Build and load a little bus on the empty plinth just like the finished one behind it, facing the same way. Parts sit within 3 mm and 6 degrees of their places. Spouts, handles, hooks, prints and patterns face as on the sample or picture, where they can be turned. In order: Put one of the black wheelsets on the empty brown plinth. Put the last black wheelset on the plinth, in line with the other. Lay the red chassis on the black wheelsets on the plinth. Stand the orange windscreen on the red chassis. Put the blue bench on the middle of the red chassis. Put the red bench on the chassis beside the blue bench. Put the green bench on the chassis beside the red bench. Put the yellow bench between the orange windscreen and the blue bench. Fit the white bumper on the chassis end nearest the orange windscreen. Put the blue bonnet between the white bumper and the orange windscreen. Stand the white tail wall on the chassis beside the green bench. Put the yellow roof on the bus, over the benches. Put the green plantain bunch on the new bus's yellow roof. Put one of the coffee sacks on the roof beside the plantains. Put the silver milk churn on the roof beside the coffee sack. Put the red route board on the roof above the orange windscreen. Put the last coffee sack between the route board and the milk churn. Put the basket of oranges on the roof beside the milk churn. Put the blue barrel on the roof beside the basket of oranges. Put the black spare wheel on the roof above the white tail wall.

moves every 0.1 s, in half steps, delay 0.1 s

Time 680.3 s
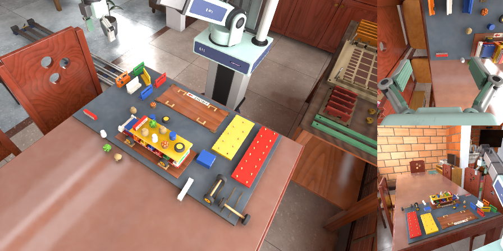C551 R428623449499600500583500444096e447577462

hold
B500496500
B500485500
B500471500
B500457500
B500447500
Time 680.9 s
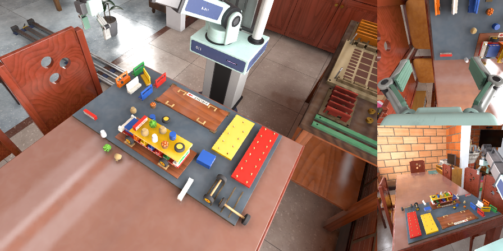C551 R420623454499600500583501444096e439577467

B500440500
B500438500
B500439500
B499445499
B499455499
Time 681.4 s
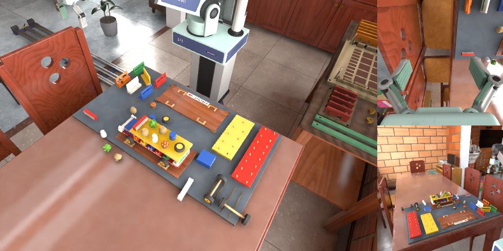C551 R396623471499600500583500444096e417577482

B500467500
B501482500
hold
hold
hold
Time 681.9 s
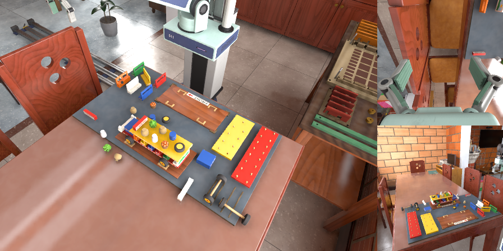C551 R386623477500600500583500444096e405577490

hold
hold
hold
R504502496
R513506489
R535516474
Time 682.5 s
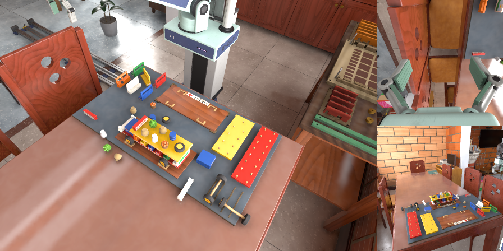C551 R386623477499600500583500444096e405577490

R561528455
R588542433
R610550418
R621554411
R627554408
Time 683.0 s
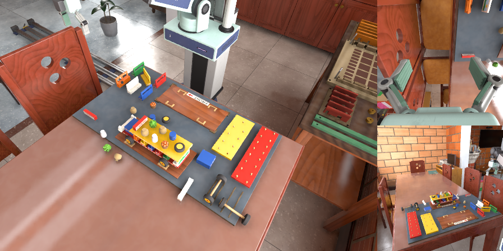C551 R402630465499600500583501444096e417582482

R627554406
R627554406
R627550406
R627550406
R627548404
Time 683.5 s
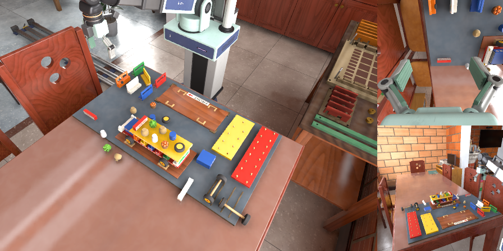C551 R428641446499600500583501444096e440592466

R627548404
R627548406
R627546406
R627544406
R627544404
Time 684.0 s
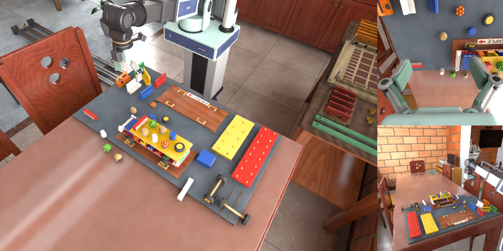C551 R455651425499600500583501444096e463601449

R627542404
R625542405
R625540405
R623538409500500498500
R612532416
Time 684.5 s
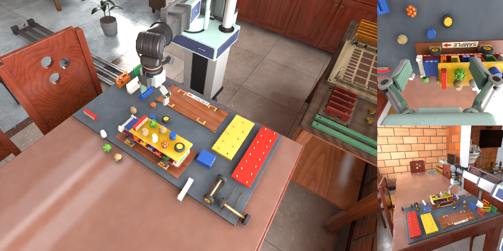C551 R484661404499600500583501444096e489610427

R594528430
R566518451
R540510470
hold
hold
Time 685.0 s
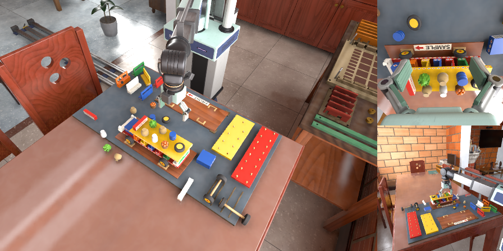C551 R497665393499600500583501444096e500612418

R500502500
hold
hold
R500500500
R502490496500500500460
R505474492500500500460
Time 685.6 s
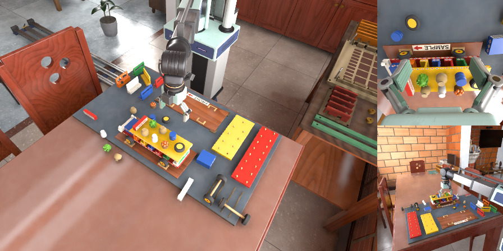C551 R498665393500600500583500444096e500613418

R517464476500500500460
R532466451
R551480423500500500460
R568494397500500500460
R578510380500500500473
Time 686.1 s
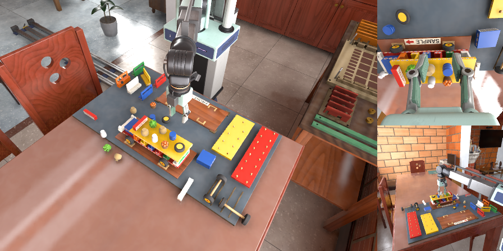C551 R505659382500600500583500444025e507608406

R583522372
R585536369
R585548369
R585560369
R585566371
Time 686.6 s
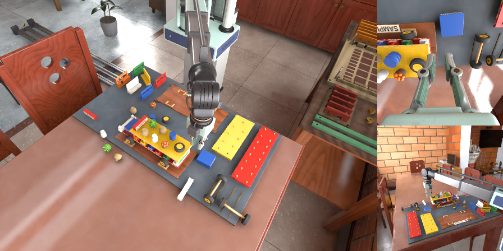C551 R522667355499600500583501444016e522614379

R580570380
R570568393
R553564419
R534556447
R517542472
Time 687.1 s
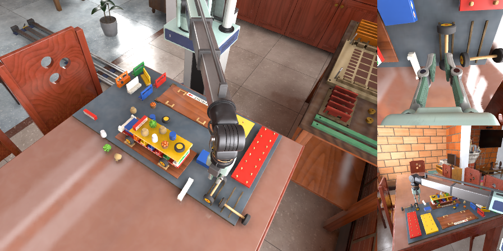C551 R536681334499600500583501444016e534626359

hold
hold
hold
hold
R500504502500500498510
R500508504
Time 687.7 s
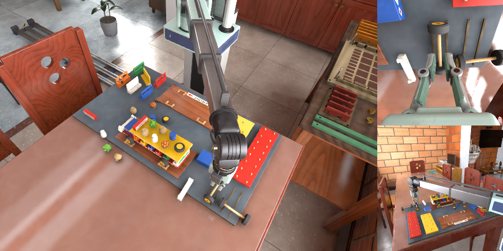C551 R537684333500600500583500444016e535628358

R500522504
R500534502
R500544500
R500544500
R500534500
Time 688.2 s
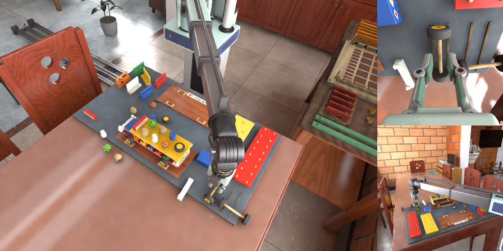C551 R537690333501600500583500444026e534634358

R500524500
R500514500
hold
hold
R500500500500500500474
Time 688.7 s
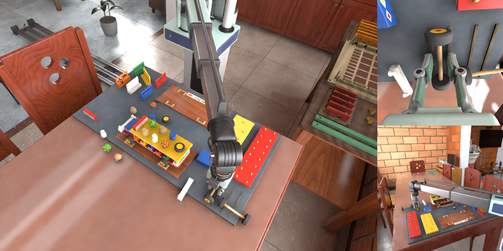C551 R537694333500600500583500444026e534637358

hold
hold
hold
hold
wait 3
R498480500
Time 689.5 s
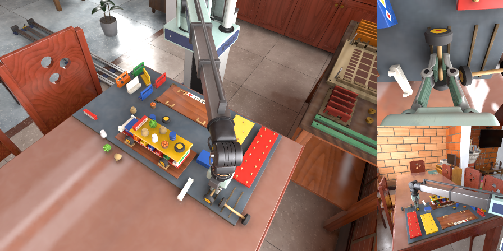C551 R537694333500600500583500444006e534637358

R498458504
R494432519
R488418539
R476406572
R464400603
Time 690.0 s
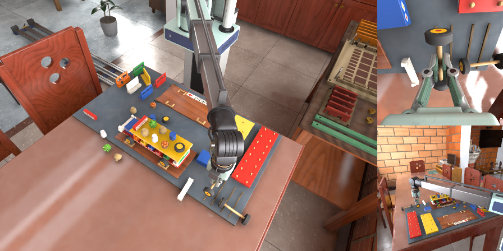C551 R535681338500600500583500444006e533626363

R456402628
R452410642
R449424647
R449442649
R449464649
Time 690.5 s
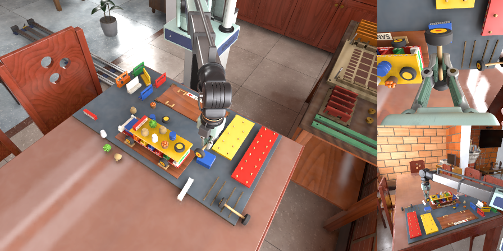C551 R526664364501600500583499444006e526612386

R449484649
R451506648
R449522647
R449538647
R449550649
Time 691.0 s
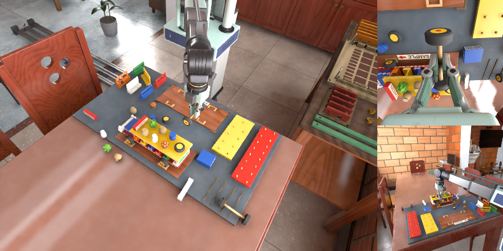C551 R516663395501600500583499444006e516610417

R451560650
R449564649500500502500
R451568648
R452568644
R457564630
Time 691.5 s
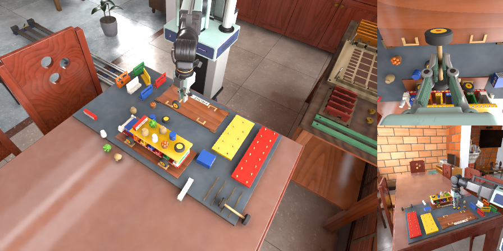C551 R504677429500600499583500444006e506624454

R462560610
R473550576
R485542545
R494526519
hold
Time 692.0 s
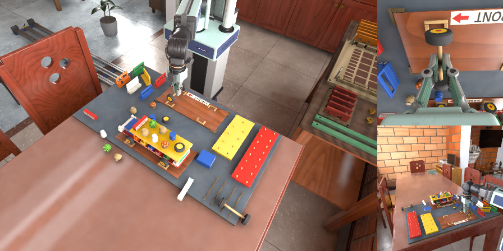C551 R499687445500600500583500444006e503632469

hold
hold
R498510500
R496520500
R496524500
R498520500
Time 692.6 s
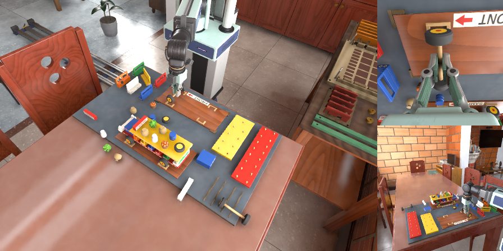C551 R499689445500600500583500444006e502634470

R500514500
R500512500
R500508500
hold
hold
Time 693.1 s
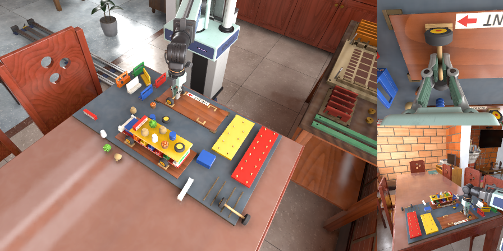C551 R498692445500600500583500444006e502637470

R500502500500500500514
hold
R500500500
R500496500500500500514
R500484500
R500474498
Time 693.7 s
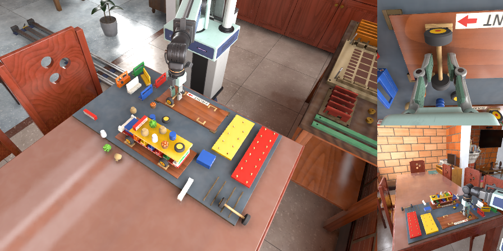C551 R498692445500600500583500444026e502636470

R503460494500502500500
R506452485500506500500
R517450460500514498500
R528452431500524498500
R542458396500534498500
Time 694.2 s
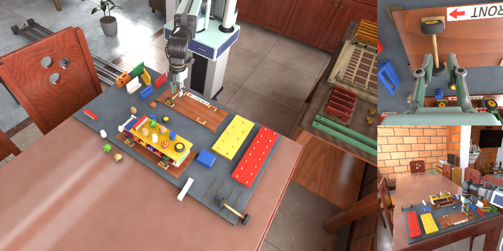C551 R500683442500600500580500440026e503630468

R552466373498542498500
R556474357498548496500
R559482352498550496500
R559488352498550496500
R561492352498550496500
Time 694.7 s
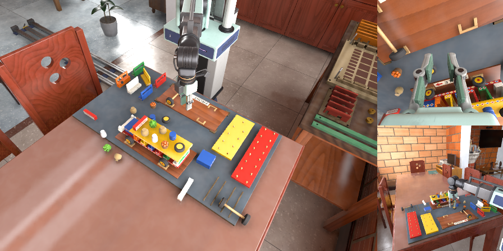C551 R510677414502600499557498418026e510624443

R561496352498550496500
R561498352499552494500
R561500352499552494500
R561502352499552494500
R559502352500550496500
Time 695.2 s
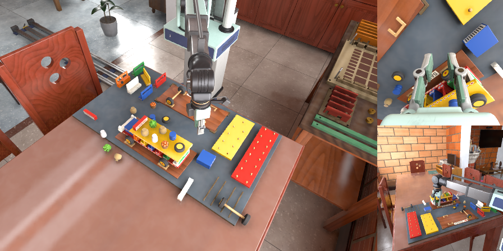C551 R524676380505600497520496402026e521623407

R559504352500550496500
R559504352500550496500
R559506352501550494500
R561506352501550494500
R561508352501550494500
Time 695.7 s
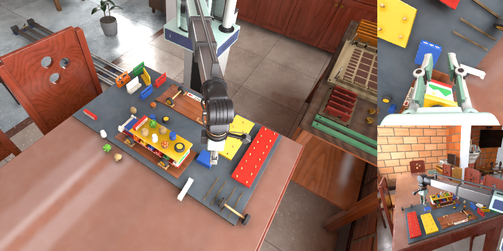C551 R535677352507600496487497401026e529623382

R559510354501550494500
R558512358501550494500
R553514371501544494500
R544516390500538496500
R531520425500526496500
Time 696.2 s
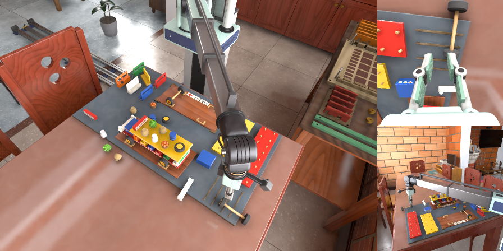C551 R548680323509599495454500411026e539625353

R517522454500516498500
R508516479
hold
hold
hold
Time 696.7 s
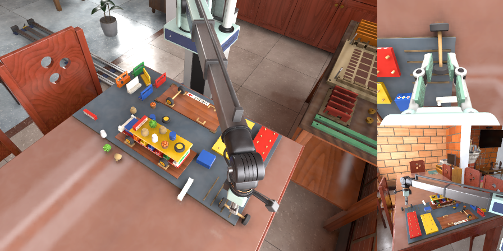C551 R551683314510599494446500416026e542628342

R502512500
R504526498500500502500
R504540496
R504544496
R502540498
R500534500
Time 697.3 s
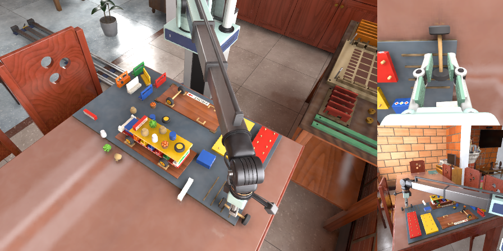C551 R551688314509599494446500416026e543633342

R500526502
R500516500
R500508500
hold
R500500500500500500474
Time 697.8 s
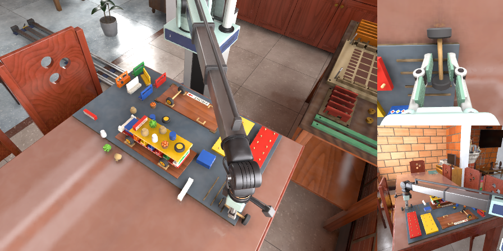C551 R551693314509599494446500416026e543637342

R500500500
hold
hold
hold
hold
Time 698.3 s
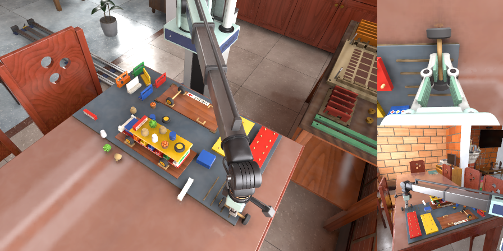C551 R551693314509599494446500416007e543637342

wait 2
R500482500
R500464504500498500500
R496450520500492500500
R493450544502482500500
R485458579502468500500
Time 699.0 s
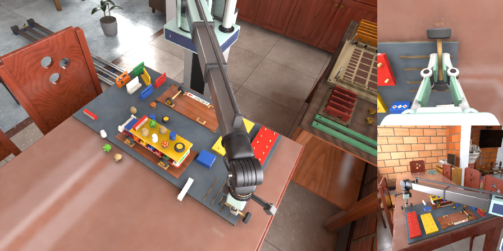C551 R551688316509599494448500415007e543631345

R482462611504454500500
R477470638504444500500
R473478650504438498500
R473484656504434498500
R472488658506434497500
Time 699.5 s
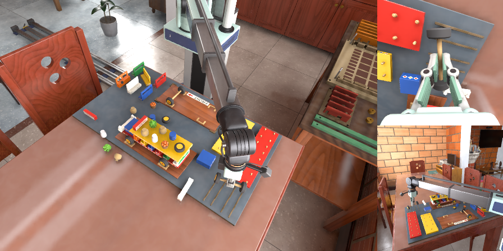C551 R547681340510600500481502402007e538626368

R472494660504434496500
R472500660505434494500
R472504660505432494500
R472506658505432492500
R472510658505432492500
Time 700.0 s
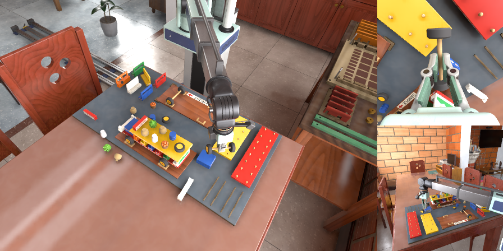C551 R541680374511599508529504404007e532626397

R472512658505434491500
R472516658503434490500
R473518654503436488500
R476520640503442490500
R481522619503452490500
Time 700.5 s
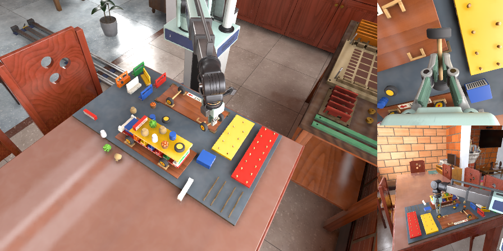C551 R535683407513598515570502428007e526630425

R487522581503466494500
R490522549502478496500
R496516522
hold
hold
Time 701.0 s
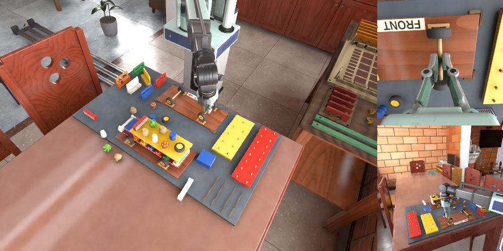C551 R533687421513597519583500444007e524634435

hold
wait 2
R500506500498500500500
R500510500
R500514500
R500512500
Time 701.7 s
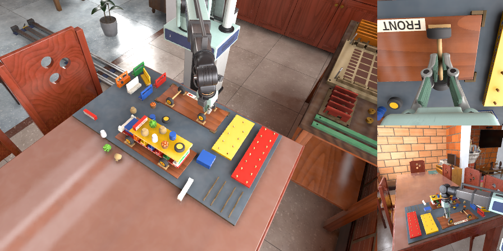C551 R533689421513597519583500444007e524634435

R500512500
R500512500
hold
hold
R500504500500500502513
R500502500
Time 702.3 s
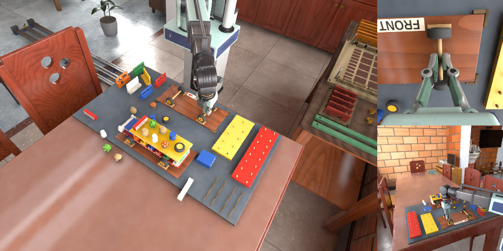C551 R533691421513597519583500444007e524636435

hold
R500498500500500500540
R500488500500500500540
R500478498500500500540
R505472494500500500535
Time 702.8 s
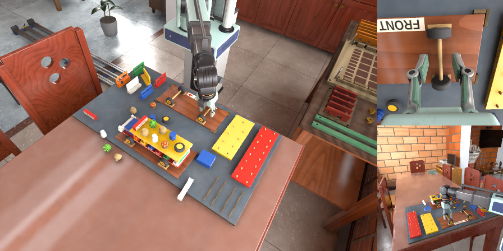C551 R533690421512597519583500444055e524636435

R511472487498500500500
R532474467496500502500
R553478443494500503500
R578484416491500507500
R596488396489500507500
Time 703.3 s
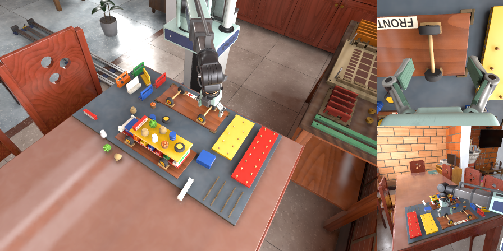C551 R537685416511598517583500444090e528631432

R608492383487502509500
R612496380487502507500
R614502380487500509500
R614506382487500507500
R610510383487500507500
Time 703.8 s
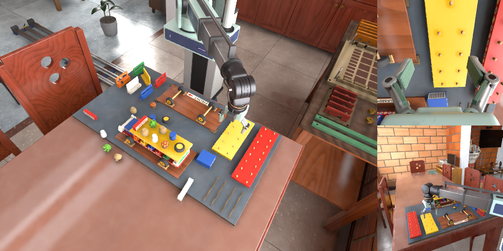C551 R561683391505600508583500444090e555629408

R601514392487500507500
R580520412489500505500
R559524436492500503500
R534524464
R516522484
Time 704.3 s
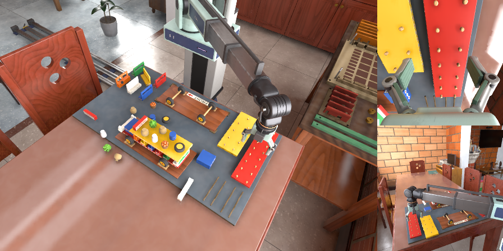C551 R579687371501600501583500444090e571632394

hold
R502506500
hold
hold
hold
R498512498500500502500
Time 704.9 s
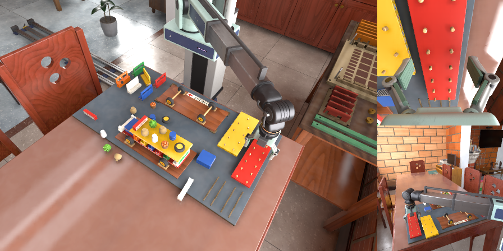C551 R580689370501600500583499444090e572634394

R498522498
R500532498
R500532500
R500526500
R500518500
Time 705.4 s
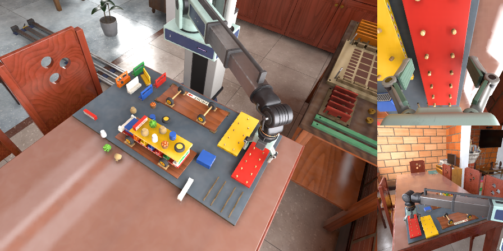C551 R580695370500600500583500444090e572638394

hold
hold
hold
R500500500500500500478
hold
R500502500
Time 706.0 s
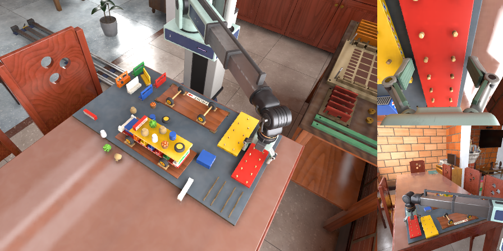C551 R580696370500600500583500444087e572639394

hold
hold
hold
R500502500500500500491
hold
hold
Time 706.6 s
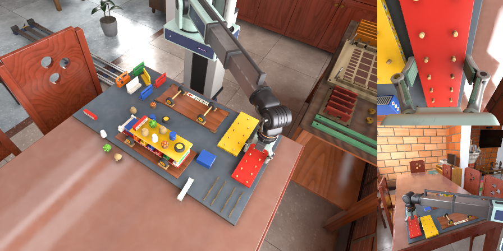C551 R580696370500600500583500444075e572639394

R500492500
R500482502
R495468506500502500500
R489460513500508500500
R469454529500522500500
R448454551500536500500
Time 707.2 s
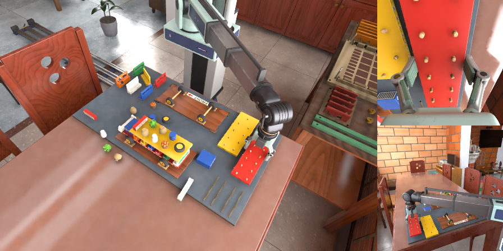C551 R579691371500600500581500442075e572636394

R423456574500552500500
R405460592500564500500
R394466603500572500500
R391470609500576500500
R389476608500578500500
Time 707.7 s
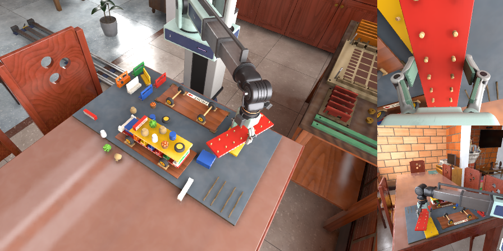C551 R559682390500600500546499411075e553627415

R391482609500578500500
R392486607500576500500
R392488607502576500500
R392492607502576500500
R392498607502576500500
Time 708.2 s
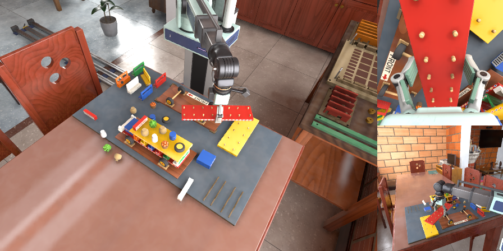C551 R539679410501600500497500400075e537625433

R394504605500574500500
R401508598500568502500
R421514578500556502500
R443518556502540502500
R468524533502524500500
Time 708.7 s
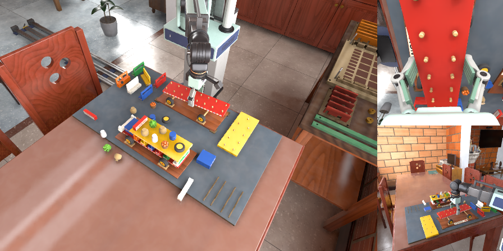C551 R519680430500600499450500413075e519626454

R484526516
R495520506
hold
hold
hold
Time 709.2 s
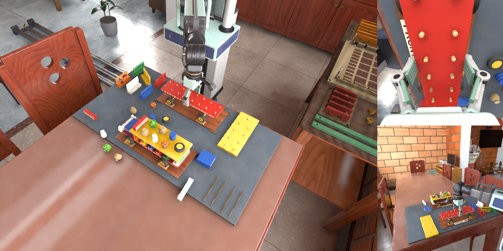C551 R516685433500600500444500417075e516630458

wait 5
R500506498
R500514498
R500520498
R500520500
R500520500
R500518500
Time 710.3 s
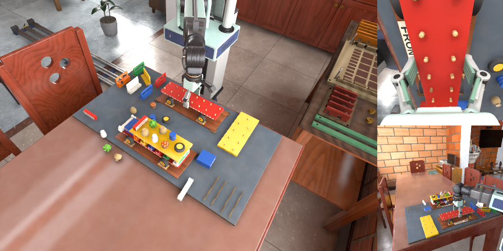C551 R516688433500600500444500417075e516633458

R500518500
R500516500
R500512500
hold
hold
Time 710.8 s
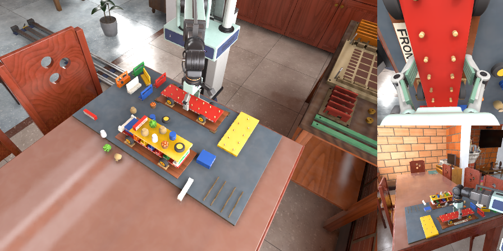C551 R516691433500600500444500417075e516635458

R500500500
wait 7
R500500500500500500510
R500500500500500500509
R502500500
hold
hold
hold
hold
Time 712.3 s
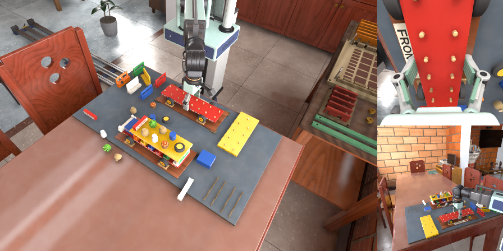C551 R516691433500600500444500417083e516635458

hold
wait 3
R500494500
R498484500
R487472505
R473464511
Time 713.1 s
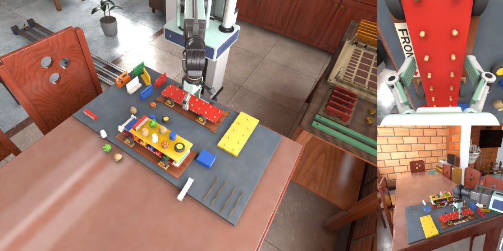C551 R516689433500600500444500417084e516634458

R445460524
R413460539500502500500
R386466550
R369472558
R362480561500502500500
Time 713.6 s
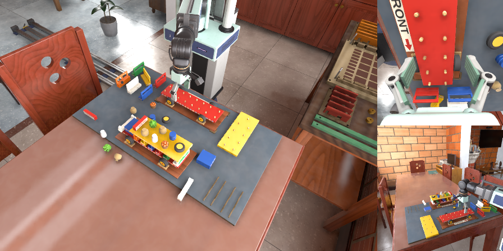C551 R500682440501600500443500418084e505628463

R360484563
R360490563500502502500
R358494563
R358500563502502502500
R358504561502502502500
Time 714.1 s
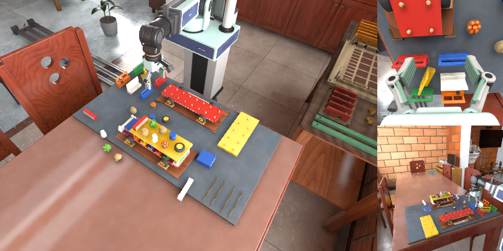C551 R471679453501600499442500418084e482626475

R358506561502504502500
R358510561
R369512558
R384516549
R413518537
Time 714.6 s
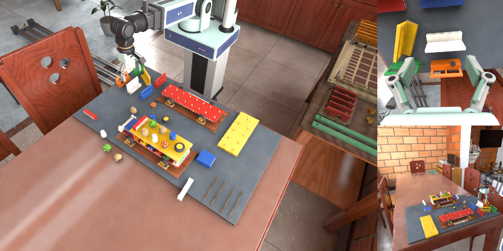C551 R440681466501600500441500419084e455627486

R443518524
R470514513
hold
hold
hold
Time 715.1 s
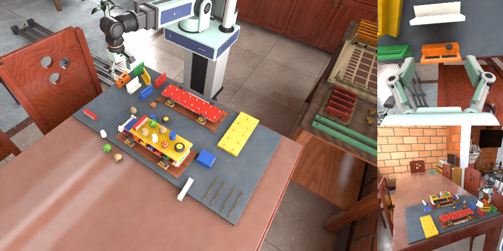C551 R433683469500600500441500419084e449629488

R500502498
R500504498500496500500
R502508496500492500500
R502518498
R502530498
R500542500
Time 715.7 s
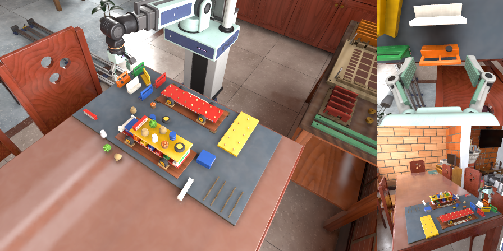C551 R433686469500600500444500417084e449631488

R500548500
R500546500
R500538500
R500526500
R500516500
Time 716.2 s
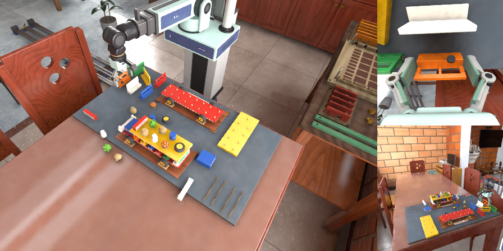C551 R433694469500600500444500417084e449638488

hold
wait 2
R500500500500500500483
R500502500
hold
hold
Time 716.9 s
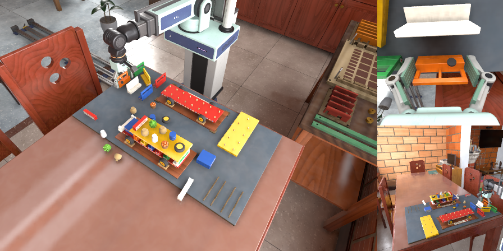C551 R433696469500600500444500417082e449639488

hold
hold
R500502500500500500491
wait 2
R500482500
R500462500
R500438500
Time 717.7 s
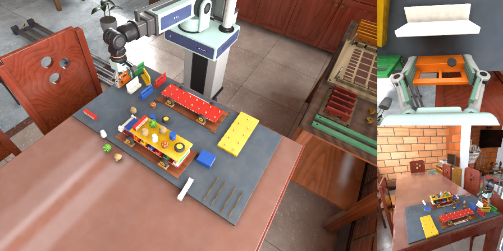C551 R433695469500600500444500417075e449639488

R504424498
R517416494
R536416486
R567422473
R597432461
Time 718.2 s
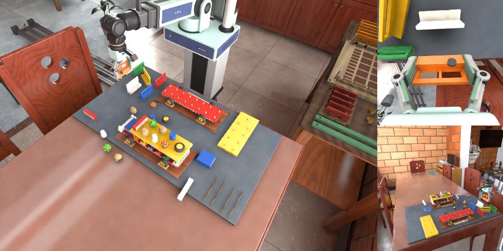C551 R438677467500600500444500417075e454624486

R622448451
R635464447
R641478445
R641490445
R641502445
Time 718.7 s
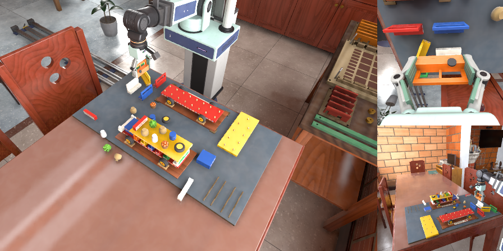C551 R465669456499600500444500417075e476618478

R641510443
R641516443
R639520445
R624522451
R605524457498500498500
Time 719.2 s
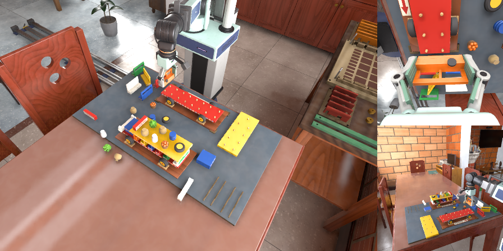C551 R494672445499600501444500417075e499620469

R574522470
R544520481
R521512492
hold
R502502500
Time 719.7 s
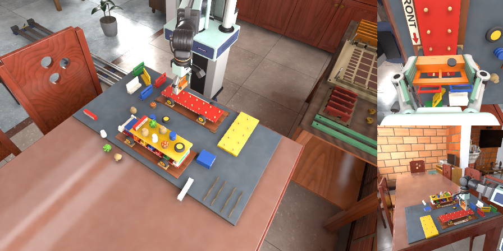C551 R504675441500600500444500417075e506623466

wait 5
R498500500
hold
hold
R500518500
R502536500
R502546500
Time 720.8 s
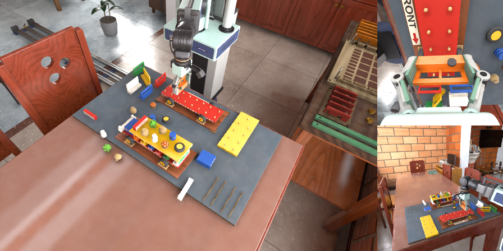C551 R504677441500600500444500417075e506625466

R502542498
R500532500
R500524500
R500518500
R500514500
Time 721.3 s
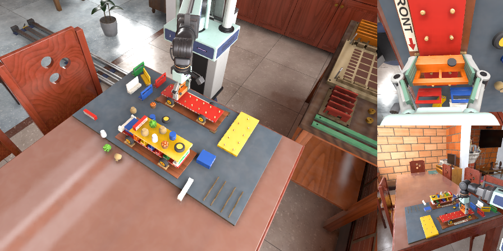C551 R504684441500600500444500417075e506630466

R500514500
R500514500
R500512500
hold
hold
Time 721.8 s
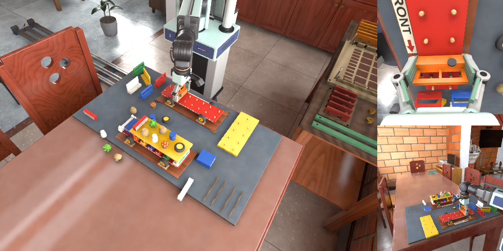C551 R504686441500600500444500417075e506632466

R500506498500500500510
R500506498500500500509
R500502498
R500492502
R500470502
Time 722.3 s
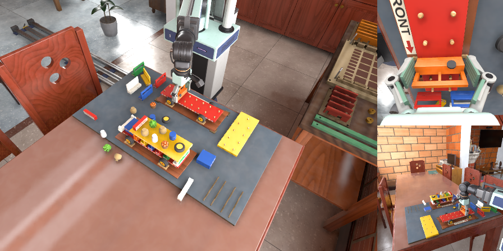C551 R504687441500600500444500417084e506632466

R500448500
R494420501
R486408502498500498500
R461420510497500494500
R432446515493500489506
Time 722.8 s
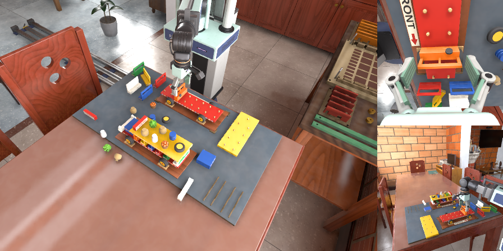C551 R503673441501600499444500417084e504620466

R399480523491498487500
R376506526490498483500
R364528529488498483500
R362544529488500483500
R374554528488500485500
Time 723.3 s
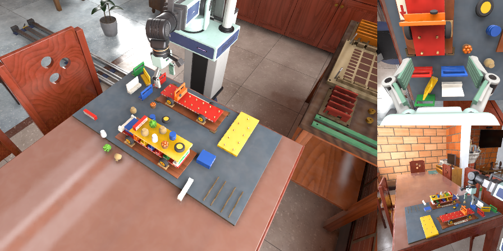C551 R483670445511599493445501417090e485619472

R395556524489500487500
R426552518493500491500
R455546509496500496500
R479530504
hold
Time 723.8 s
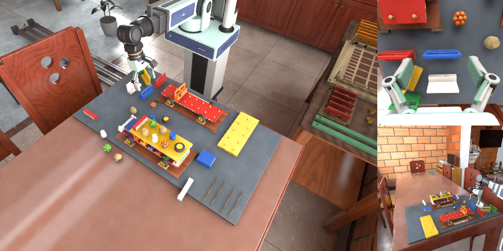C551 R462682450520597487445500417090e463630479

hold
hold
R500516498516500522494
R500530498528502541500
R502546496528502541500
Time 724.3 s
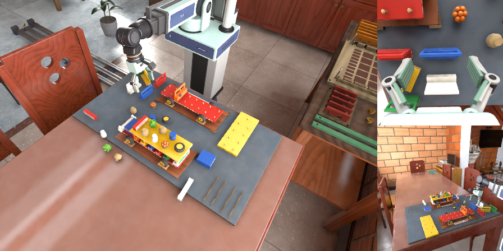C551 R462685450515598491445500417089e467631476

R500550498
R498548500
R500540500
R502528500
R500518500500500500483
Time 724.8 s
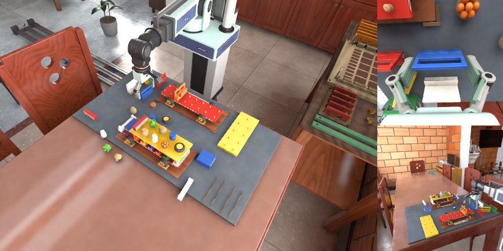C551 R462693450500600500444500417084e472637472

R500510500
R500506500
hold
hold
R500502500
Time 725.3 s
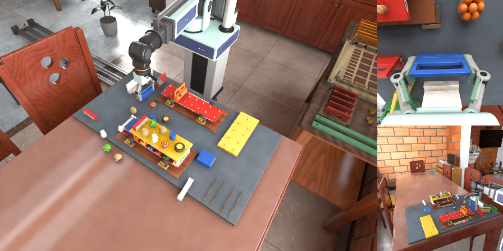C551 R462696450500600500444500417075e473639472

R500502500500500500491
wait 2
R500478500
R500454500
R506426499
R517410496
R542404487
R571402478
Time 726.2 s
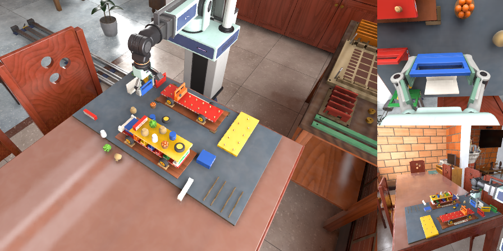C551 R464684449500600500444500417075e475628472

R604406465
R629414458
R644430452
R650446450
R652472451
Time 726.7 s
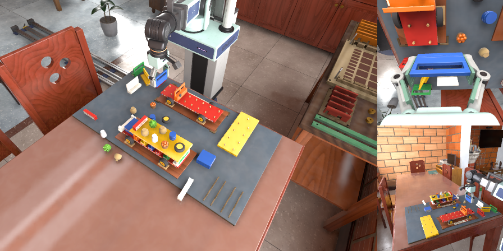C551 R484667443499600500444500417075e490616466

R650498452
R636528457
R615550463
R580564473
R548562483
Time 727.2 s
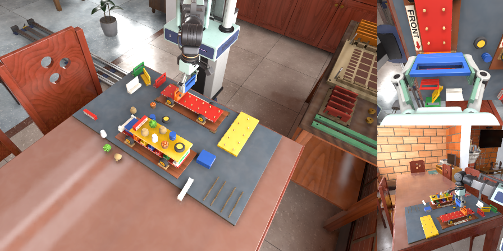C551 R513667433499600500444500417075e514616457

R523544493
R508524497500500500500
hold
R500502500
hold
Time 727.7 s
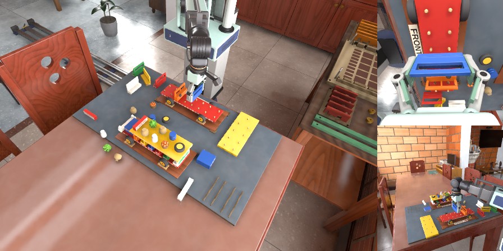C551 R519675431499600500444500417075e519623455

hold
R500516500
R498534502
R498544502
R500542500
R500532500
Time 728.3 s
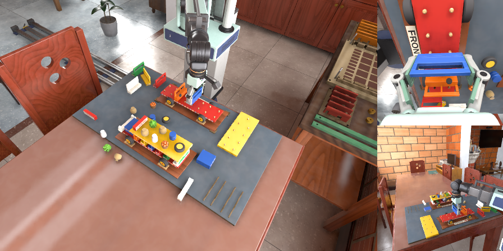C551 R519681431499600501444500417075e519626456

R500524500
R500518500
R500514500
R500514500
R500514500
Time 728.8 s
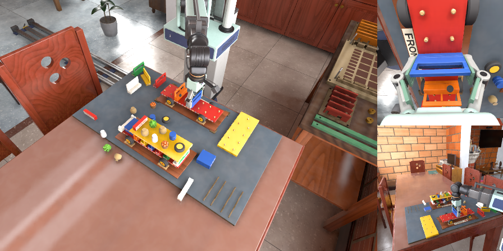C551 R519685431499600500444500417075e519631456

R500512500
hold
hold
R500500500
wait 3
R500502500500500500510
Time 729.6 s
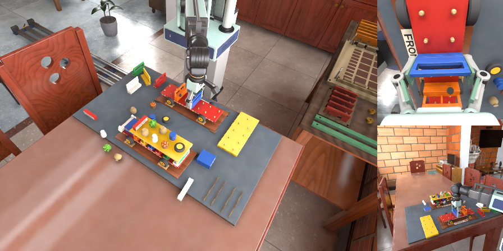C551 R519686431499600500444500417075e519631456

R500502500500500500509
R500504500
hold
hold
R500498500
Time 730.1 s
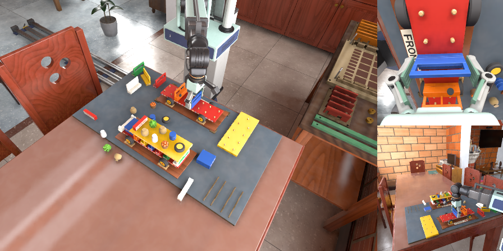C551 R519687431500600500444500417084e519632456

R500488500
R500472500
R502454500
R502440498
R510432497
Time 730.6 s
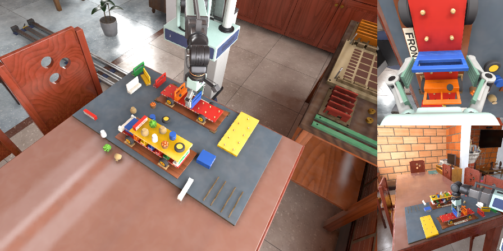C551 R519682431499600500444500417084e519626456

R531434491
R562440483500500500506
R602450471
R627464464
R635478463
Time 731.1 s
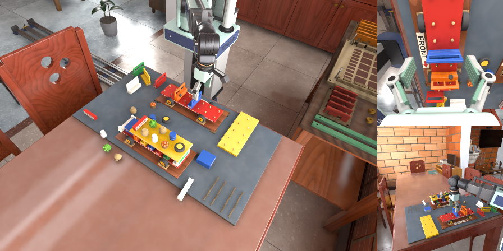C551 R530669428499600500444500417090e531616451

R618492467500500498500
R583508477
R550516487
R521514494
hold
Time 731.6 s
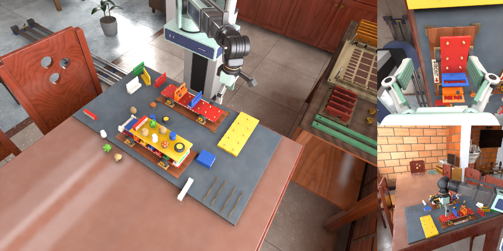C551 R550669422500600500444500417090e545617446

hold
R500500500
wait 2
B500496500
B500487500
B500476500
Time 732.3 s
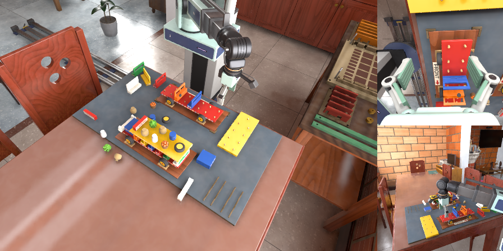C551 R550669423500600500444500417090e543617447

B500465500
B500455500
B500447499
B500440499
B500435500
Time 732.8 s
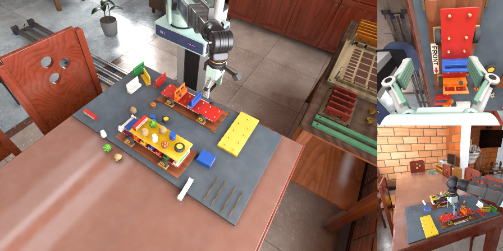C551 R531669435500600500444500417090e523617461

B500432500
B500431500
B500432499
B500434499
B500438500
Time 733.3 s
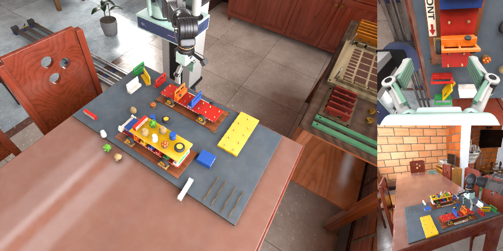C551 R501669455500600500444500417090e493617481

B500444500
B500451500
B500460500
B500470500
B500481500
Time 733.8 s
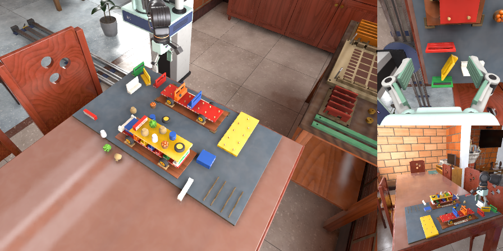C551 R480669469500600500444500417090e475617493

B500491500
hold
hold
hold
hold
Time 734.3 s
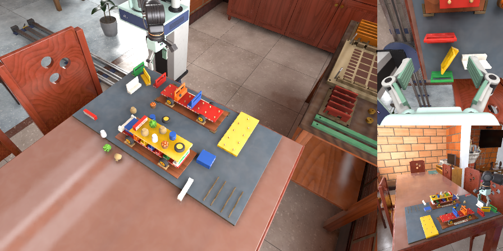C551 R476669472500600500444500417090e471617496

R500518500
R500536500
R502556498
R502564498
R502562498
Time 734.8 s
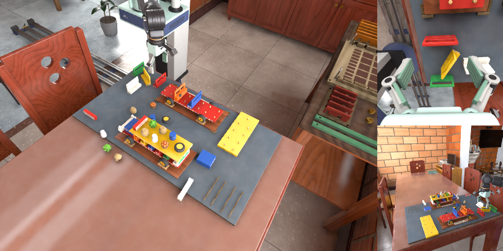C551 R476676472500600500444500417090e471623496

R502556498
R500538498
R500520500
hold
hold
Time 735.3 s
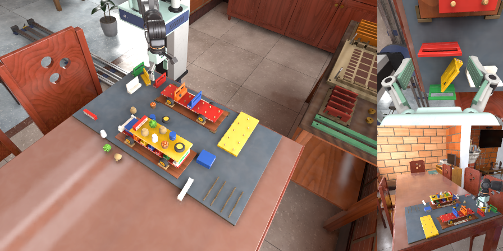C551 R477684472500600500444500417090e471630496

hold
R500514500
R500528500
R500542500
R500548500
R500546500
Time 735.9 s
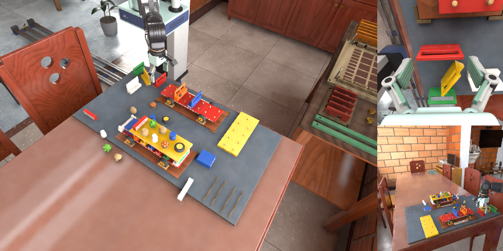C551 R477689472500600500444500417090e471634496

R500540500
R500526500
R500516500
hold
hold
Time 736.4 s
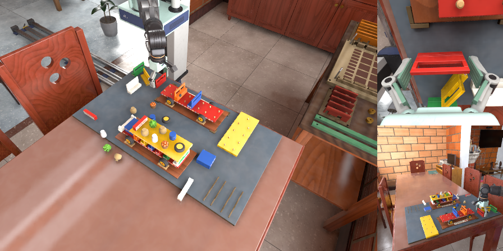C551 R477695472500600500444500417090e471639496

hold
R500500500500500500477
R500502500
hold
hold
hold
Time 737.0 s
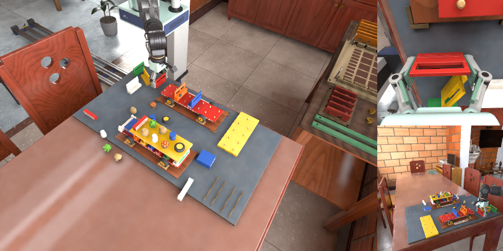C551 R477696472500600500444500417076e471639496

hold
R500502498500500500491
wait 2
R500478500
R502454498
R506426497
R513412489
R533404472
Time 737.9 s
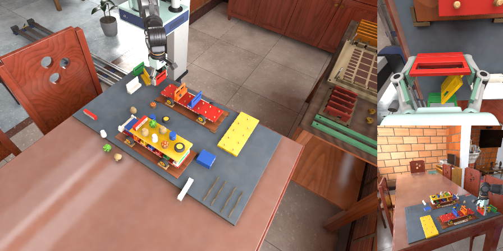C551 R477690471500600500444500417075e471634496

R556402450
R583406425
R601414407
R612426396
R617438392500498500500
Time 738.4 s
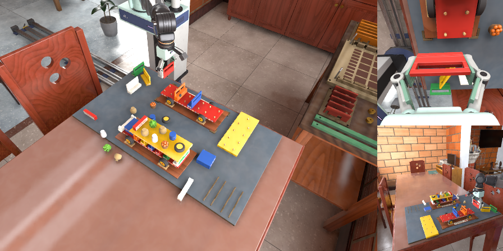C551 R491668458500600500444500417075e486614479

R619456392
R616472394
R614490398
R605506403
R585522421
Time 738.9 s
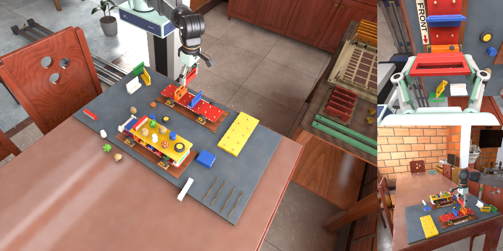C551 R516661436499600501444500417075e509609456

R561536442
R536548468
R518556486
R506558497
R500552500
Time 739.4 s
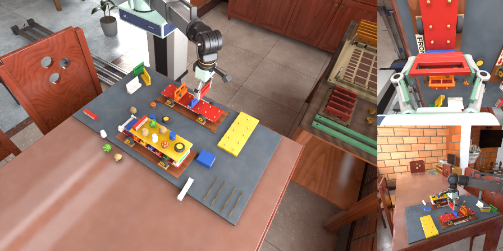C551 R526670426500600500444500417075e516617449

R500534500
hold
R500506500
hold
hold
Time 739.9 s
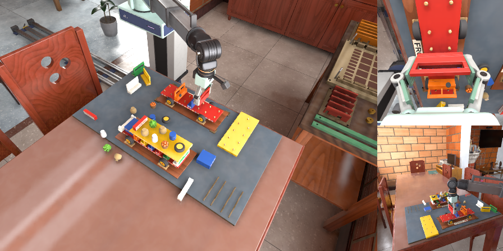C551 R526675426500600500444500417075e516621449

R498518500
R498534500
R498546500
R500544500
R500534500
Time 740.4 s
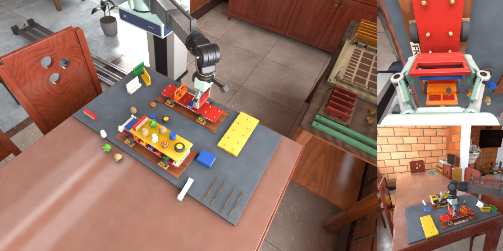C551 R526681426500600500444500417075e516625449

R500524500
R500516500
R500514500
R500516500
R500516500
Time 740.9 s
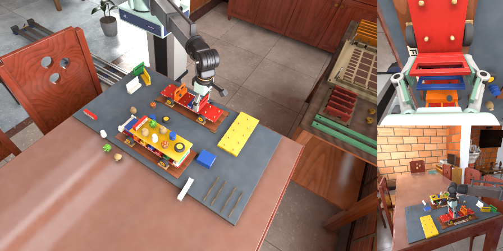C551 R526685426500600500444500417075e516630449

R500514500
hold
hold
R500500500
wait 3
R500502500500500500510
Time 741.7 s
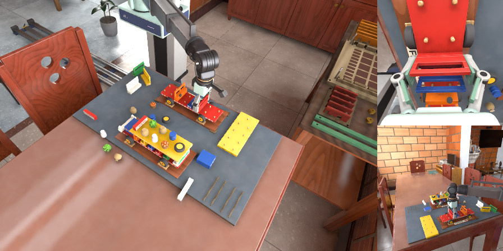C551 R526686426500600500444500417075e516631449

R500504500500500500509
R500506500
hold
hold
R500496500
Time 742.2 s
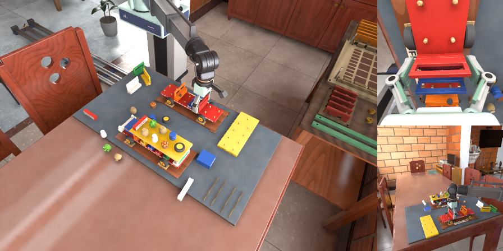C551 R526687426500600500444500417084e516631449

R500486500
R500464500
R498444500
R494428503
R482426516
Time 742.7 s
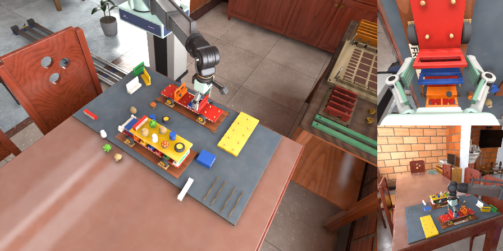C551 R526681426500600500444500417084e516627449

R460434536
R433450557500502502506
R407466578
R389482592
R378494599500500500500
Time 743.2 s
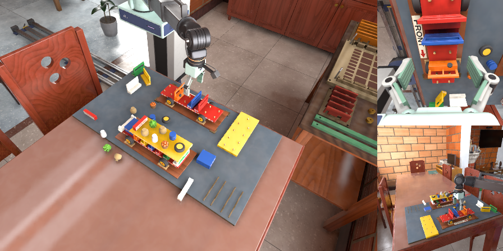C551 R514669436499600500444500417090e507616457

R376506603
R376516603
R376522603
R376528603
R376532603
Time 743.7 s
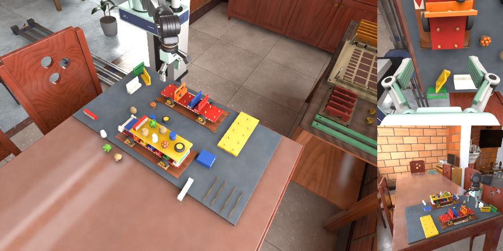C551 R485672460500600500444500417090e479619484

R376534603
R376536603
R376536603
R382536598
R396532587
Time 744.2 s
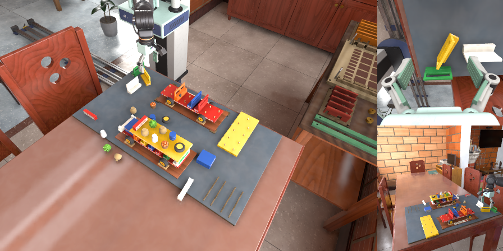C551 R460679481500600500444500417091e456626506

R418530569
R445526546
R469520525
R487512511
hold
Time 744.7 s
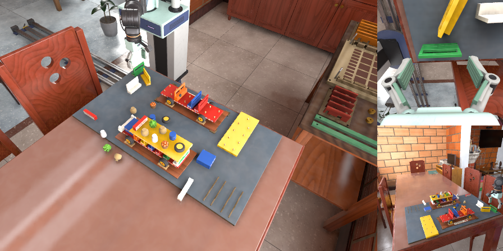C551 R448684491500600500444500417091e447630516

hold
hold
R500512500
R500526500
R500542500
R500548500
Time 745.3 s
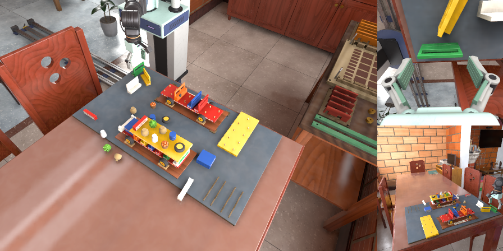C551 R448686491499600500444500417090e447631516

R500546500
R500538500
R500526500
R500516500
hold
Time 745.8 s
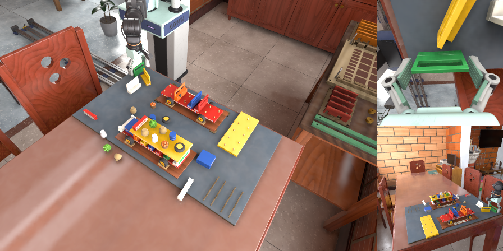C551 R448695491499600500444500417091e447639516

R500504500
hold
R500502500500500500477
hold
hold
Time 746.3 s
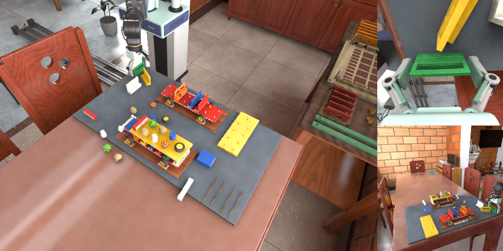C551 R448696491499600500444500417082e447639516

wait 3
R500502500500500500491
hold
hold
R500478500
R500450500
R504412496
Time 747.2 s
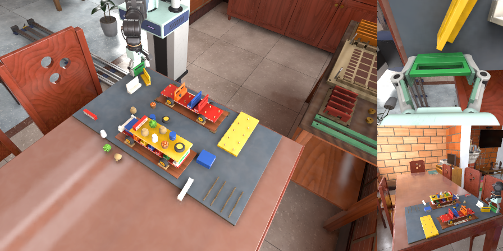C551 R448694491500600500444500417075e447639516

R513390489
R533380472
R557382454
R584398431
R604416415
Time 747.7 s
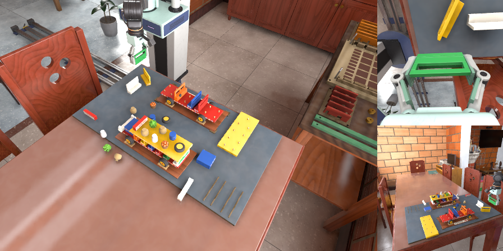C551 R455670485499600500444499417075e454618509

R617436404
R622454401
R622468401
R622480403
R622490403
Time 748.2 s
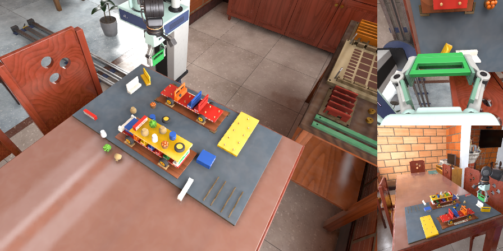C551 R478660466499600500444500417075e470610492

R622496403
R622498401
R622500401
R622500403
R620502403
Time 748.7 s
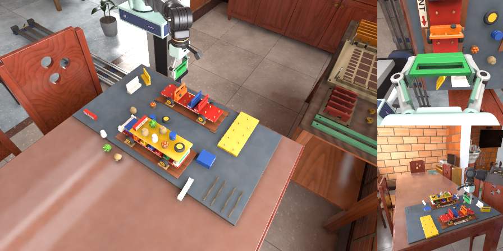C551 R506659444499600500444500417075e498607467

R620500403
R617504404
R606514415
R591528428
R562550451
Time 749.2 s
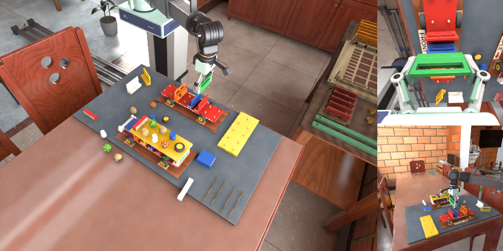C551 R529661425499600500444500417075e519609447

R538566470
R515574488
R506568497
R502544500
R500522500
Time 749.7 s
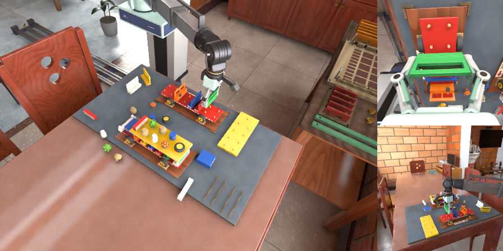C551 R534674421499600500444500417075e523618443

hold
hold
R500518500
R500536500
R500546500
R500544500
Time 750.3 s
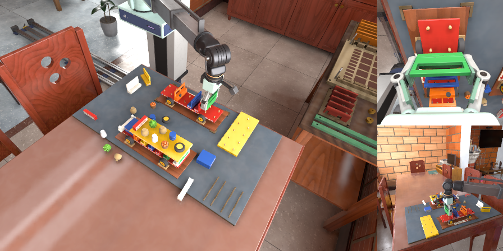C551 R534679421500600500444500417075e523625444

R500532500
R500522500
R500516500
R500516500
R500516500
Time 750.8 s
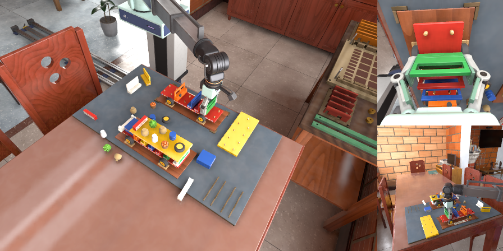C551 R534685421500600500444500417075e523629444

R500516500
hold
hold
hold
R500500500
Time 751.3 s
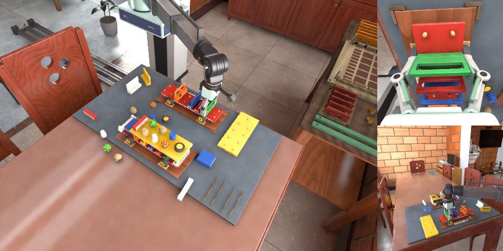C551 R534686421500600500444500417075e523631444

hold
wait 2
R500502500500500500510
R500502500500500500509
R500504500
hold
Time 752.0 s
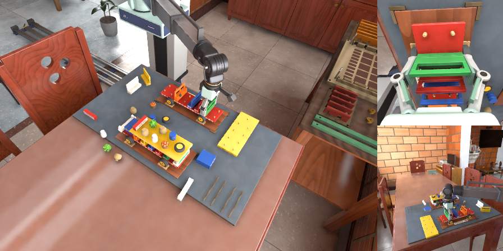C551 R534686421500600500444500417085e523631444

R500502500
R500500500
R500496500
R500482500
R500466500
R500452500
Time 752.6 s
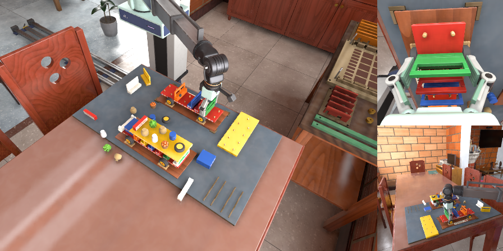C551 R534685421500600500444500417085e523629444

R498442502500498500500
R487440509500494500500
R471444521500488500500
R443456540500476500500
R417468561500466500506
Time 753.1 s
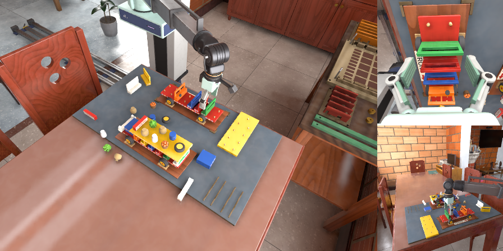C551 R531674423500600500447500415084e520619447

R393480577500456500500
R380492587500450500500
R375500591500448500500
R373508592502446500500
R375516593502446500500
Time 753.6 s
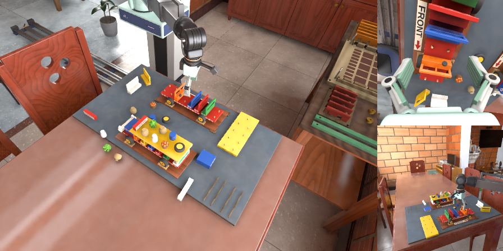C551 R511670438500600499474499403091e502617461

R373522592502446500500
R373526592500446500500
R373528592500446500500
R375530593500446502500
R375532591500448502500
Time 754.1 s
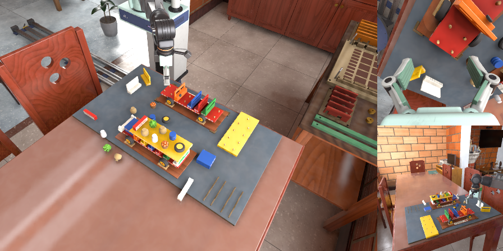C551 R481675459501600500517500401090e473623485

R386532584500452502500
R401532574500458500500
R430530553500470500500
R456528531502482500500
R478520514502492502500
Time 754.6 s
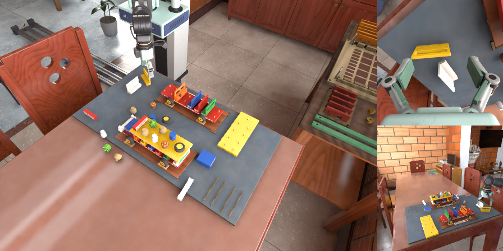C551 R461682474501600500546499411091e457628500

R491512505500496502500
R498504502
hold
hold
R500514500
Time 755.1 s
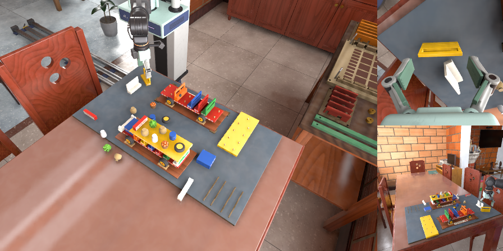C551 R459684476500600500548500412091e456630501

R500528500
R500542500
R500548500
R502546500
R502540500
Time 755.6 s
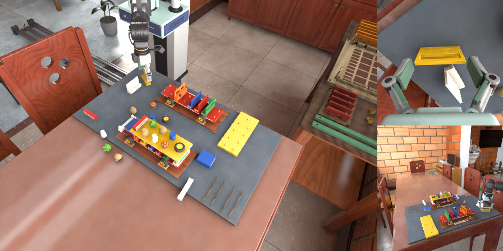C551 R459691476500600500548500412090e456634501

R500528500
R500516500
R500508500
hold
R500500500500500500477
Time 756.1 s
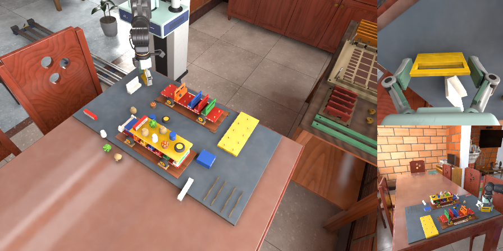C551 R459696476500600500548500412091e456639501

R500500500
R500502500
hold
hold
R500502500500500500491
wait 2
R500488500
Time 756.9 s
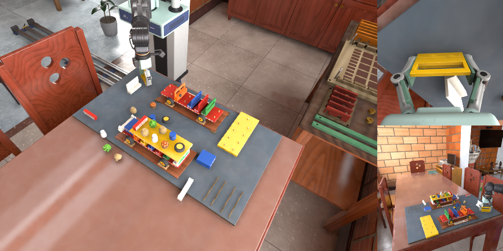C551 R459696476500600500548500412075e456639501

R500470500
R500450500
R504438498500502500500
R515428488500510500500
R533424475502520500500
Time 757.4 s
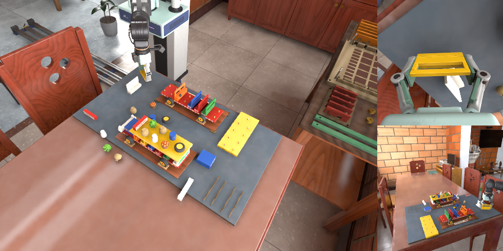C551 R460686475500600499547499412075e457631500

R560422452502536500500
R586424433500552500500
R608426419500564500500
R619430411500570500500
R625438407500574500500
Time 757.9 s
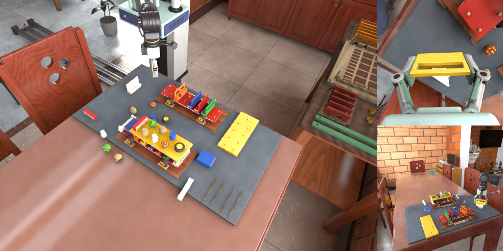C551 R477670462499600500512500401075e472618486

R625448407500574500500
R625462407500576500500
R621476409500574500500
R610496418500566500500
R592516432498556500500
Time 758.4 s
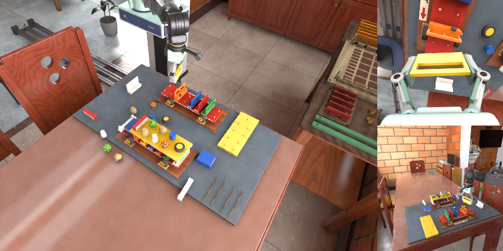C551 R500662444499600501465500406075e491611469

R564538453498540500500
R537554472498524498500
R515560488
R505558494
R502540498
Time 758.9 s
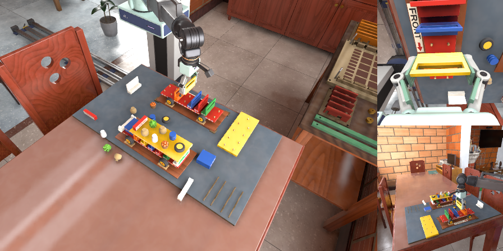C551 R511672436500600500444500417075e503619459

R500522500500500500500
hold
hold
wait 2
R500516500
R500534500
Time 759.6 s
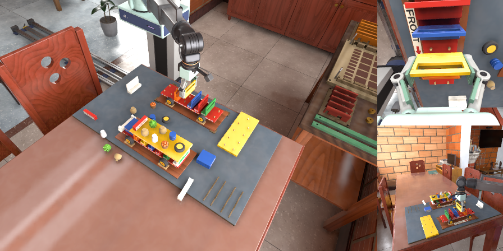C551 R511675436500600500444500417075e503621459

R500544500
R500542500
R500532500
R500524500
R500518500
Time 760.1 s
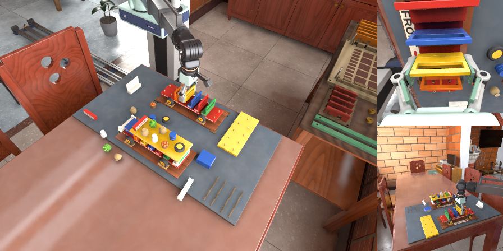C551 R511683436500600500444500417075e503628459

R500514500
R500514500
R500514500
R500512500
hold
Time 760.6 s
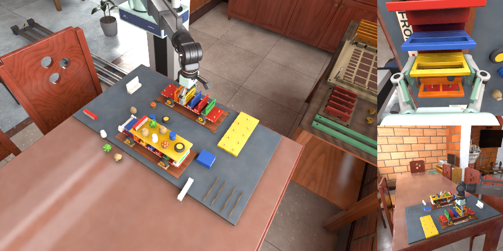C551 R511686436499600500444500417075e503630459

R500506500
hold
hold
R500500500500500500500
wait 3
R500502500500500500510
R500504500502500500509
hold
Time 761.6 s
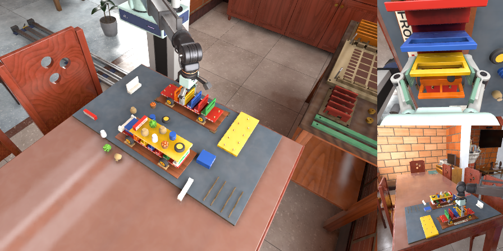C551 R511686436499600500444500417083e503631460

hold
hold
R500498500
R500488500
R500468500
R500446500
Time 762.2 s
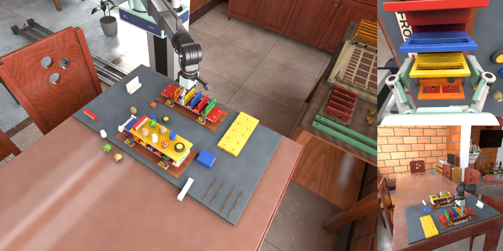C551 R511685436499600501444500417084e503629459

R500428500
R498420498
R495420493500496500500
R486426480500486500500
R468436458500470500500
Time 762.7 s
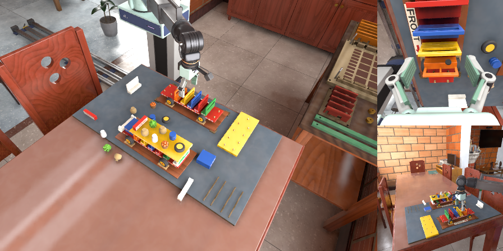C551 R511672436499600501444500417084e502619459

R447444432500454500460
R428454405500436500460
R414460390500424500460
R407468379500416500500
R403474376500414500462
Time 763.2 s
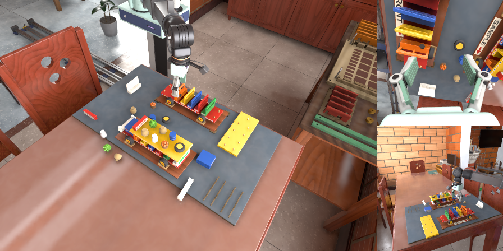C551 R498660419500600500482500402055e490607440

R403480375500414500500
R403486375500412500500
R403494375500412500500
R403500376500412500500
R403506376498414500500
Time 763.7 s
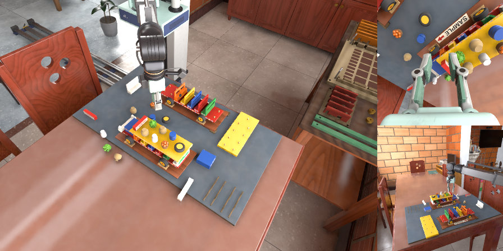C551 R478656393500600501543501410030e472604414

R408518383498418500500
R417542394498426500500
R435568416500440500500
R456596443500460500500
R475604469500478500500
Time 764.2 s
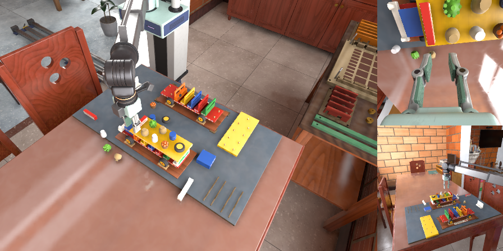C551 R460664371500600500583500444030e458612394

R489594487
R496570498
R500540500
hold
hold
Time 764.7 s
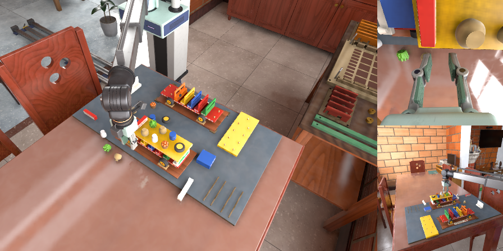C551 R458679368500600500587500450030e456624393

hold
B500502500
R500500500500498500500 B500510500
B500522500
B500536500
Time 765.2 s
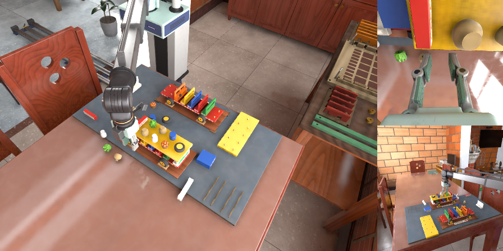C551 R460680367500600500587500450030e458625392

B500547500
B500556500
B500562500
B500565500
B499565500
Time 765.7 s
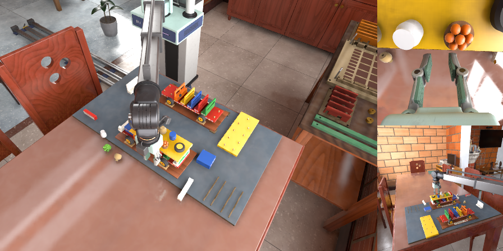C551 R483680351500600500587500451030e478625378

B499561500
B500555500
B501546500
B500535500
B499522500
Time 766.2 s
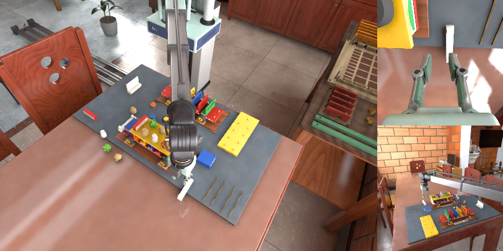C551 R507680335500600500587500451030e504625361

B500509500
hold
hold
hold
hold
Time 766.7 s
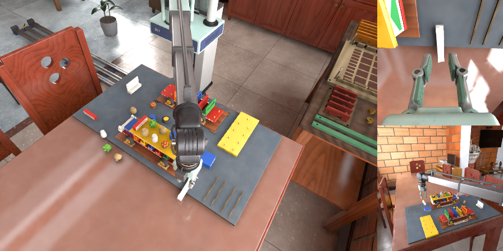C551 R510680333500600500587500451030e509625358

hold
hold
R500518500
R502536502
R502554502498498500500
R502562500
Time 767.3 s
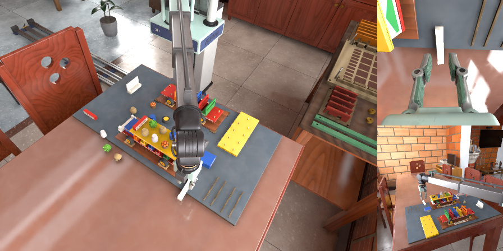C551 R511684333500600500587500451030e509629358

R500558500
R500550500500500500500
R500534500
R500522500
R500510500
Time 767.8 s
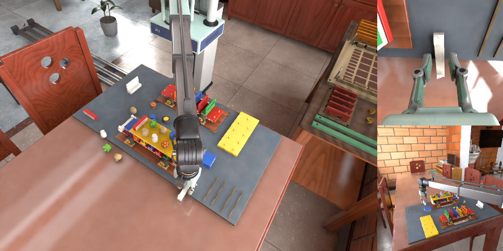C551 R511694333500600500587500451030e509637358

hold
R500502500500500500479
hold
hold
hold
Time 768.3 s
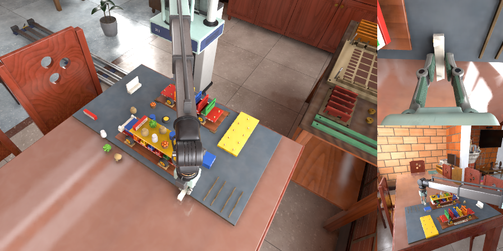C551 R511695333500600500587500451015e509638358

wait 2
R500478500
R500452500
R500422502
R499404506
R496394520
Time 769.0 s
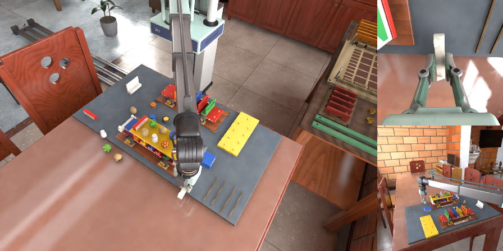C551 R511688333500600500587500451015e509632358

R491388541
R485392577500502500500
R480402610
R475418636500504500500
R471438650
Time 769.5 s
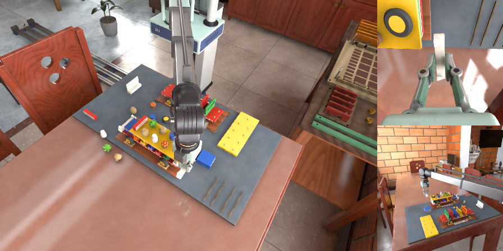C551 R508664347500600499587499450015e506610375

R469456655502504500500
R468472657
R468488657502504500500
R470502658
R470512658500504500500
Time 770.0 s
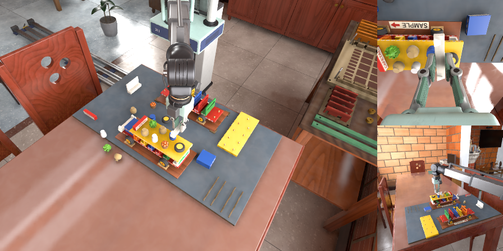C551 R502657379500600500586500448015e500605407

R470520658
R470530658
R468538657502502500500
R468544657502504500500
R468548657
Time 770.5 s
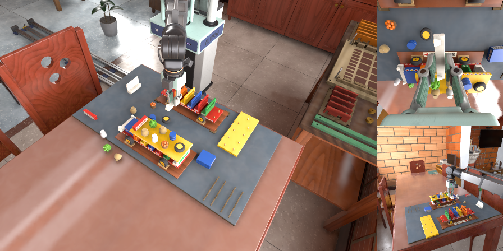C551 R495662412500600499585499447015e495611440

R471554656500504500500
R471558652
R473560638
R477560616502502502500
R485554581
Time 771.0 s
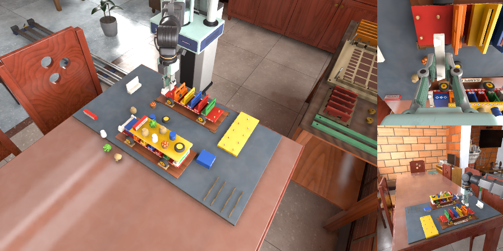C551 R489674444501600499583499445015e490622471

R491544547
R496528522
R499514508
hold
hold
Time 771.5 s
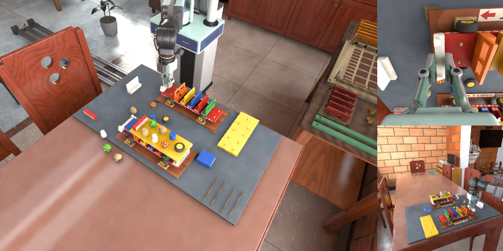C551 R488681452500600500583500444015e489627477

hold
R498506500
R498510500500500498500
R498516500
R500518500
R500520500
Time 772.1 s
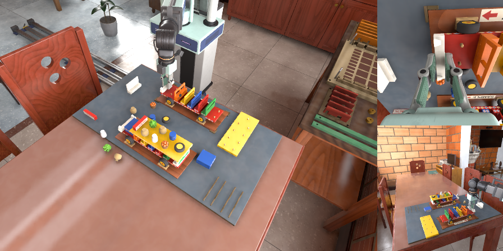C551 R488683452500600500583500444015e489629477

R500518500
R500514500
hold
hold
hold
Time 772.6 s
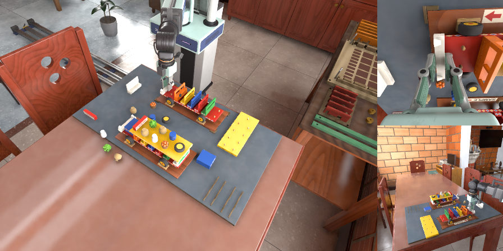C551 R488685452500600500583500444015e489631477

R500500500
hold
hold
hold
R500500500
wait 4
R500502500500500500510
R500502500500500500508
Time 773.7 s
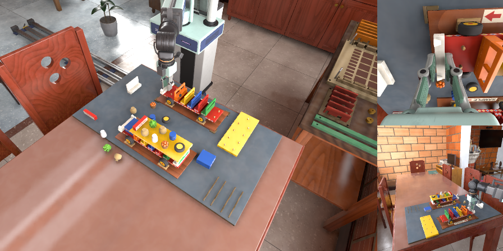C551 R488685452500600500583500444015e489631477

R500504500
hold
hold
R500498500
R500488500
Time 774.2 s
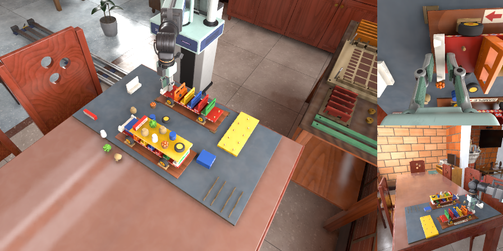C551 R488686452500600500583500444024e489631477

R500470500
R500450498
R503434492
R511430475500500500540
R524434450500500500540
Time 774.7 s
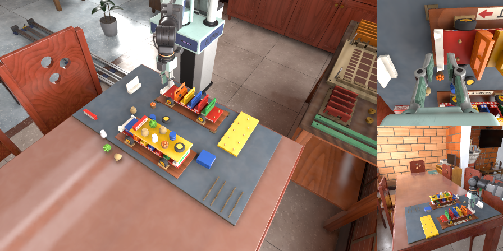C551 R488676451500600500583500444024e489623476

R539446420500500500540
R552460391500498500531
R561474372
R566486362500496500500
R568498359
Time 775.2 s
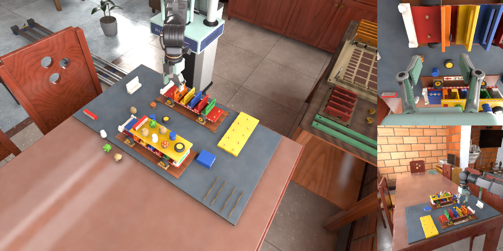C551 R498667429500600500584500445066e498615454

R568508359
R568516359500498498500
R568522359500496498500
R568524359
R568528359
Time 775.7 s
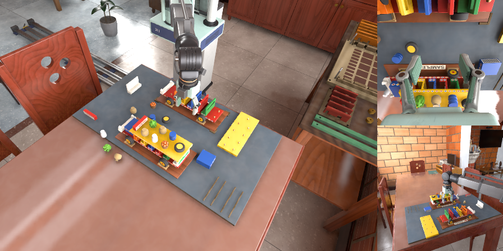C551 R512670399500600501585500447066e510617424

R568530359498498500500
R566530360
R563530368498496500500
R555530383
R544526408
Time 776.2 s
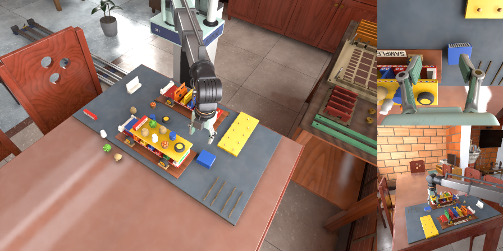C551 R526677371500600500586500449066e522622396

R529522439
R516518468
R508510487
R502504496
hold
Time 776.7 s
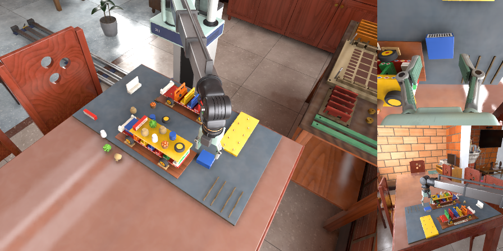C551 R530680363500600500586500449066e526625388

hold
R500516500500498500500
R500534500
R500554500
R500562500
R500558502
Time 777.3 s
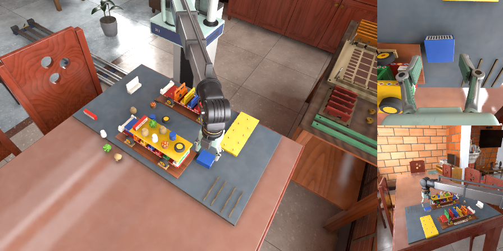C551 R530686363500600500586500450066e526631388

R500550502
R500534500
R500522500
hold
hold
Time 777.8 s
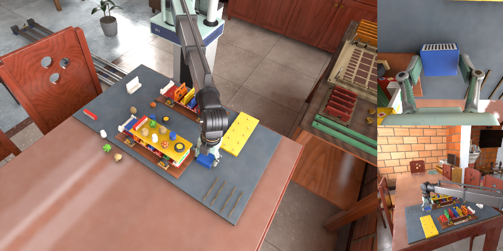C551 R530694363500600500586500450066e526638388

R500500500500500500484
R500502500
hold
hold
hold
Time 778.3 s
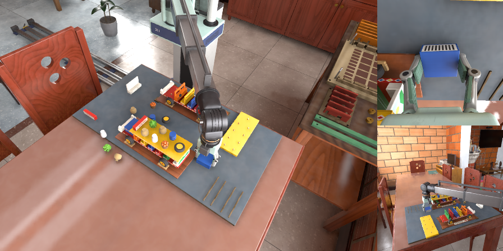C551 R530694363500600500586500450057e526638388

R500502500500500500492
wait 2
R500478500
R500452500
R500416500
R500396502500498500500
R497384506500496500500
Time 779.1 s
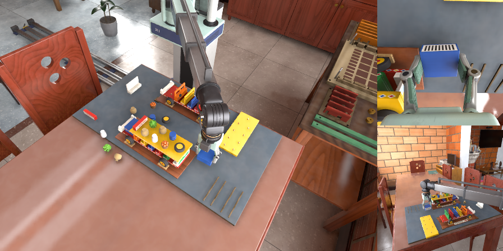C551 R530683363500600500587500450057e526628388

R492384515502492500500
R482396538502480500500
R472414567500466500500
R459440600500450500500
R450462623500438500500
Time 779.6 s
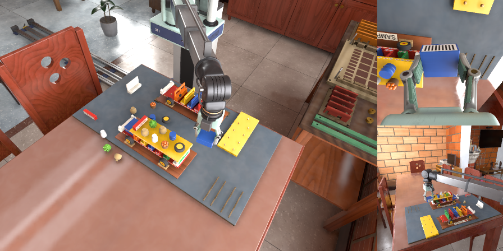C551 R527664370500600500592500462057e524612393

R443482634500430500500
R442492640500428500500
R442498642500426500500
R442500642502426502500
R442500642502426502500
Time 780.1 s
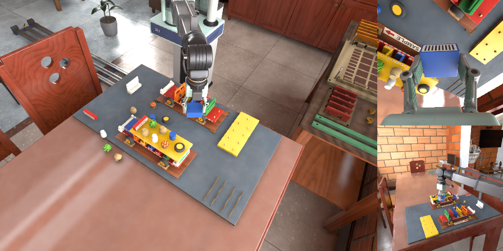C551 R515661399501600500599499511057e513609420

R440500642502428500500
R442502642500428500500
R442504640500426500500
R445510637500428500500
R448516627502434500500
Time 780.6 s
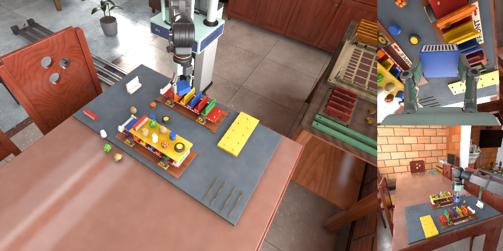C551 R502661431500600500577500564057e500610456

R458528604502448500500
R469540575502462502500
R483554542500476502500
R490566519
R497568506
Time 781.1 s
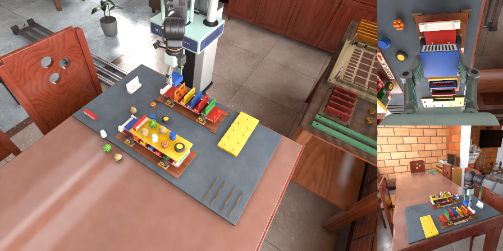C551 R496668446500600500557500582057e496616470

R500564502
R500544500
hold
hold
hold
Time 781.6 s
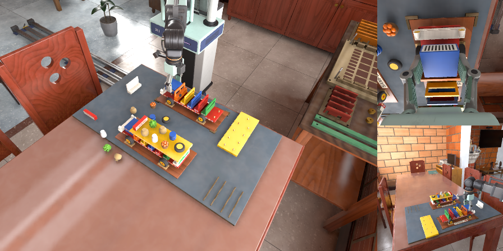C551 R495679447500600500556500583057e495625471

hold
R502510500500500498500
R502522500
R502526500
R502522500
R500516500
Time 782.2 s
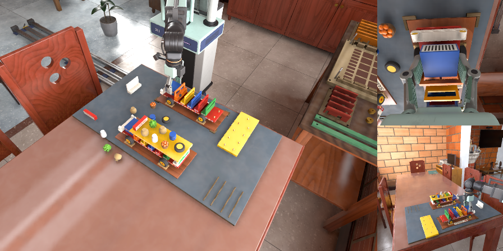C551 R496682447500600500556500583057e495628472

R500514500
R500514500
R500514500
hold
R500508500
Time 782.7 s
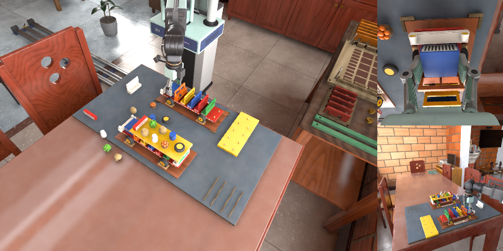C551 R496685447500600500556500583057e495630472

hold
hold
R500500500
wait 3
R500502500500500500510
R500502500500500500509
hold
hold
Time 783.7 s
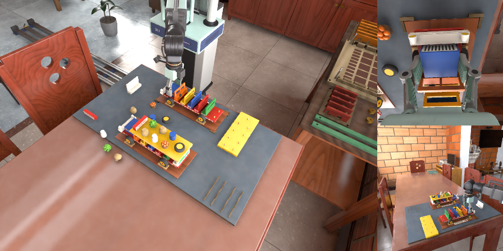C551 R496685447500600500556500583066e495630471

R500502500
hold
R500500500
R500498500
R500490500
R500474500
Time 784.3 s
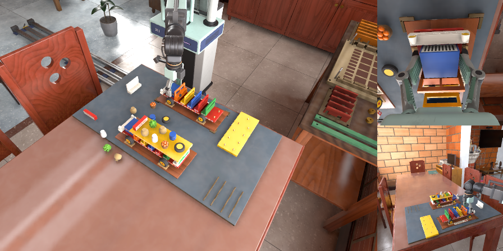C551 R496685447500600500556500583066e495630472

R492462501
R477458506
R452466513
R421478521
R392490528500500500524
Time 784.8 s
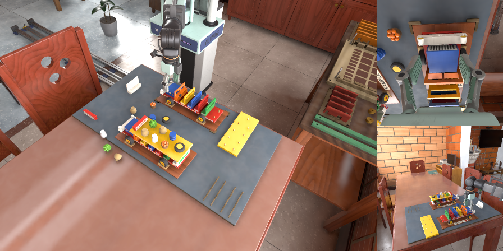C551 R491678448500600500556500583066e493625472

R373502534
R363512537
R359520539
R363524537
R380526533
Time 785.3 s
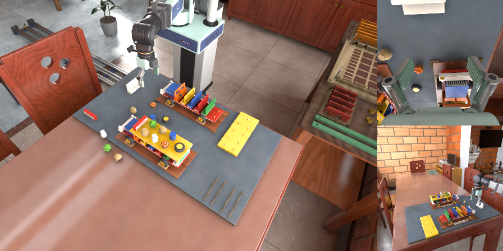C551 R464679455501600500556499583090e472625478

R402524527
R436522517
R463518510
hold
hold
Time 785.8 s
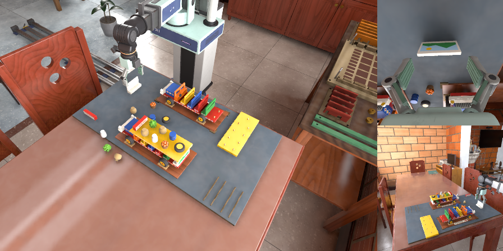C551 R448684460501600500556499583090e456630483

hold
hold
R500514500
R500528498
R500542498
R500548500
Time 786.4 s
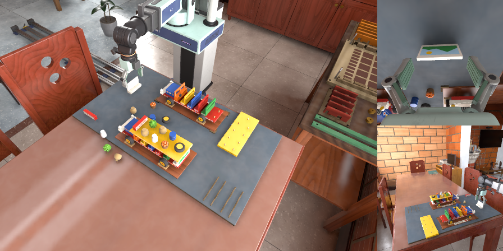C551 R447688459500600500556500583090e456633483

R500546500
R500540500
R500528500
R500516500
R500508500
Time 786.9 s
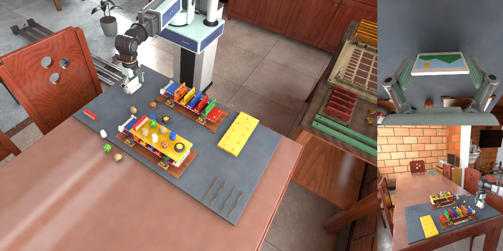C551 R447695460500600500556500583090e456638483

hold
hold
R500500500500500500477
hold
hold
R500502500
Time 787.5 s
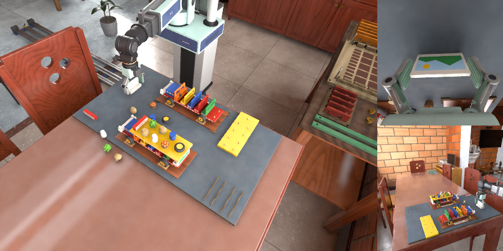C551 R447696460500600500556500583078e456639483

hold
R500502500
R500502500500500500491
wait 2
R500478500
R502452500
R504426498500504500500
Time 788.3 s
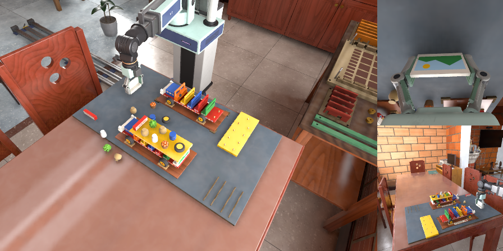C551 R447695460500600500556500583075e456639483

R513414495500510500500
R530414485500528500500
R551420476500548500500
R574430464502570500500
R593438456500586500500
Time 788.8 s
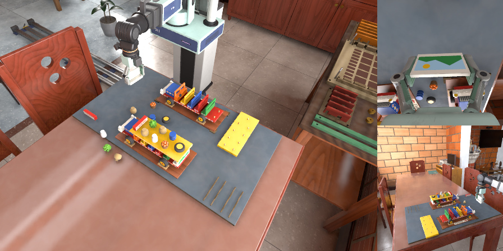C551 R453677457500600500570500571075e462623480

R604446451500596500500
R608452450500602500500
R608458450500604498500
R608464450500604498500
R608468450498604498500
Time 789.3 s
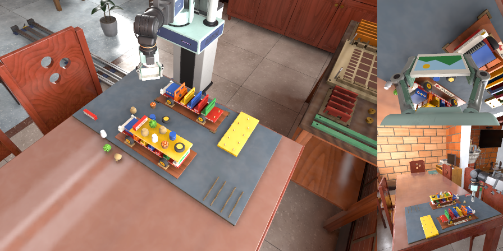C551 R475666447499600500600501509075e480614470

R608472450498604500500
R608476450500604500500
R608480450500604498500
R608484448500604498500
R608486448498604498500
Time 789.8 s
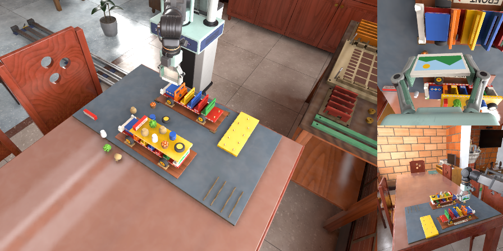C551 R497661436499600501579501439075e499610459

R610490450498604500500
R608494450500604500500
R608498450500604500500
R608502448500604500500
R608506450498602500500
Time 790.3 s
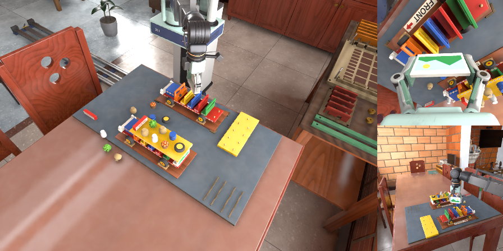C551 R520659425499600501516501401075e519608448

R606514451498600500500
R595526456498590498500
R581538463500578498500
R555550474500554498500
R534558486500534500500
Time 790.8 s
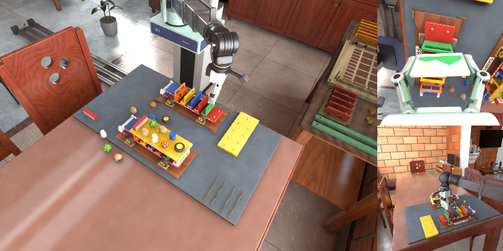C551 R540664416500600501453500412075e535613439

R515560494
R506556499
R502538500
R500520500
hold
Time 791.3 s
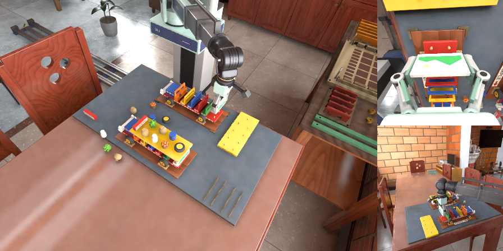C551 R543675415500600500444500417075e537621438

hold
hold
R498516500
R498534502
R498546502
R500544500
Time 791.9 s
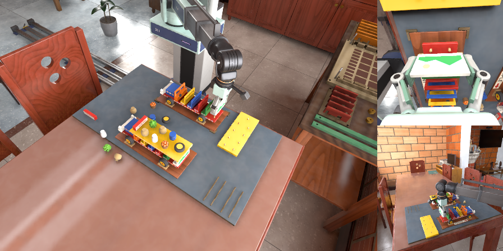C551 R543678415500600500444500417075e536625438

R500534500
R500526500
R500522500
R500518500
R500514500
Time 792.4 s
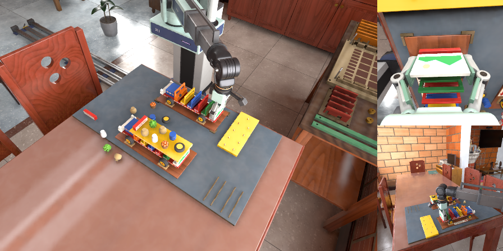C551 R543685415500600500444500417075e536630438

hold
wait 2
R500502500500502500510
R500502500500502500509
R500500500
R500496500
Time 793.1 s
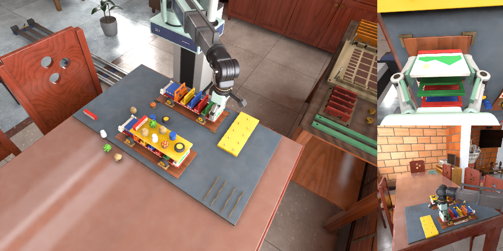C551 R543686415500600500444500417075e536631439

R500478500
R500456498500496500500
R505434494500486500500
R510426487500474500500
R519432476500454500500
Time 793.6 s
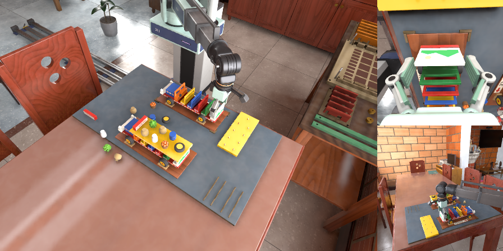C551 R543677414500600500449500414084e537623438

R528440467500434500512
R535458460500416500500
R537470456500408500500
R537488454500404498500
R537500454500402498500
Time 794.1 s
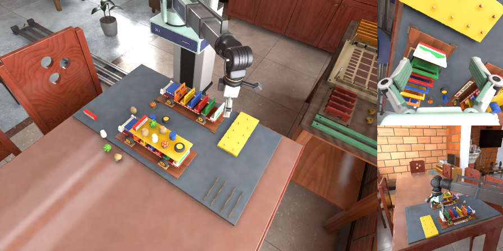C551 R550668406500600500503500400096e543615430

R539516454500402498500
R539532454500402500500
R539552456500406500500
R535568458500412500500
R528580467500428500500
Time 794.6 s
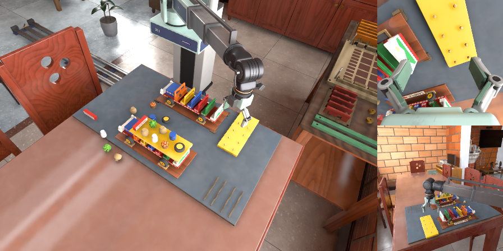C551 R557674397500600500562500421096e549619422

R519588476498448500500
R511582487498470498500
R505570494
R502544498500494500500
R500522498500498500500
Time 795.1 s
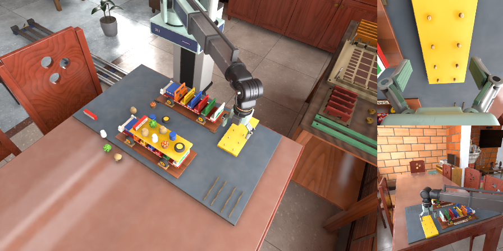C551 R561691393501600500582499443096e552635417

hold
R500502500
hold
hold
R500490500
R504484502
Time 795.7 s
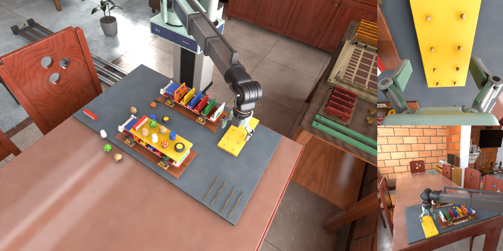C551 R561692393501600500583499444096e552636417

R519486514
R536496524500498502500
R537508526
R530514519
R515514510
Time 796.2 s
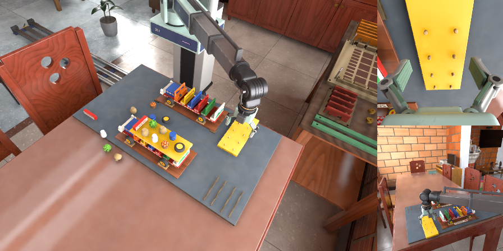C551 R566691397500600500583500444096e557635420

hold
R502502502
hold
hold
R500510500
R500522500
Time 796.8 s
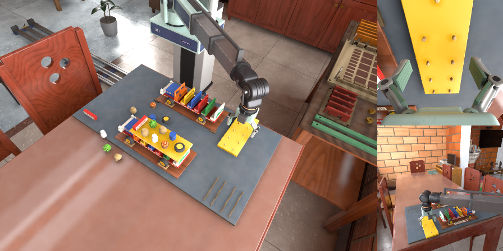C551 R567692398500600500583500444096e558636421

R500530500
R500530500
R500522500
R500514500
hold
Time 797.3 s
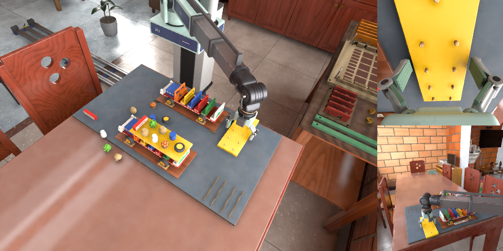C551 R567698398500600500583500444096e558641421

hold
R500502500500500500485
hold
R500502500
hold
R500502500500500500500
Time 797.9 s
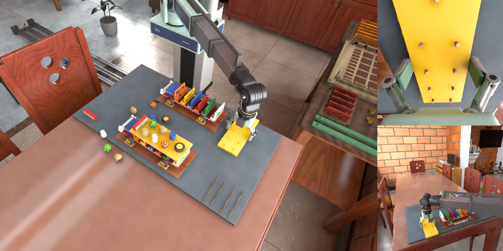C551 R567698398500600500583500445089e558641421

hold
hold
R500502500500500500490
hold
hold
hold
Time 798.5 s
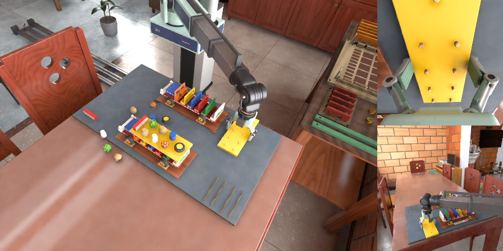C551 R567698398500600500583500445089e558641421

hold
R500478500
R500452500
R496420502500504500500
R489402507500510500500
R474396519500528500500
R454396531500546500500
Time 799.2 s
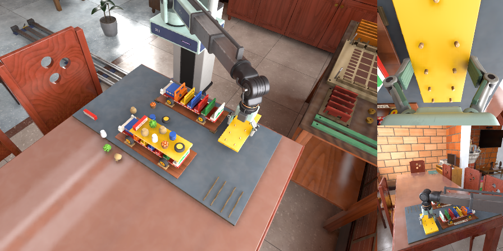C551 R566688398500600500582500443089e557632421

R434408547500568500500
R417424555500582500500
R411448562502592500500
R406466564502596500500
R406486566502598500500
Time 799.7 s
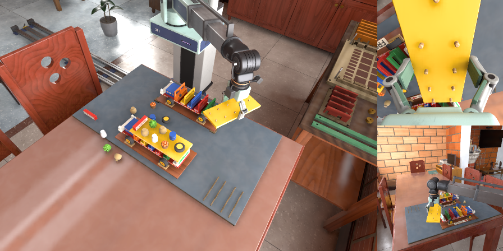C551 R553669407500600500547499412089e545616431

R406498566500600500500
R406510566500598500500
R408516564500596500500
R417522557502586502500
R430524549502574502500
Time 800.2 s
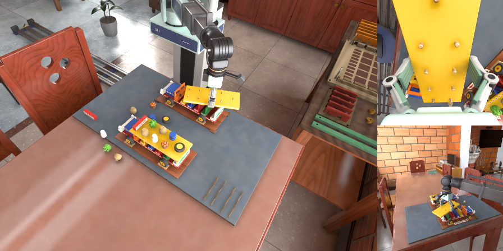C551 R532669422501600500471500404089e524617447

R452524533500552502500
R471522521500532500500
R487514509
hold
hold
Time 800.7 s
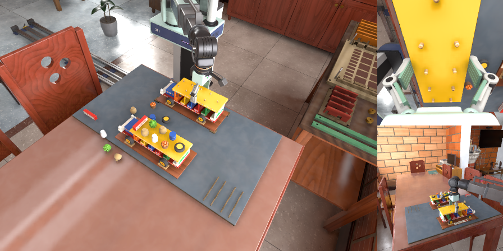C551 R523674428500600500444500417089e519621452

hold
R500504500
R500510500
R500514500
R500516500
R500516500
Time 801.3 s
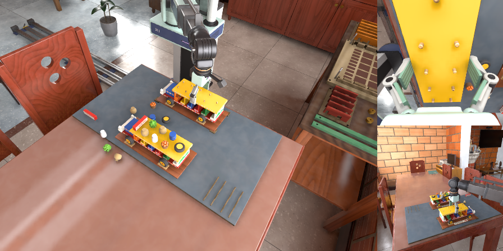C551 R523675428500600500444500417089e519622452

R500516500
hold
hold
R500508500500500500500
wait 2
R500506500500500500510
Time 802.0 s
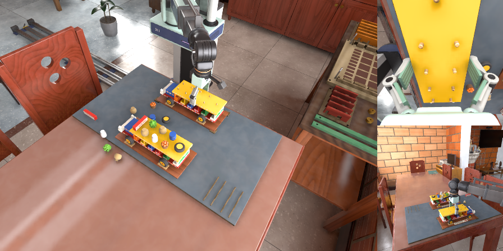C551 R523677428500600500444500417089e519624452

hold
R500504500
R500498500
R500484500
R500468500
R500452500
R496446498500498500500
R483446490500494500500
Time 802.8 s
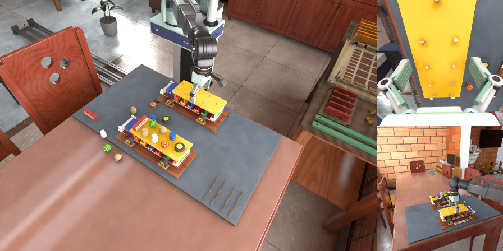C551 R523673428500600500444500417096e519620452

R464448480500486500460
R434454460502472500460
R408460443502462500460
R385466431500452500460
R373472426500448500468
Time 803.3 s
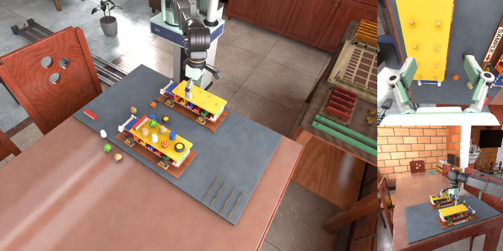C551 R514662422500600500455500411070e511611447

R368476423500444500500
R366480421500444500500
R366484419500444502500
R366490419500444502500
R366494419500444502500
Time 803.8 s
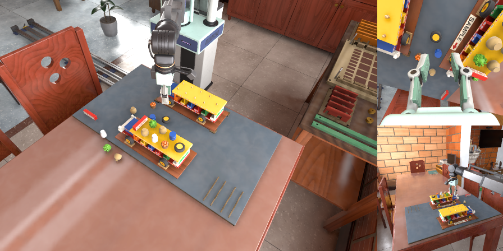C551 R487657406501600500493500400039e488606430

R366500421498444500500
R364512420498444500500
R366526421498442500500
R366546421500444502500
R370564423500444502500
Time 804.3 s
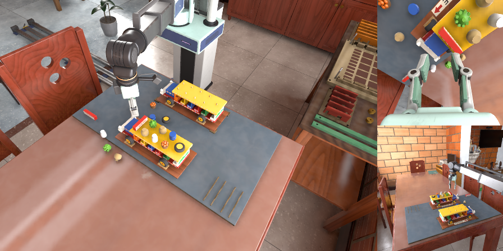C551 R456659388501600500537500407039e458608410

R381584430500450502500
R400598441500458500500
R432606460500472500500
R458604475500482502500
R483592490
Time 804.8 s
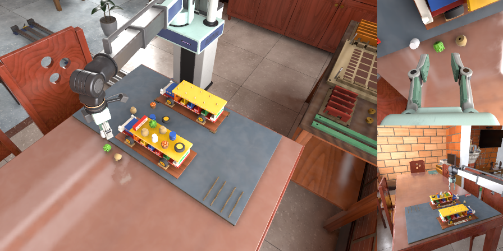C551 R435678375501600501563500423039e441625398

R494574495
R500546500498500500500
hold
hold
R500500500
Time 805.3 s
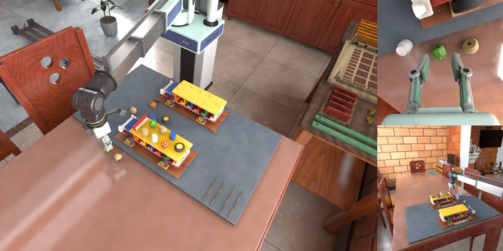C551 R433690374500600500565500424039e440634398

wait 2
R500500500500496500500
R500500500502488500500
R500498500502470498500
R500498500504452496500
R498496500505430494500
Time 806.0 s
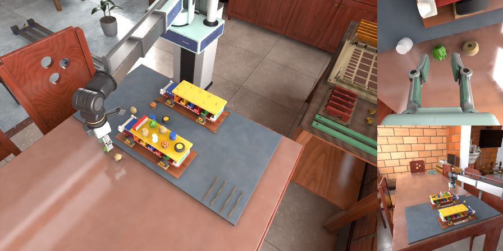C551 R433689374501600501575500434039e440634398

R498496498507414493500
R498496498505402492500
R498496498505398491500
R498496500505396489500
R498496500506396487500
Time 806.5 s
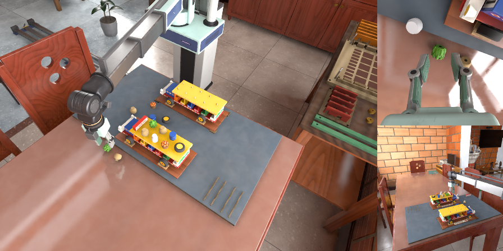C551 R433689374504600506599497488039e438633395

R498496500504396486500
R498496498502396484500
R498496498502398482500
R498498498500398482500
R498498500500398480500
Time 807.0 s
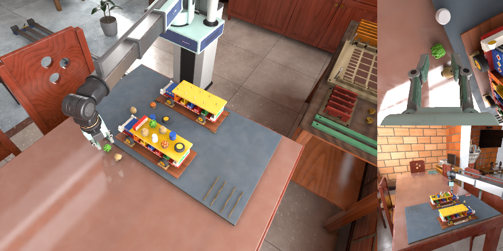C551 R433688374508599514575485564039e435633390

R498498500498398480500
R498500500498398478500
R498500498496398477500
R498502498497398475500
R498502498497398473500
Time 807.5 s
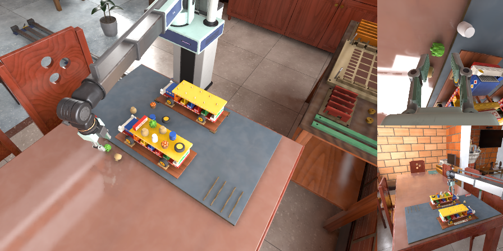C551 R432688374511598519517479596039e434633387

R498504500495398471500
R500504500495400471500
R500504500493400471500
R500504498493404471500
R500504498493414471500
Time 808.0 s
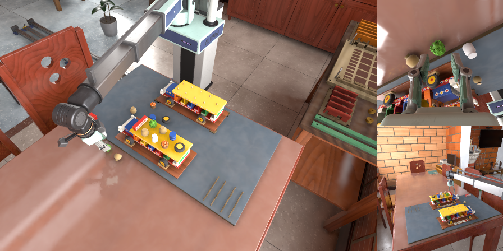C551 R432688373515595526439489579039e431635383

R498504498495426475500
R498504500496448481500
R500504500497468490500
hold
hold
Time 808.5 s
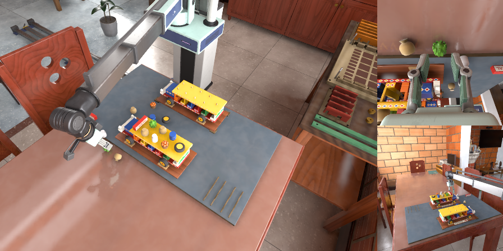C551 R432689373517594529414500552039e430636381

R500500500
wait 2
R500514500502500498500
R500528500504500496500
R500540500
R500540500
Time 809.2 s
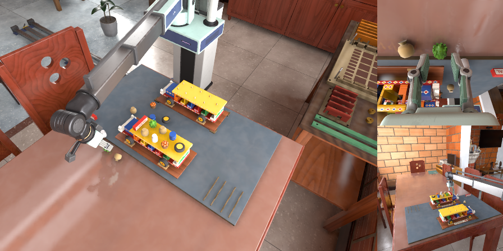C551 R432693373518593530414500551039e429640380

R500530500
R500522500
hold
hold
hold
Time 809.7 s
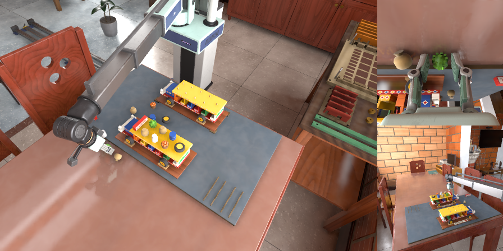C551 R432697373519593531414500551039e429644380

R500500500500500500478
R500502500
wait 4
R500500500500500500492
hold
hold
R500478500
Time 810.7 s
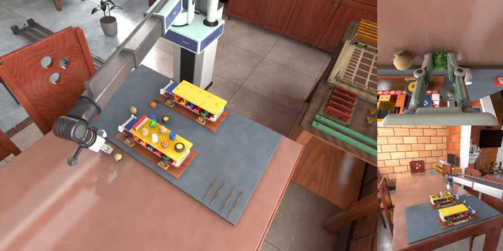C551 R432697373519593531414500551024e429644379

R500454500
R504424502498500502500
R513408510495502506500
R533398528488502515500
R557394547479504524500
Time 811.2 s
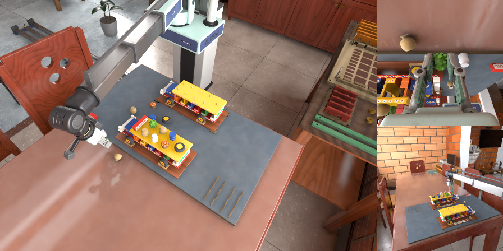C551 R434683375516595528415499552024e432630382

R583398568468506535500
R602404582461508542500
R613414591455510545500
R616422595452510547500
R618434596451510545500
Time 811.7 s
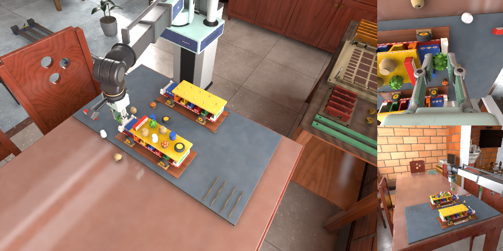C551 R454663391488599501419490558024e465611415

R618448596451508545500
R618466596451508545500
R618478596449508545500
R618492596449508543500
R618502596447508542500
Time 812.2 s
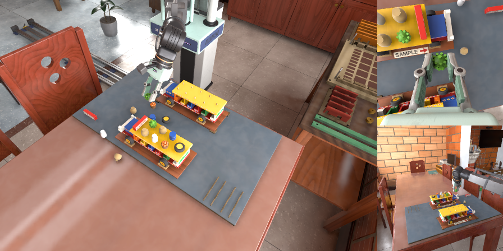C551 R476656409459587472427487567024e495611446

R618512596447506540500
R620518598447506540500
R620524598447504540500
R616526595447504538500
R605528584452502535500
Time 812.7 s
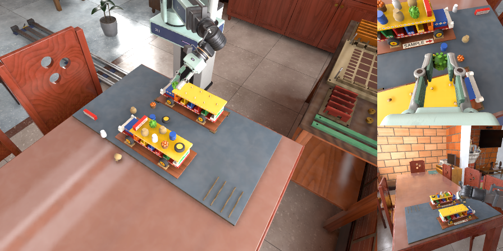C551 R504660431434550445433494574024e533633486

R589528572459502528500
R561530549472502519500
R537528528483500512500
R515520512
hold
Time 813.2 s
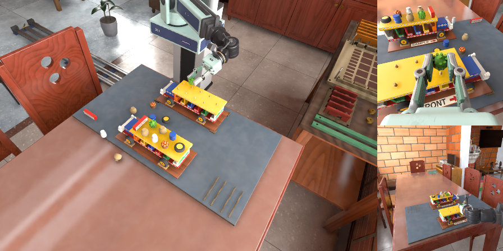C551 R517665442428528437434500575024e545648499

hold
hold
R500510500
R498518500500500498500
R500520500
R500518500
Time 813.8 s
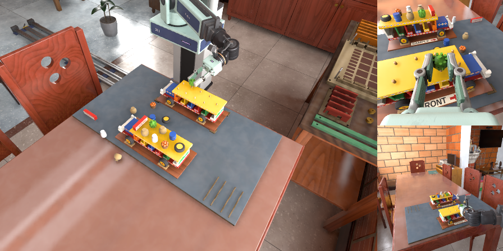C551 R517667442428528437434500575024e545649499

R500514500
R500514500
R500514500
R500514500
R500510500
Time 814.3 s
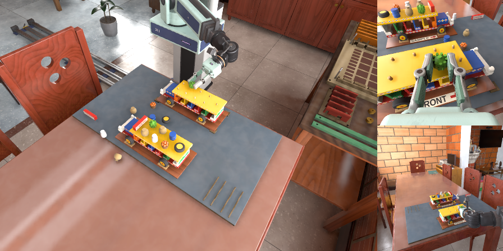C551 R517671442428528437434500575024e545652499

hold
hold
R500502500502500500510
R500502500502500498509
hold
R500496500
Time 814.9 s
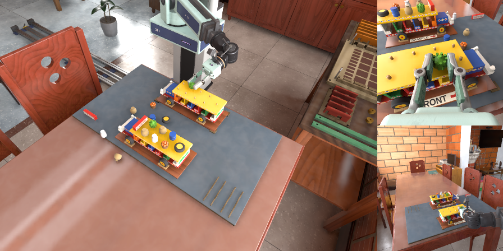C551 R517671442428528437434500575024e545652499

R500478500
R496456498
R485442486506500497500
R471438469513500493500
R448446442524498487500
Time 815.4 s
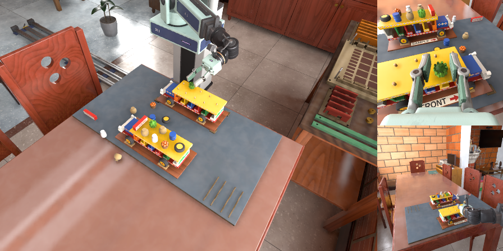C551 R516664441428531437434500575033e544647498

R426454419532496479511
R406464401539492474500
R397472392544490471500
R394480388544490469500
R394486386546488467500
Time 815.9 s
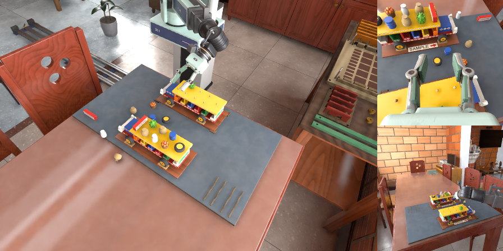C551 R499656423438557446430492571044e529629480

R394492386544488467500
R394496386544486467500
R394498386544486467500
R394500386542484464500
R394506386542484464500
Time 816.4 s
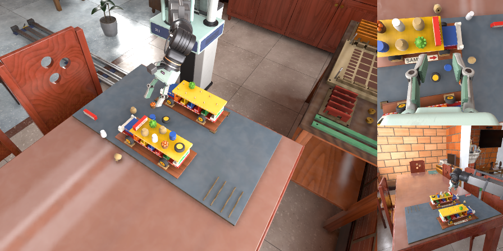C551 R477655398460585465422488561044e502613447

R394516388540484462500
R394534388540484462500
R396554390538484462500
R406584401532484465500
R421608417527486471500
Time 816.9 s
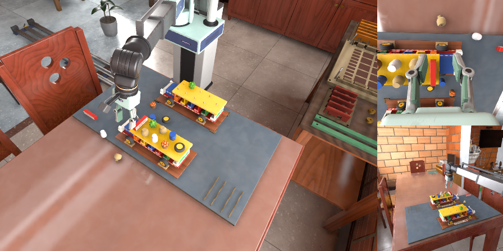C551 R452663373490599491412495548044e462610402

R446624442518490480500
R468624464511496489500
R486608484505498494500
R494582495
R498550500
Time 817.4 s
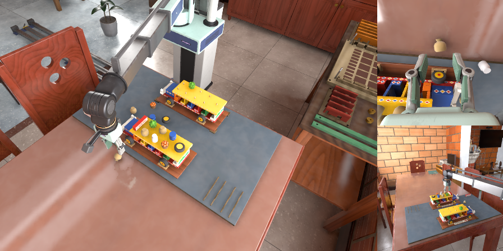C551 R445685365500600500410500544044e451628389

hold
hold
hold
R502512500
R502526498
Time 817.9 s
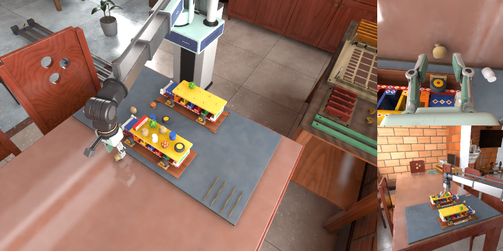C551 R445689365500600500410500543044e450633389

R500538498500502500500
R500540498
R500532500
R500520500
hold
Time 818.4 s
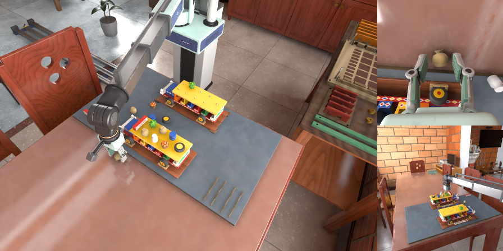C551 R445696365500600500410500544044e451639389

R500504500
R500502500500500500475
hold
hold
hold
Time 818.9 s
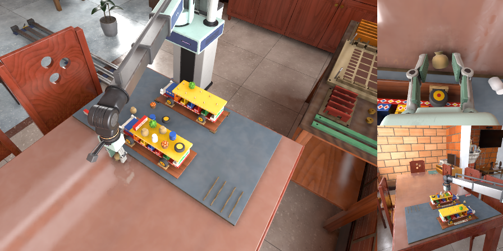C551 R445697365500600500410500544027e451640389

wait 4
R500498500500504500500
R500494500500512500500
R498490498500530500500
R498490498500546500500
R496492496500566500500
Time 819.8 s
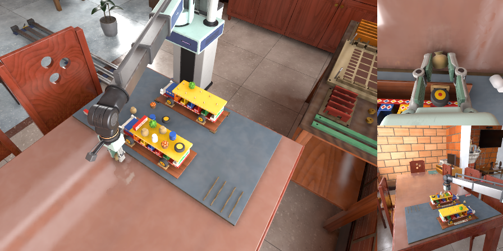C551 R445696365500600500415500553027e450639389

R496494496500580500500
R495496493500592500500
R495498493500600500500
R495500493500604500500
R495502493500604500500
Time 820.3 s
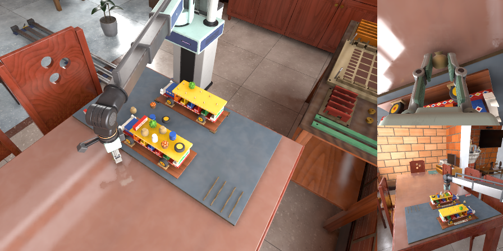C551 R444695364500600500461500592027e450639388

R497504494500602500500
R497506494500596500500
R497506494500586500500
R497508494500572500500
R496508496500552500500
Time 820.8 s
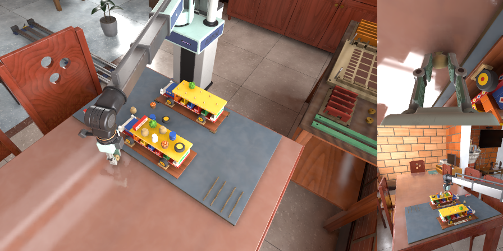C551 R443696362500600500529500596027e449640387

R498508498500534500517
hold
hold
hold
hold
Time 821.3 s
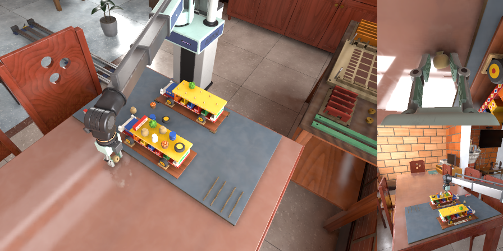C551 R443697362500600500547500588044e449640386

hold
hold
hold
R500496500498500496500
R498492500497498492500
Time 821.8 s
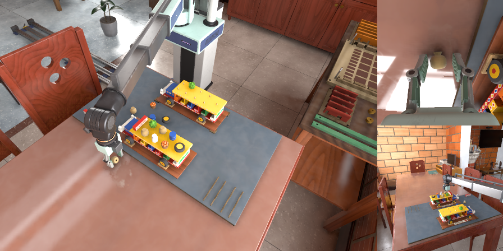C551 R443697362500600500547500588044e449640386

R496488502492494479500
R494488501487492468500
R492490503483490456500
R492492501479490449500
R492496503477488449500
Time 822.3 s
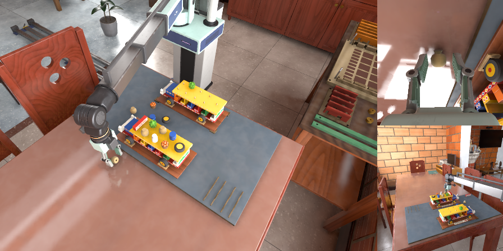C551 R442695362520598493543498590044e436640391

R492498501477488451500
R494500503479490455500
R492500501482492462500
R496500502487496472500
R498500500492498483500
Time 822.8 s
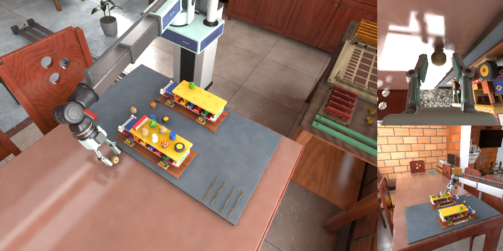C551 R441695362549586482536499593044e422646396

R500502500
hold
hold
hold
R500504500498510498500
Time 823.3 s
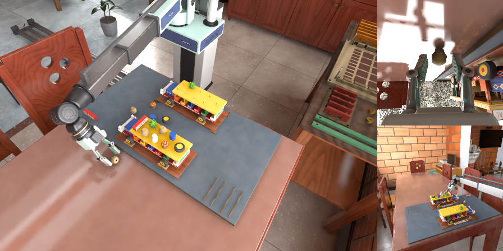C551 R440695362555581480535500594044e419648397

R502510498498518496500
R502512498498518496500
R500512498
hold
R500504500
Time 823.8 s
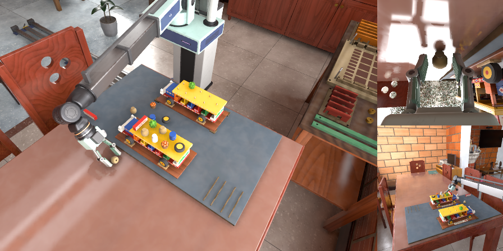C551 R440697362555580474543500590044e419651400

hold
R500500500500500502476
R500500500
hold
hold
hold
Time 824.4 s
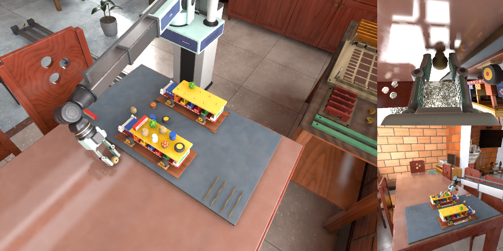C551 R441697362554580474543500590027e419651400

hold
R500502500500500500492
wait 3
R500478500
R500450500
R500414500
R504392502500500502500
R515376512497498508500
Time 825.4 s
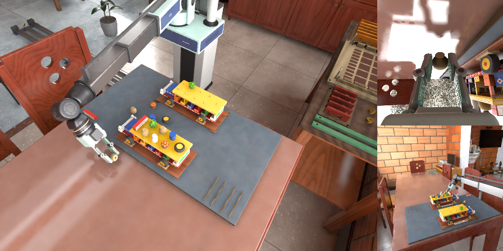C551 R441691362554580474543500590027e420645400

R531368526494496519500
R557372547490492537500
R581382567486490553500
R599404584485486567500
R609424591486484575500
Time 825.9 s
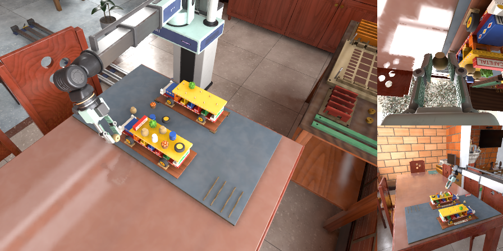C551 R450662370536589471537515592027e442613413

R612448595487484579500
R612466595489482579500
R612482595491482580500
R612492595495482580500
R612498595497484580500
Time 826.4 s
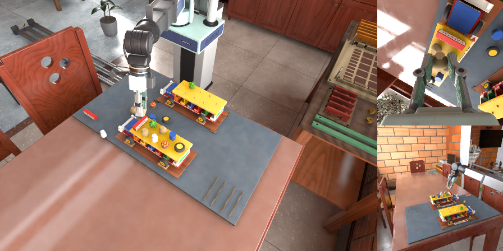C551 R474653390487593465510537592027e488607437

R612502597501486581500
R612506597503488581500
R614510597505488581500
R614514595507490581500
R614516595509490582500
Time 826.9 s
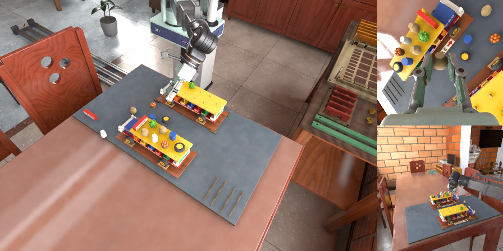C551 R498655410442572462479532592027e529620458

R614522595511494582500
R612526593511496578500
R601532584510498570500
R587538572509500559500
R559542551507502541500
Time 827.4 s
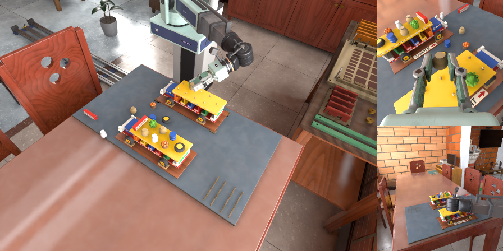C551 R519659428415536462464511593027e556639471

R535542530505502525500
R515530512
R504516504502502504500
hold
R500502500
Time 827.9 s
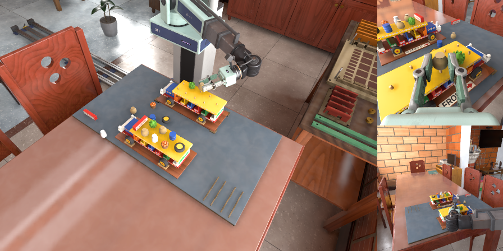C551 R527666435409520464464500593027e566653476

hold
hold
R500508498
R500516498500500498500
R500520498
R500518500
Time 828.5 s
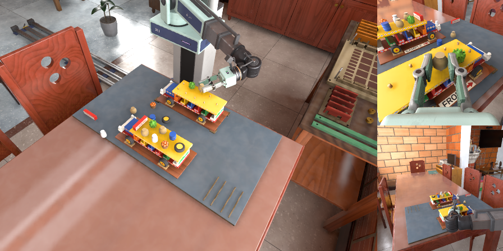C551 R527668435409521465464500593027e566654476

R500516500
R500514500
R500514500
R500512500
R500510500
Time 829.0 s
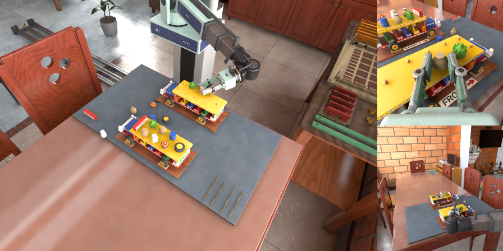C551 R527671435409521465464500593027e566657476

hold
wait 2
R500504500502500498510
R500502500502500498509
hold
R500496500
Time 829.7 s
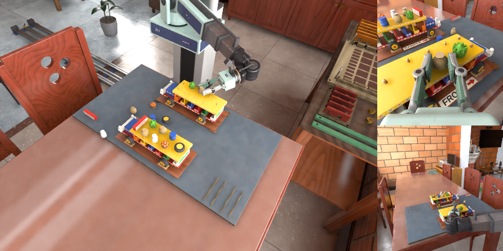C551 R528672435409521465464500593035e566657475

R498482500500500500500
R498464500
R494450497500500498500
R485444494503500494500
R460450483506500487500
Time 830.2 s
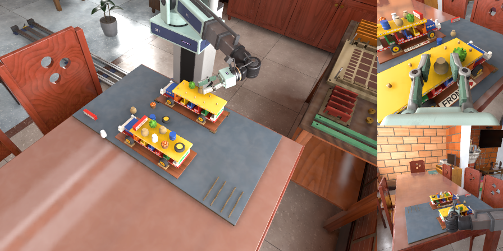C551 R527666434409522465464500593036e565650475

R431460470509500477500
R400472455514500465500
R377482444517500458500
R364492439517500452500
R360500438518500450500
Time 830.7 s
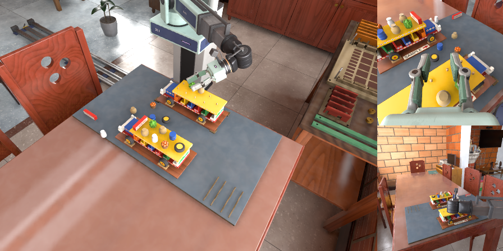C551 R509659427416543468464500593036e544634466

R358508438520500450500
R358514436520498450500
R358522436520498450500
R360526436518500448500
R360530438518500450500
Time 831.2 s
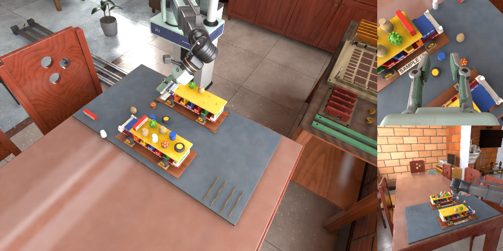C551 R483661415435572476464499593036e515623453

R358534436518500450500
R358540438520500450500
R358546436520500448500
R360550438520500448500
R364554439518500450500
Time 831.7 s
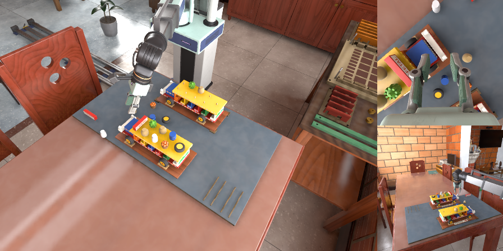C551 R453669401467593488464500593036e475619433

R377556446517500456500
R396558454514500463500
R427556468509500475500
R458548481506500485500
R481532492
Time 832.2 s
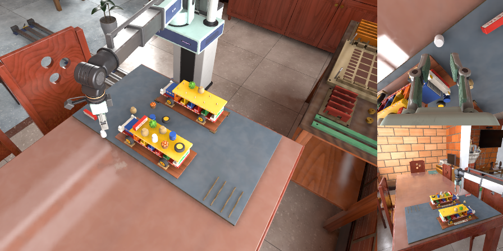C551 R428680391497600499464500593036e438626415

R492516497
hold
hold
hold
R502510500
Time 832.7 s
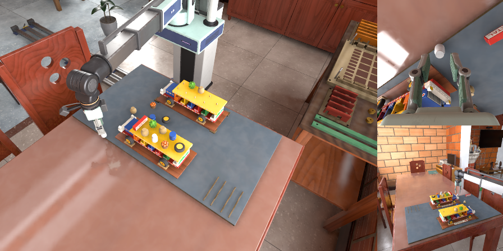C551 R426685389500600500464500593036e435629413

R502522498
R502536498
R502542498
R500540500
R500532500
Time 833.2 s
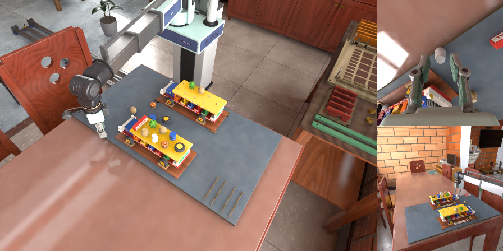C551 R426690389500600500464500593036e435634413

R500524500
R500516500
hold
hold
R500500500500500500478
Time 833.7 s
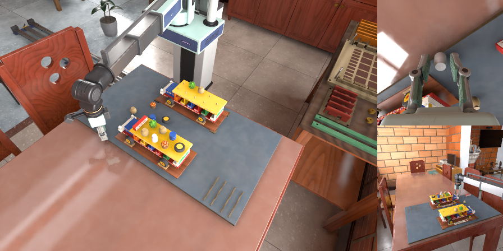C551 R426695389500600500464500593036e435638413

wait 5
R500500500500500500492
hold
hold
R500480500
R500458502
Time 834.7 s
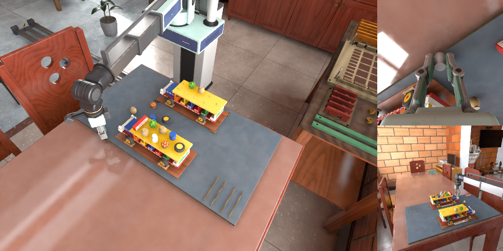C551 R426694389500600500464500593020e435638413

R506432503
R515418508
R541408515500502500500
R570406526500504500500
R602412540500506500500
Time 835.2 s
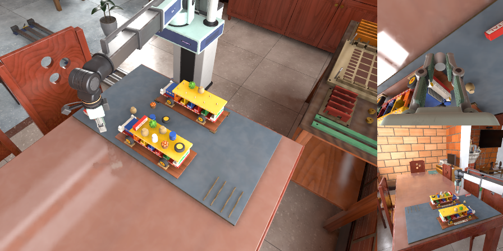C551 R429681390500600500464500593020e437627414

R625420548500506500500
R639432554500508500500
R645444554500508498500
R647458557500508498500
R647466557500508498500
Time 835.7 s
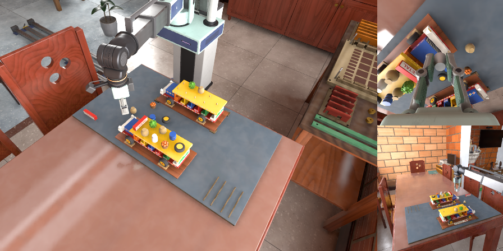C551 R454665400499600500469500595020e460613424

R647476557502508498500
R645482554502508498500
R645490554500508498500
R647496557500508500500
R647502557500508500500
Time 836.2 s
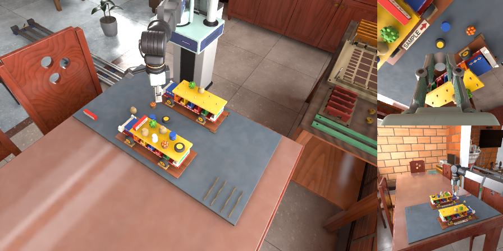C551 R484660411500600500474500597020e486608436

R643504554500508500500
R627510548500508498500
R606512540500506498500
R573516528
R544516517
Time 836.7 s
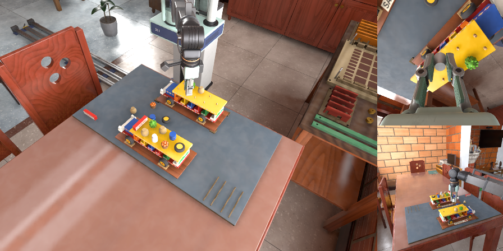C551 R515661423500600500480500598020e513610448

R521512508500502498500
hold
hold
hold
R500520500
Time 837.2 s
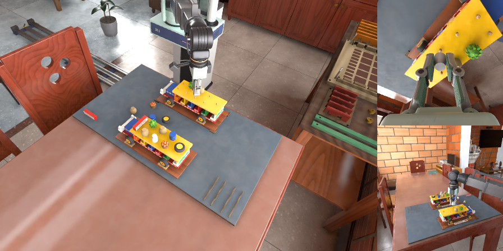C551 R519663424500600500481500598020e515611449

R500536502
R500540502
R500528502500500502500
R500518500
R500514500
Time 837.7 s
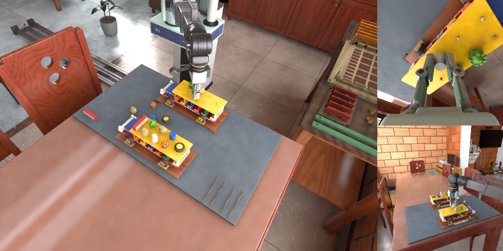C551 R519669425500600500481500598020e515616449

R500514500
R500512500
R500510500
hold
R500506500
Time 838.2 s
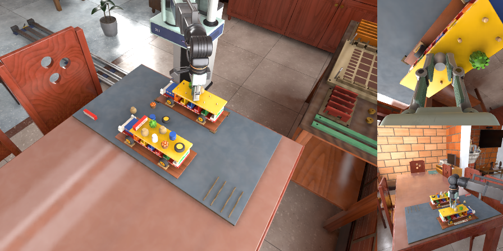C551 R519671425500600500481500598020e515618449

hold
hold
R500500500
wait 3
R500502500500500500510
hold
R500504500
hold
hold
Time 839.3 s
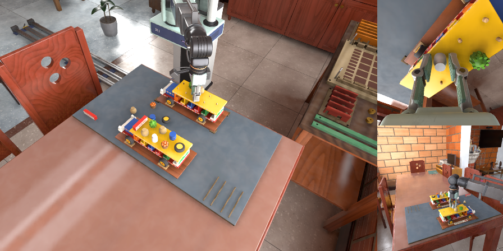C551 R519671425500600500481500598031e515618449

R500498500
R500490500
R500472500
R498456500
R492448499
R476452497500504500500
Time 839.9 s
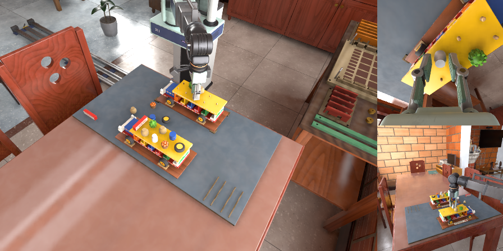C551 R519667425500600500481500598031e515615449

R448464494500510500500
R414478492500518500497
R383492489500524500500
R360504488500528500500
R348514487500530500500
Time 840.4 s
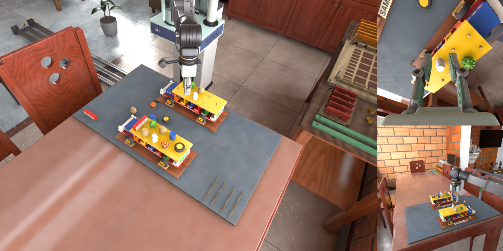C551 R506660423500600500490500599028e505609448

R345524487500532500500
R345532487500532500500
R345540487500532502500
R343544486500532502500
R343546486500532502500
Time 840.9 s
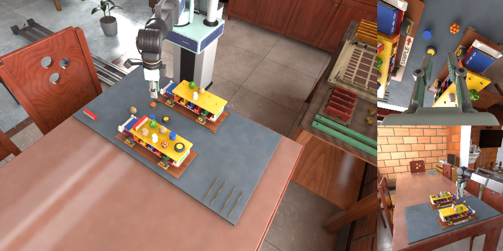C551 R474665421500600500512500599028e477613445

R343550486500532502500
R345552487500532500500
R345552487500532502500
R345550487500532502500
R345548487500532502500
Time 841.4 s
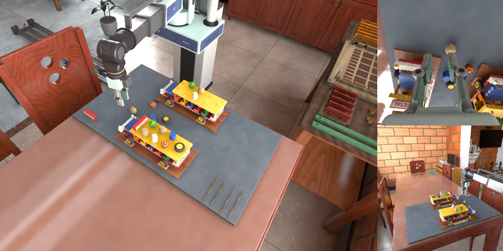C551 R441676418500600500535500594028e449622441

R350546487500532500500
R367542487500528500500
R394538490500522502500
R430532494500514502500
R460524498
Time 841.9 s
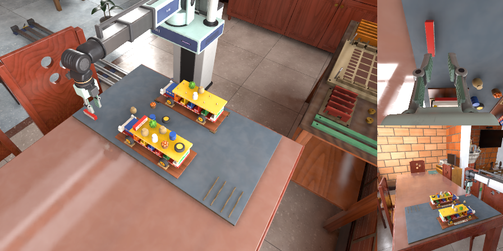C551 R410686415500600500555500584028e420631437

hold
hold
hold
R500510500
R500522500
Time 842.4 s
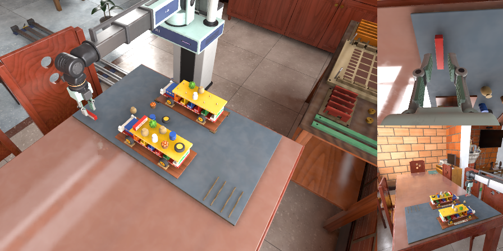C551 R407688415500600500557500582028e419633437

R500530500
R500532500
R500524500
R500518500
hold
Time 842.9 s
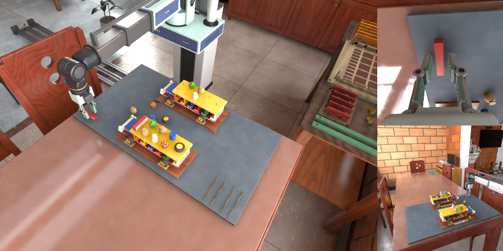C551 R407694415500600500557500582028e419637437

hold
hold
R500500500500500500480
hold
R500502500
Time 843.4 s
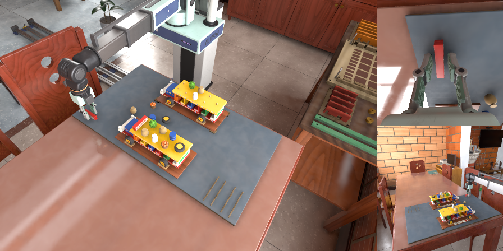C551 R407695415500600500557500582018e419638437

hold
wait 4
R500490500
R500478500
R506464501500502500500
R516456504500508500500
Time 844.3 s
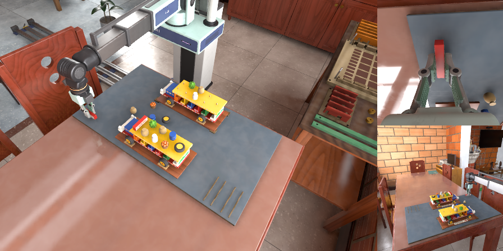C551 R407692415500600500557500582013e419636437

R543452511500520500500
R572450520500534500500
R609448530500550500500
R633448537500560500500
R646446540500568500500
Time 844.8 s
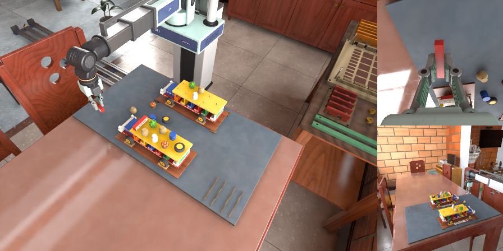C551 R420682418499600500573501569013e428629440

R650448543500570498500
R652450543500572498500
R654452545500572498500
R654454543500572500500
R654456543500572498500
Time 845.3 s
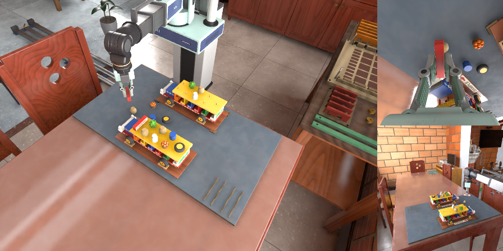C551 R452672427499600500597501524013e456620450

R652460543498572498500
R652466543498572498500
R652472543500572498500
R648478541500570498500
R635486537500564498500
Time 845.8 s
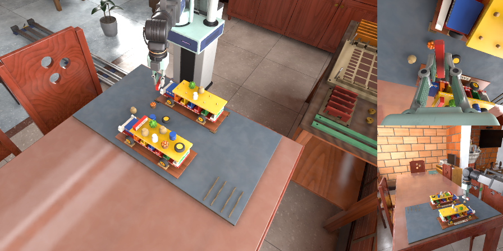C551 R484664436499600500596501473013e484613460

R613496531500554498500
R578508523500538498500
R547518513500522498500
R521516506
R508510501500504500500
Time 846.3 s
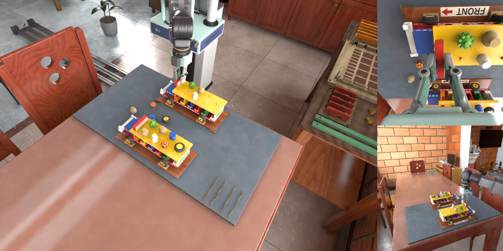C551 R503665442500600500583500445013e502614466

hold
R500500500
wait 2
R500510500500500498500
R500520500
R500524500
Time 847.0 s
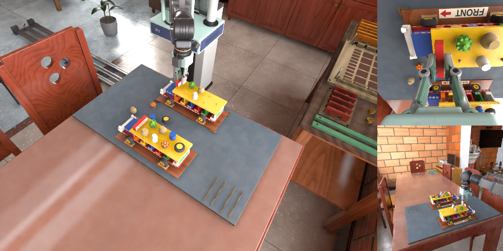C551 R504665442500600500583500444013e502614466

R500520500
R500516500
R500516500
R500514500
R500514500
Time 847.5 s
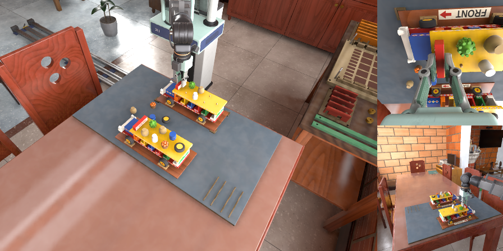C551 R504670442500600500583500444013e502618466

R500512500
hold
hold
R502504500500500500510
R502504500500500500509
R502502500
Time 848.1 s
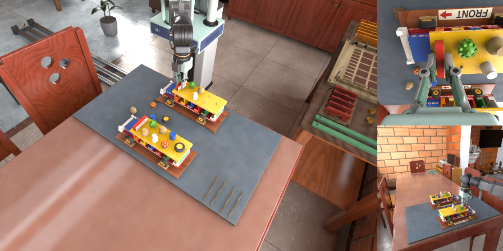C551 R504671442500600500583500444013e502619466

R500496500
R498472500
R494452497500498500500
R481446492500494500500
R459456485500488500500
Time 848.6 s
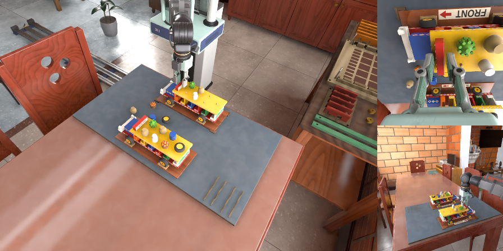C551 R503666441500600500583500444023e501614466

R424476473500478500500
R394498462500470500520
R369524451500462500500
R353544445500458502500
R347560445500456502500
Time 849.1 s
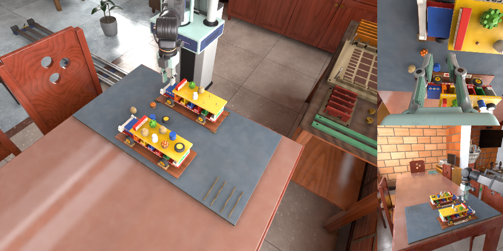C551 R484664435501600500592499461041e483614458

R349570445500456502500
R365578451500460502500
R384582459500466502500
R419578473500478502500
R452568483500486502500
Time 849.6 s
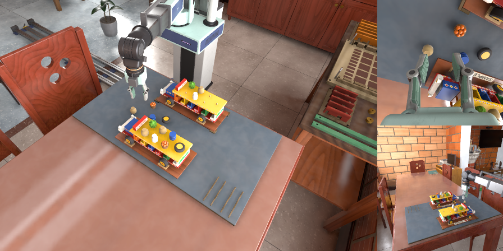C551 R458678425501600500599499487043e463624449

R479544494
hold
R498506500
hold
hold
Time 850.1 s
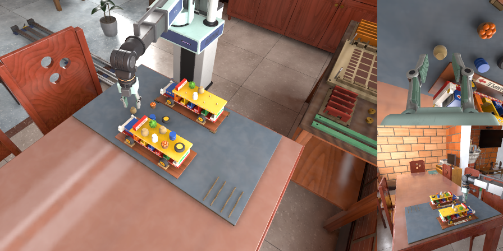C551 R452687423500600500600500493043e458632447

R500514498
R500526498
R500538500
R500538500
R500530500
R500520500
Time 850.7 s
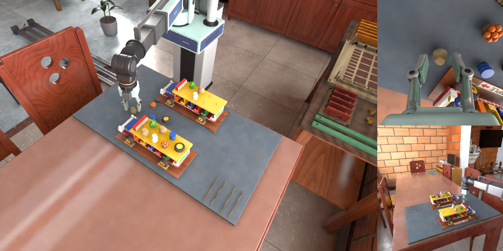C551 R452693423500600500600500493043e458637447

hold
hold
hold
R500502500500500500477
hold
hold
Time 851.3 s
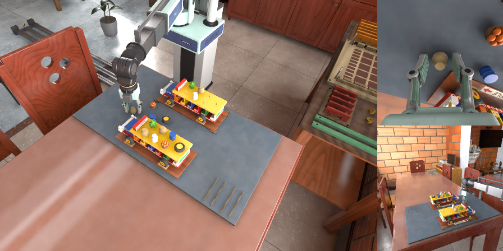C551 R452694423500600500600500493043e458638447

hold
hold
hold
hold
R500500500500500500493
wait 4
R500484500
R502466500
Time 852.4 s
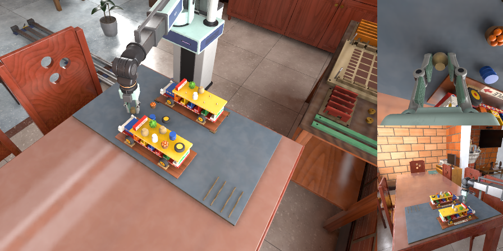C551 R452694423500600500600500493026e458638447

R506442501
R516428502500498500500
R542416507500494498500
R573412510500490498500
R607408516500486500500
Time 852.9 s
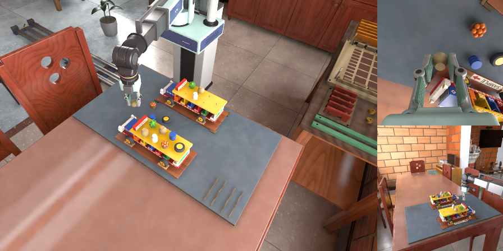C551 R457679424500600500600500496026e463625448

R631408519500484500500
R645414520500480500500
R650424523500480498500
R650438523500480498500
R648454523500480498500
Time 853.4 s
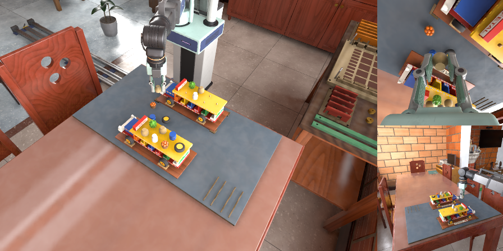C551 R483663427500600500600500507026e483613451

R633478519500482500500
R613498517500486500500
R577520511500490498500
R545530507500494498500
R520526502
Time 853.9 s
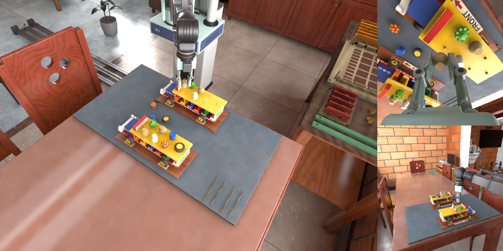C551 R508662431500600500598500519026e506611455

R508514501
hold
hold
hold
R500518500
R500534500
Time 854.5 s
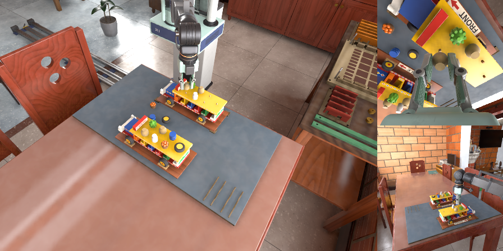C551 R509664431500600500598500519026e507612455

R500538502
R500528502
R500518500
R500514500
R500514500
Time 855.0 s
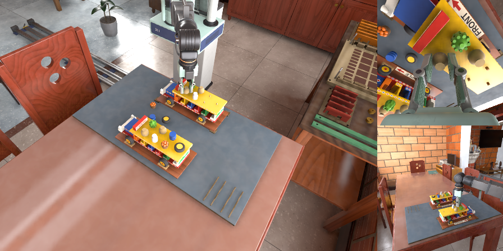C551 R509669431500600500598500519026e507617456

R500514500
R500510500
hold
hold
R500504500502500500510
hold
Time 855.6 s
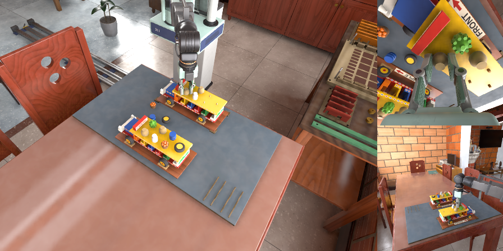C551 R509671431500600500598500519027e507618456

R500502500
R500492500
R500474500
R500458500
R494446501
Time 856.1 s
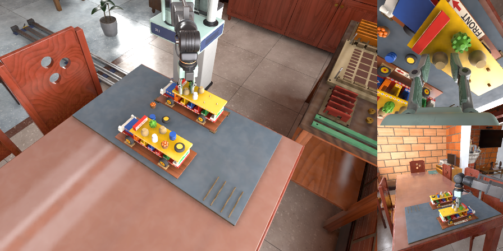C551 R509668431500600501598500519036e507616455

R484444500
R458454499
R430470500500500500504
R399496501
R379522501
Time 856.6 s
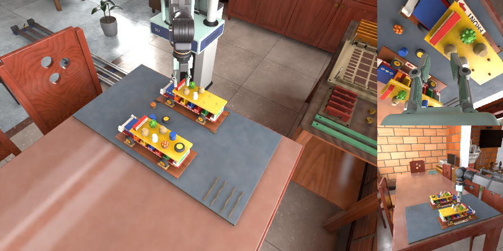C551 R499660431500600500598500519038e498609455

R371556502
R375584500
R397604503
R423610502498500502500
R454598501
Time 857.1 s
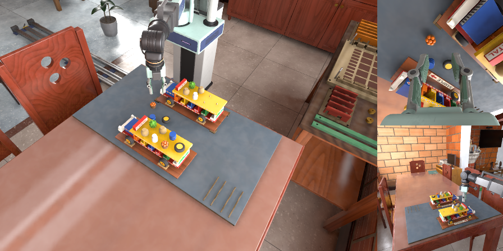C551 R476676431501600500598499519040e478623456

R478578500
R492548499
R498524500
hold
hold
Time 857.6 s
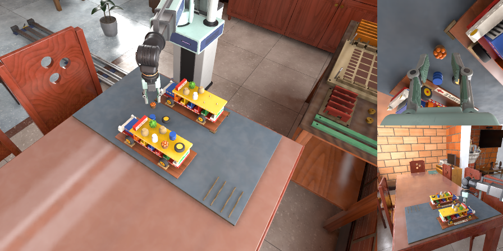C551 R473687431500600500598500519040e476632456

hold
R500512500
R500526500
R500536500
R500536500
R500528502
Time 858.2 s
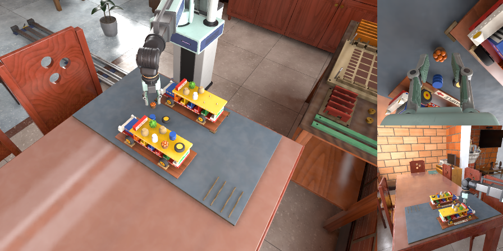C551 R473691431500600500598500519040e476636456

R500520500
hold
hold
hold
R500500500500500500478
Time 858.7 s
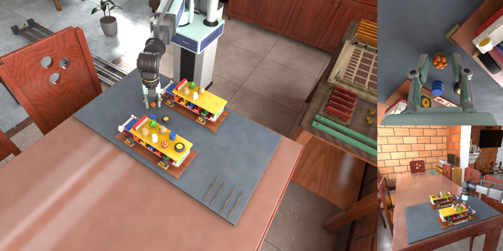C551 R473694431500600500598500519040e476638456

hold
R500502500
hold
hold
R500502500500500500492
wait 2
R500482500
R502458500
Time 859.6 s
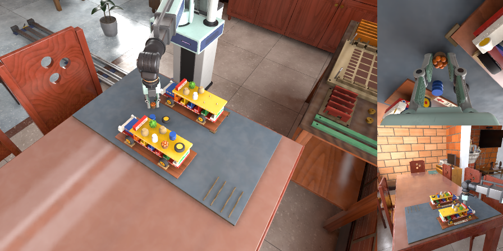C551 R473694431500600500598500519025e476638456

R506430501
R516414498500496500500
R541402491502490500500
R568398481502482500500
R602398473500474500500
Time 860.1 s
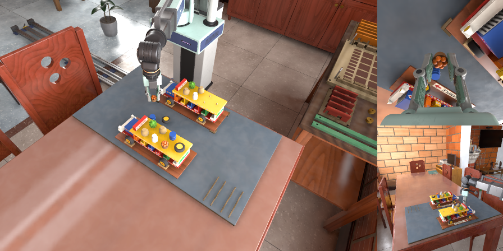C551 R475681431500600500598500521025e479627456

R626404470500468498500
R640416467500466498500
R647432466500464498500
R647456466500464500500
R645478466500464500500
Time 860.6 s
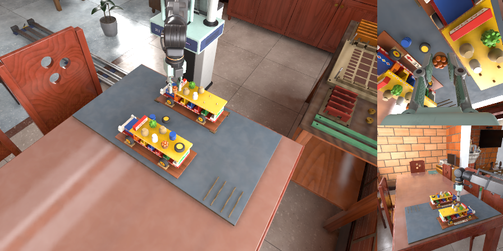C551 R503660424500600500590500544025e505609448

R630504468500468498500
R610524474500472498500
R574538482500480498500
R546542489
R521532494
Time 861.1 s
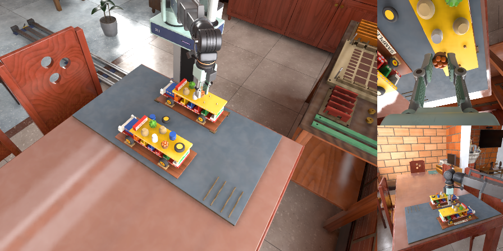C551 R526662419500600500580500561025e521610443

R508518499
hold
hold
hold
R498506500
R498512500
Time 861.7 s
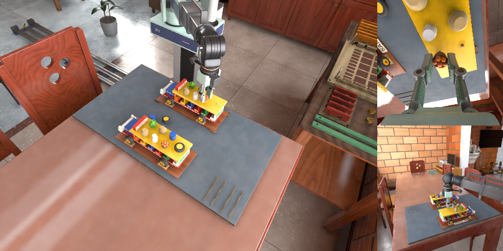C551 R528666418500600500578500562025e523614442

R500514500
R500514500
R500514500
R500514500
R500514500
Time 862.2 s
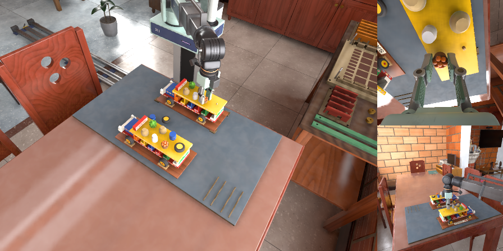C551 R528669418500600500578500562025e523616442

R500512500
R500510500
R500506500
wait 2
R500504500500500500510
R500504500500500500509
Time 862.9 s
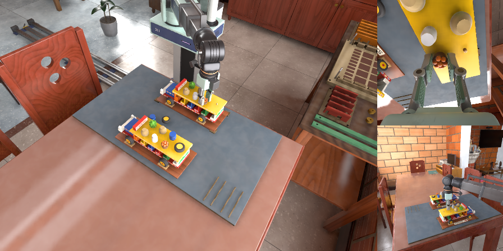C551 R528670418500600500578500562025e523618442

R500502500
R500494500
R500472500
R498454500
R494442499500502500500
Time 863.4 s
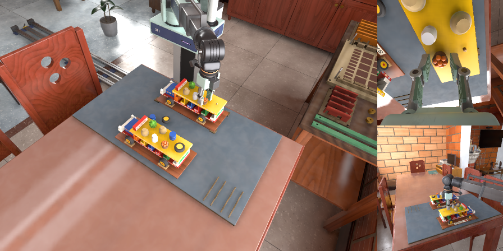C551 R528669418500600500578500562035e523617442

R482446498500508500500
R456460495500518500500
R424476492500532500505
R389498488500546500500
R361516484500558500500
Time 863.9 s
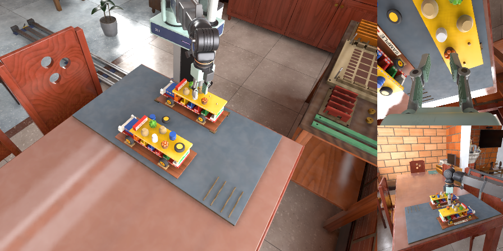C551 R517660417500600500587500549040e514608441

R345540485500564500500
R341558484500566500500
R345574485500564502500
R357582486500560502500
R383586489500548502500
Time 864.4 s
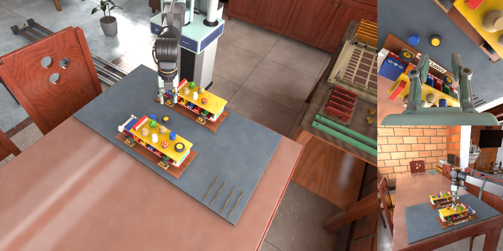C551 R485671414500600500600500505040e487619438

R415584490500536500500
R450576494500522500500
R478564498
R492542499
hold
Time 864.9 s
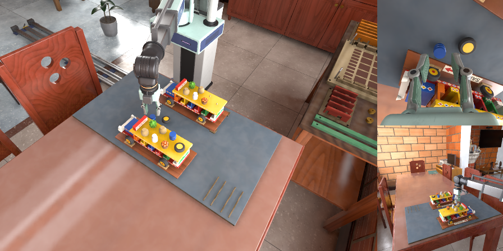C551 R474687412501600500599499488040e477631437

hold
hold
hold
R502512500
R502524500
R500534500
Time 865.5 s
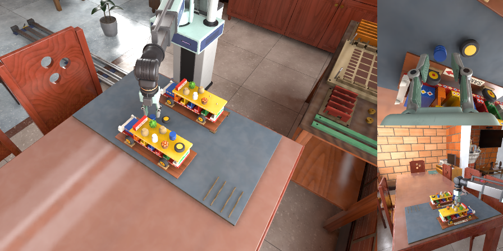C551 R474689412500600500599500488040e477633437

R500536500
R500528500
R500520500
hold
hold
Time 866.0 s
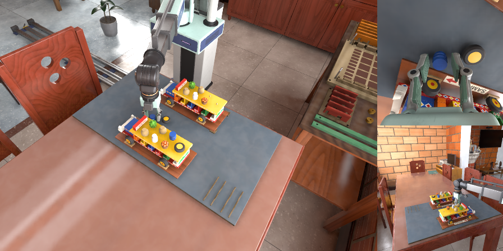C551 R474694412500600500599500488040e477638437

hold
R500500500500500500478
hold
R500502500
hold
hold
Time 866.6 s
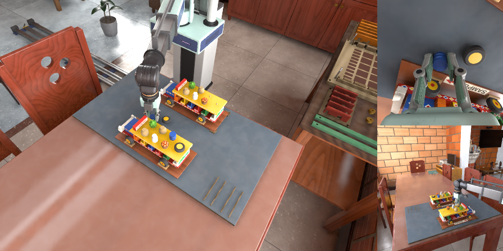C551 R474694412500600500599500488024e477638437

hold
R500502500500500500493
R500502500500500500504
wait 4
R500478500
R504452502
R517422506500498500500
R539404510500494500500
R570392518500490500500
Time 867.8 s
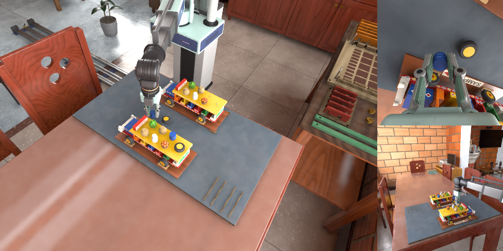C551 R476684413500600500599500489024e479629438

R600388525500484500500
R625390532500482500500
R637398535500480500500
R643412536500480500500
R645430536502478498500
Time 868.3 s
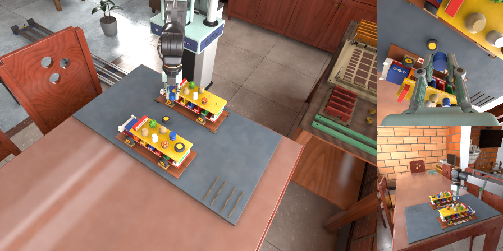C551 R501662419499600499600501502024e500610444

R645456536502478498500
R641480536502480498500
R627506532500482500500
R608524528500484500500
R574540518500488498500
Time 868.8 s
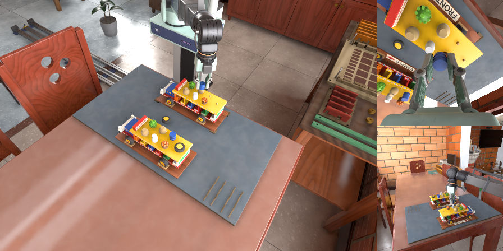C551 R529658426499600500599501516024e524607450

R545544511
R520534504
hold
hold
hold
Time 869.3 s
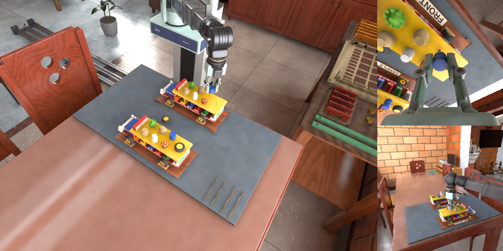C551 R535664428500600500598500519024e528612451

hold
R500516500
R498530500
R498534500
R498524500
R500516500
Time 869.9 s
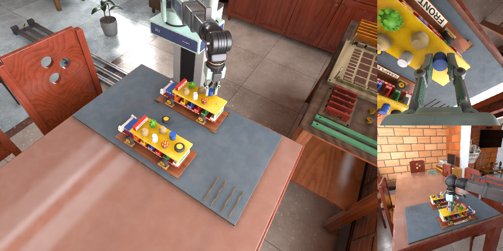C551 R534668428500600500598500519024e528615451

R500514500
R500514500
R500514500
hold
hold
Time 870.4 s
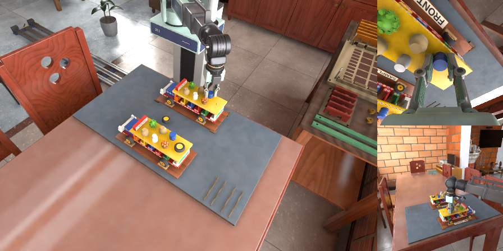C551 R534671428500600500598500519024e528618451

hold
R500504500500500500510
hold
R500502500
R500498500
R500478502
R500462500
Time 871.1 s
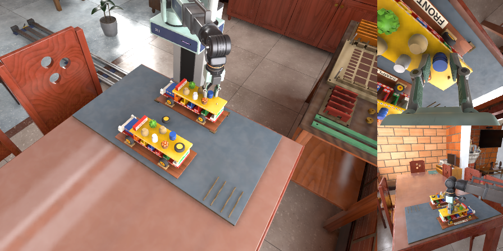C551 R534671428500600500598500519034e528618451

R494448497
R485444494
R457448485
R426456476500500500518
R392474462
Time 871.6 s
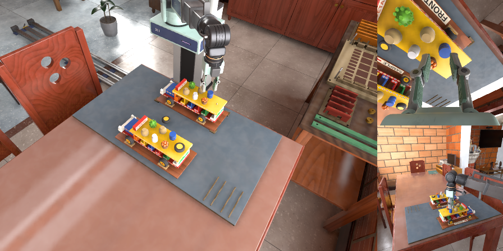C551 R531660426500600500598500519034e526610451

R366492453
R351522449
R349550449500500502500
R362582452
R384606459
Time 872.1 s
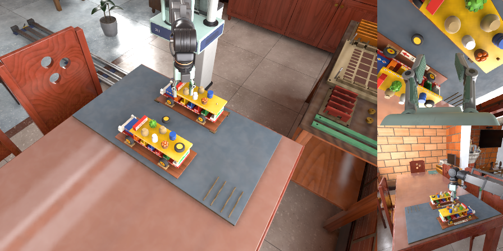C551 R500665416501600500598499519052e499613440

R419620473
R451620485
R479602494
R492580497
R498548500
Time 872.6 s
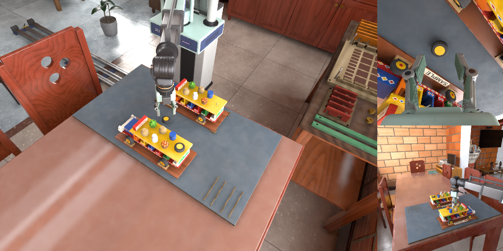C551 R489687412500600500598500519052e489632437

R500524500
hold
hold
hold
R502506500
R502514500
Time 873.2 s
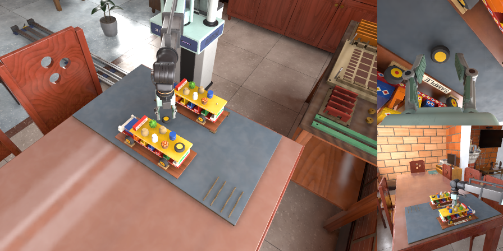C551 R488690412500600500598500519052e490635437

R500520500
R500522500
R500518500
R500512500
hold
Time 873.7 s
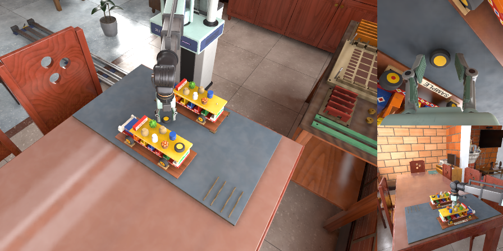C551 R489694412500600500598500519052e490638437

hold
R500500500500500500477
R500502500
hold
hold
hold
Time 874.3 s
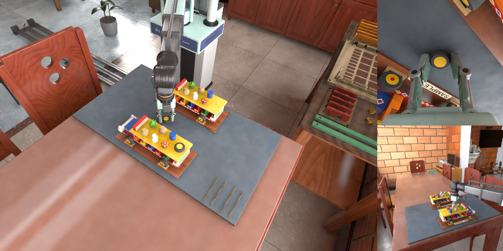C551 R489695412500600500598500519037e490638437

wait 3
R500476500
R504448500
R520406502500494500500
R542378503500488500500
R578368507500478500500
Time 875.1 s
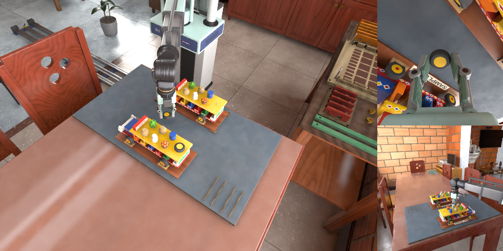C551 R490685412500600500598500520037e490632437

R608376510500470500500
R633392513500462500500
R647410514500458500500
R653440513502454498500
R653470513502456498500
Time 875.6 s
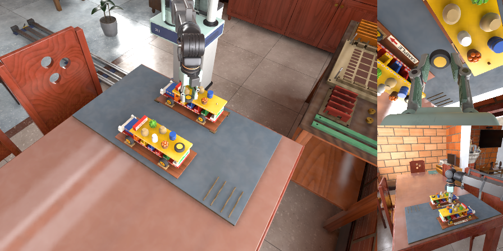C551 R514661414499600499590501543037e509611439

R638502511502460498500
R617524511500466498500
R582540507500476498500
R548546505500486498500
R522534502
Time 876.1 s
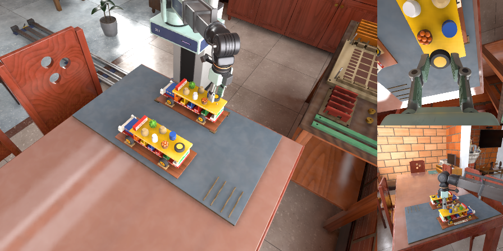C551 R539663416500600500577500564037e532611440

hold
hold
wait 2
R500506500
R500510500
R500514500
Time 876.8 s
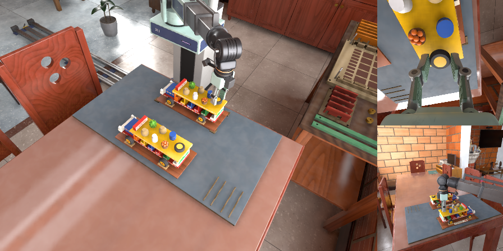C551 R541667416500600500576499565037e534615440

R500514500
R500514500
R500514500
R500514500
R500514500
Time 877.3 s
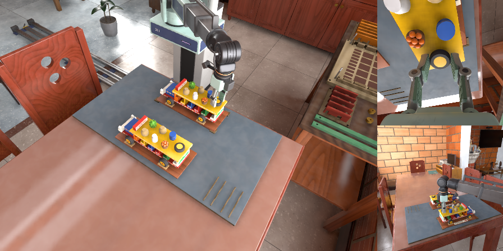C551 R541670416500600500576499565037e534617440

hold
hold
R500500500
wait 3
R500500500500500500510
R500502500500500500509
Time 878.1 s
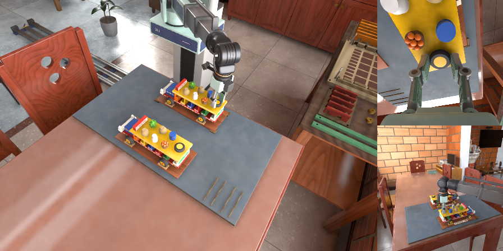C551 R541671416500600500576499565037e534618440

hold
R500502500
hold
hold
R500496500
R500478500
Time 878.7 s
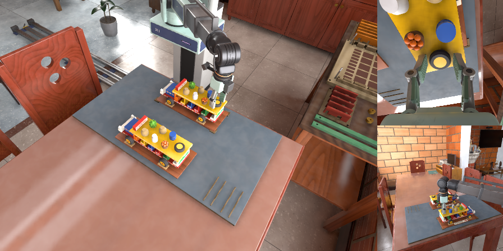C551 R541671416500600500576499565046e534618440

R500454500
R500424502
R502400504498500500514
R514402522
R529420544
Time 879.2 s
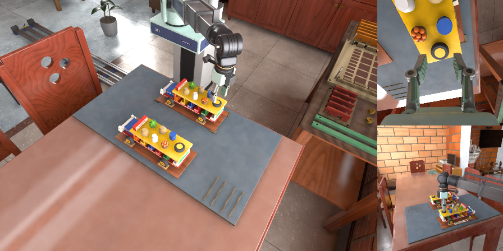C551 R541658417500600500576500565046e535605441

R536460552
R533496548
R519514530502500500500
R510514515
hold
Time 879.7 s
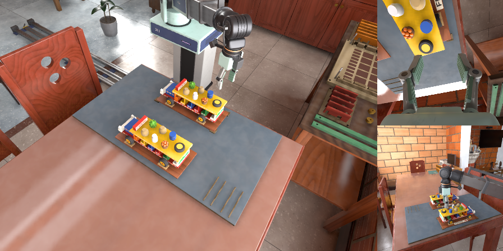C551 R547652425500600500576500565060e539602449

hold
hold
hold
hold
hold
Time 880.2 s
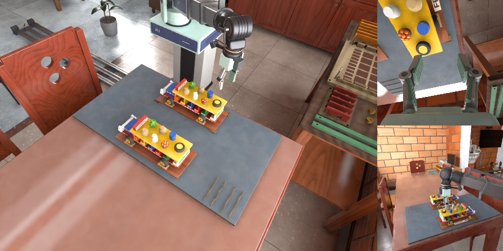C551 R547653426500600500576500565060e540602449

hold
hold
hold
hold
hold
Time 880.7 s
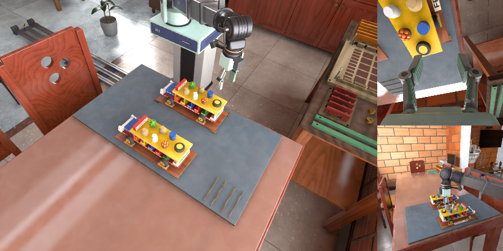C551 R547653426500600500576500565060e539602449

done
